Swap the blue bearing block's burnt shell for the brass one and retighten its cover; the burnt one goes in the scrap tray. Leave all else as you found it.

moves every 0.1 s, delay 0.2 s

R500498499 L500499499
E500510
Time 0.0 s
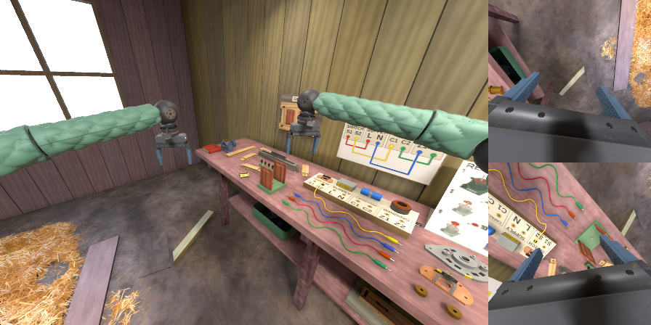C526 R565571422500600500400500492110e654534333 L428581412500600500400500492110e345541317 E496525

E500535
E500565
E500585
E500585
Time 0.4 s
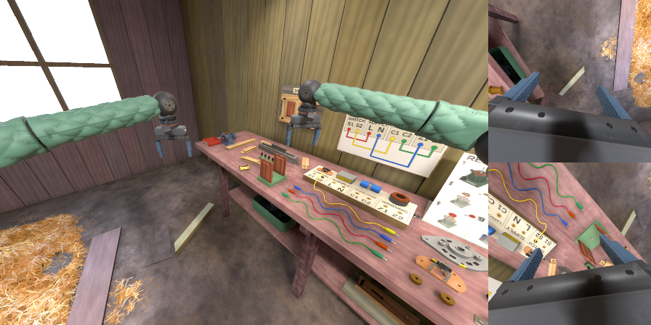C530 R566570422500600500400500492110e654533333 L428579412500600500400500492110e345539317 E496530

E500563
hold
hold
hold
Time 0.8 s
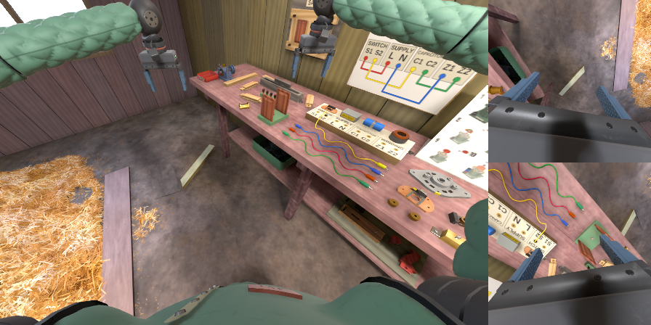C549 R566563425500600500400500492110e654526336 L428573415500600500400500493110e345533320 E496548

hold
hold
hold
R494499491 L497503491500513500460
R488499482 L493509483500528500460
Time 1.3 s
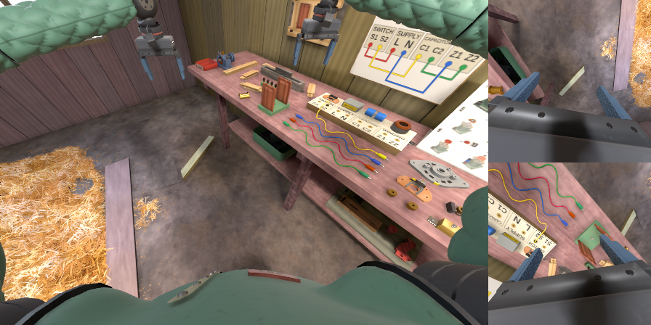C550 R566563425500600500400500493110e654526336 L428572415500600500400500493110e345532320 E496550

R481498471 L490513477500538500460e488512489
R475497463 L490515473500544499460e487511487
R473498459 L490515472500545499460
R472499457 L490517473500546500462
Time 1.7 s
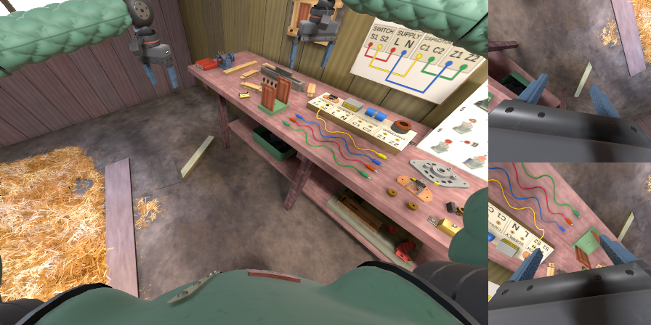C550 R560563416500600500400500493110e655526335 L425577408500600500406500535072e341535316 E496550

R471499456e496497503 L491518473500547500500
R471499456e494494504 L491516474500546500500
R472498457 L492513477500539500500
R471499456 L494510481500532500500
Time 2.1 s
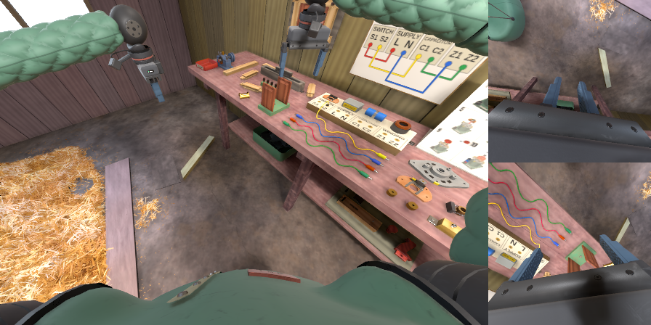C550 R548562399500600500400500493110e656524334 L421585397500600500450500586032e333541308 E496550

R472499457 L497505489500518500500
R471499456 L499501496
R472499456e486492510
R473499457
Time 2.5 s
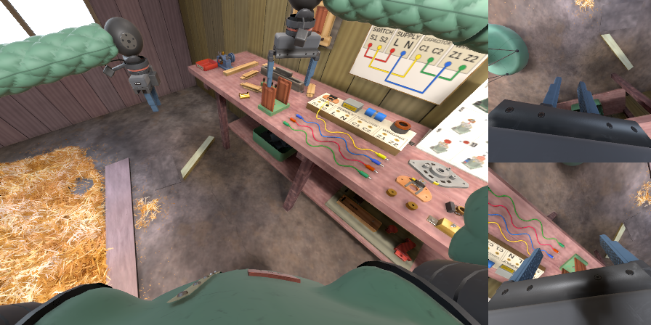C550 R536563380501600501400501493110e654522336 L419589391501600500486500599032e329544302 E496550

R473498457
R473498457
R472499458e479491514
R475499461e479490513 Le503498505
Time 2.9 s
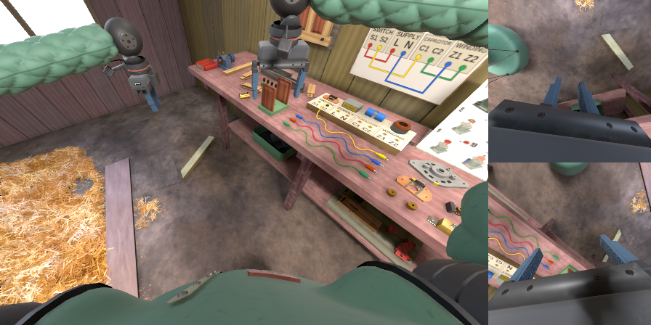C550 R524563362501600500400501493110e649518339 L419589391501600500486500599032e329544302 E496550

R481499469
R488498479
R495499489
hold
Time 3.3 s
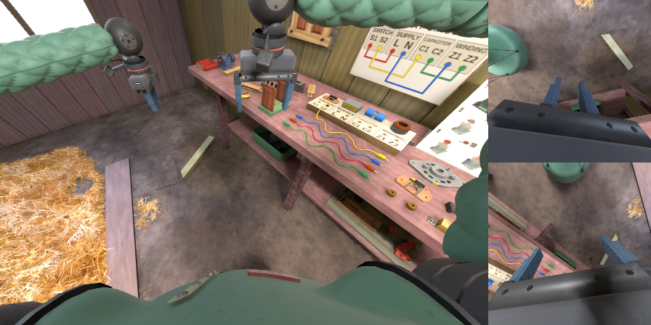C550 R515563347500600500400501492110e641513344 L419589391501600500486500599032e330543302 E496550

L501499499
hold
hold
hold
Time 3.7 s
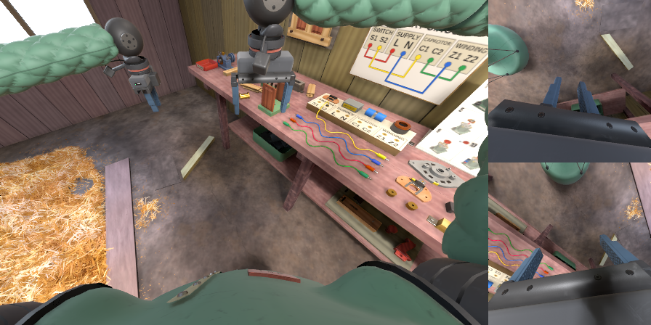C550 R514563346500600500400500493110e639512345 L419589391501600500486500599032e329543302 E496550

R501498498 L501497499
R502497498 L502497498
L502497498
hold
hold
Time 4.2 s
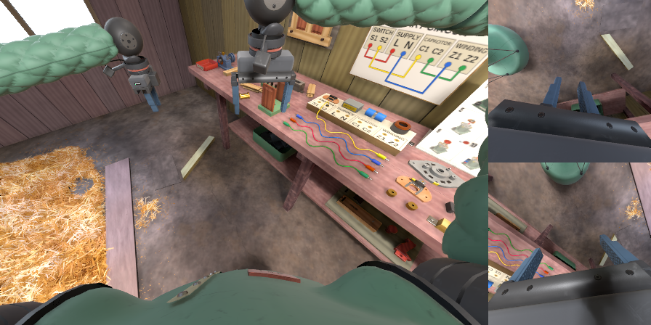C550 R514562346500600500400500493110e639512345 L420589391501600500486500599032e329543302 E496550

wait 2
B502502499
B504504497
B506506495
B509508494
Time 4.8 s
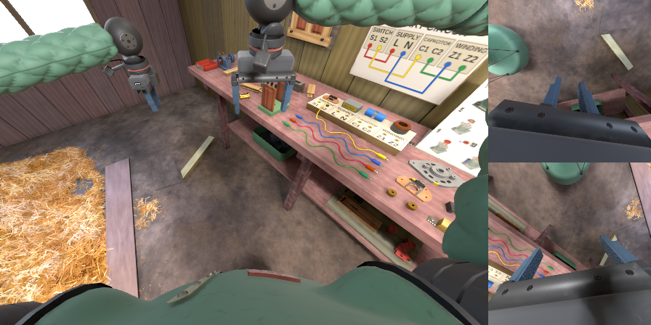C550 R514562346500600500400500493110e639512345 L419588391500600500486500599032e329543302 E496550

B511510493
B513512492
B515514490
B518516488
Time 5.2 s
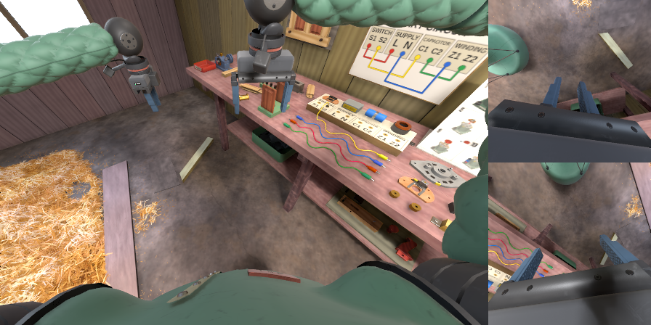C550 R514562346500600500400500492110e639512345 L419589391501600500486500599032e330543301 E496550

B520517487
B522519486
B524521485
B526523483
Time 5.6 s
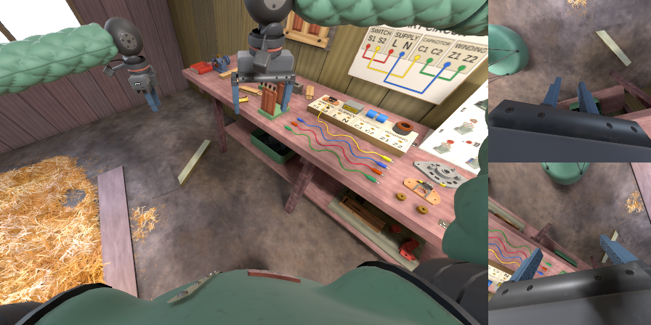C550 R514562346500600500400500492110e639512345 L419589391501600500486500599032e330543300 E496550

B527524482
B529526481
B531527480
R501499499 B532528479
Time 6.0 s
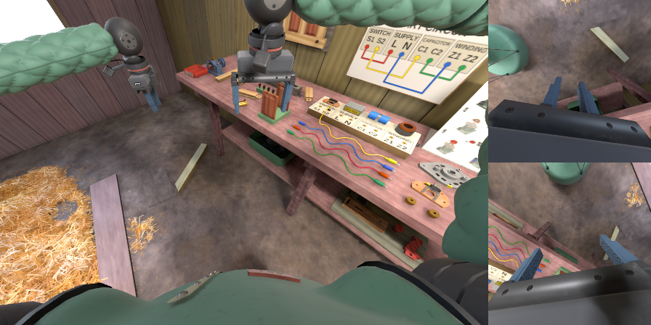C550 R514562346500600500400500493110e640512344 L419589391501600500486500599032e330543300 E496550

B533530479
B534530478
B535531477
B536532476
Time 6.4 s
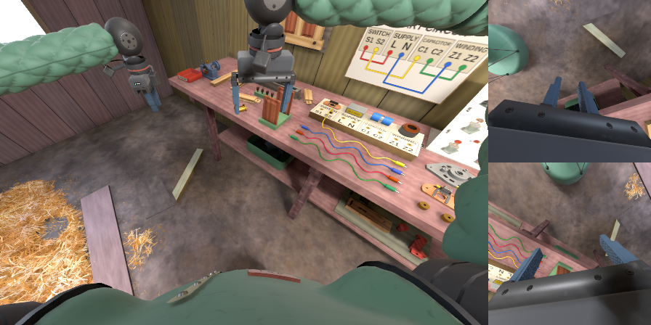C550 R514563346500600500400500493110e639512345 L419589391501600500486500599032e329543302 E496550

B537532476
B538533476
B539534475
B538534475
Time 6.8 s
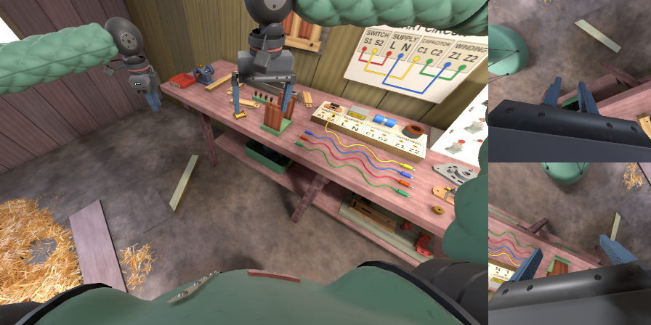C550 R514562346500600500400500492110e640512344 L420589391501600500486500599032e331543299 E496550

B539534475
B539534475
B540534474
B538534475
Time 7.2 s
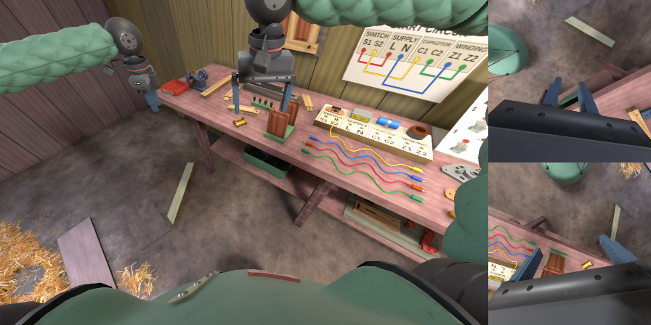C550 R514562346500600500400500492110e640512344 L420589391501600500486500599032e331543299 E496550

B538534475
B538533475
B537532476
B537532476
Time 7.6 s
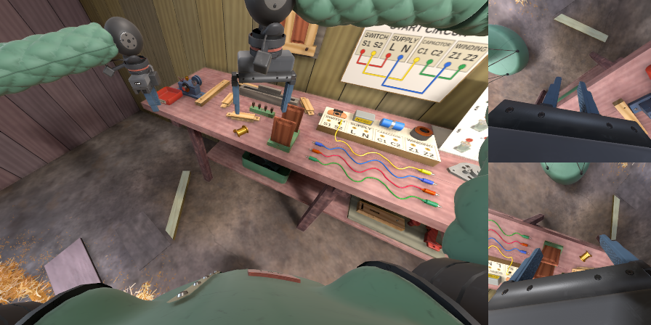C550 R514562346500600500400500493110e640512344 L420589391501600500486500599032e331543299 E496550

B536532477
B535531478
B533529478
B532528479
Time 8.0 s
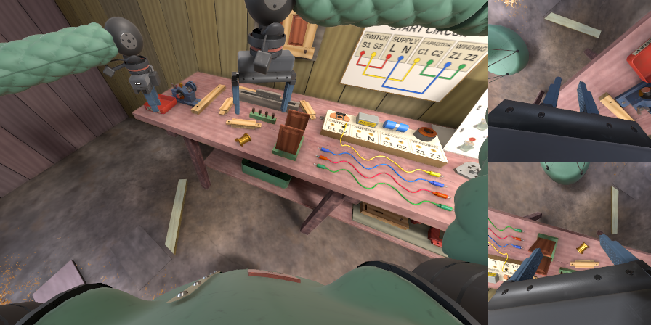C550 R514562346500600500400500493110e640512344 L420589391500600500486500599032e331543299 E496550

B530527481
B529526481
B527524482
B525522484
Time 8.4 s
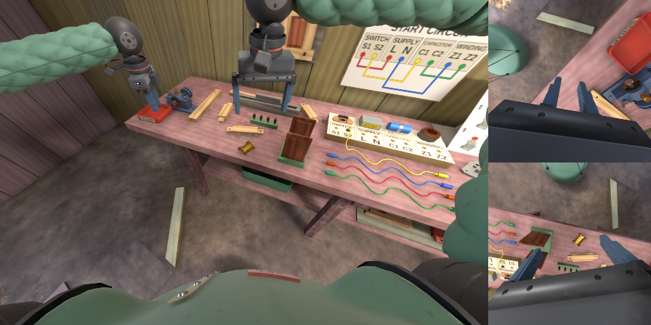C550 R514562345500600500400500493110e639512344 L420589391501600500486500599032e330543302 E496550

B524521484
B522519485
B520518487
B517515489
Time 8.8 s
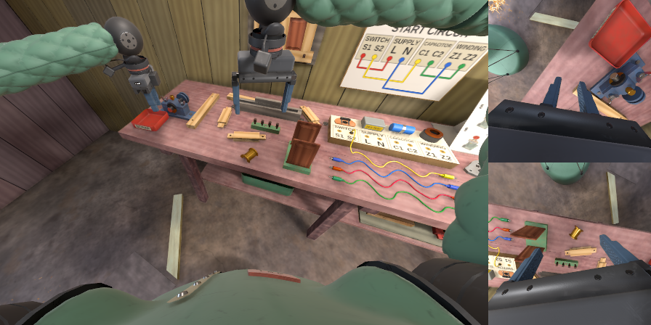C550 R514562345500600500400500493110e640512344 L420589391501600500486500599032e330543300 E496550

B515514490
B513512492
B510509493
B508507494
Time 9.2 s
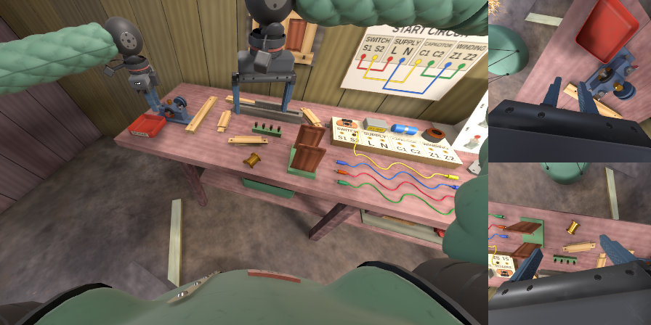C550 R514562345500600500400500493110e640512344 L420589391501600500486500599032e330543301 E496550

B506506496
B504504497
hold
hold
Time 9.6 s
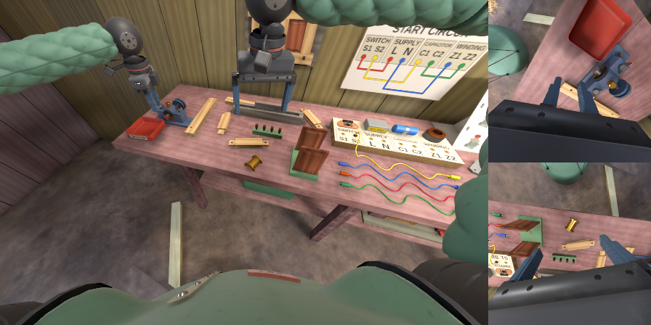C550 R514562345500600500400500493110e640512344 L420589391500600500486500599032e330543302 E496550

hold
hold
hold
hold
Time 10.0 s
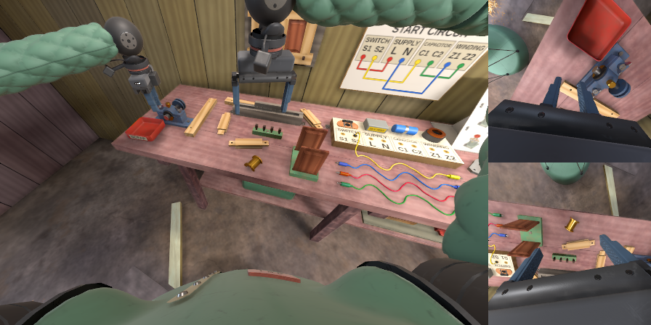C550 R514562346500600500400500493110e639512345 L420589391500600500486500599032e329543302 E496550

L496500509
L491502520
L485505534
L481508543
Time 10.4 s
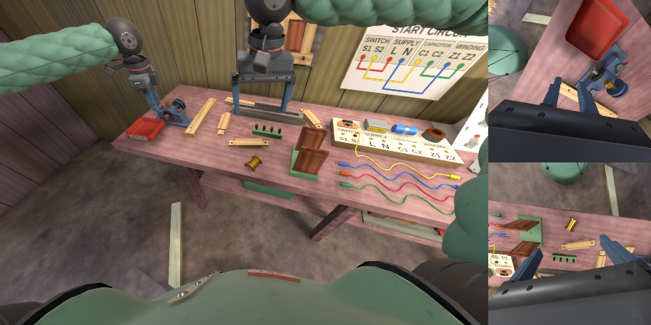C550 R514562346500600500400500492110e639512345 L418589394501600500486500599032e330544303 E496550

L478508547e515503521
L479507545e517502523
L483505537501500501500e515503520
L489502525
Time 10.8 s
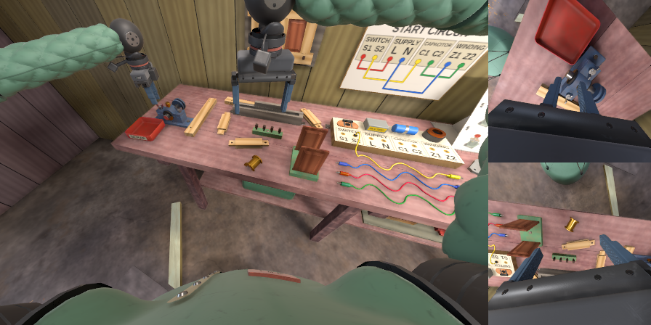C550 R514562346500600500400500493110e639512344 L409593412501600499486501599032e334545308 E496550

L495500512
hold
hold
L501498499
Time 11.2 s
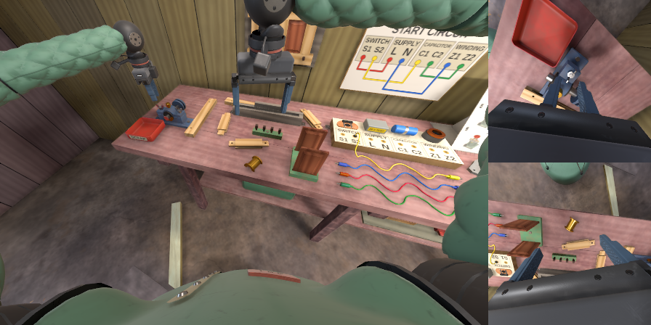C550 R514563345500600500400500492110e639512344 L405596421500600500486500599032e337546313 E496550

L501500499500500500496
L501508500
L501516501
L501520501
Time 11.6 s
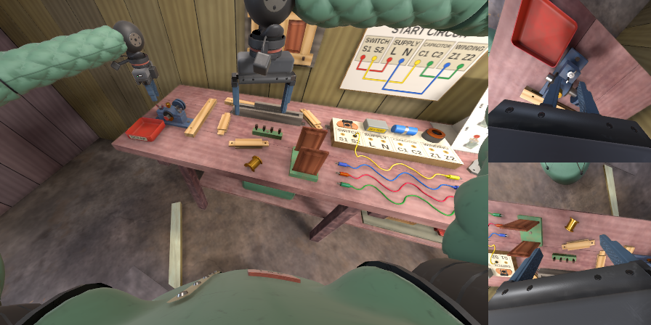C550 R514563345500600500400500493110e639512345 L405596421500600500486500599032e337546313 E496550

L501519501
L501518500
Re499505502 L501515499e504506506
L501509498
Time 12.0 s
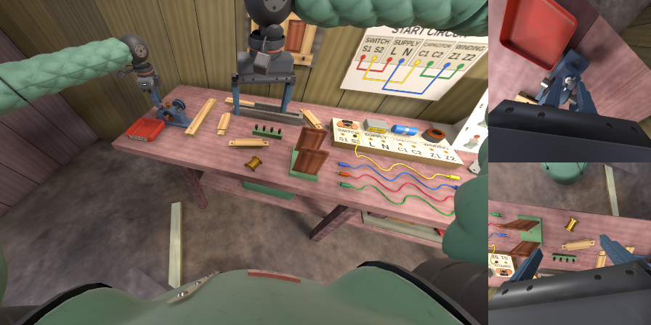C550 R514563345500600500400500492110e639512344 L405605422500600500486500599028e338550314 E496550

hold
hold
L501497499500500500472
hold
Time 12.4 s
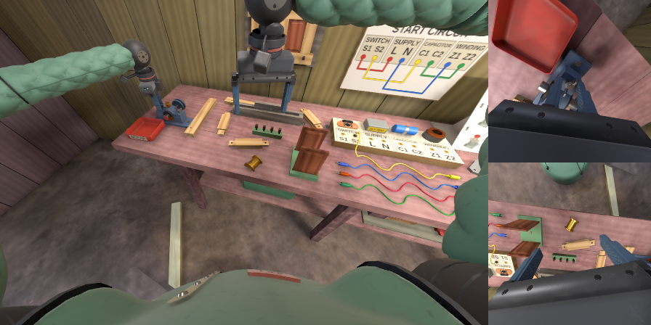C550 R514562345500600500400500493110e639512344 L405608422500600500486500599028e337551314 E496550

hold
hold
L501498499500496500500
L501498499500477500500
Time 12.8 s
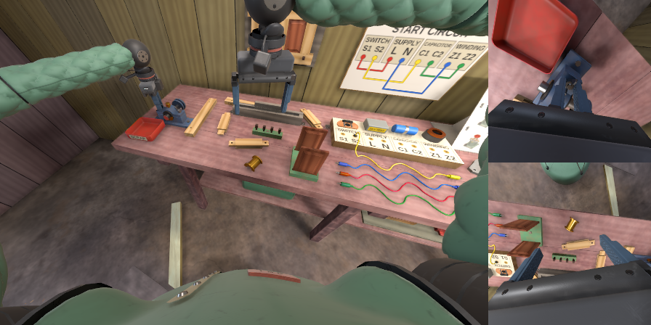C550 R514563345500600500400500493110e639512344 L405608422500600500486500599016e338550314 E496550

L501498499500456500500
L501499499500446500500e504502506
L501499499500448500510
L501499499500468500508
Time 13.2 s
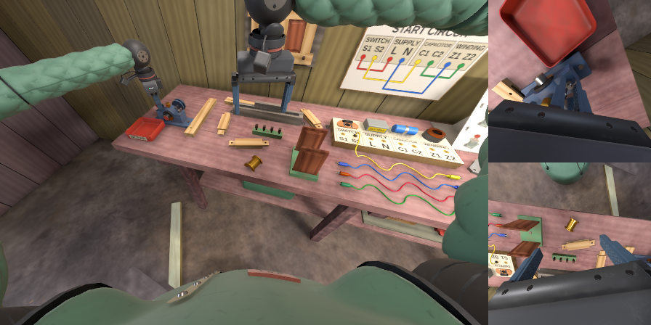C550 R514563345500600500400500492110e639512344 L405608422500600500445500583015e338551314 E496550

L501499499500487500500
hold
L501497499
L501492499
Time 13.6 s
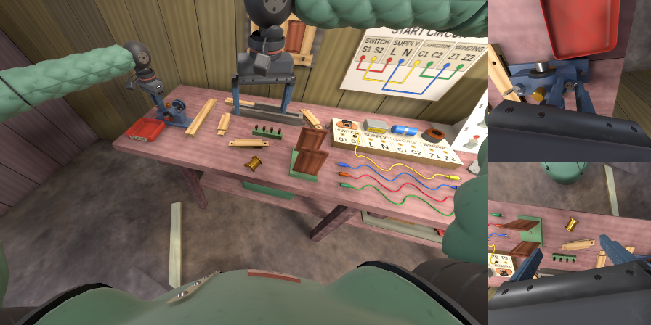C550 R514563345500600500400500493110e639513345 L405609422500600500417500556023e337552314 E496550

L501489499500500500516
L501491499
hold
hold
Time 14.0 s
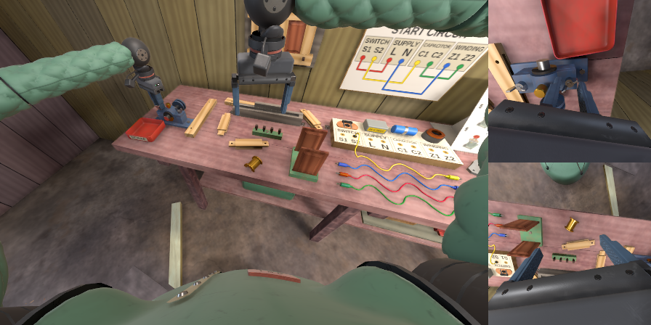C550 R514563345500600500400500492110e639513345 L405607422500600500417500556039e337551314 E496550

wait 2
L498498501
L496497505
L498497515500502501500e513500515
L500498523500505501500e519499522
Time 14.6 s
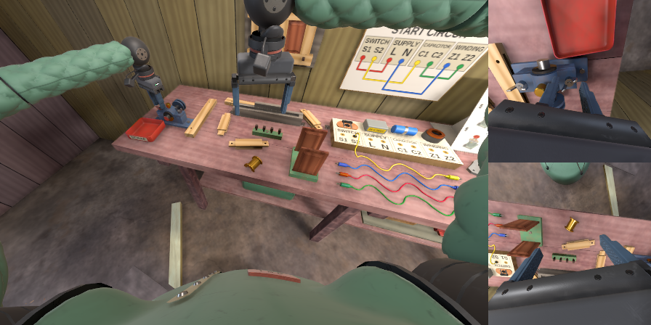C550 R514563345500600500400500493110e639513345 L405606422500600500417500556039e338551314 E496550

L492498518500506500500e512502514
L479497506501505500500e500502500
L477497489501505500500
L485498476500506500500
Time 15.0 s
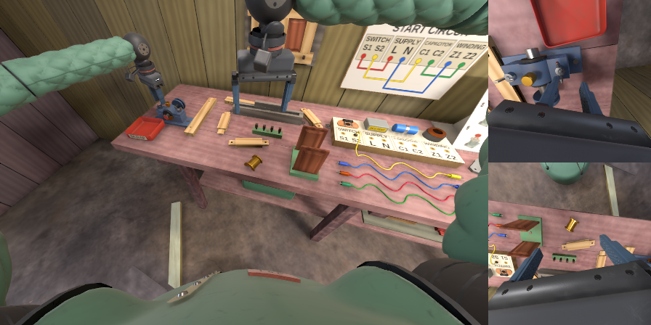C550 R514562345500600500400500493110e639512344 L402605429500600499420501561040e341549318 E496550

L502498475500506501500
L519498484500506501500
L528498501500506500500
L526498516500506500500
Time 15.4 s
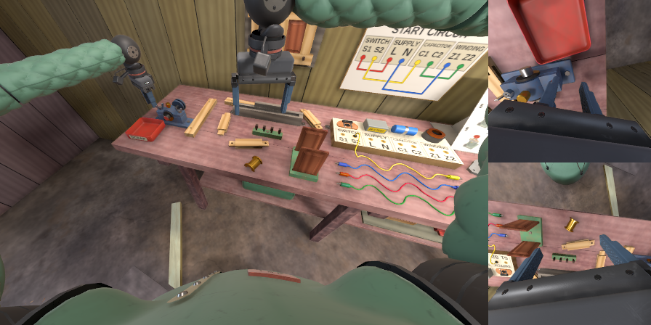C550 R514563345500600500400500492110e640512345 L397606423500600500425500567039e336550311 E496550

L511498524500505500500e522500526
L495499523500505500500e516501518
L480498508500505500500e503502503
L475498493501506500500e493502492
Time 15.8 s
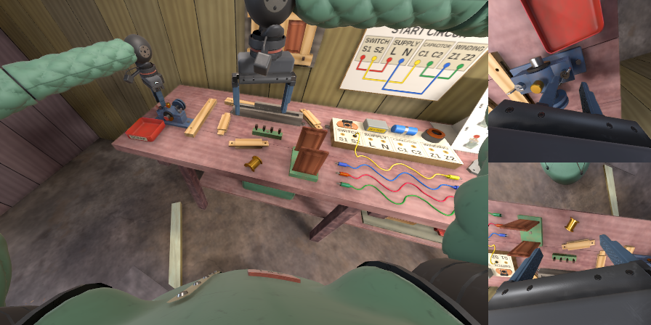C550 R514563346500600500400500493110e639513344 L405606428500600500432500573040e341550318 E496550

L482496480501506500500
L497497475500506500500
L516498482500505500500
L527498495500505500500
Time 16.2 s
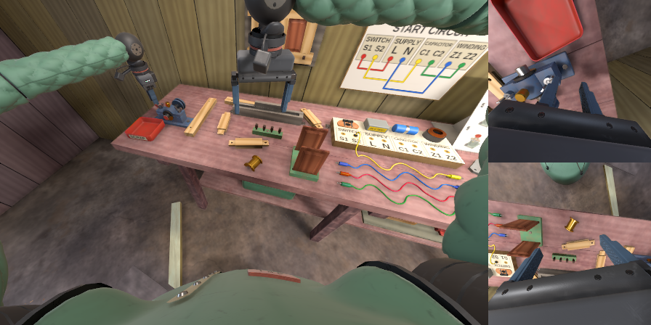C550 R514562345500600500400500492110e639512344 L397605427500600500438500578039e338549314 E496550

L528498511500506500500
L517498523500506500500
L500499523500506500500
L483498514500505500500e508500509
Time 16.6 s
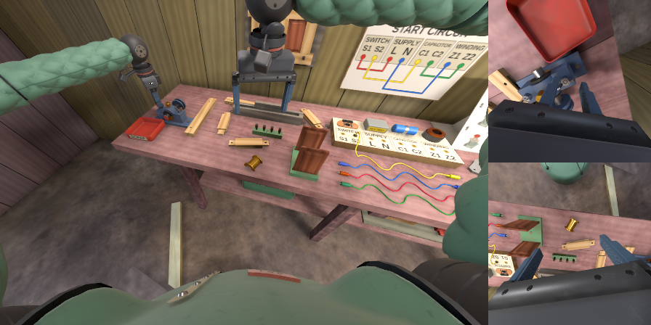C550 R514562346500600500400500493110e640512345 L405605425500600500444500583039e339550316 E496550

L475497497500505500500e497499497
L478497483501505501500e490501489
L493498476501506501500e489503487
L511497478500506500500
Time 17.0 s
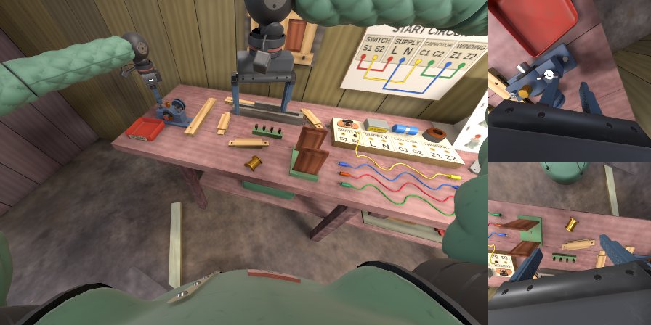C550 R514562345500600500400500492110e639512344 L400605430500600500451501587039e341549317 E496550

L525498491499506500500
L530499506500506500500
L521499519500506500500
L506498524500505500500
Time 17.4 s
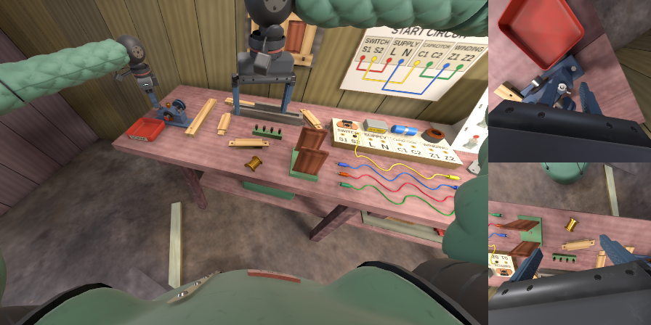C550 R514563345500600500400500492110e640513345 L402605424500600500459500591039e338550314 E496550

L486498516500505500500e510501511
L474497503500505500500e499501499
L477497487501505500500e491500490
L487497477501506500500
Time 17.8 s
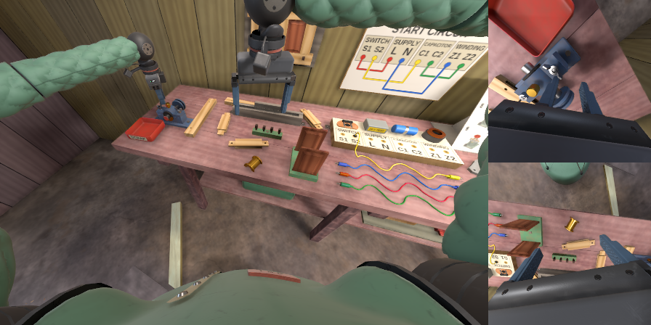C550 R514563345500600500400500493110e639512344 L405605431500600500467500594040e343550320 E496550

L507498478500506500500
L523497487500506500500
L529499502500506501500
L524499515500505501500
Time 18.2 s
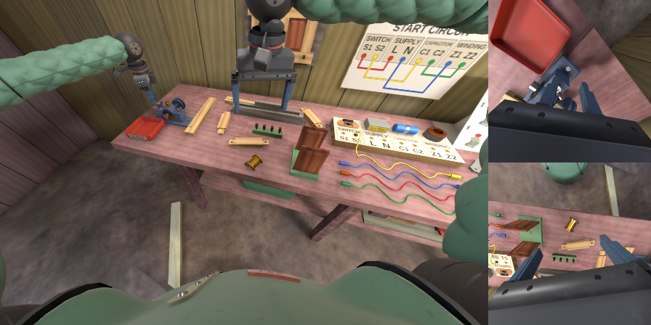C550 R514561345500600500400500492110e640512344 L400603425500600500474500597039e338548314 E496550

L508499521500505500500
L490498519500505500500
L478497505500505500500e501500501
L477496494500506500500
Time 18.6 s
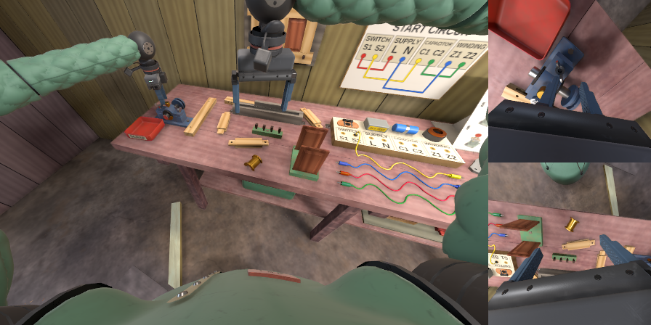C550 R514562345500600500400500493110e639512344 L408604429500600500483500598039e343549320 E496550

L486491496
L501488501
L513490486
L517497467
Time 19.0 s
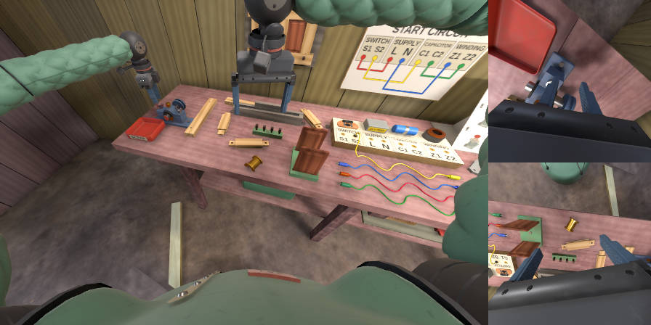C550 R514562345500600500400500492110e639512345 L400603430500600500490500599039e341549318 E496550

L511499471
L503498488e500501500
Le505499506
hold
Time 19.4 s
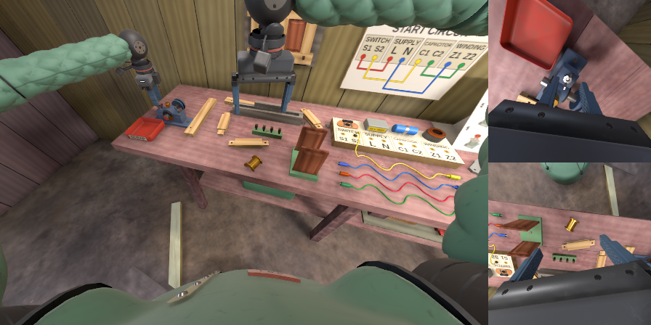C550 R514562345500600500400500493110e639512344 L405601422499600500490500599039e338549314 E496550

L502499499
hold
L501497498
L501497498
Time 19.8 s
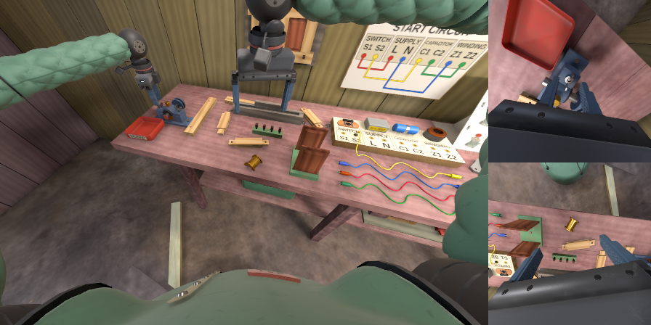C550 R514562345500600500400500493110e639512344 L405601422500600500490500599039e338547314 E496550

L501497499
L501497499
hold
hold
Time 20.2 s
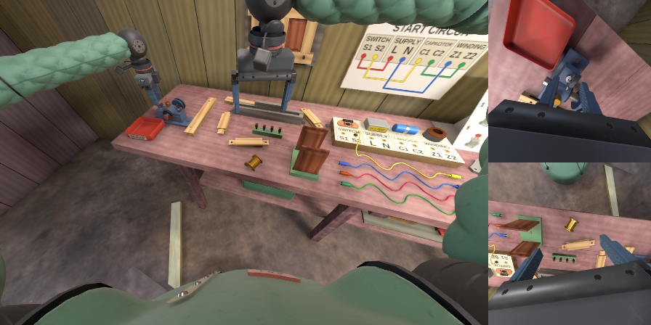C550 R514562345500600500400500492110e639512344 L405600422500600500490500599039e338547314 E496550

L501507499500500500490
L501514499500500500487
L500514499
L500507499
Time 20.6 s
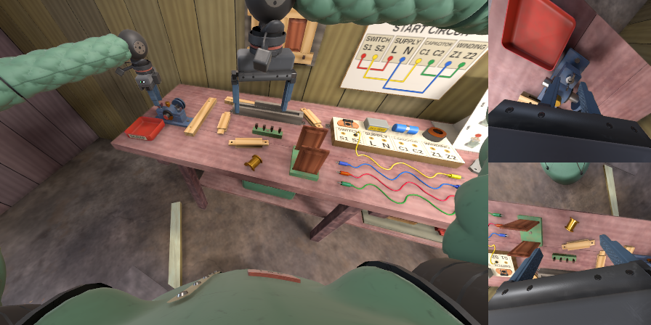C550 R514562345500600500400500493110e639512344 L405603422500600500490500599027e338548314 E496550

L501502499
L502499499501500500473
hold
hold
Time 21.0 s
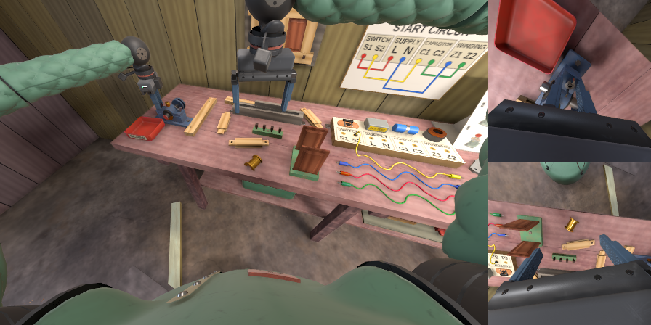C550 R514562345500600500400500493110e639512344 L405606422500600500490500599017e338550314 E496550

hold
L501498498500496500500
L501496498500477500500
L501494498499460500500e505499506
L501494498499470500500
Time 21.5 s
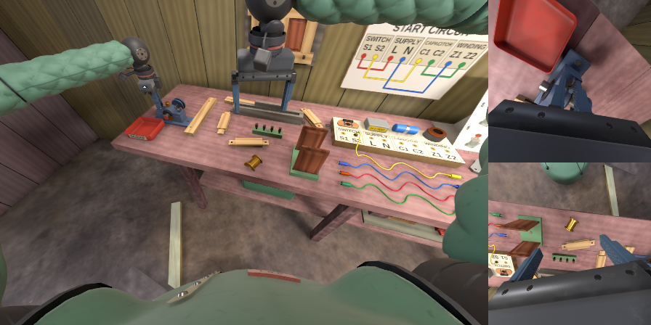C550 R514562345500600500400500493110e639512344 L405606422500600501483499599015e337550313 E496550

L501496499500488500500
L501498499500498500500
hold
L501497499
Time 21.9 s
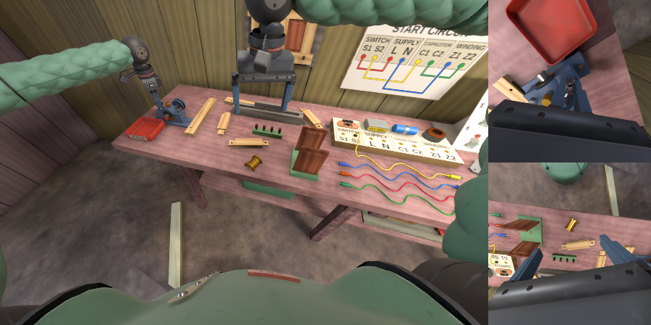C550 R514562345500600500400500493110e639512344 L405605422500600500451500587015e337549314 E496550

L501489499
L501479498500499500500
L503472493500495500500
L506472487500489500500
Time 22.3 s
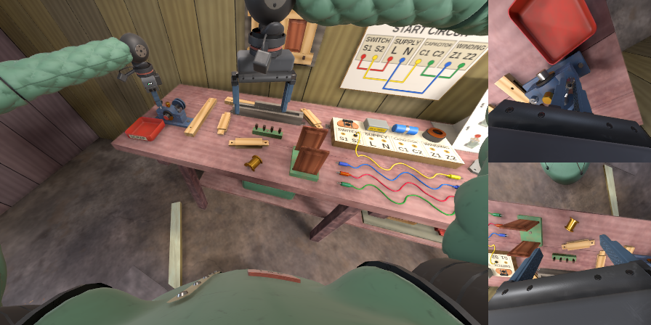C550 R514562345500600500400500493110e639512344 L405603422500600500450500587015e338549314 E496550

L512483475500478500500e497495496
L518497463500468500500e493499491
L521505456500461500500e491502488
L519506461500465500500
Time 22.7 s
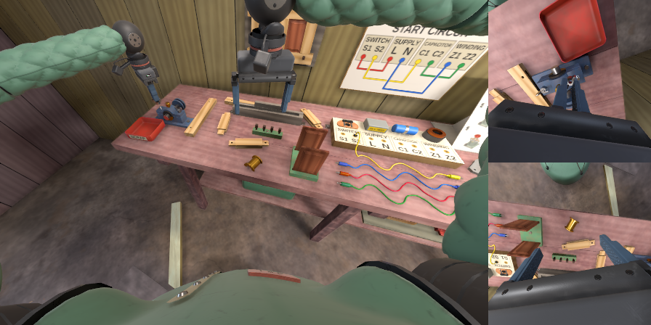C550 R514562345500600500400500493110e639512344 L408595414500600500431500573000e336546311 E496550

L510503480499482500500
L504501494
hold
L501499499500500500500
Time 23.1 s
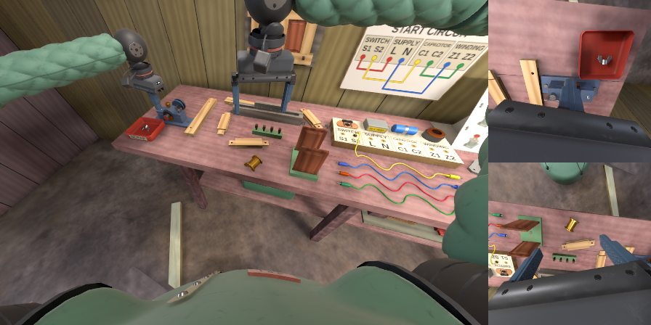C550 R514562346500600500400500492110e639512345 L414597402499600500409499541000e332546306 E496550

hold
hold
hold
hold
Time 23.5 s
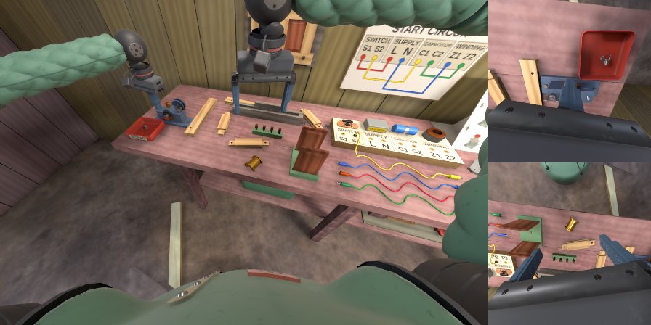C550 R514562345500600500400500493110e639512345 L414597402500600500409500541000e332546306 E496550

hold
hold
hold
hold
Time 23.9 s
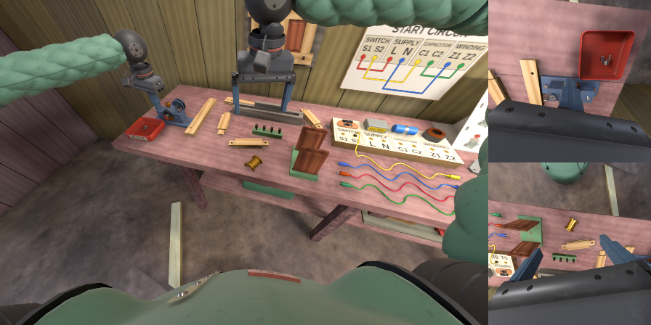C550 R514562346500600500400500492110e639512345 L414597402500600500409500541000e332546306 E496550

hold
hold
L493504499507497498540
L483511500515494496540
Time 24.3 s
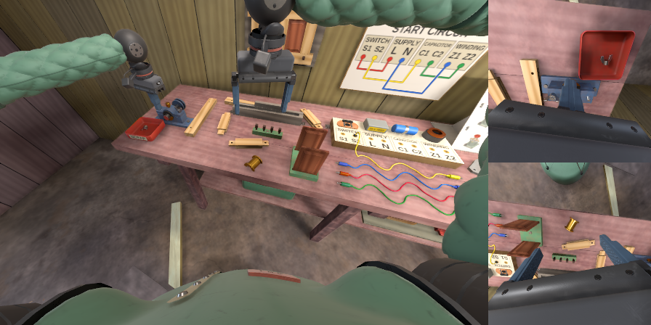C550 R514562346500600500400500493110e639512345 L414597402500600500409500541000e332546306 E496550

L470518499523491494540
L463521500529488492530
L459523500532487490500
L460521500532487491500
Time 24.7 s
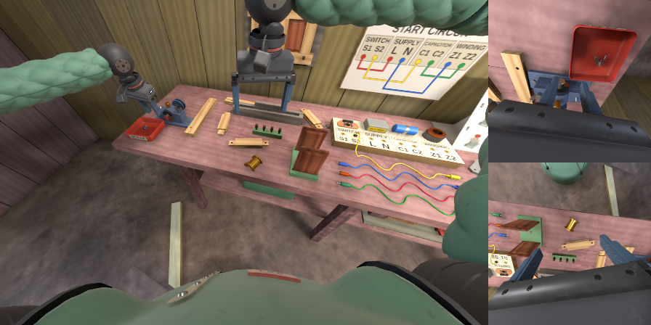C550 R514562345500600500400500492110e639512344 L405604402505597525405497531048e324550294 E496550

L467517499526489493500
L478511499519493495500
L491504500510497497500
hold
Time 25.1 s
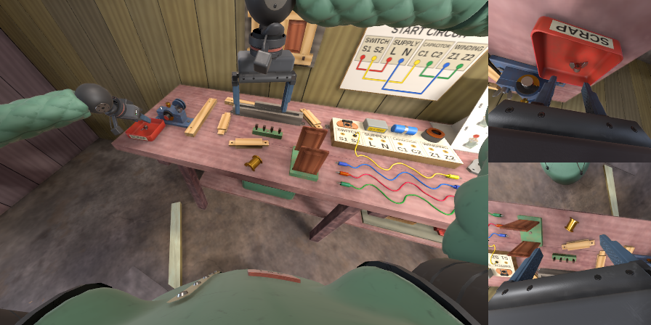C550 R514562346500600500400500492110e640513345 L390612403507578562401499513049e314558267 E496550

hold
L500498499
L500499499
L501504499e502499507
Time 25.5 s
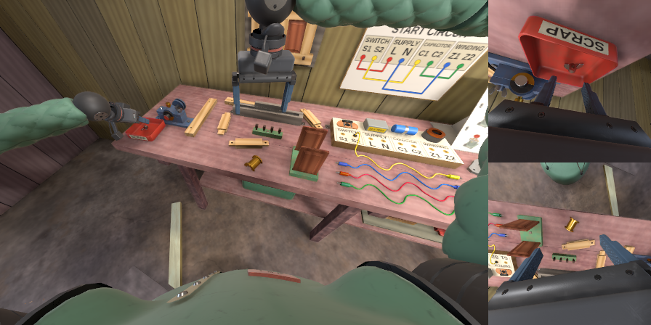C550 R514563346500600500400500493110e640513345 L388613403508574567401500511049e312559262 E496550

L502511499500501500500
L501514499500502500500
L500516498
L500513499500501500500
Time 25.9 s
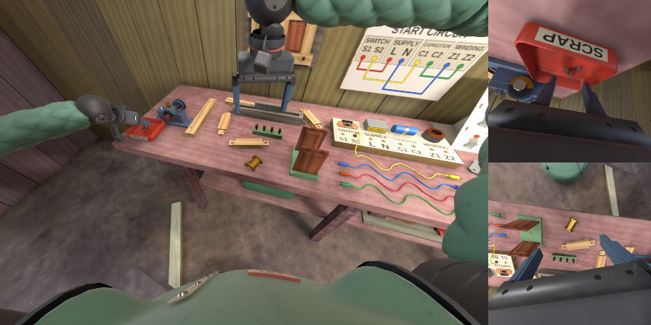C550 R514563346500600500400500492110e640513345 L388617403508574566401500512049e313559263 E496550

L501510499
L501504499
hold
hold
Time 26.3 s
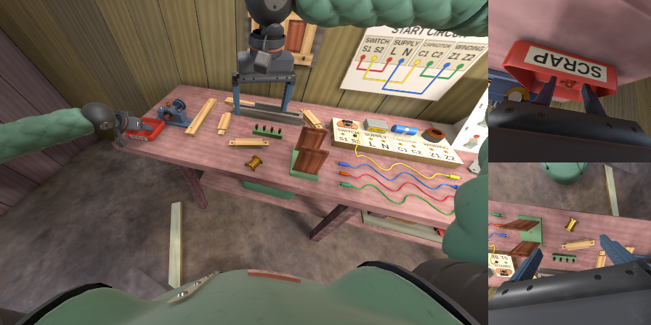C550 R514563346500600500400500493110e640513345 L388622403509574566401500514049e313560263 E496550

L501498499500500501460
L501498499500500501460
L501498499500500500460
L501498499500500500460
L501498499500500500490
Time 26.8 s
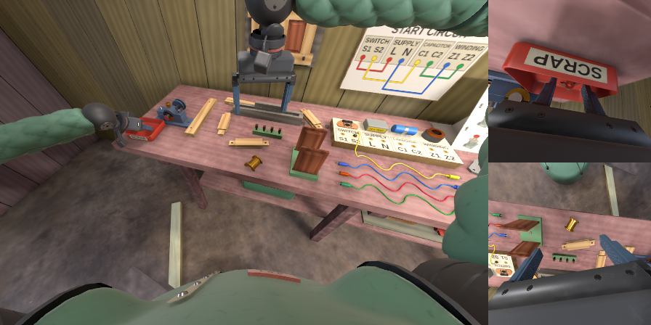C550 R514563346500600500400500493110e640513345 L388623403509574566401500514038e313561263 E496550

L501498499500500500490
L500498499500500500490
hold
hold
hold
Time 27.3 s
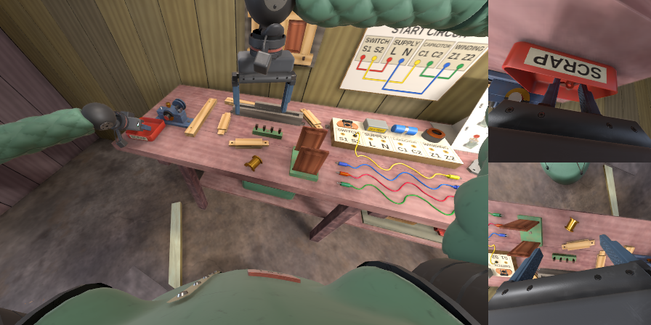C550 R514563346500600500400500492110e640513345 L388623402509575566401500514035e313561263 E496550

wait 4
L501499500
hold
hold
hold
L501490500
L501480499
L503471498498503501500
L506467496495507502500
L511475492487515505500
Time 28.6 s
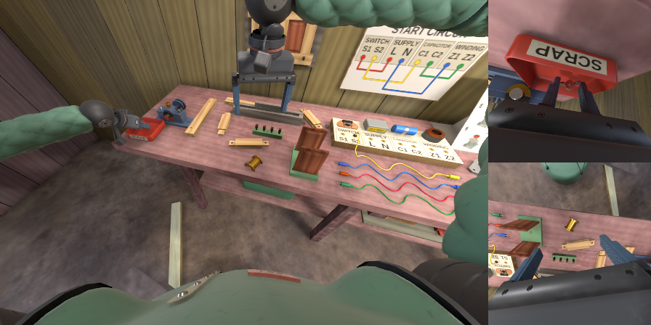C550 R514563346500600500400500493110e640513345 L388619403509575566401500514035e313560262 E496550

L515489488481523508500
L519496486478528510500e510490535
L519499485478528511500
L518499484479527514500
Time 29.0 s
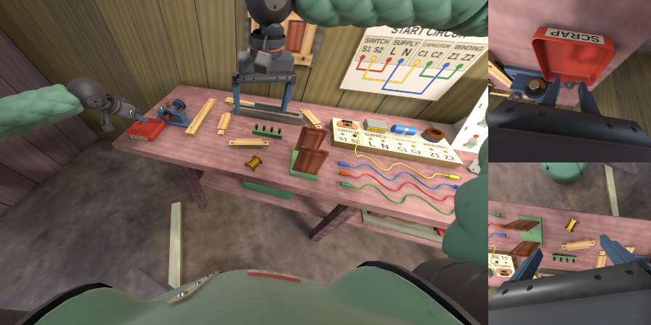C550 R514563346500600500400500492110e640513345 L392610400516585550406497534035e314556267 E496550

L518500483480528517500
L517500484482528519500
L516499484484528520500e523490546
L516499484487528522500e523487543
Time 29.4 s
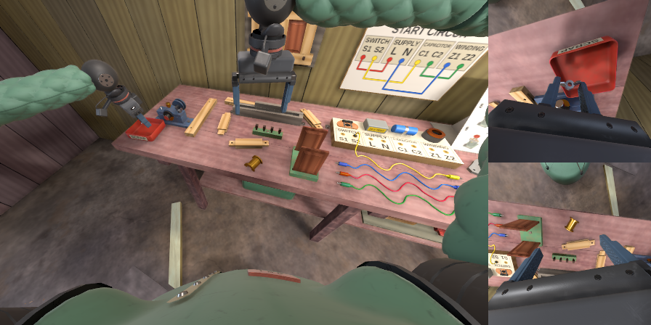C550 R514563346500600500400500493110e640513345 L399610393511598515429497570035e319553282 E496550

L516499484489528523500
L516499484491528524500
L516498485494528525500
L516499485497528525500e524481533
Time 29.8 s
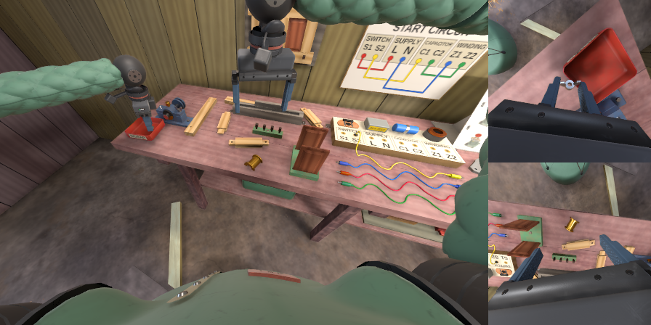C550 R514561346500600500400500492110e639512344 L405610387482598496464498593035e327546298 E496550

L516500486500527525500e526463531
L514503488501525523500e529461530
L512509489501521519500e524480525
L508518493500513511500e515501518
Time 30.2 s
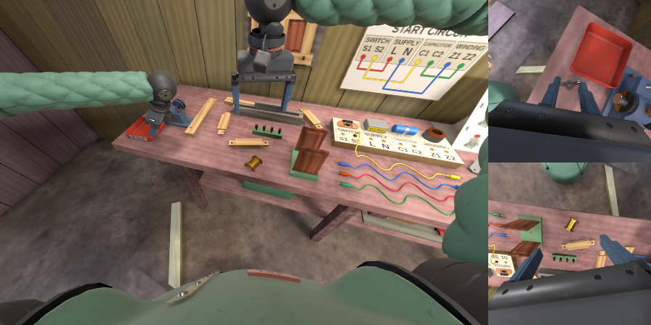C550 R514562346500600500400500493110e639512345 L412611381447585505506497600035e337538311 E496550

L504526497500506505500e511512515
L501523499
L500514499
L501506498
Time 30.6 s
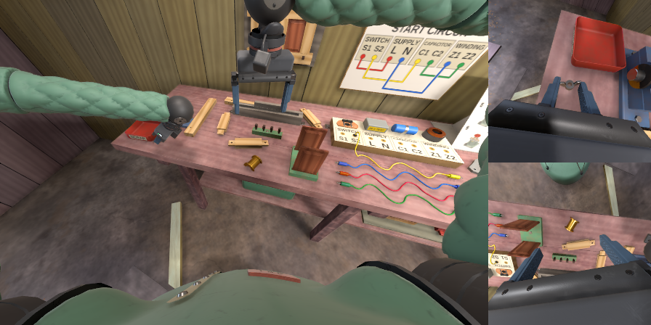C550 R514562346500600500400500492110e639512345 L415618378434573519528500596035e343534319 E496550

L501500499
hold
hold
L500500499500500499517
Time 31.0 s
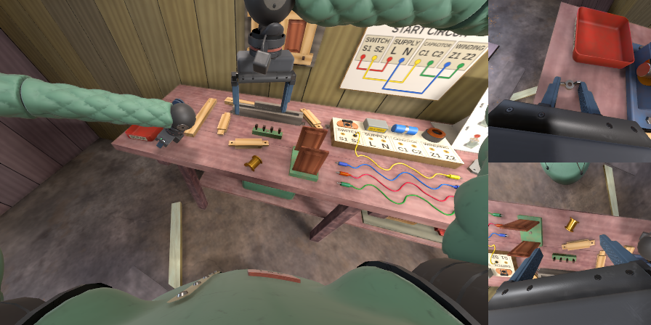C550 R514562346500600500400500493110e639512345 L415623378434573519528500596035e344536320 E496550

hold
hold
hold
hold
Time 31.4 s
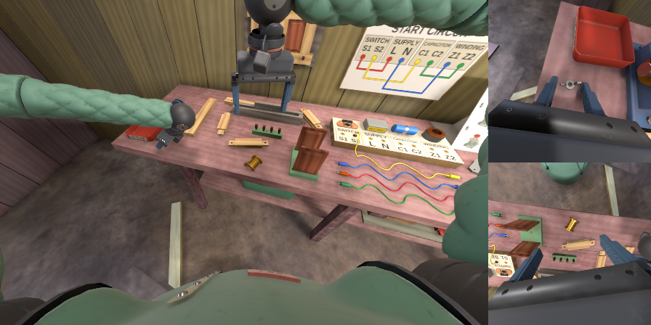C550 R514562346500600500400500493110e639512345 L415623378435573519528500596052e344536320 E496550

hold
L501487499
L501475500
L502461503500498498500
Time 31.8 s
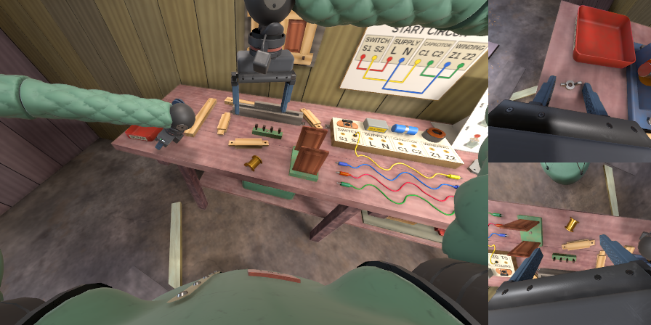C550 R514562346500600500400500492110e639512345 L415623378435573519528500596052e343536320 E496550

L504456508500496495476e500483496
L508459522499493487500e499487496
L513470534498489480500e500497500
L515477542498486475500e502506504
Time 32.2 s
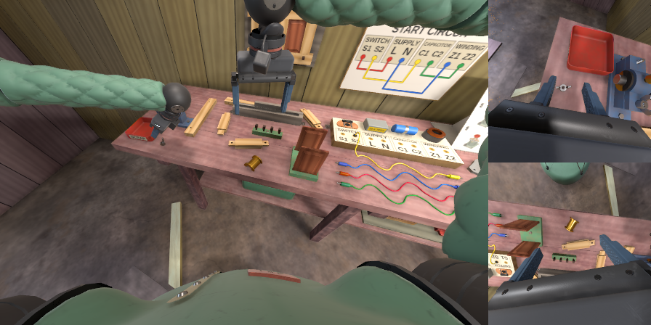C550 R514562346500600500400500493110e639512345 L416607381439577516524499597039e342530317 E496550

L517479545499486473500e504509507
L517479546499486473500e506509509
L517482544498486474500
L516494539499487477500
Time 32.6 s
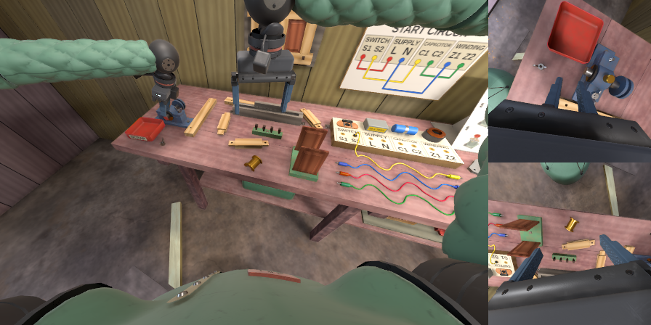C550 R514563346500600500400500493110e639512345 L422597399469595505503496600028e342530316 E496550

L513509530499490482500
L507523516500495489500
L503529505e503517506
L501526499
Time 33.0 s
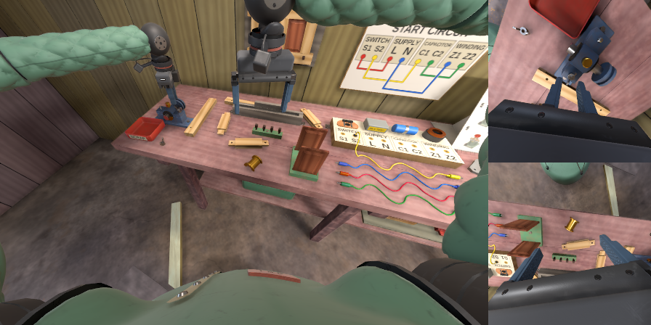C550 R514562345500600500400500492110e639512344 L428597415499600499486501599028e344536320 E496550

L501519498501500501472
L501511498
L501503499500500500500
hold
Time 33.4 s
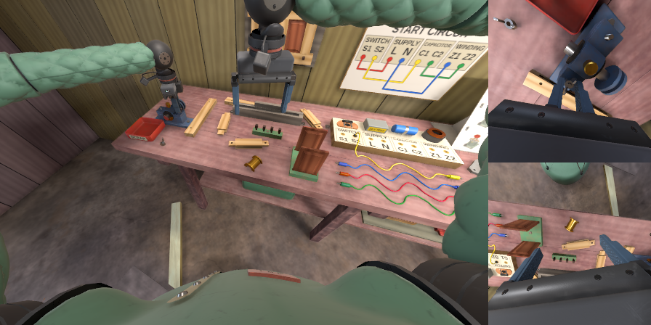C550 R514563345500600500400500492110e639512345 L428608415500600500485500599016e344541321 E496550

L501501499500496500500
L501501499500477500500
L501501499500456500500e505499505
L501501499500445500500
L501501499500447500510
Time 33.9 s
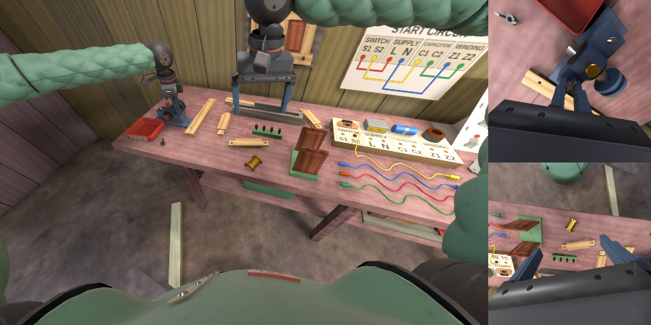C550 R514563346500600500400500493110e639512345 L428608415500600500472500596015e344542321 E496550

L501501499500467500508
L501500499500487500500
hold
L501496499
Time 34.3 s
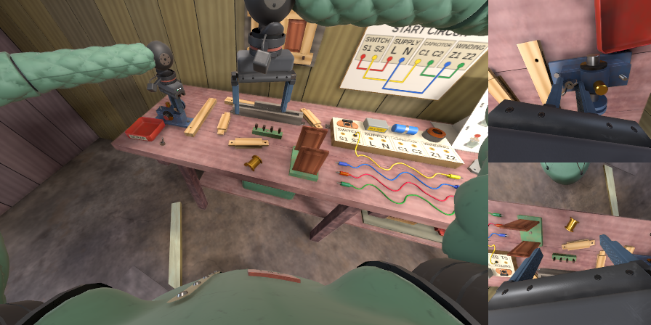C550 R514562346500600500400500492110e639512345 L428608415500600500418500557025e344541321 E496550

L501493499
L501490499500500500517e505496505
L501491499
hold
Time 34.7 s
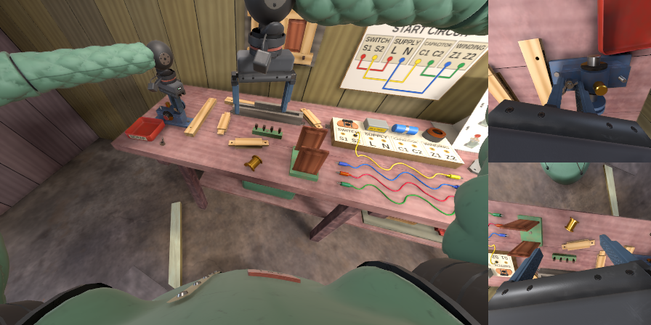C550 R514562345500600500400500492110e639512344 L428607415500600500417500556023e344541321 E496550

hold
hold
hold
L503498497
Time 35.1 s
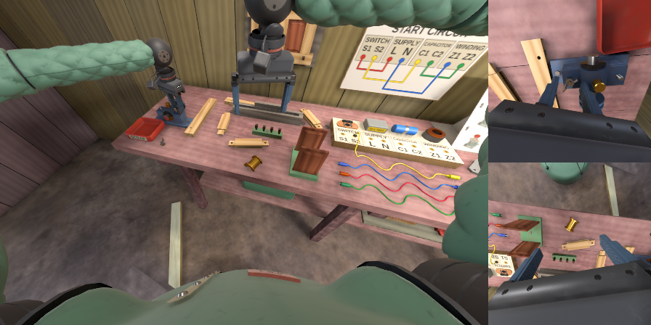C550 R514563345500600500400500493110e639512344 L428606415500600500417500556040e344539321 E496550

L505498493
L504498483500502500500
L503498475500505500500
L511498479500506500500
L521499492500505500500
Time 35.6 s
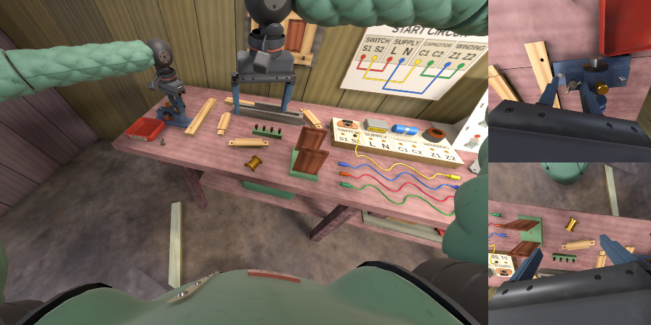C550 R514563345500600500400500493110e639512344 L429605413500600500417500556040e343539319 E496550

L524499509500505500500e521499522
L517499521500506500500
L500498523500506500500
L483498515500506500500
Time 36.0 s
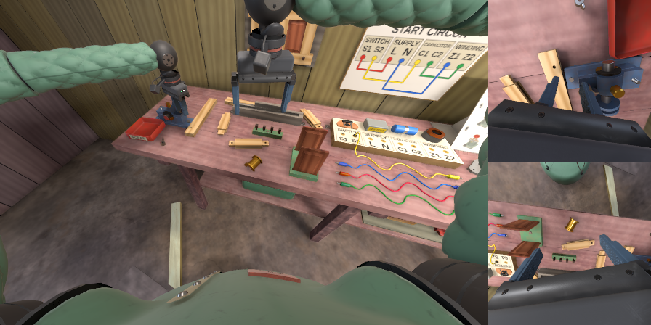C550 R514562346500600500400500492110e639512345 L436605409500600500422500563040e345539321 E496550

L474498498500506500500
L475498482500506500500
L489498474501505500500
L506498475501505500500e495501495
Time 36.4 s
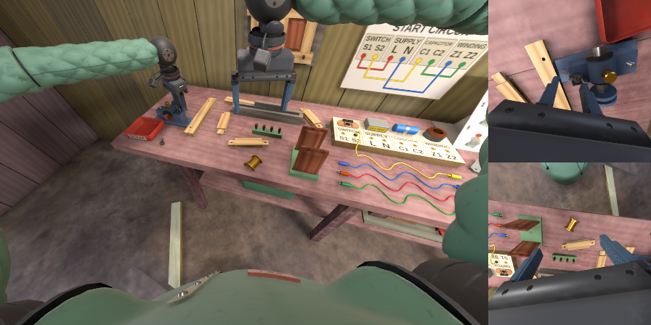C550 R514562345500600500400500493110e639512344 L431605414500600500428500570040e345539321 E496550

L521498489500506501500e510497511
L528498504499506501500
L520499517499505500500
L506499524500506499500
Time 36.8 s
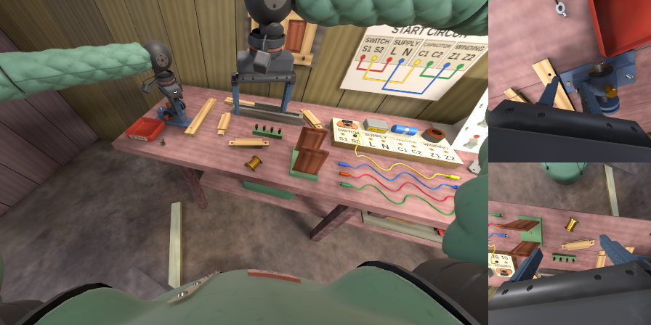C550 R514562345500600500400500492110e640512345 L432605407500600501434499575040e342539318 E496550

L485498517500506500500
L474498503500505500500
L475498486501505500500e486501485
L484498475501506500500
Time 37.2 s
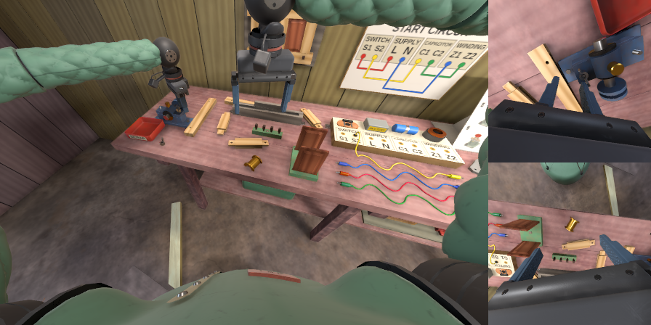C550 R514562345500600500400500493110e639512344 L434605414500600499441500581040e346539323 E496550

L502497475500506500500
L519498484499505500500
L526499500499505500500
L524499514500506500500
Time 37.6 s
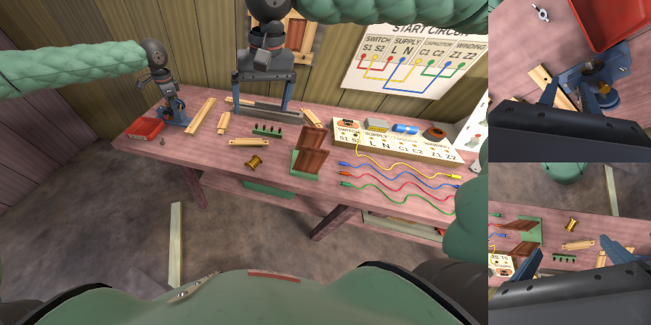C550 R514562345500600500400500492110e639512345 L428604407500600501448500585041e340539316 E496550

L509498521500506500500
L491498520500506500500e509501510
L476498508501505500500
L471498493501505500500
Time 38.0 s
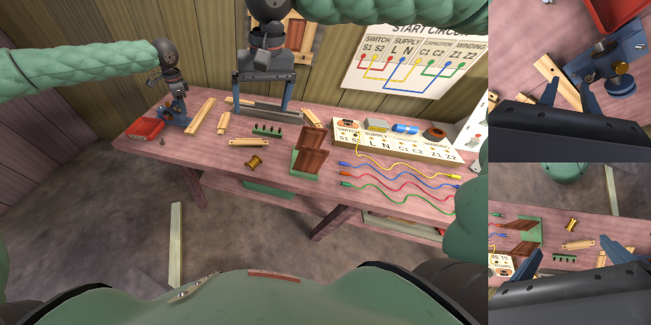C550 R514562346500600500400500493110e639512344 L435604411500600500455500589040e345539322 E496550

L480499479500506500500
L496498474500506500500
L515498481500505501500
L527498494500505501500e514498516
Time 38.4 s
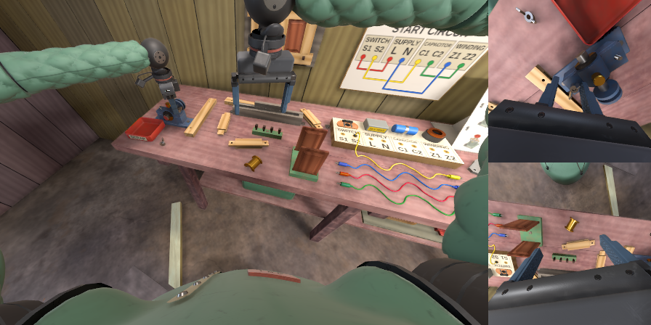C550 R514563345500600500400500492110e639512344 L426605410500600500462500593040e340540316 E496550

L526498510500506500500
L514498521500506500500
L494498521500506500500
L479498513500506499500
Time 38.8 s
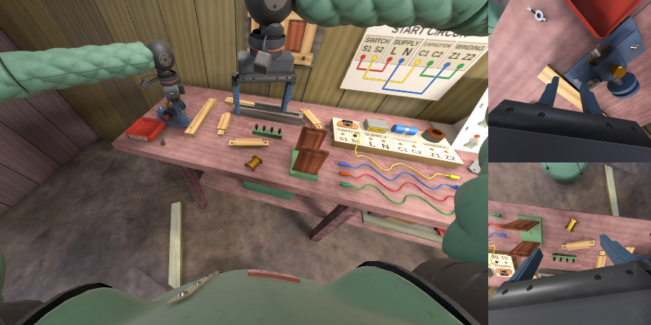C550 R514563346500600500400500493110e639512345 L433605406499600500469499595040e343540319 E496550

L472498496500505499500
L477498482500505500500e486501484
L494498477501506500500
L512498479500506500500
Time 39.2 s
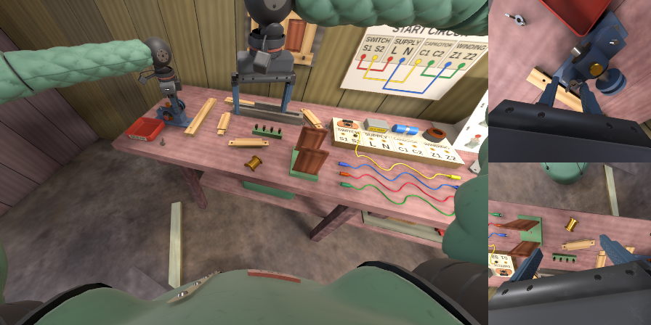C550 R514563345500600500400500493110e639512344 L427605412500600500478500598040e342541318 E496550

L524498492500506501500
L526498504500505501500
L514493502500503500500
L500487497
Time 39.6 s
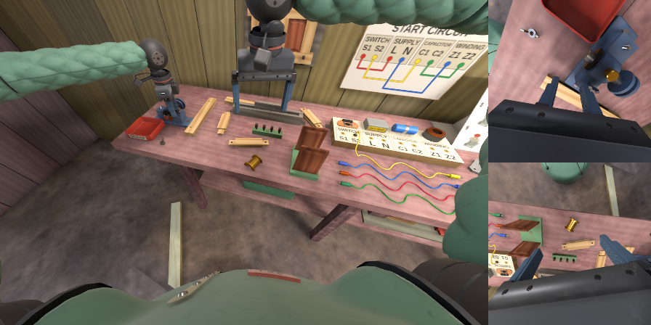C550 R514562346500600500400500492110e639512345 L428604405500600500486500599040e340539316 E496550

L489489513e505498506
L486495531e513501515
L490500527e513503515
L497501510e508504509
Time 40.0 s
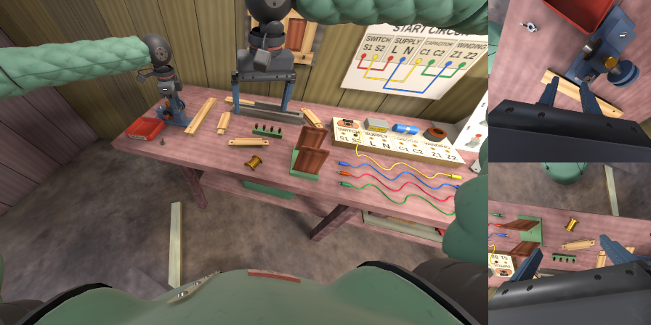C550 R514562345500600500400500492110e639512345 L431601408500600500489500599040e342539318 E496550

hold
hold
hold
hold
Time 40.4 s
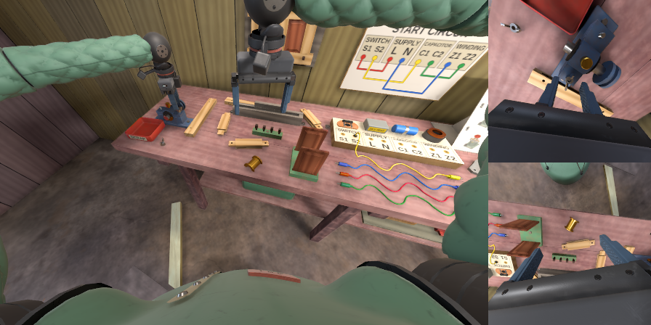C550 R514563345500600500400500493110e639512344 L428602415500600500489500599040e344539320 E496550

L501507500500500500489
L501514500500500500486
L500512499
L500507499
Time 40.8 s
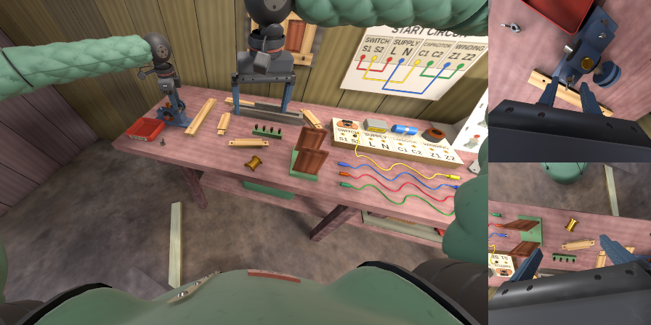C550 R514563345500600500400500493110e639512345 L428603415500600500489500599040e344540320 E496550

hold
L501499498500500500461
hold
hold
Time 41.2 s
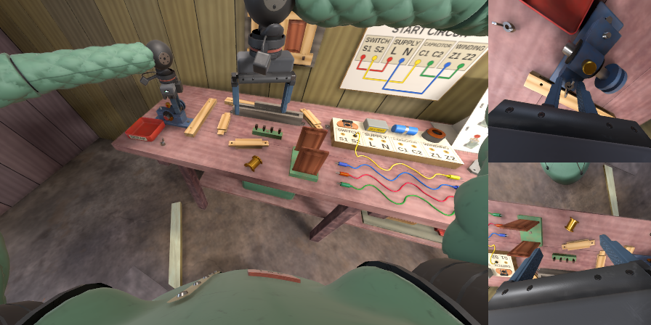C550 R514563345500600500400500493110e639512344 L428607415500600500489500599026e344542320 E496550

hold
L501498499500496500500
L501496499500477500500e506498506
L501494499500460500500e506497506
L501494499500469500500
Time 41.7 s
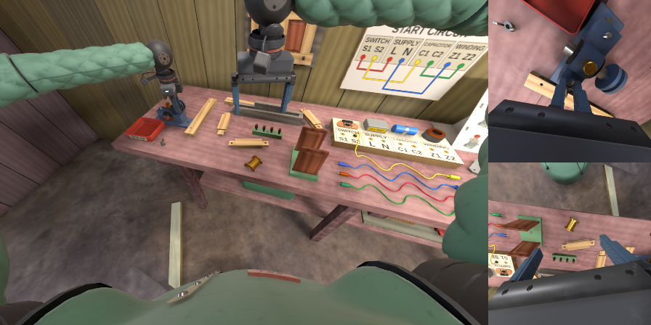C550 R514563345500600500400500493110e639512344 L428607415500600500487500599015e344542320 E496550

L501497499500487500500
hold
hold
L501490499
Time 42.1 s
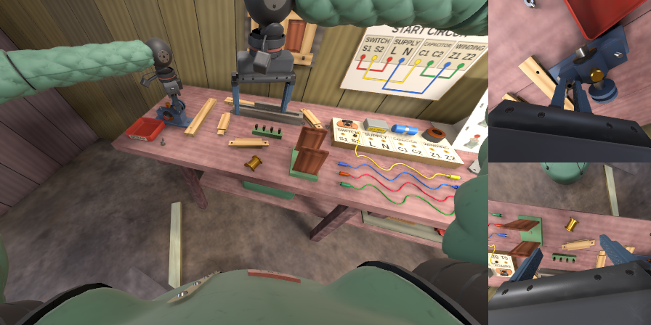C550 R514563345500600500400500492110e639512345 L428606415500600500450500587015e344540320 E496550

L500481497500502500500
L495478486500511500500
L488481473500520500500
L483488462500527500500e479500475
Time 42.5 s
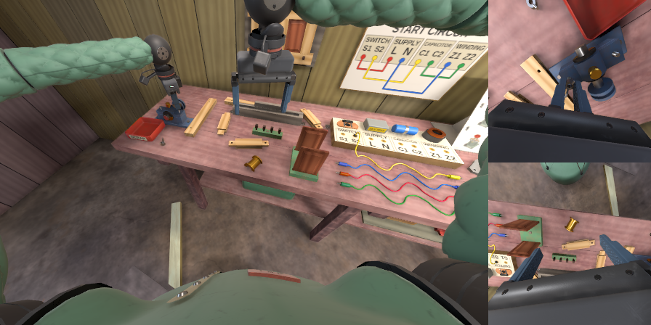C550 R514563345500600500400500493110e639512344 L428602415500600500451500587015e344539320 E496550

L481497458500530500500e478501472
L485511464500526500500
L490524475499519500500
L495537486499511501500
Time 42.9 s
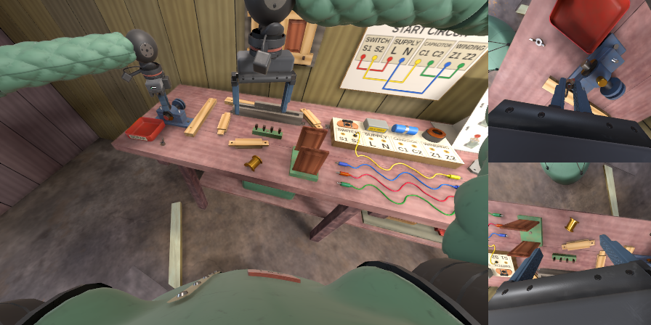C550 R514562345500600500400500492110e639512345 L421598401500600501485499599015e334538308 E496550

L499543495
L501540499e502516505
L501532499e504513507
L501520499e504510507
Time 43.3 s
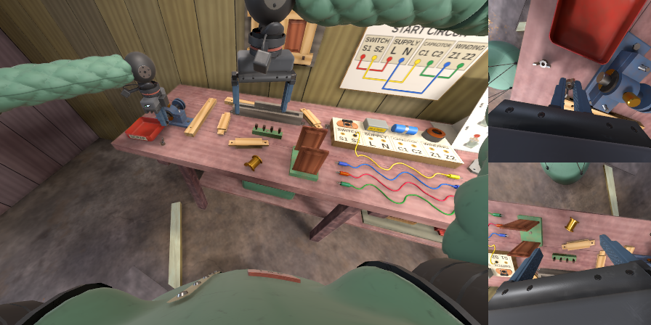C550 R514562346500600500400500493110e639512345 L418612394500600500504500600015e331544304 E496550

L501513498500500500514e503507505
L501507498e504505506
hold
hold
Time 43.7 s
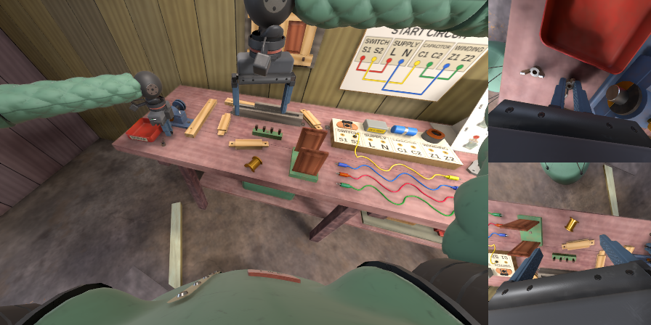C550 R514563346500600500400500493110e639512345 L418624394500600500504500600015e331548305 E496550

hold
hold
hold
hold
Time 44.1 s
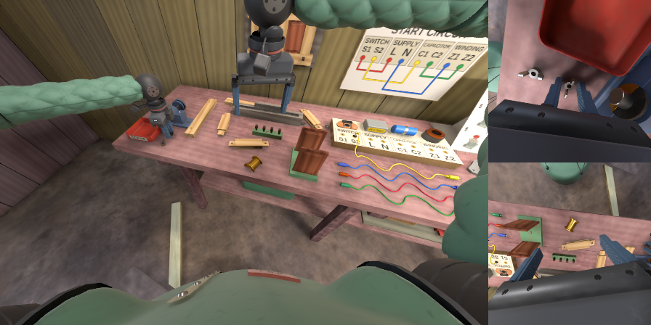C550 R514563346500600500400500493110e639513345 L419625394500600499504501600029e331549305 E496550

hold
R501509500500494500465 L501489500
R500520502500486500500 L500478500
R500533504500478500500 L500466500
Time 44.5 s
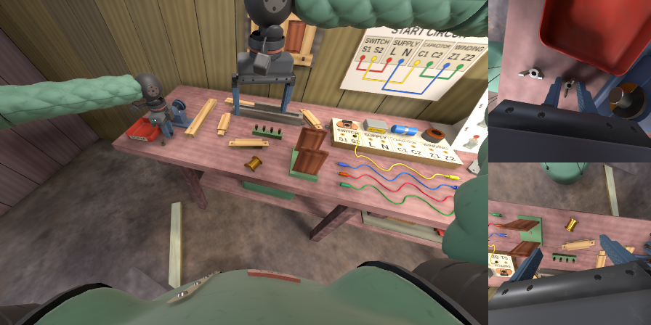C550 R514563346500600500400500492110e639513345 L419624394500600499504501600029e331549305 E496550

R499543506500473500500 L501458502501501500504
R499548507500469501500 L501455511500504500500e507483508
R499548507500469501500e497537509 L500458521500506500500
R500548506501472500500e497531508 L499463531500508500500
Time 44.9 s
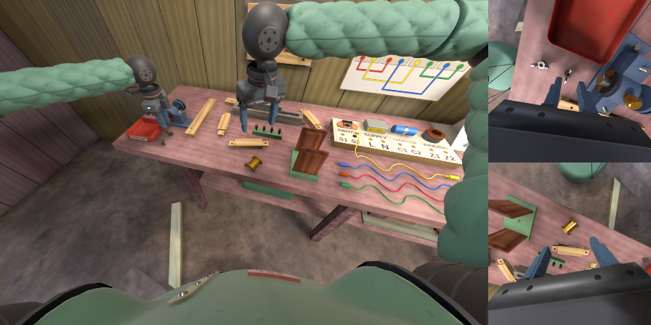C550 R513579348501600500409500458075e639523349 L418609395500600500505500600031e331545304 E496550

R499548505501476500500e495530508 L498467538500510500500
R500545502500485500500e497531506 L497477540500512500500
R501540501500492500500e499526504 L498484539501511500500
R501531499 L499506524501507500500
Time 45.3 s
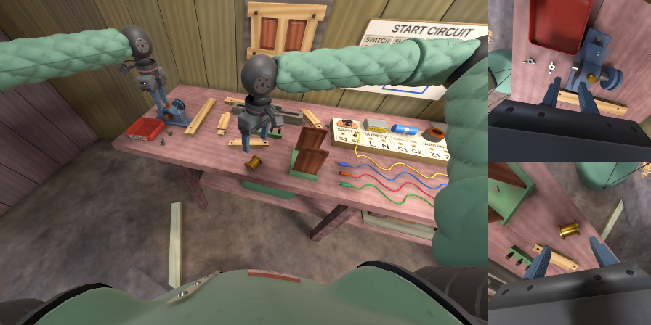C550 R512600351500600500432500427075e638536352 L417595409500600500518500598033e336537310 E496550

R501522498 L500525509
R500511499 L500528501
R500503499 L501520499500500501466
L501508498
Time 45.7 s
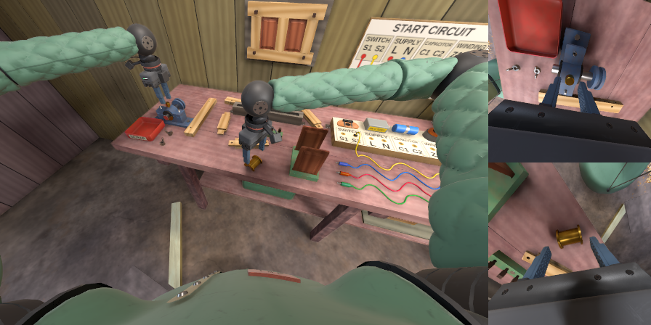C550 R512613350501600500435500424075e637544353 L416599418501600500527500596033e340538316 E496550

hold
L501499499
hold
hold
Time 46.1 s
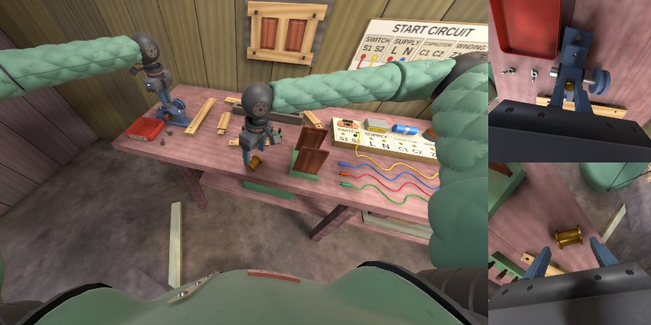C550 R512613351500600500435500424075e637545353 L416603418500600500527500596018e341541317 E496550

R501507500500499501500 L501493499
R501516500 L501486499
R501518499 L502473499
R501514498 L504464495e504488503
R501508498 L511464482e500487498
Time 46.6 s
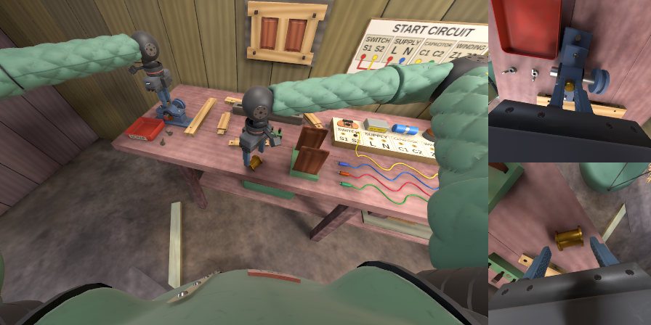C550 R512616351500600500436500423075e638547353 L416601418500600500527500596018e341540316 E496550

L519472468e497491495
L523483460e496495494
L525491457e496500495
L527495455e496500495
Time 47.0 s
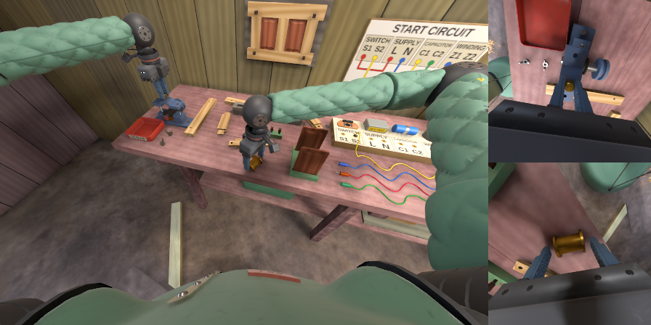C550 R512621350500600500436500423075e637550353 L421589411500600500527500596018e339535314 E496550

L527495456e498498497
L528496454e498500498
L527499456e499502500
L523513463e500506502
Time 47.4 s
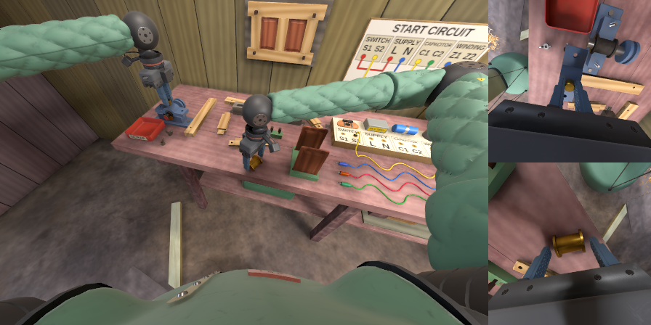C550 R512621351500600500436500423075e637550353 L430587396500600500527500596018e336533310 E496550

L517528472e501513504
R500499500 L510541484e500520505
L504544494e501522506
L501542498e502519506
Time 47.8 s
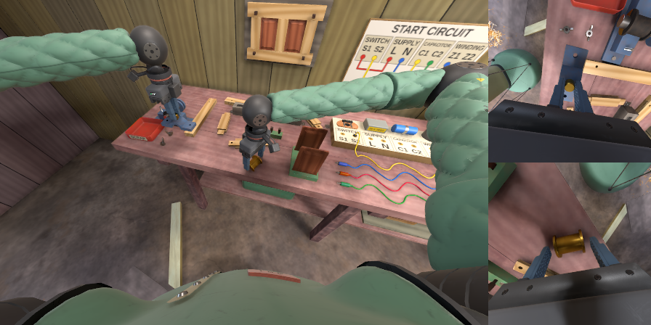C550 R512621351500600500436500423075e637550353 L441593378500600500527500596018e335535309 E496550

L501535498e503516506
L501522499e504512506
L501514499501500500516e502510504
L501506499e503504504
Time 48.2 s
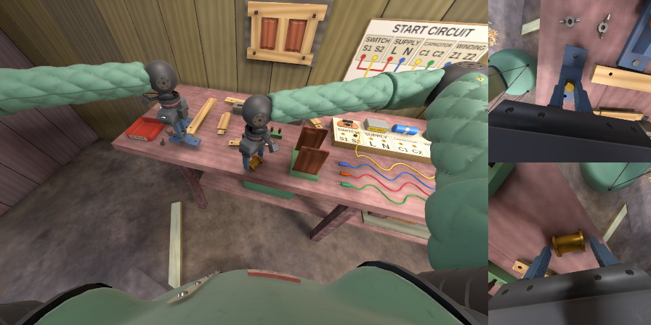C550 R512621351500600500436500423075e637550353 L442611376500600500527500596018e335543310 E496550

Le503503504
hold
hold
hold
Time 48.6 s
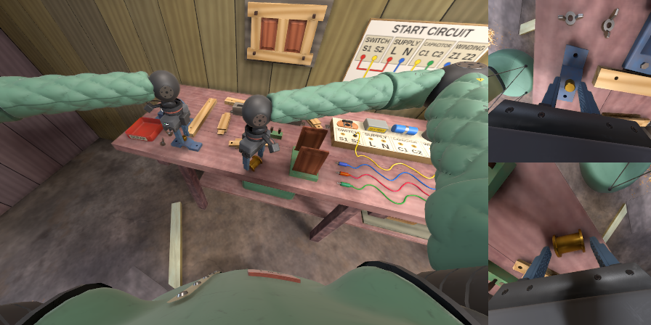C550 R512621351500600500436500423075e637550353 L442616377500600501527499596034e335545310 E496550

hold
hold
R501499499500500500460 L501488499
R501499499500500500460 L500477500
R501499499500500500460 L496468507
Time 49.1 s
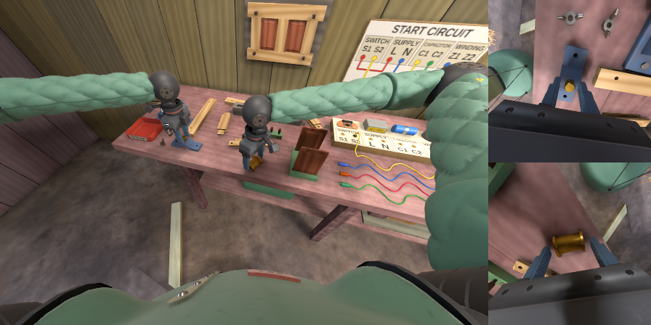C550 R512621351500600500436500423075e637550353 L442616377500600500527500596034e335545310 E496550

R501498499501500500460 L491465516499500500534e504487503
R501499499501500500460 L484471529e504489504
R501497499500500500490 L478482538e505495506
R500487500500500500490 L476488542e507498509
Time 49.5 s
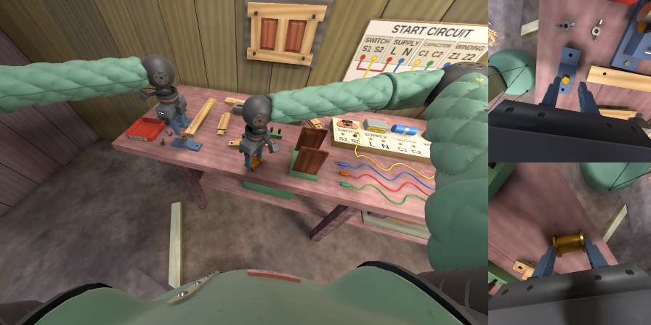C550 R512621351500600500436500423054e637550353 L440607379500600501527499596034e335541310 E496550

R500475500500500500490 L475489542e509499511
R499460500500499500500e499478499 L475488542e509499512
R496452502e495474501 L476489541
R483456511500496500500e482479509 L476493541
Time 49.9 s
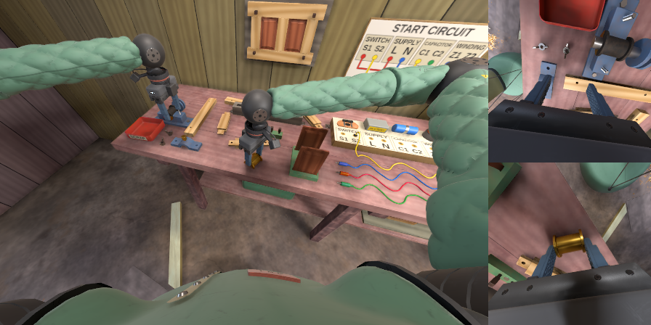C550 R512616351500600500436500423053e637547353 L429598398500600499527501596068e336537311 E496550

R470469521500493500500e469487517 L477501540
R459483529500490500500e457494523 L485517527
R455492532500489500500e455499523 L493531512
R454496532500489500500e453503522 L499530502
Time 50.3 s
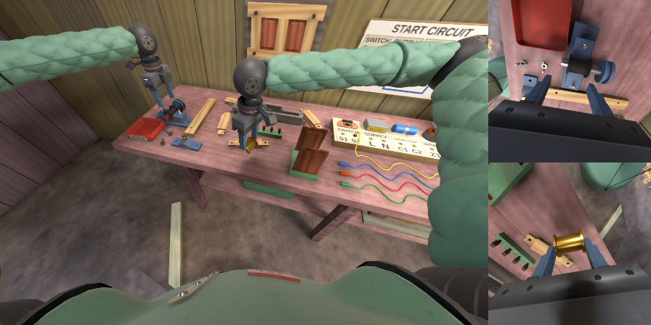C550 R505599356500600500441500420053e630537356 L418596416500600499527501596068e340537316 E496550

R455496531501490501500e454503519 L501519498501500500460
R456495531501490501500 L502506498501500500460
R456496531501489501500 L502501498501500500460
R455496532501489500500 L502498499500500500460
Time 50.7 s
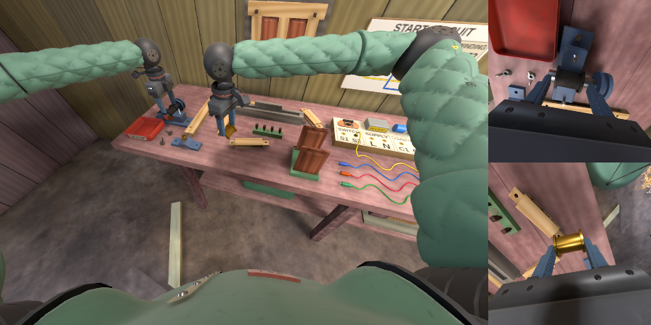C551 R486597369500600499454500411053e611535364 L417607418501600500527500596068e341542316 E496550

R457497531501490500500 L501498499500500500490
R466498525501492501500 L501498499500500500490
R477498517501495501500e472504506 L501498499500500500490
R490498508e484501503
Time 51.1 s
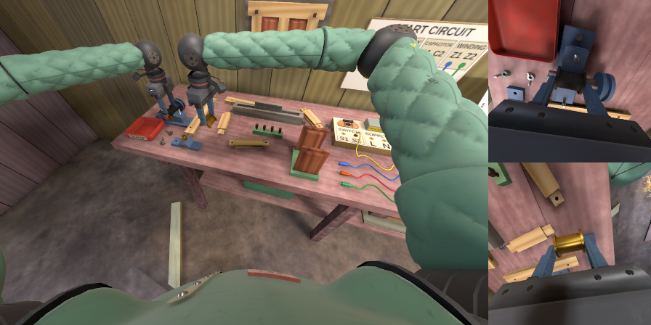C550 R466595383501600499468500405053e592536370 L417608418501600500527500596054e341542316 E496550

R498498502501499500500
hold
hold
hold
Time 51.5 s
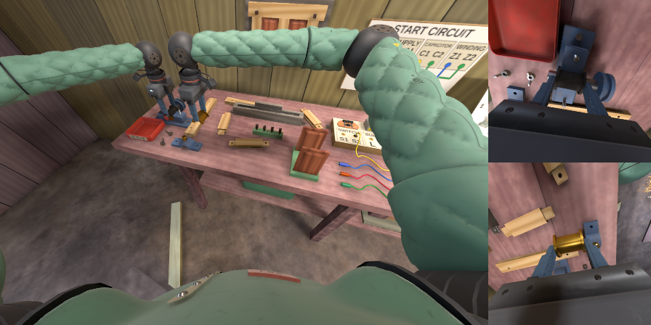C550 R460596388500600500473500404053e585536371 L417609418501600500527500596054e341542317 E496550

hold
L501493498
L501486498
L499475497
L494467493
L481476483
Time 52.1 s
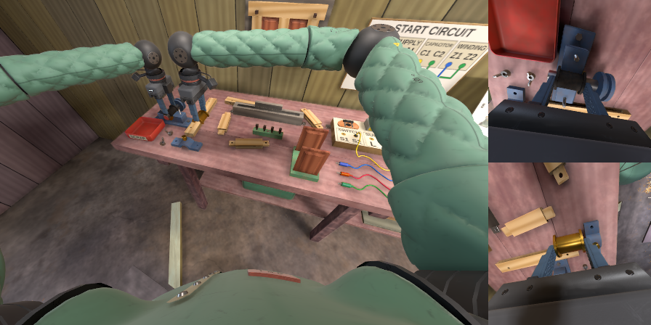C551 R460596388500600500473500404053e585536371 L417608418501600500527500596054e341542316 E496550

L467492473
L460501469e476505468
L459503469e478504468
L464506471e480507469
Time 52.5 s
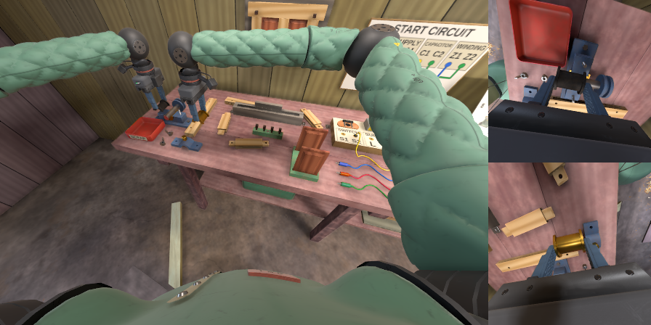C550 R460596388500600501473501404053e585536371 L409599412501600500527500596054e334540308 E496550

R502498499 L471511475e484510474
L484516485
L495518495
L500511499
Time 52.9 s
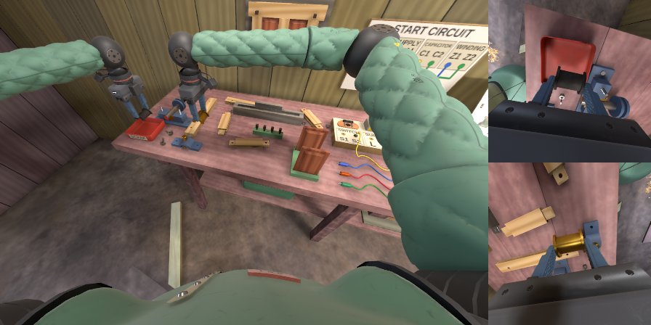C550 R460596388500600500473501404053e586536372 L393602400501600500527500596054e325542292 E496550

L501503500
L501498499
hold
hold
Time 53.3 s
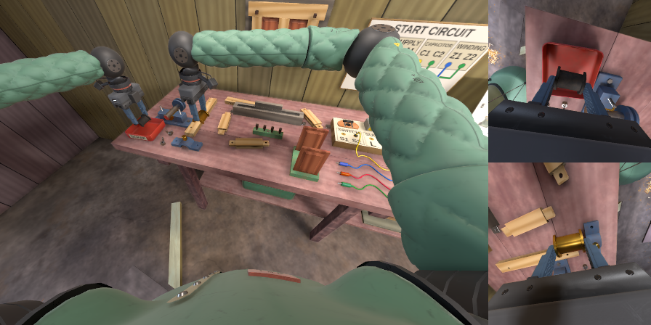C550 R460596388500600500473500404053e586536371 L392608398501600500527500596054e324544291 E496550

hold
L499506501
L497514502
L497520501
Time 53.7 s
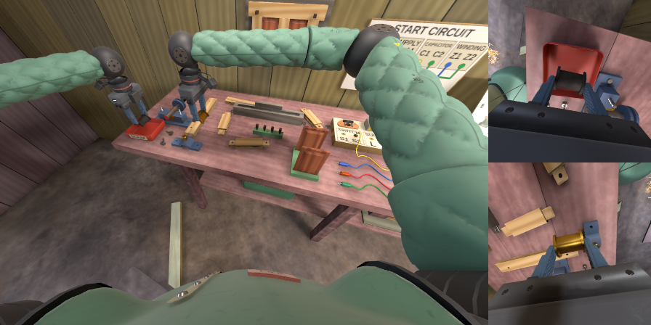C550 R460596388500600500473500404053e586536372 L392608399501600500527500596054e324544291 E496550

L499522499
L501519498e503505506
L501512499501500501510e503504506
L501503500e503504506
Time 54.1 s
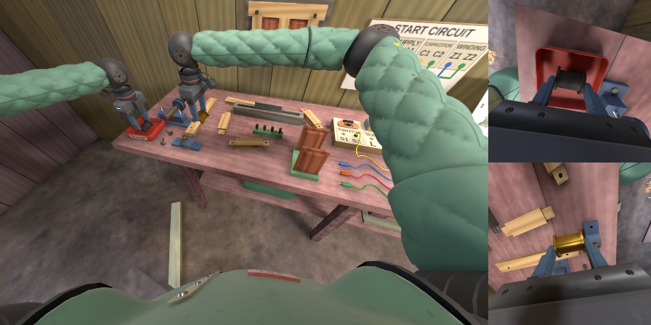C550 R460596388500600500473500404053e586536371 L391618399501600500527500596054e324547292 E496550

L501501499500500500500
hold
L501498499
hold
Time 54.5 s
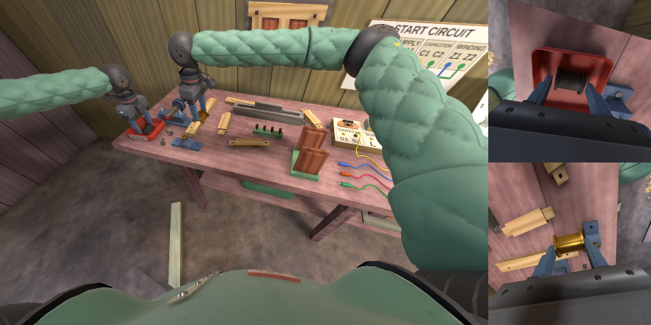C550 R460596388500600500473500404053e586536372 L390620399500600500527500596064e324548292 E496550

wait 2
L501488499
R500498500 L501478498
R492499505 L502466493
R483500512 L502462485
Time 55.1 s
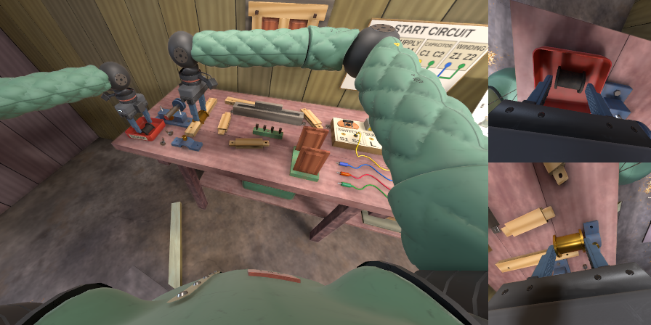C550 R460596388500600500473500404053e586536371 L391617399500600500527500596064e324547292 E496550

R471501520 L502473471e493493485
R462502527 L503487457e489497476
R458503529 L503496452e487503471
R456503531 L504498453e489504473
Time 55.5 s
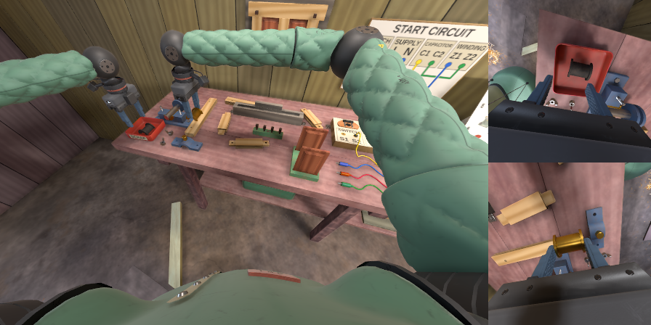C550 R451597395501600500473500404053e577537373 L391606390500600500527500596064e321544286 E496550

R457503531 L505499462
R458502531e441510497 L504498475
R459503530e439508494 L503498487
R462505527e443510491
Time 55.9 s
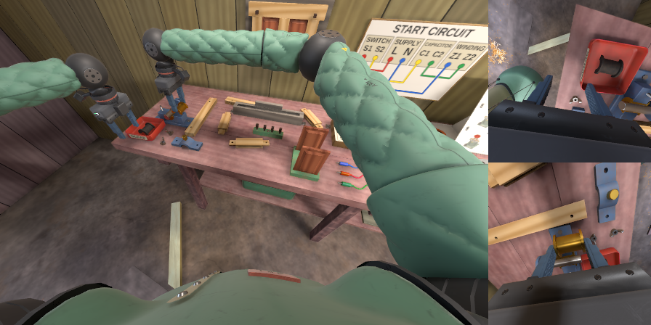C550 R432598408501600500473500404053e557539373 L393605373500600501527499596064e317544273 E496550

R475511518501500501500e459516493
R490515508e478514496
R499510502e487511498
hold
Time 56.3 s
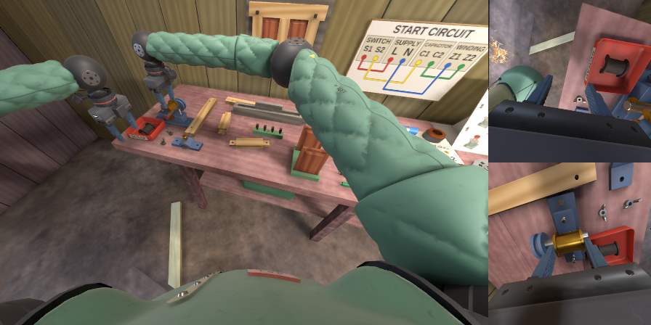C550 R419603418500600500473500404053e538542371 L393605371500600500527500596064e317545271 E496550

hold
hold
hold
L501499499
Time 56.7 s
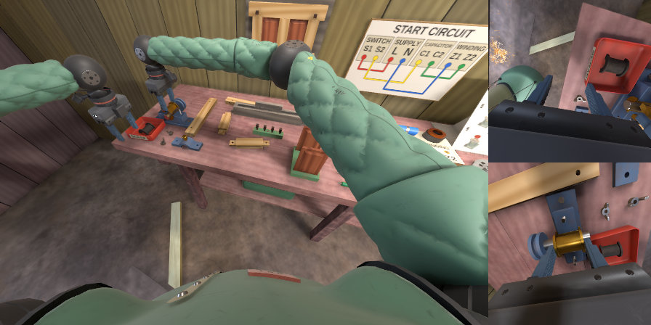C550 R418605418500600500473500404053e536544371 L393605371500600500527500596064e316545271 E496550

R502498499
L502499499
R502498499
hold
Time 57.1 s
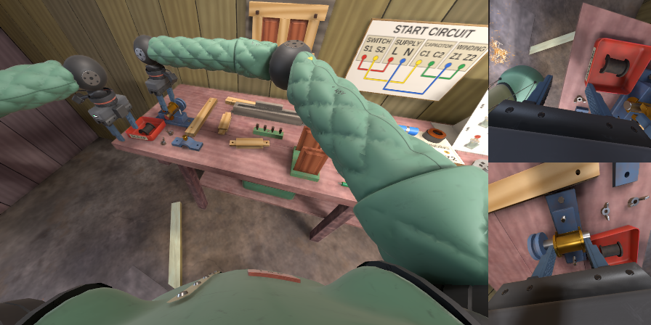C550 R418605418500600500473500404053e537544371 L393605371500600500527500596064e316545271 E496550

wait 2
R501501499
R501504499
R501506499
R501506499
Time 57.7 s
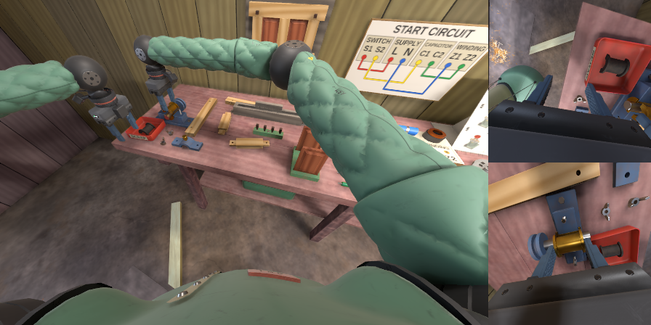C550 R418605419500600500473500404053e537544371 L393605371500600500527500596064e316545271 E496550

R500506499
R501505498
R501504498
hold
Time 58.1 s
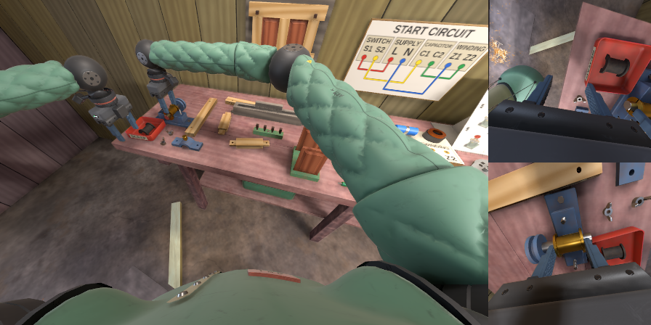C550 R418608419500600500473500404053e536546371 L393605371500600500527500596064e316545271 E496550

hold
R501501499
R501499499500500500514
hold
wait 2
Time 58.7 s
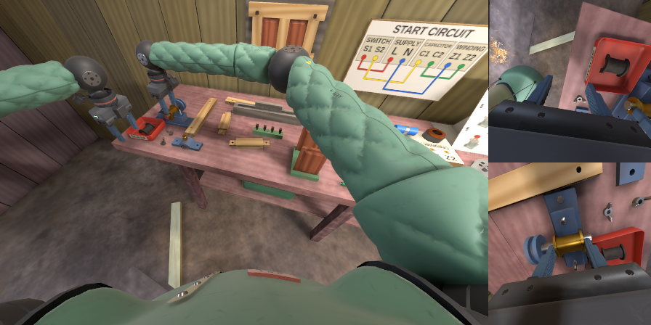C550 R418608419500600500473500404053e536546371 L393606371500600500527500596064e316545271 E496550

hold
hold
hold
hold
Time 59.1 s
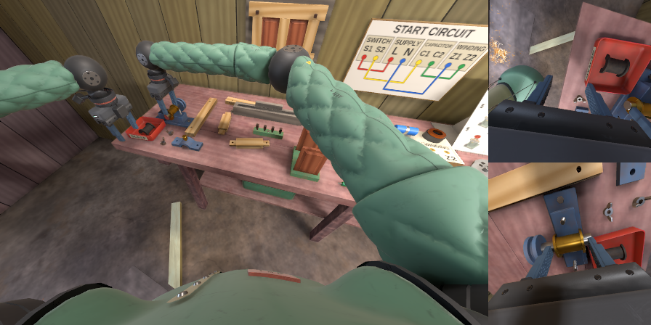C550 R418609418500600500473500404067e536546371 L393605371500600500527500596064e316545271 E496550

R501497499
R501488498
R504479496
R518478487e514490502
R532483477
R541489471
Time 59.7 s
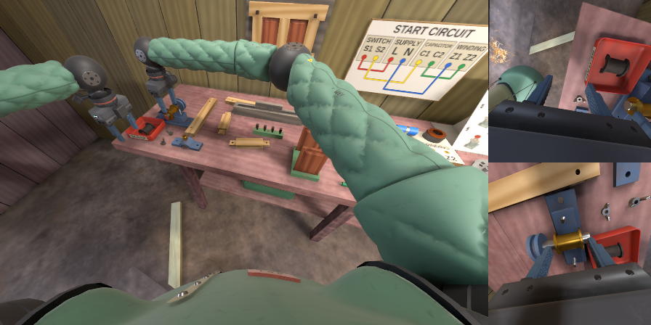C550 R419605418500600500473500404067e537544371 L393606371500600500527500596064e316545271 E496550

R544493469
R545495468e544500503
R545496467e543498501 L501499499500500500473
R545496466e544499499 L509499500
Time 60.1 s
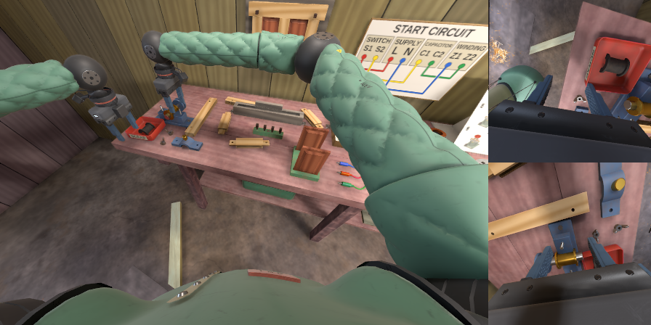C550 R434600407500600501473501404067e557540373 L393605371500600500527500596064e316545271 E496550

R545496467e541503498 L520499501
R545496468e542502496 L533499503
R546496468e543500494 L543499504
R546496467 L548500504
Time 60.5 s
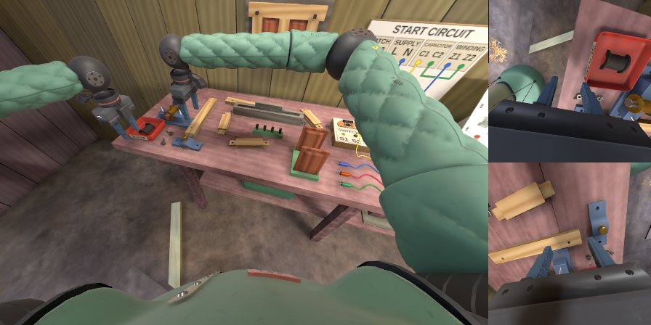C550 R450599396500600501473501404067e578538373 L396606372500600500527500596044e317544274 E496550

R544495467 L549499504
R544495467 L550500504
R544496468e539501489 L549499504e524497542
R544496468e539500487 L548499504e525496541
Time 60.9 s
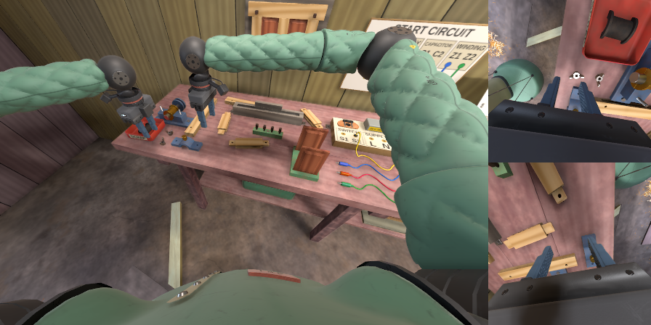C550 R471597381500600501473501404067e597537369 L416606374500600500527500596037e323543289 E496550

R542496469e537501486 L546499503e525497539
R533497476e527504489 L536500502
R522497483e520502492 L525499502
R511499490 L511499500
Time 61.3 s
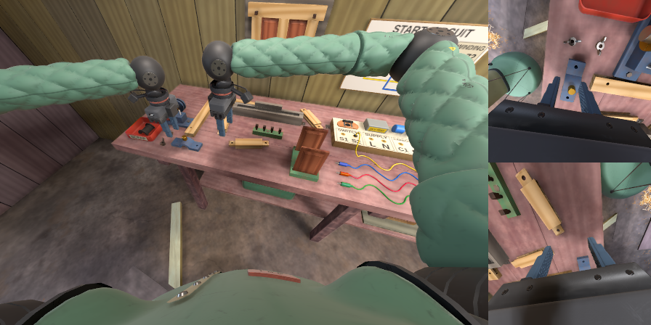C550 R489596368500600501473501404067e615536364 L435607376500600500527500596037e332541305 E496550

L503498499
hold
hold
L501505499
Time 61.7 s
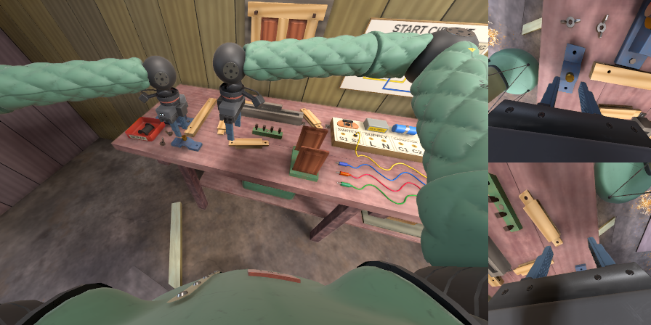C550 R494596364500600500473500404067e620536361 L442607376500600500527500596037e335541310 E496550

L502511499
L501515499
L501515500
L501513500
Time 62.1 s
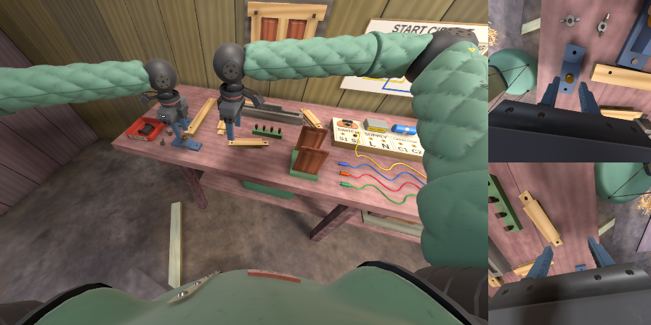C550 R495596364500600500473500404067e620536361 L442609377500600500527500596037e335542310 E496550

L501509499500501501500
L501505498
L501501499
hold
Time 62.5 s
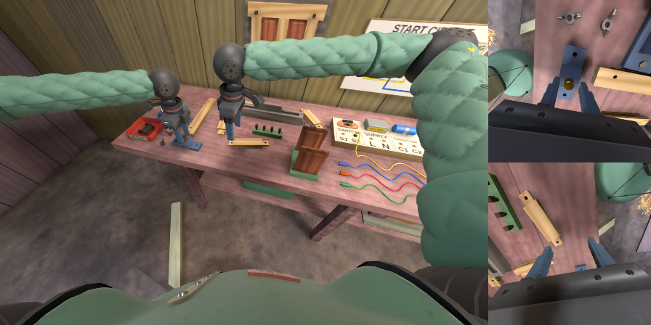C550 R494596364500600500473500404067e620536361 L442615377500600500527500596037e335545311 E496550

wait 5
L501498499
hold
hold
L500498499500500500463
hold
L501498499
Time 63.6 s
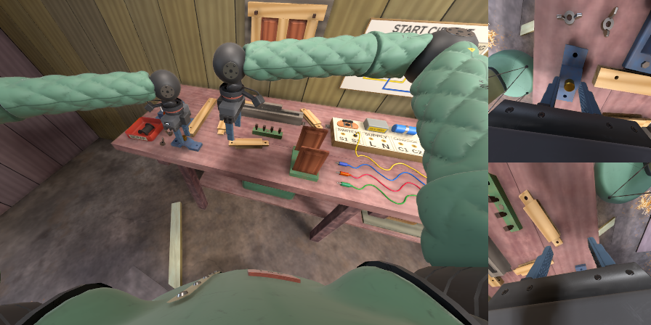C550 R494596364500600500473500404067e620536361 L442616377500600500528500596037e336545311 E496550

hold
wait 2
L501493499
L501484499
L501471499e503488502
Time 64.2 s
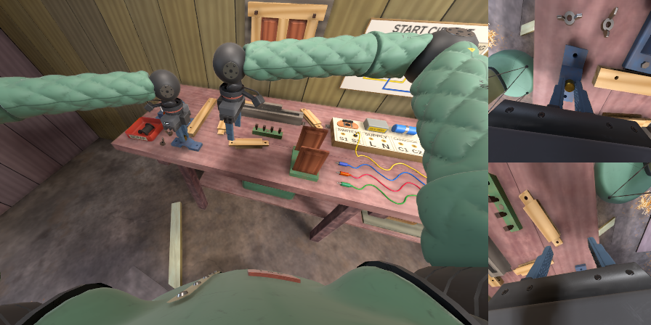C550 R494596364500600500473500404067e620536361 L442616377500600500528500596018e335545311 E496550

L501459499e501483500
L498454506e502484501
L492457516e503485502
L485468527
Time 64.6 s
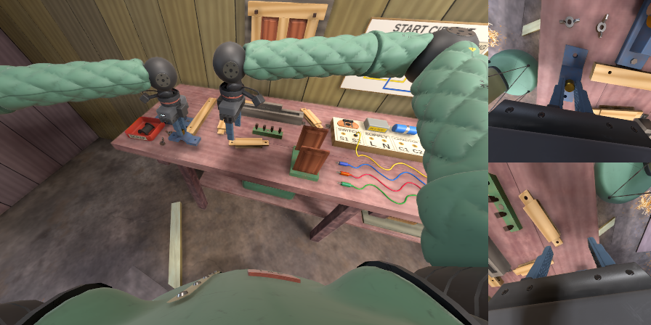C550 R495595363500600500473500404067e620535361 L442608376500600500528500596018e335540310 E496550

L479482536
L476492540
L476495541e507503510
L476495543e509501512
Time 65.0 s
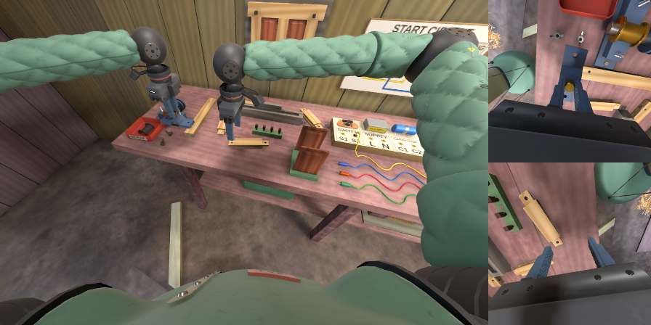C550 R494596364500600500473500404067e620536361 L435593388500600499528501596018e336536310 E496550

L476495543501500500500e511502514
L476496541e511503514
L477497539e512503515
L483502530e512505515
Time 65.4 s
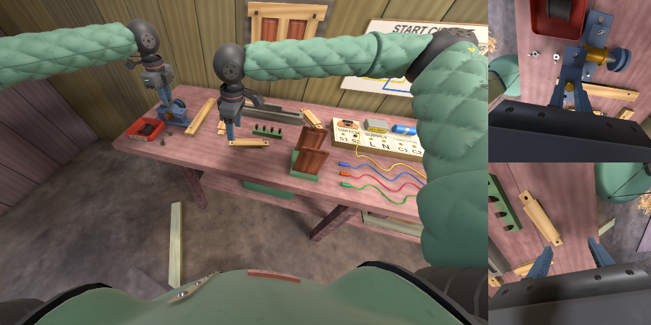C550 R495596363500600500473500404067e620536361 L425592406500600499528501596018e338536313 E496550

L492510515e507508509
R501498499 L499511503
hold
hold
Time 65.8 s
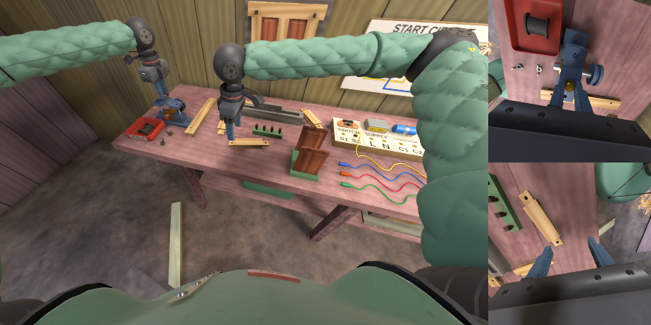C550 R495596363500600500473500404067e620536361 L417594418500600500528500596018e341537316 E496550

hold
L501498499
hold
hold
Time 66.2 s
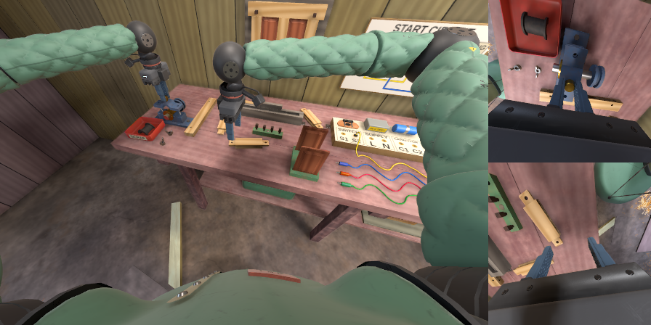C550 R495595363500600500473500404067e620535361 L417595418500600500528500596018e341537316 E496550

L501499499
L500500499
L500502499
L501503499
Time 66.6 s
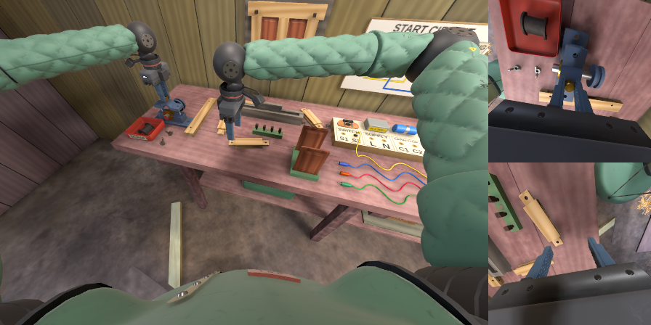C550 R495595363500600500473500404067e620536361 L417596418500600500528500596018e341538316 E496550

L501506499
L501509499
L501511499
L501510499
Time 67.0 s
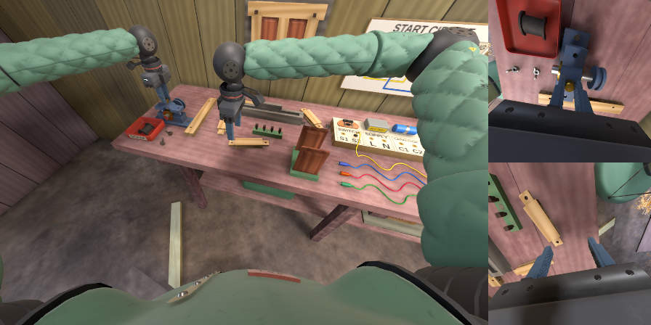C550 R495595363500600500473500404067e620536361 L417599418500600500528500596018e341539316 E496550

L501505499
hold
hold
hold
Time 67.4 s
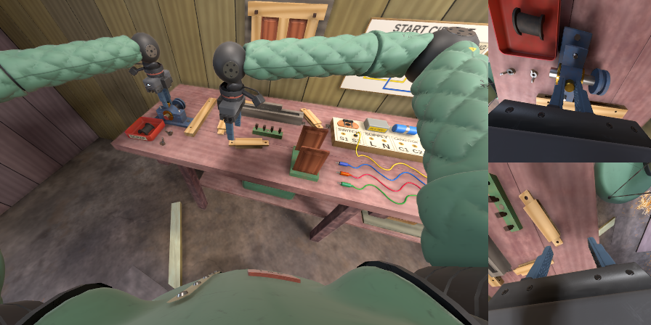C550 R495595363500600500473500404067e620536361 L417603418500600500528500596018e341541316 E496550

L501499499
L501499499500499500515
hold
L501499499500500500500
hold
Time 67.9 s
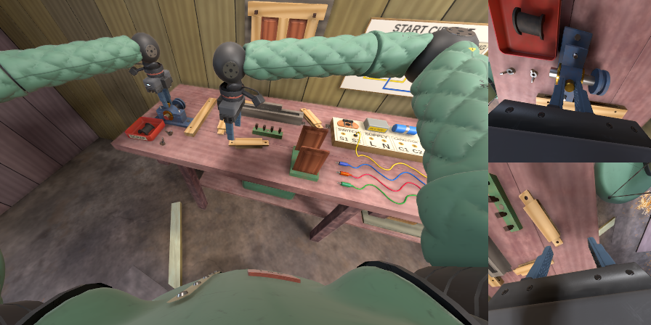C550 R495595364500600500473500404067e620536361 L417603418500600500527500596018e341541317 E496550

hold
hold
L501496498
L501487498
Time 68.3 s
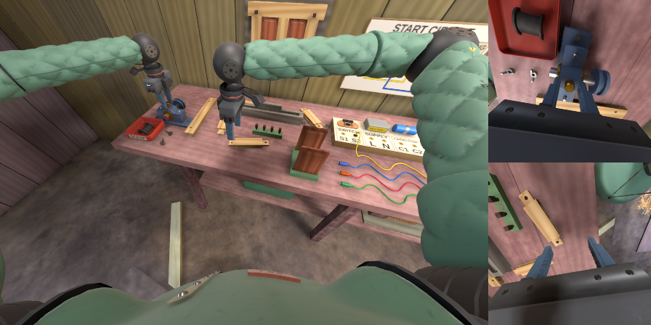C550 R495595364500600500473500404067e620536361 L417603418500600500527500596033e341541317 E496550

L501478499500499500500e505493505
L501477498500493500500e505491505
L501482495500485500500e504493504
L502490491500472500500e502498502
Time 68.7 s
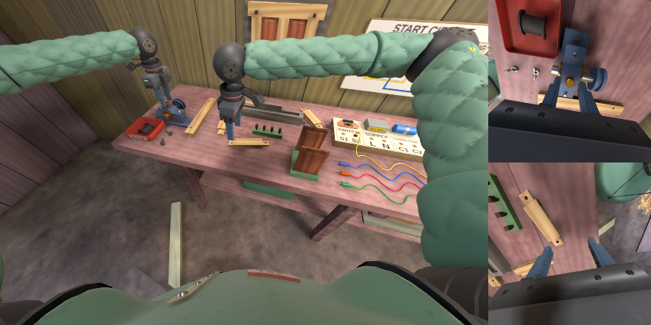C550 R495596363500600500473500404067e620536361 L417598418500600500526500597033e341540316 E496550

L502497488500461500500e500502500
L501502487500455500500e499502499
L501504486500452500500e498502498
L503504486500452500500e499501499
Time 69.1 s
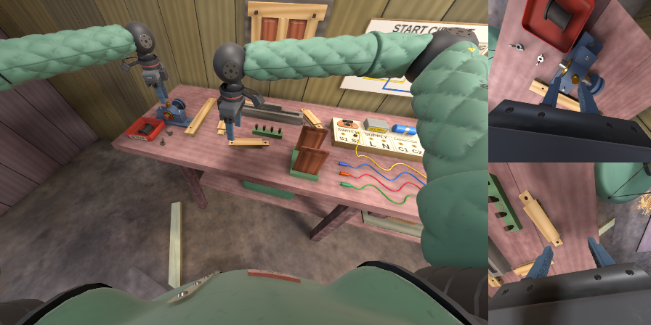C550 R495596364500600500473500404067e620536361 L417595415500600500480500598033e339537314 E496550

L503504486500452500500
L502504486500451500500
L501505486500452500500e499503499
L502505486500452500500e499501499
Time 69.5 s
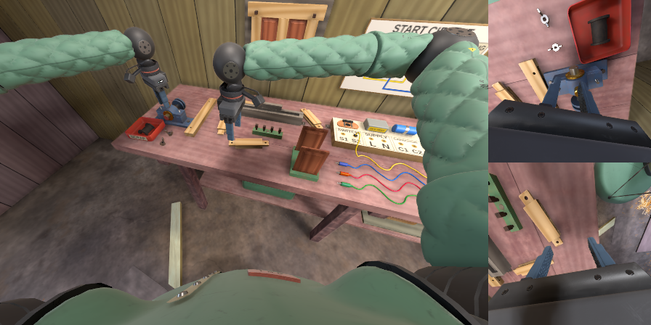C550 R495596364500600500473500404067e620536361 L417598409500600500421500562033e337537311 E496550

L502504486500452500500e499502499
L502505486500452500500e499502499
L502506486500452500500e499503499
L502505486500452500500e499502499
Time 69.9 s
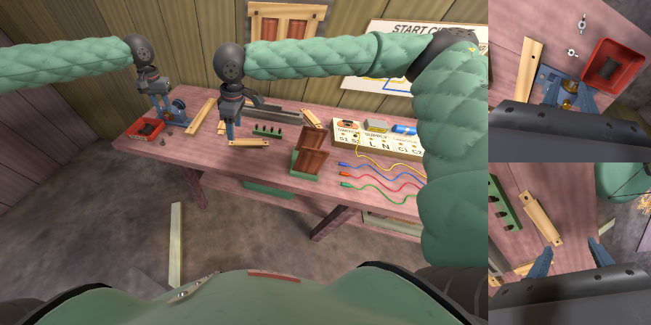C550 R495596364500600500473500404067e620536361 L418600404500600500400500504033e335537308 E496550

L502504486500452500500e498503498
L502504486500452499500e498504498
L502506486500453499500e499504499
L502509488500459500500
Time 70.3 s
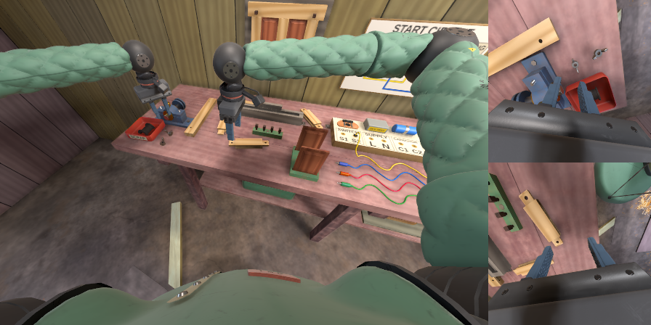C550 R495596364500600500473500404067e620536361 L418604398500600500428500431033e333537306 E496550

L501513491500469500500
L501517494500482500500
L501518497500493500500
L502511499
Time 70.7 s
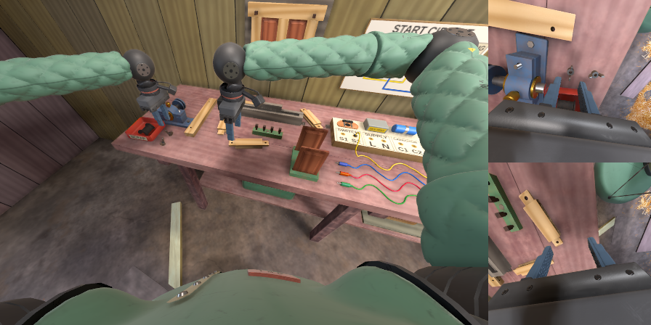C550 R495596364500600500473500404067e620536361 L418609394500600500474500403033e331538303 E496550

hold
hold
hold
hold
L501505499500499500500
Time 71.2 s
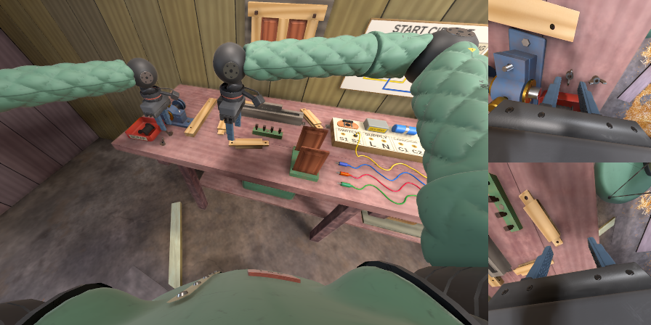C550 R495596364500600500473500404067e620536361 L419614393500600500477500403033e331541303 E496550

L501512500
L501517500500499500500e505506508
L501517499
L501514499
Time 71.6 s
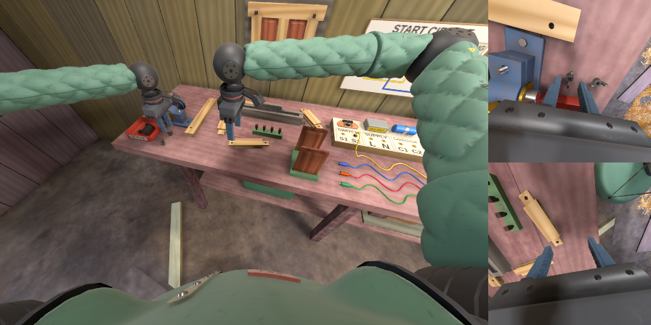C550 R495596364500600500473500404067e620536361 L419617394500600500478500403033e331542304 E496550

L500511499
L501506499
hold
hold
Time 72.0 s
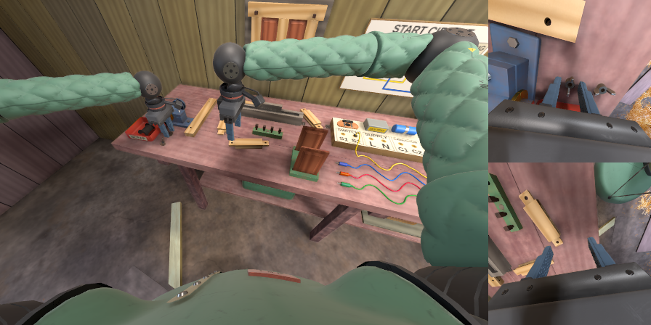C550 R495596364500600500473500404067e620536361 L419624394500600500478500402033e331544305 E496550

hold
L501498499500500500467
hold
L500498499
hold
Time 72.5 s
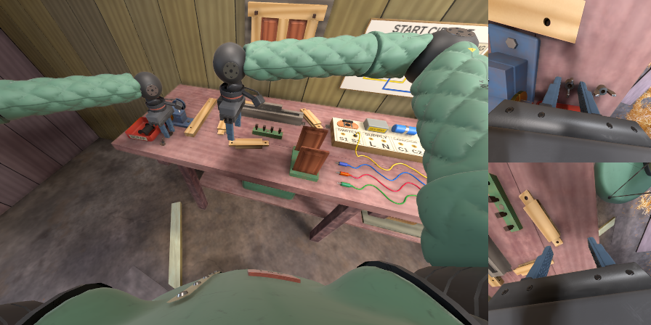C550 R495596364500600500473500404067e620536361 L419624394500600500478500402025e331544305 E496550

hold
hold
L501493499
L501485499
L501474499
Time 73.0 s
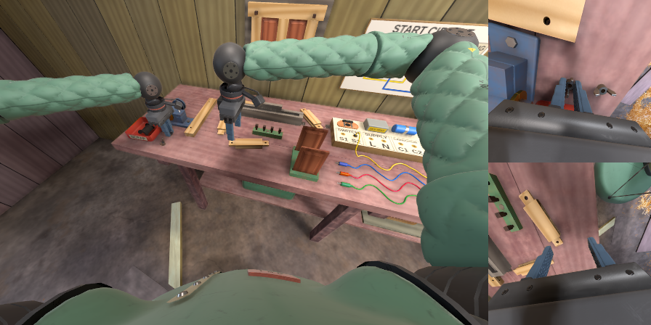C550 R495596364500600500473500404067e620536361 L419624393500600500478500402016e331544304 E496550

L501463499e503486502
L503458503500497501500
L507458511500491501500
L512468522499484500500
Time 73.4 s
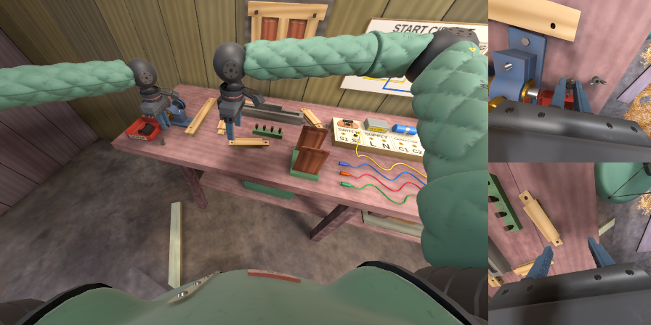C550 R495595364500600500473500404067e621535361 L419611394500600500479500402016e331540303 E496550

L516479534500477500500
L519490538500473500500e529494536
L519496539500472500500e530495535
L515502529501479500500
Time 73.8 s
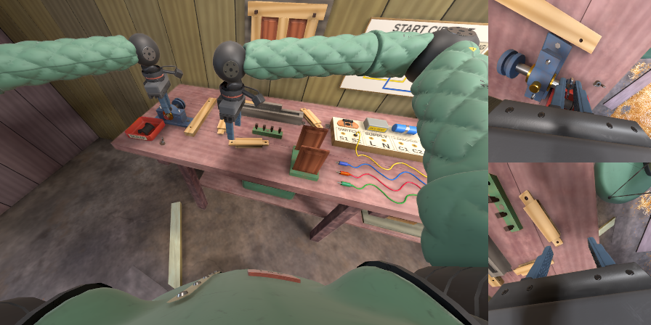C550 R495595364500600500473500404067e620536361 L423600403500600499500499400016e337535311 E496550

L507510512501490501500
L502511502
hold
hold
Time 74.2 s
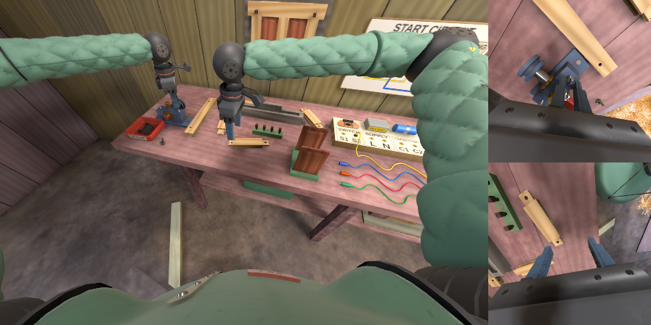C550 R494595363500600500473500404067e620535361 L428603415500600499530500405016e345533320 E496550

hold
L501499499
hold
hold
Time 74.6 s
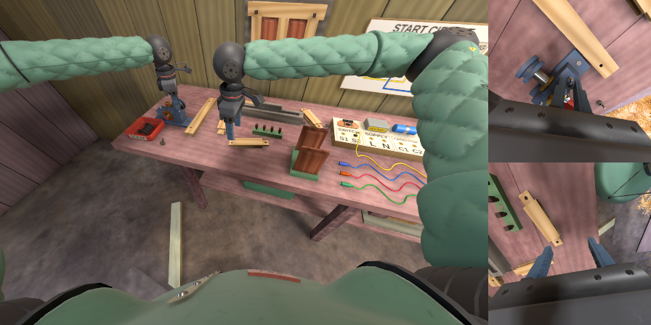C550 R495595363500600500473500404067e620536361 L428604415500600500530500405016e345534320 E496550

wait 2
L500500499
L500502499
L501503499
L501503499
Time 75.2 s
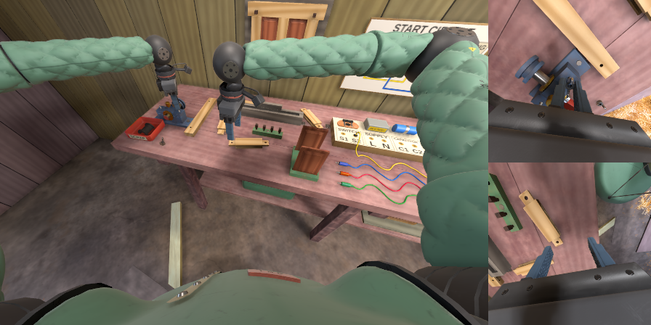C550 R494595363500600500473500404067e620536361 L428604415500600500530500405016e345535320 E496550

L501507499
L501510499
hold
L501510499500504500500
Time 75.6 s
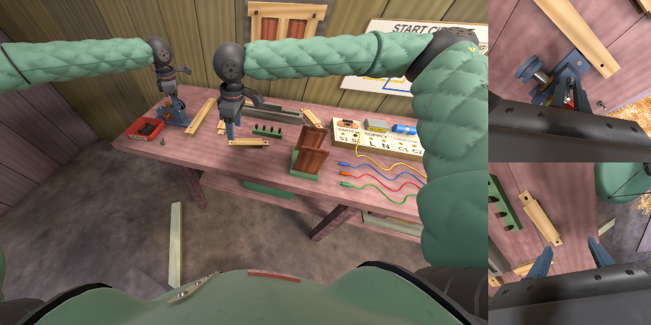C550 R494595364500600500473500404067e620536361 L428605415500600500530500405016e345535321 E496550

L502509499500523500500
L501508499500540500500e504508506
L500500499500532500500e504503505
hold
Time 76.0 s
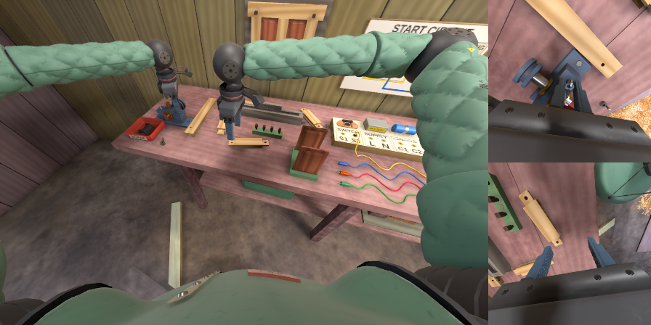C550 R494596364500600500473500404067e620536361 L428607415500600500517500401016e345537321 E496550

hold
hold
L500500499500500500524
hold
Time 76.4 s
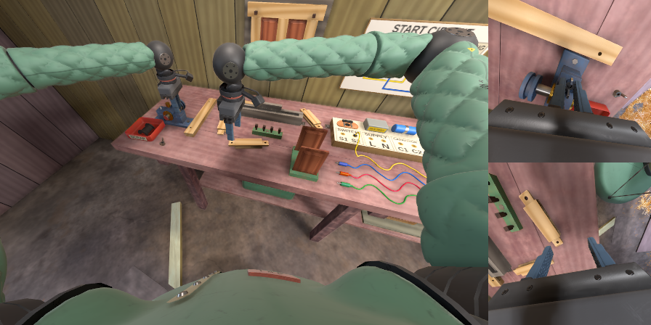C550 R494596364500600500473500404067e620536361 L428608415500600500489500401016e344537321 E496550

hold
hold
L502496498
L501491495
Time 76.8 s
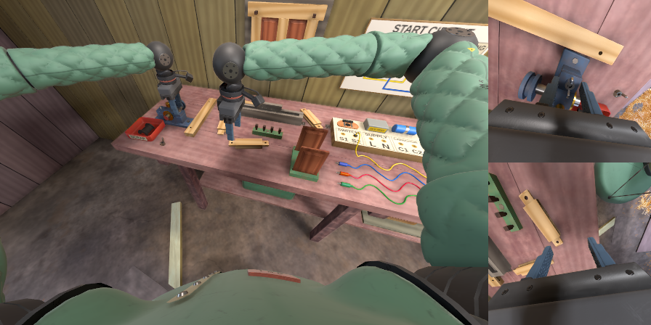C550 R494596364500600500473500404067e620536361 L428608415500600500489500401040e345537320 E496550

L502486492
L511489487
L518494482
L508498478
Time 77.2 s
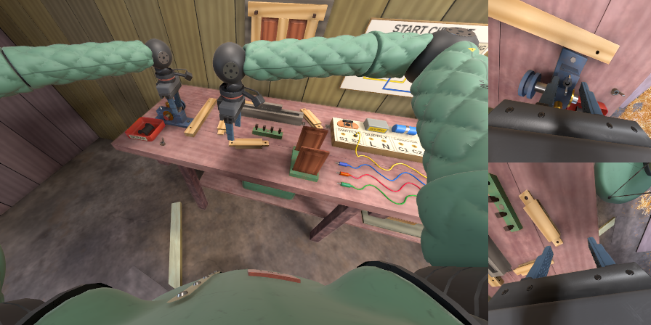C550 R494596363500600500473500404067e620536361 L428606414500600500489500401040e344536319 E496550

L491499478e490502489
L477499488e488503487
L473498503e494505494
L483499517e505505507
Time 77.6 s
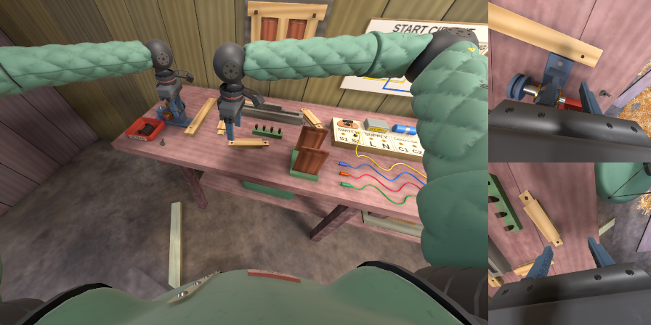C550 R494596363500600500473500404067e620536361 L430605405500600500489500401040e341536316 E496550

L499500523e515503518
L518499517e520501523
L528498506e519500521
L526498490
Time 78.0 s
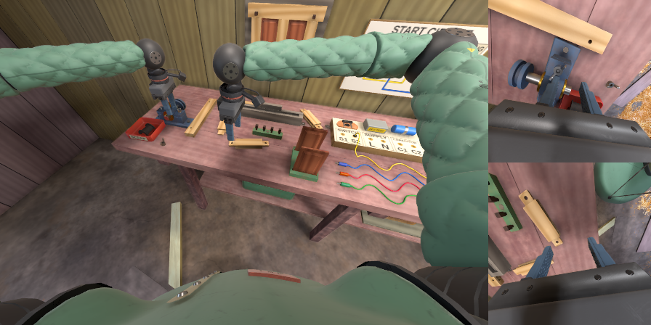C550 R495596364500600500473500404067e621536361 L424605411500600499489500401039e341537316 E496550

L514498478
L495498476
L480498483
L474499499
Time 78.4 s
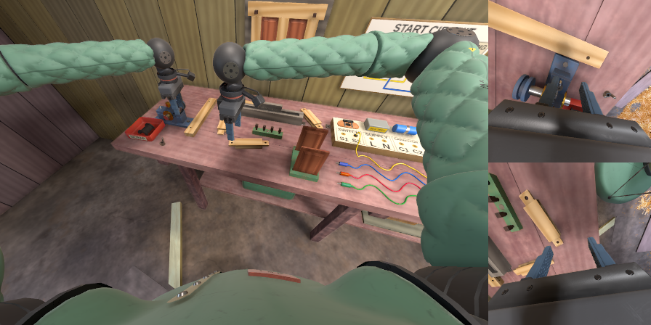C550 R494596363500600500473500404067e620536361 L432605408500600500489500401040e343535318 E496550

L478499514e501504502
L495499522500500500500e512499514
L513499520
L525499508
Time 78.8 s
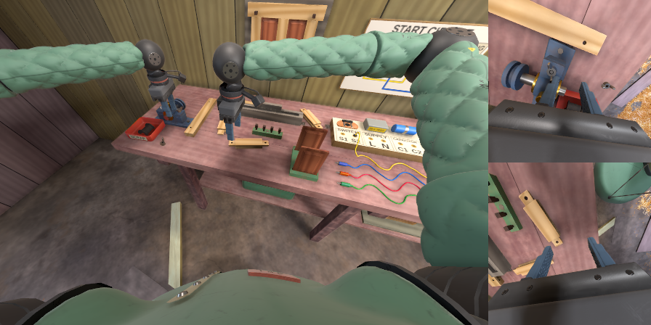C550 R494595364500600500473500404067e620536361 L423605408500600500489500401040e339537314 E496550

L529498494
L518498480
L501498474
L483498481
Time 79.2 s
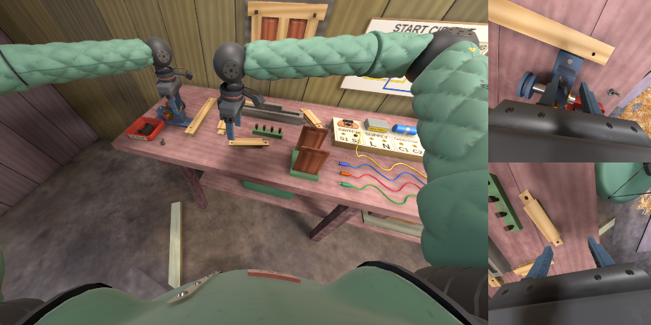C550 R495596363500600500473500404067e620536361 L431605411500600500489500401040e344535319 E496550

L474498494e490503489
L477499510e499501499
L489499521
L508500521
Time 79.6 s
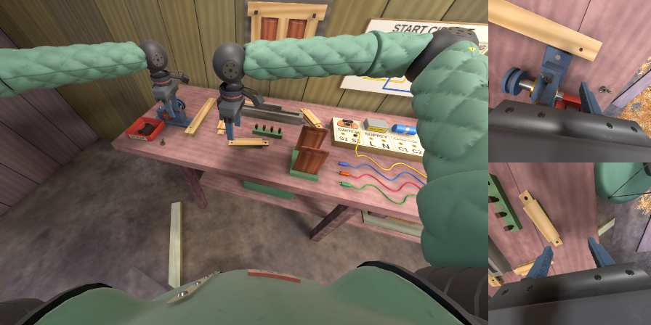C550 R494595363500600500473500404067e620536361 L426605405500600500489500401040e339536314 E496550

L523499514
L527498498
L523498483
L506497476
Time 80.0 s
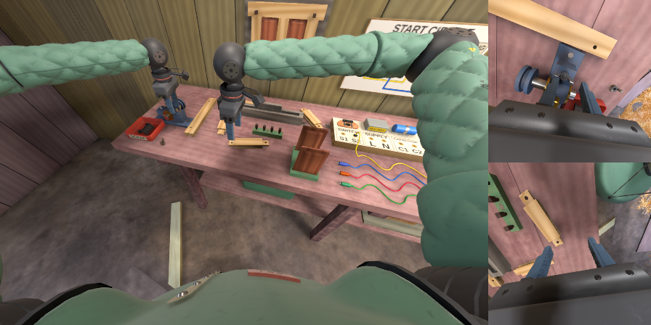C550 R495596364500600500473500404067e621536361 L427605413500600500489500401040e343536318 E496550

L489497478e489501488
L477498490e490502489
L475498503e495504495
L485494503e499502499
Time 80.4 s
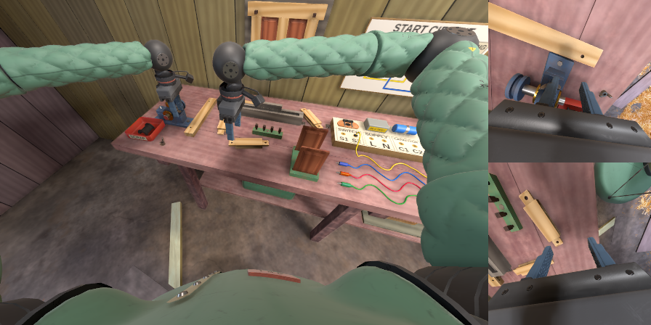C550 R494595363500600500473500404067e620535361 L431605406500600500489500401040e340536316 E496550

L500489499
L512490513
L517495531
L513499526
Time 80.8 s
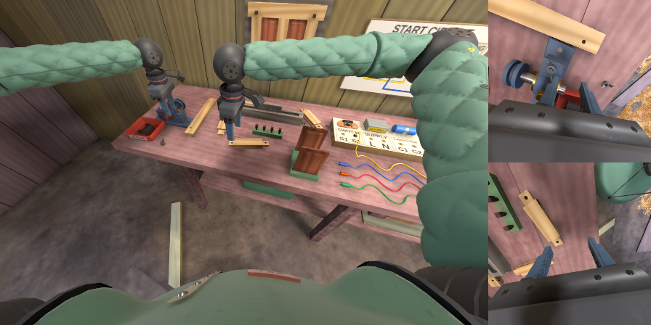C550 R495596364500600500473500404067e621536361 L424603406501600500489500401040e338535313 E496550

hold
hold
hold
L501497499
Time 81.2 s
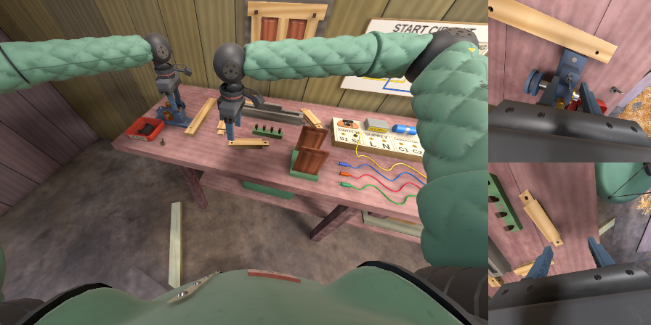C551 R494596363500600500473500404067e620536360 L428603415500600499489499401040e344536320 E496550

hold
L503499501
L503498501
hold
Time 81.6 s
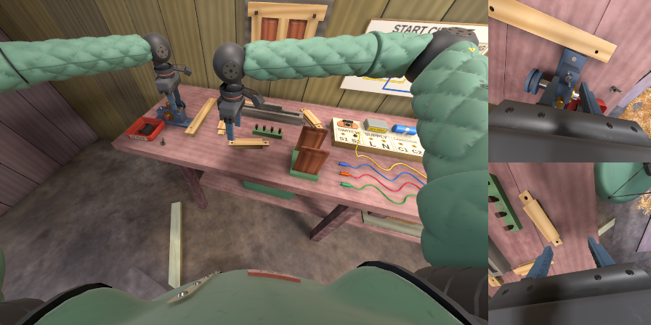C550 R495596364500600500473500404067e620536361 L428602415500600500489500401040e344536320 E496550

hold
hold
hold
L501507499500500500489e505504506
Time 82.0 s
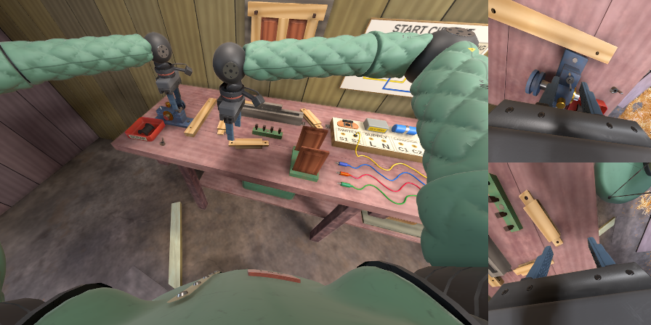C550 R494596363500600500473500404067e620536361 L429602415500600500489500401040e345535320 E496550

L501514499500500500487e505505506
L501513499e505509507
L501507499e505509507
Le505505506
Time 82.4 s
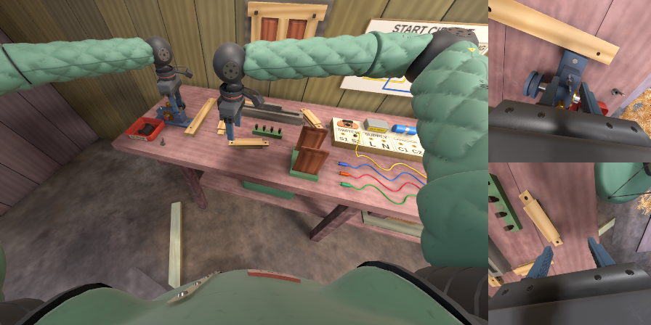C550 R494596364500600500473500404067e620536361 L429605415500600500489500401040e345536321 E496550

hold
L501498499
hold
L501498499500500500473
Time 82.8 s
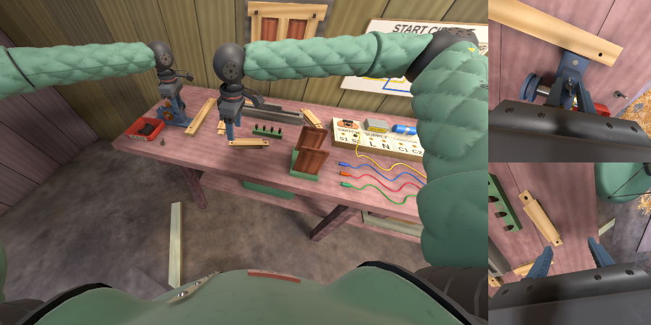C550 R494596363500600500473500404067e620536361 L429608415500600500489500401027e345537321 E496550

hold
hold
hold
L501498500500512500500
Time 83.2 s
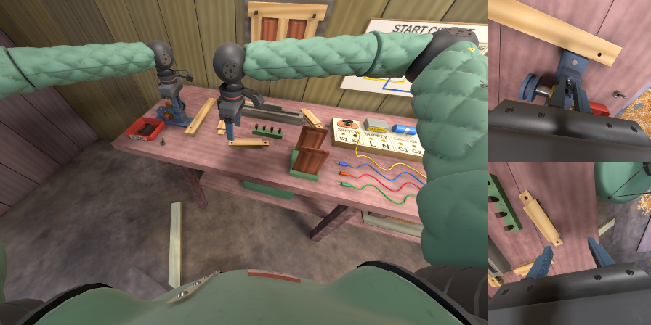C550 R494596364500600500473500404067e620536361 L429608415500600500489500401015e345537321 E496550

L501498500500533500500
L501498500501548500500e504505505
L501498501501554500500
L501498501501555500500e505505506
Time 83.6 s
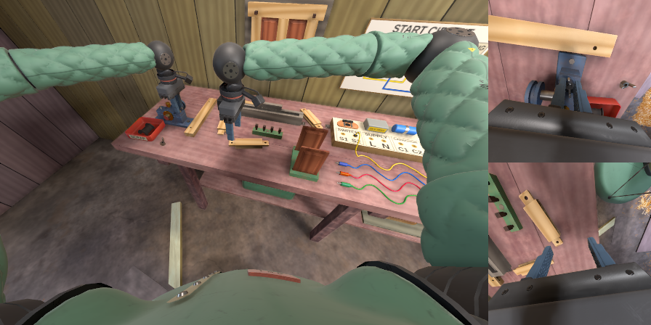C550 R494596364500600500473500404067e620536361 L429608415500600500459500409015e345538321 E496550

L501498501501555500500
L502498501500557500500e505506506
L502498500500557500500
L502499500501557500500e504506505
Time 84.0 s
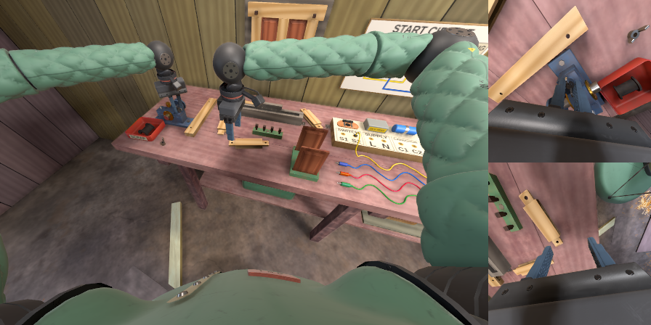C550 R495596364500600500473500404067e620536361 L429608415500600500406500465016e345539321 E496550

L502499500501557500500
L502499500500559500500e505505506
L502499500500560500500
L502499500500561500500e505506506
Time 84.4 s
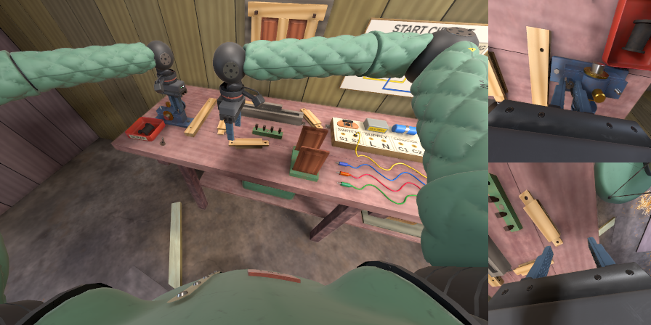C550 R495595364500600500473500404067e620536361 L428608415500600500408500540016e344540321 E496550

L502499500501561500500
L502499500501550500500e504505505
L502499500500529500500
hold
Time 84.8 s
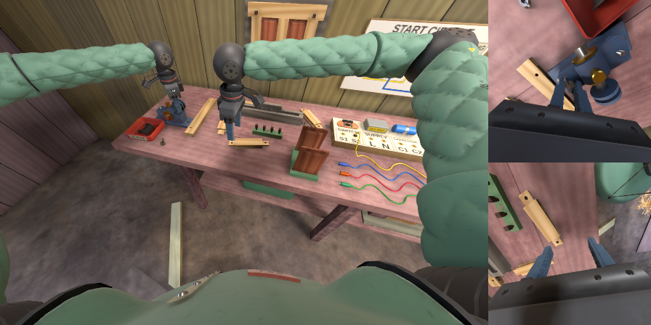C550 R494596364500600500473500404067e620536361 L428608415500600500455500589017e344541321 E496550

hold
hold
L501499499501510501510
L501499499501510501503
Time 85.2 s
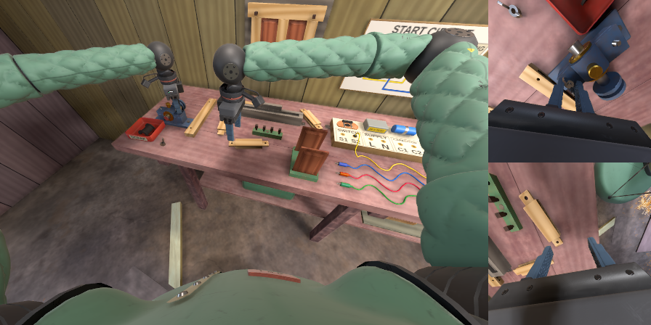C550 R494596364500600500473500404067e620536361 L429608415501600499470501595021e344542321 E496550

L501494499
L501484499
L501472498501503500500
L500461495501499500500
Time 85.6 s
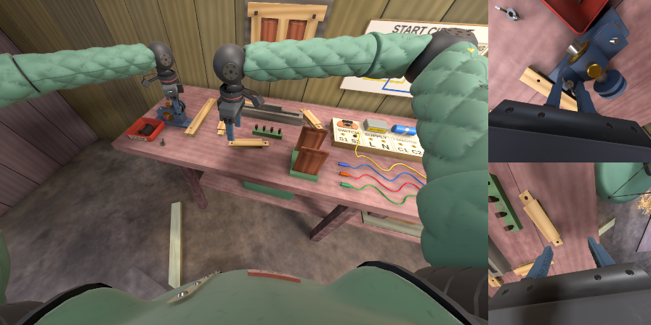C550 R494596363500600500473500404067e620536361 L429608415500600499476501597026e344542321 E496550

L498465487500492500507e498489496
L494478477500482500500e493492491
L490504469499470500500e487502485
L487517464499462500500e483507480
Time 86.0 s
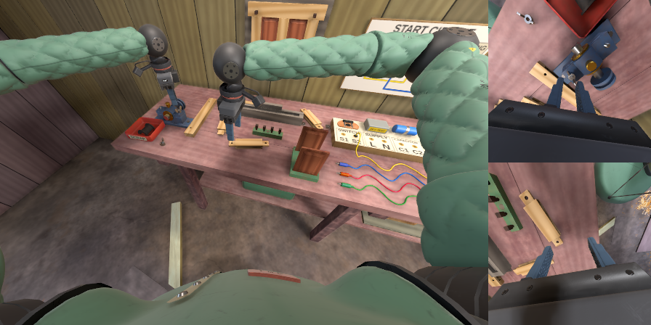C550 R495595363500600500473500404067e620535361 L428596411500600500466500594032e343537318 E496550

L486522460499458500500
L487521459500457500500
L487520458500457500500
L487520458500457500500e483510475
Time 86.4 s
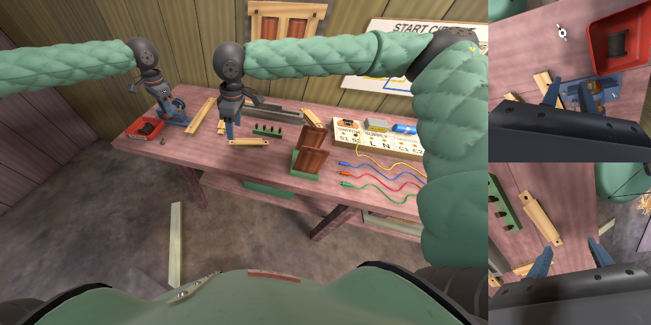C550 R494595364500600500473500404067e620535361 L422603397500600500421500562034e334538308 E496550

L489517464499463500500e486508479
L493512474499473500500e491506486
L496508484499483500500
hold
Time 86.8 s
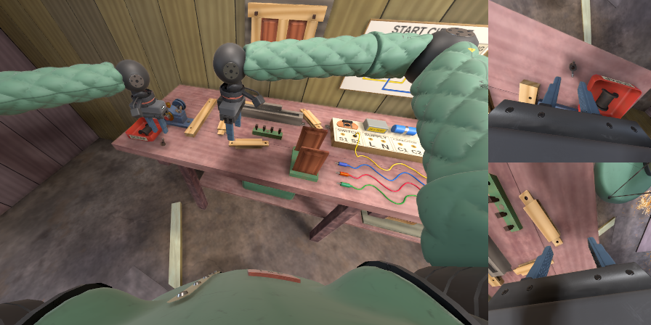C550 R495596364500600500473500404067e621536361 L417612381500600500400500509034e326543296 E496550

L501498499500499500500
L501498499
hold
hold
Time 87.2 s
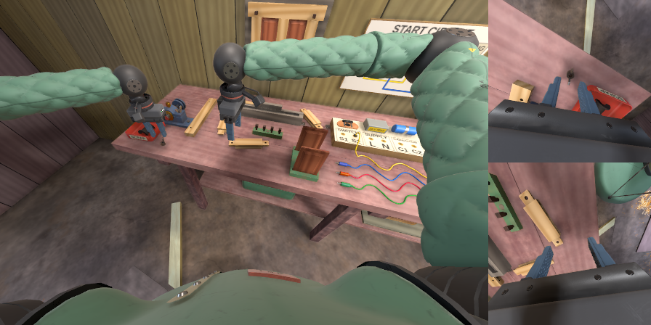C550 R495596364500600500473500404067e621536361 L416613378500600500400500499034e324543293 E496550

hold
L500498499
L500498498
hold
hold
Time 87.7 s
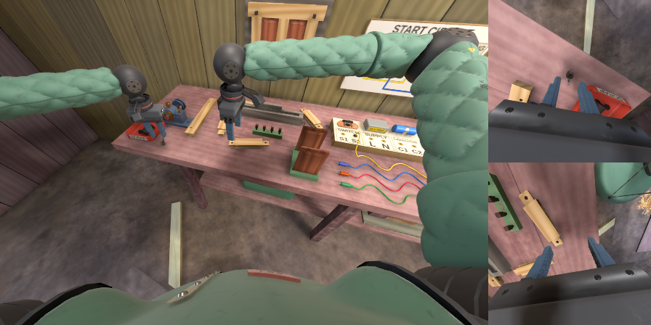C550 R495596364500600500473500404067e621536361 L416613378500600500400500499034e324543292 E496550

hold
L501505499500499500500
L501512499
L501517499500499500500
L501518499
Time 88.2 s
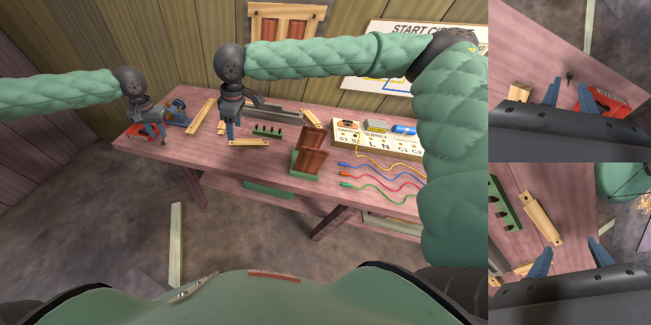C550 R495596364500600500473500404067e620536361 L416615378500600500400500498034e324544292 E496550

L501516499
L501511500
L501505499
L501501499
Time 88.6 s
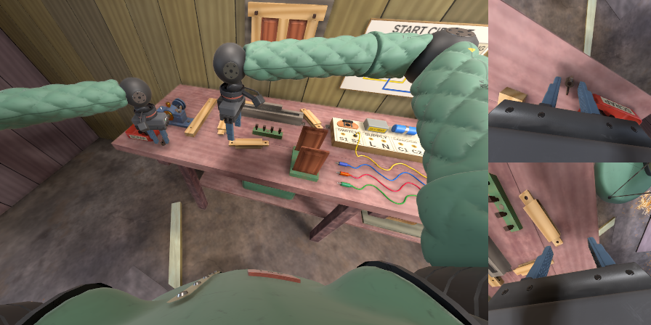C550 R495596364500600500473500404067e621536361 L416623378500600500400500498034e324547293 E496550

hold
hold
L501498499501500501466
hold
L501498499500500500500
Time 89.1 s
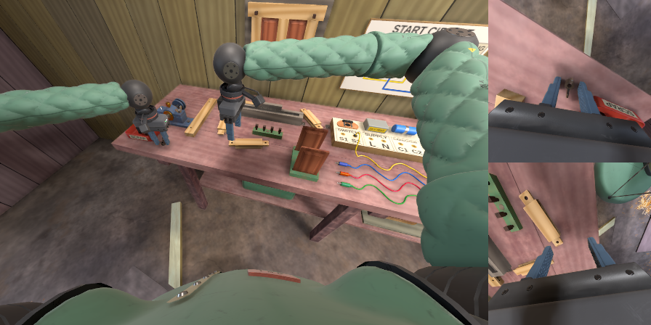C550 R495596364500600500473500404067e621536361 L416624378500600500400500498034e324548293 E496550

hold
hold
hold
L501492499
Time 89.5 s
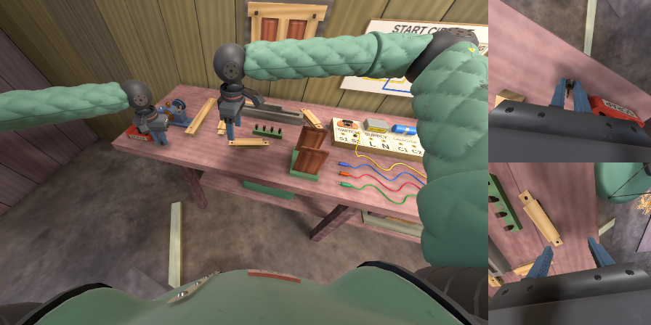C550 R495596364500600500473500404067e621536361 L416624378500600500400500498016e324547293 E496550

L501482499e502494503
L501468500e503488504
L501456501500501500500e502485502
L498453510500506500500e505484506
L494461524500515500500
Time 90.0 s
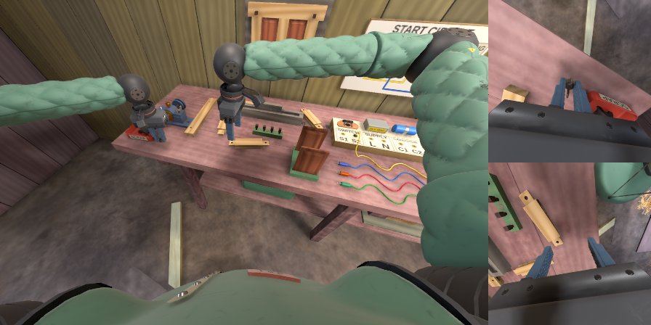C550 R495596364500600500473500404067e621536361 L416617378500600500400500498016e324545292 E496550

L492472539500524500500
L490487547500530501500
L488495551500532501500e519499531
L488496551501532501500e521499532
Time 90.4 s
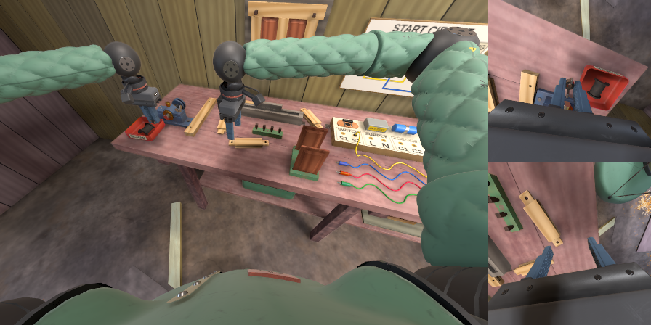C550 R495595364500600500473500404067e620536361 L413600388501600500402501519016e326538296 E496550

L488496551501532500500e522501532
L489496550501532500500e523505532
L491501539501525500500e520506527
L495512521501514501500e512508516
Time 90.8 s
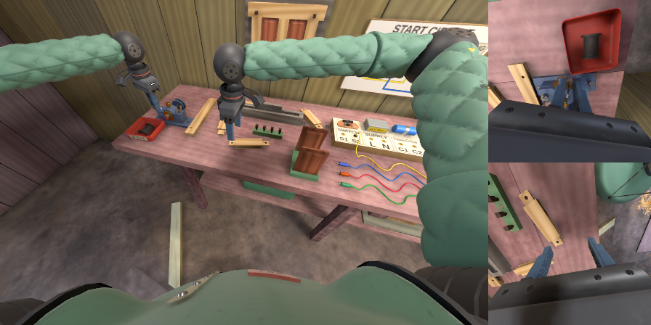C550 R495596364500600500473500404067e620536361 L408600410500600499422501562016e334538307 E496550

L499514506
L500507500501501500500
L501500499
hold
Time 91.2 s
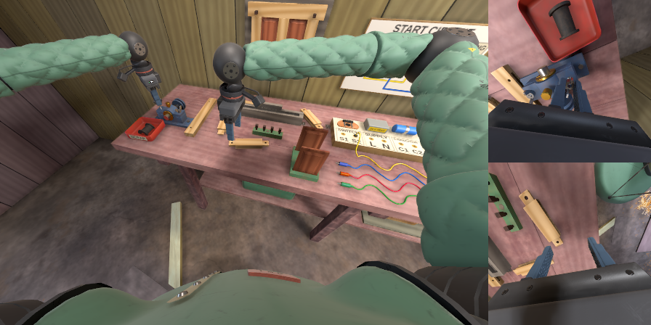C550 R495596363500600500473500404067e620536361 L405603421500600500439500579016e338540313 E496550

hold
hold
L501500499
L501501499
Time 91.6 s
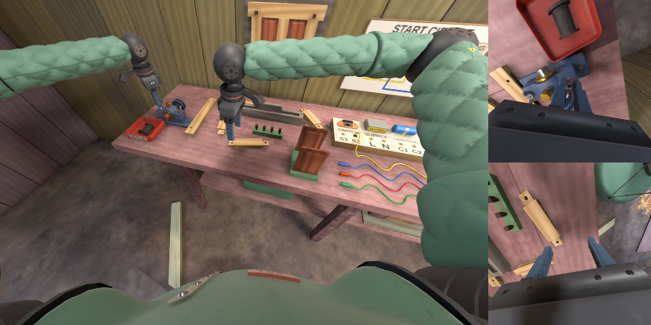C550 R495596364500600500473500404067e620536361 L405604422500600500439500579016e338540313 E496550

L501502499
L501503499
L501505499
L501506499
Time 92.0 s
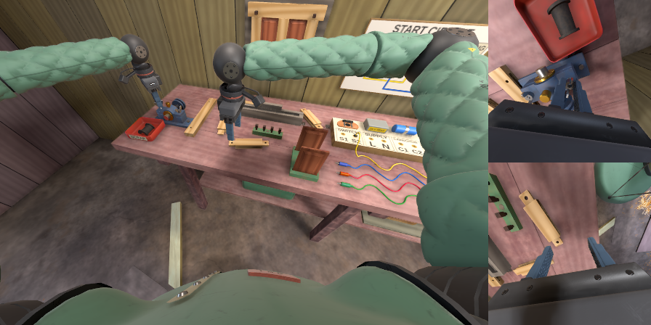C550 R495596364500600500473500404067e620536361 L405605422500600500439500579016e338541313 E496550

hold
L501501499500504500500
L501501499500523500500
L501501499500540500500e504504505
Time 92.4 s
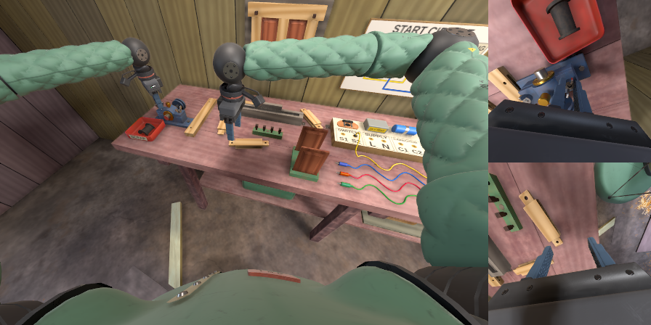C550 R495596364500600500473500404067e620536361 L405607422500600500439500579016e338542313 E496550

L501501499500531500500
L501501499500513501500
hold
hold
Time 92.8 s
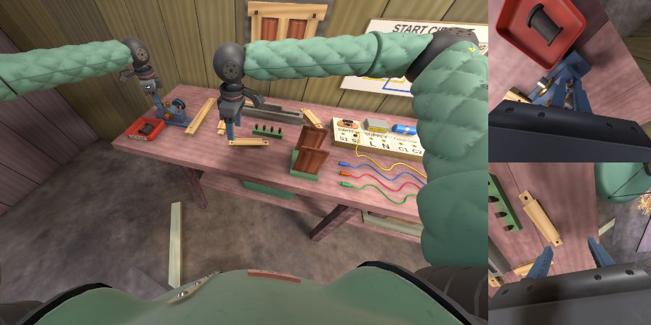C550 R495596364500600500473500404067e620536361 L405607422501600500471500596016e338542314 E496550

L501500499
L501499499500500500524
hold
hold
hold
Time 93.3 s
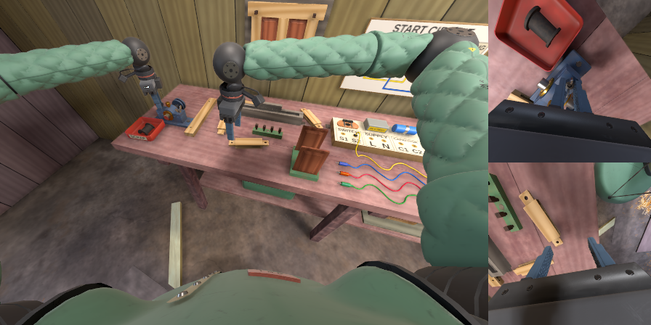C550 R495595364500600500473500404067e620536361 L405607422500600500476500597020e338542314 E496550

L501496499
L501492502
L498489506
L488491508500499500500
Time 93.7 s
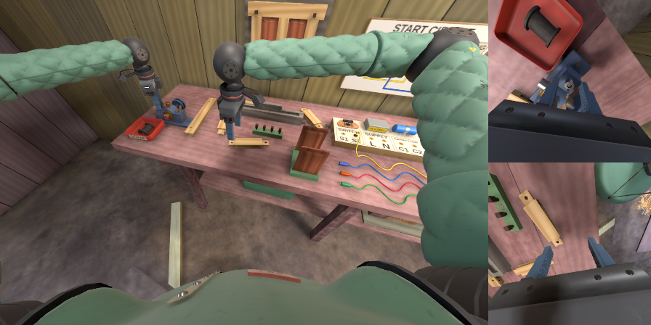C550 R495595363500600500473500404067e620536361 L405607422500600500476500597040e338542313 E496550

L480496510
L488498516
L503498521501499501500e518501521
L520498517501499501500e521500524
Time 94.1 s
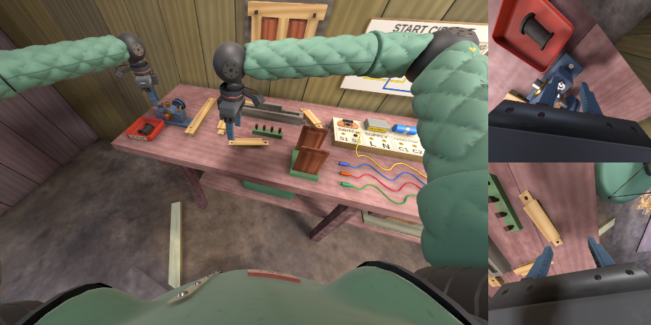C550 R495595364500600500473500404067e620536361 L400604425500600500476500597040e338541314 E496550

L528498506e518500520
L524498489500499500500
L510498477500498500500
L492498476
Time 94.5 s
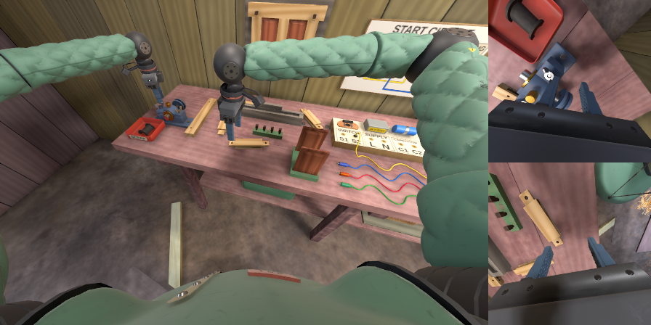C550 R495596364500600500473500404067e621536361 L406605431500600500475500597040e344541320 E496550

L478498483500498500500
L474499498
L480499513e506502507
L499499522500499500500e517500520
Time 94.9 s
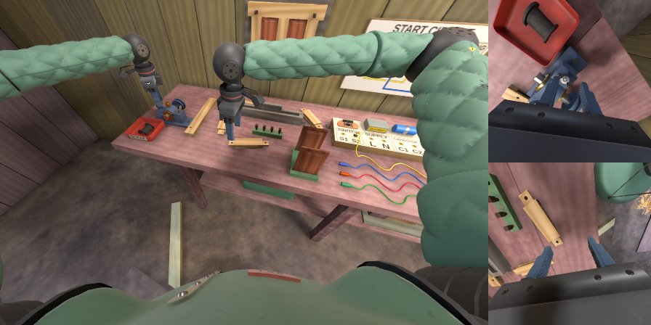C550 R494595363500600500473500404067e620536361 L404604424500600500472500596040e339541314 E496550

L514498522
L525498509500499500500
L527498495
L515498481501499500500
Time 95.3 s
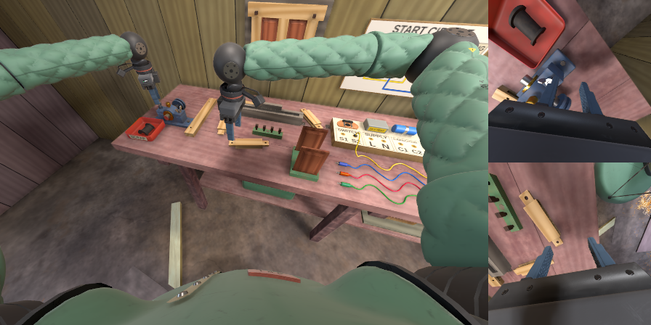C550 R495596364500600500473500404067e621536361 L401605431500600500471500596040e342541318 E496550

L499497474
L482497480500498500500e490501489
L474498493e494502493
L478499509e504502505
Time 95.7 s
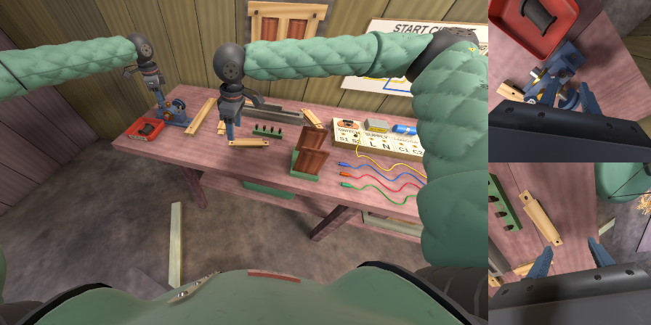C550 R494596363500600500473500404067e620536361 L407605425500600501470499595039e340542316 E496550

L490500521500499500500
L509499523
L523499516500499501500
L527498499500499501500
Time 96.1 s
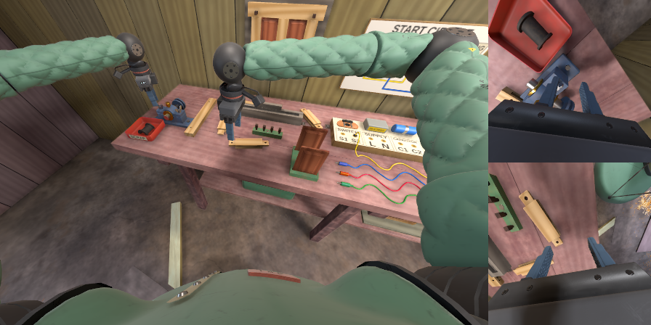C550 R495595364500600500473500404067e621536361 L399605428501600500468500595040e340541315 E496550

L521497484
L503497476501498500500
L488498476e489501488
L477498488
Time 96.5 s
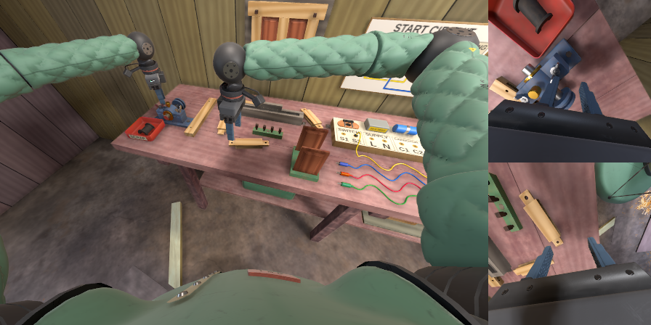C551 R495596363500600500473500404067e620536360 L407605429499600500467500594039e343541319 E496550

L475498503500499500500
L486500517
L502500524499499500500
L519499518500499500500
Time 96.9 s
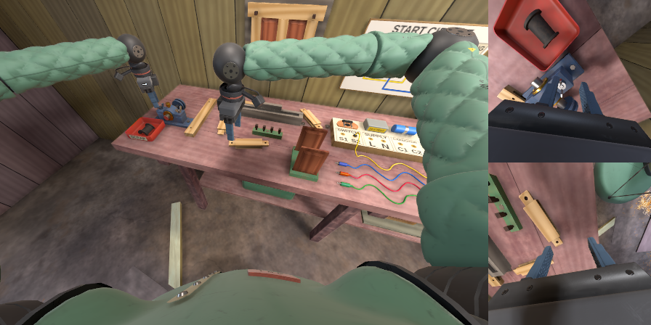C550 R495596364500600500473500404067e620536361 L400605425500600501465499594040e338541313 E496550

L526497507e518499520
L516490502501499500500
L501485500
L497490481
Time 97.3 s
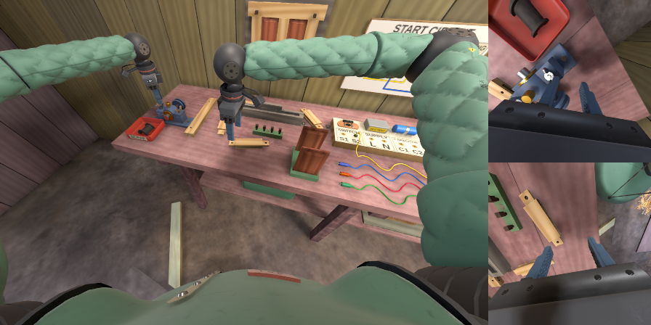C550 R495596363500600500473500404067e621536360 L404606431500600500464500593040e343541319 E496550

L502497463
L503499470
L503498487
hold
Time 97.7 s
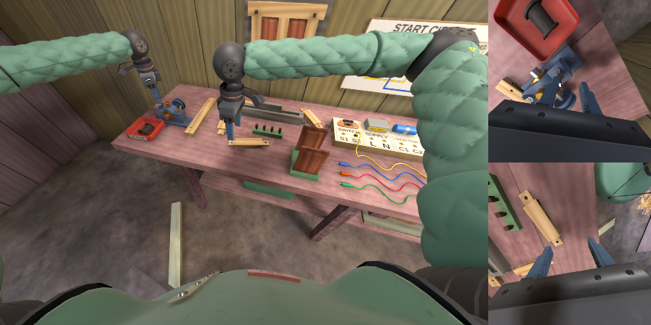C550 R494595363500600500473500404067e620535361 L405602424500600501463500593040e339540315 E496550

hold
L501498500500500500487
hold
L500498498
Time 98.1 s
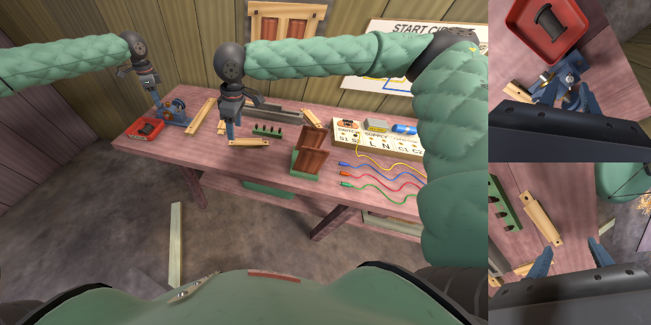C550 R495595364500600500473500404067e620536361 L405602422500600500463500593040e338540313 E496550

hold
L501499499
L501506500
L501513499e505505507
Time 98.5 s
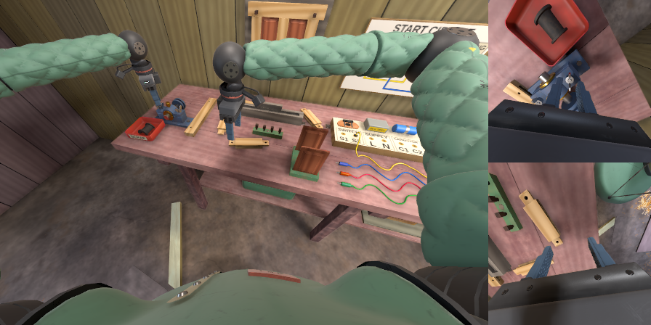C550 R495595364500600500473500404067e620536361 L405602421500600501463500593027e338540313 E496550

L501512499
L501507499
hold
hold
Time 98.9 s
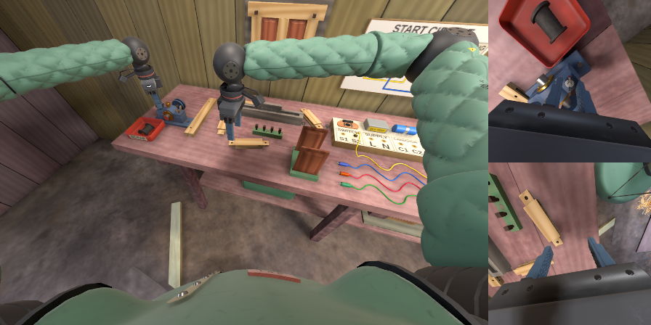C550 R495596364500600500473500404067e620536361 L405607422500600500463500593027e338541313 E496550

L501498499500500500473
hold
hold
hold
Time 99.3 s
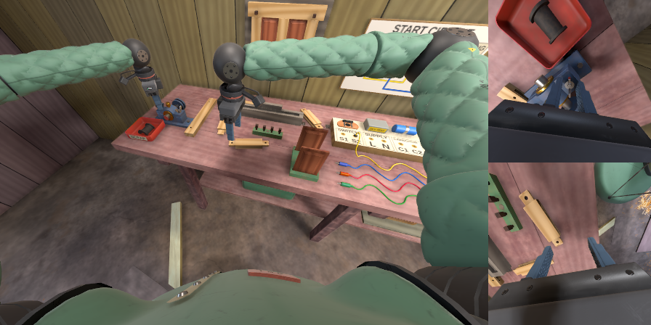C550 R495596363500600500473500404067e620536361 L405608422500600500463500593023e338542313 E496550

L501498499500503501500
L501498499500520501500
L501498499500539500500
L501498499500548500500e504504505
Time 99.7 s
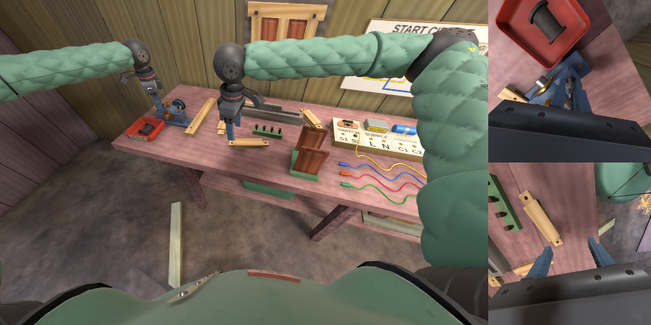C550 R495596364500600500473500404067e620536361 L405608422500600500468500595015e338542313 E496550

L501498499500550500500
L501498499500549500500e504503505
L501498499500550500500
L501498499500551500500
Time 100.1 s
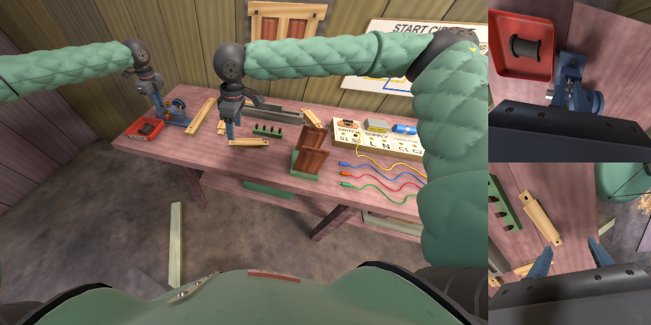C550 R495595363500600500473500404067e620536361 L405608422500600500535500593015e338542313 E496550

L502498499500550500500e504504505
L501498499500552500500
L501498499500548500500
L501498499500531500500e504503505
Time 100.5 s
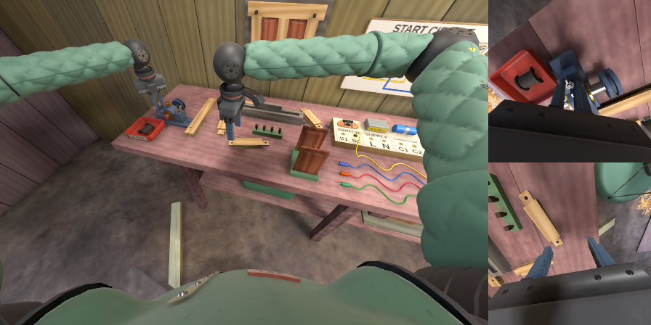C550 R495596363500600500473500404067e620536361 L405608422500600500589500546016e338544313 E496550

L501498499501514500500
hold
hold
L501498499500505500510
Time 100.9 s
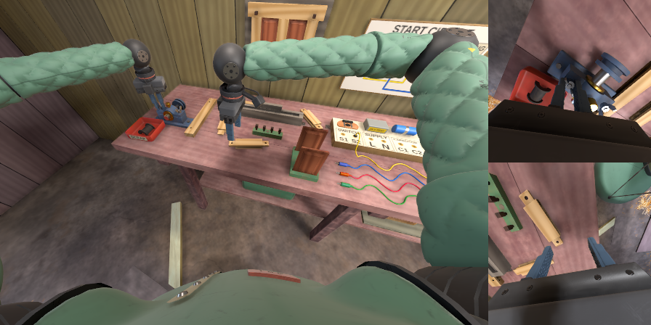C550 R495596364500600500473500404067e620536361 L405608422500600500599500515016e338544313 E496550

L501498499500504500508
hold
hold
L501497499
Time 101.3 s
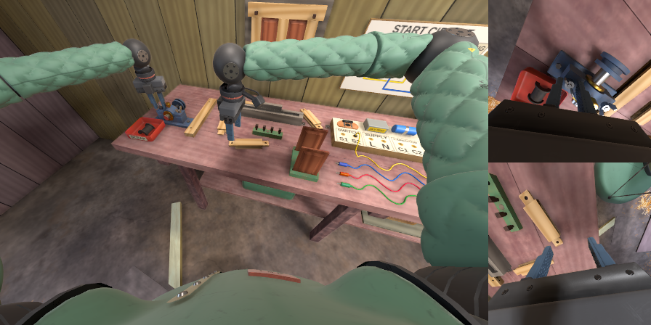C550 R495596363500600500473500404067e620536361 L405608422500600500599500513024e338544314 E496550

L501489499
L502480499
L504468497
L507461493500501500540e504487503
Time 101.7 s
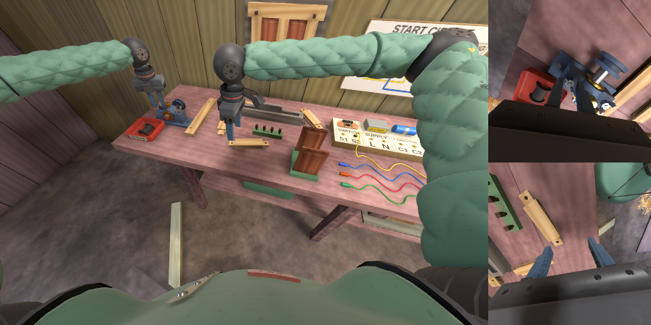C550 R495596363500600500473500404067e620536361 L405607422501600500599500511024e338544313 E496550

L516462485500500500540
L525469477500500501540
L531475473500500500540
L530480473500500500522
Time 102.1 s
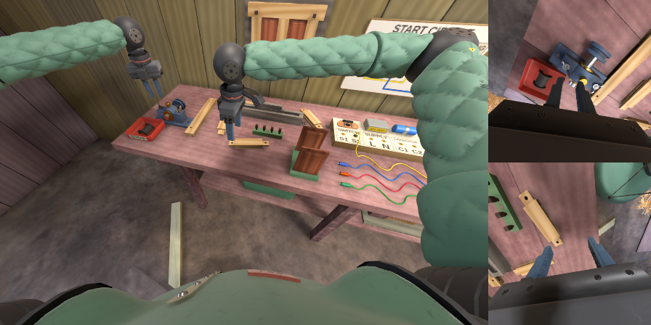C550 R495596363500600500473500404067e621536361 L410591417500600500599500511037e338538312 E496550

L523485479e504495504
L516490486e505495505
L509494492
hold
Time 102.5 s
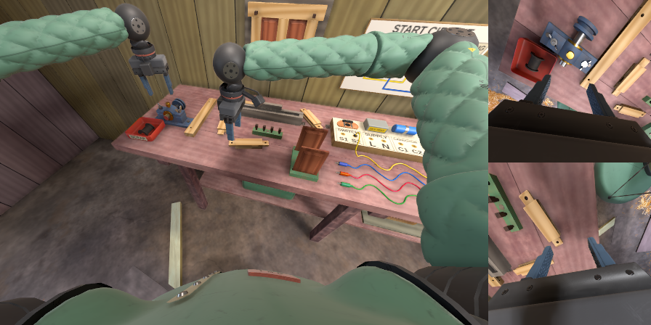C550 R495596364500600500473500404067e620536361 L420584408500600500599500511069e338534312 E496550

hold
hold
hold
hold
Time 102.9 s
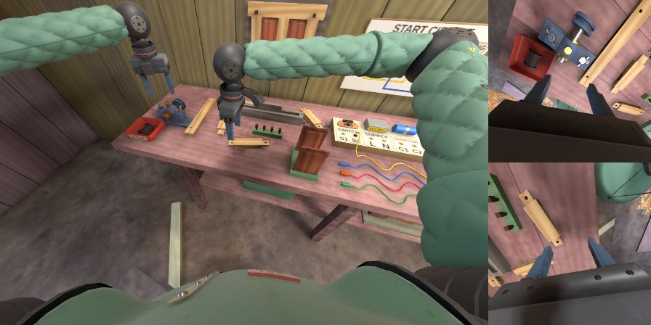C550 R495595364500600500473500404067e620536361 L422583407500600500599500511069e338533312 E496550

hold
hold
hold
hold
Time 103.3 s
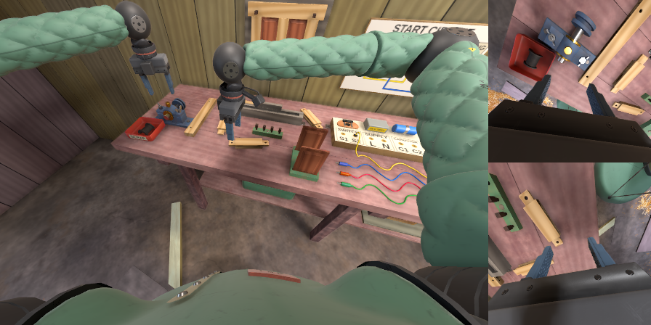C550 R495595364500600500473500404067e620536361 L422583407500600500599500511069e338533312 E496550

hold
hold
hold
hold
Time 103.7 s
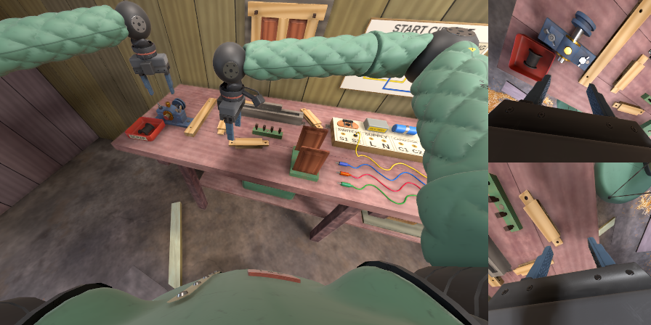C550 R495595364500600500473500404067e620536361 L422583407500600500599500511069e338533312 E496550

done
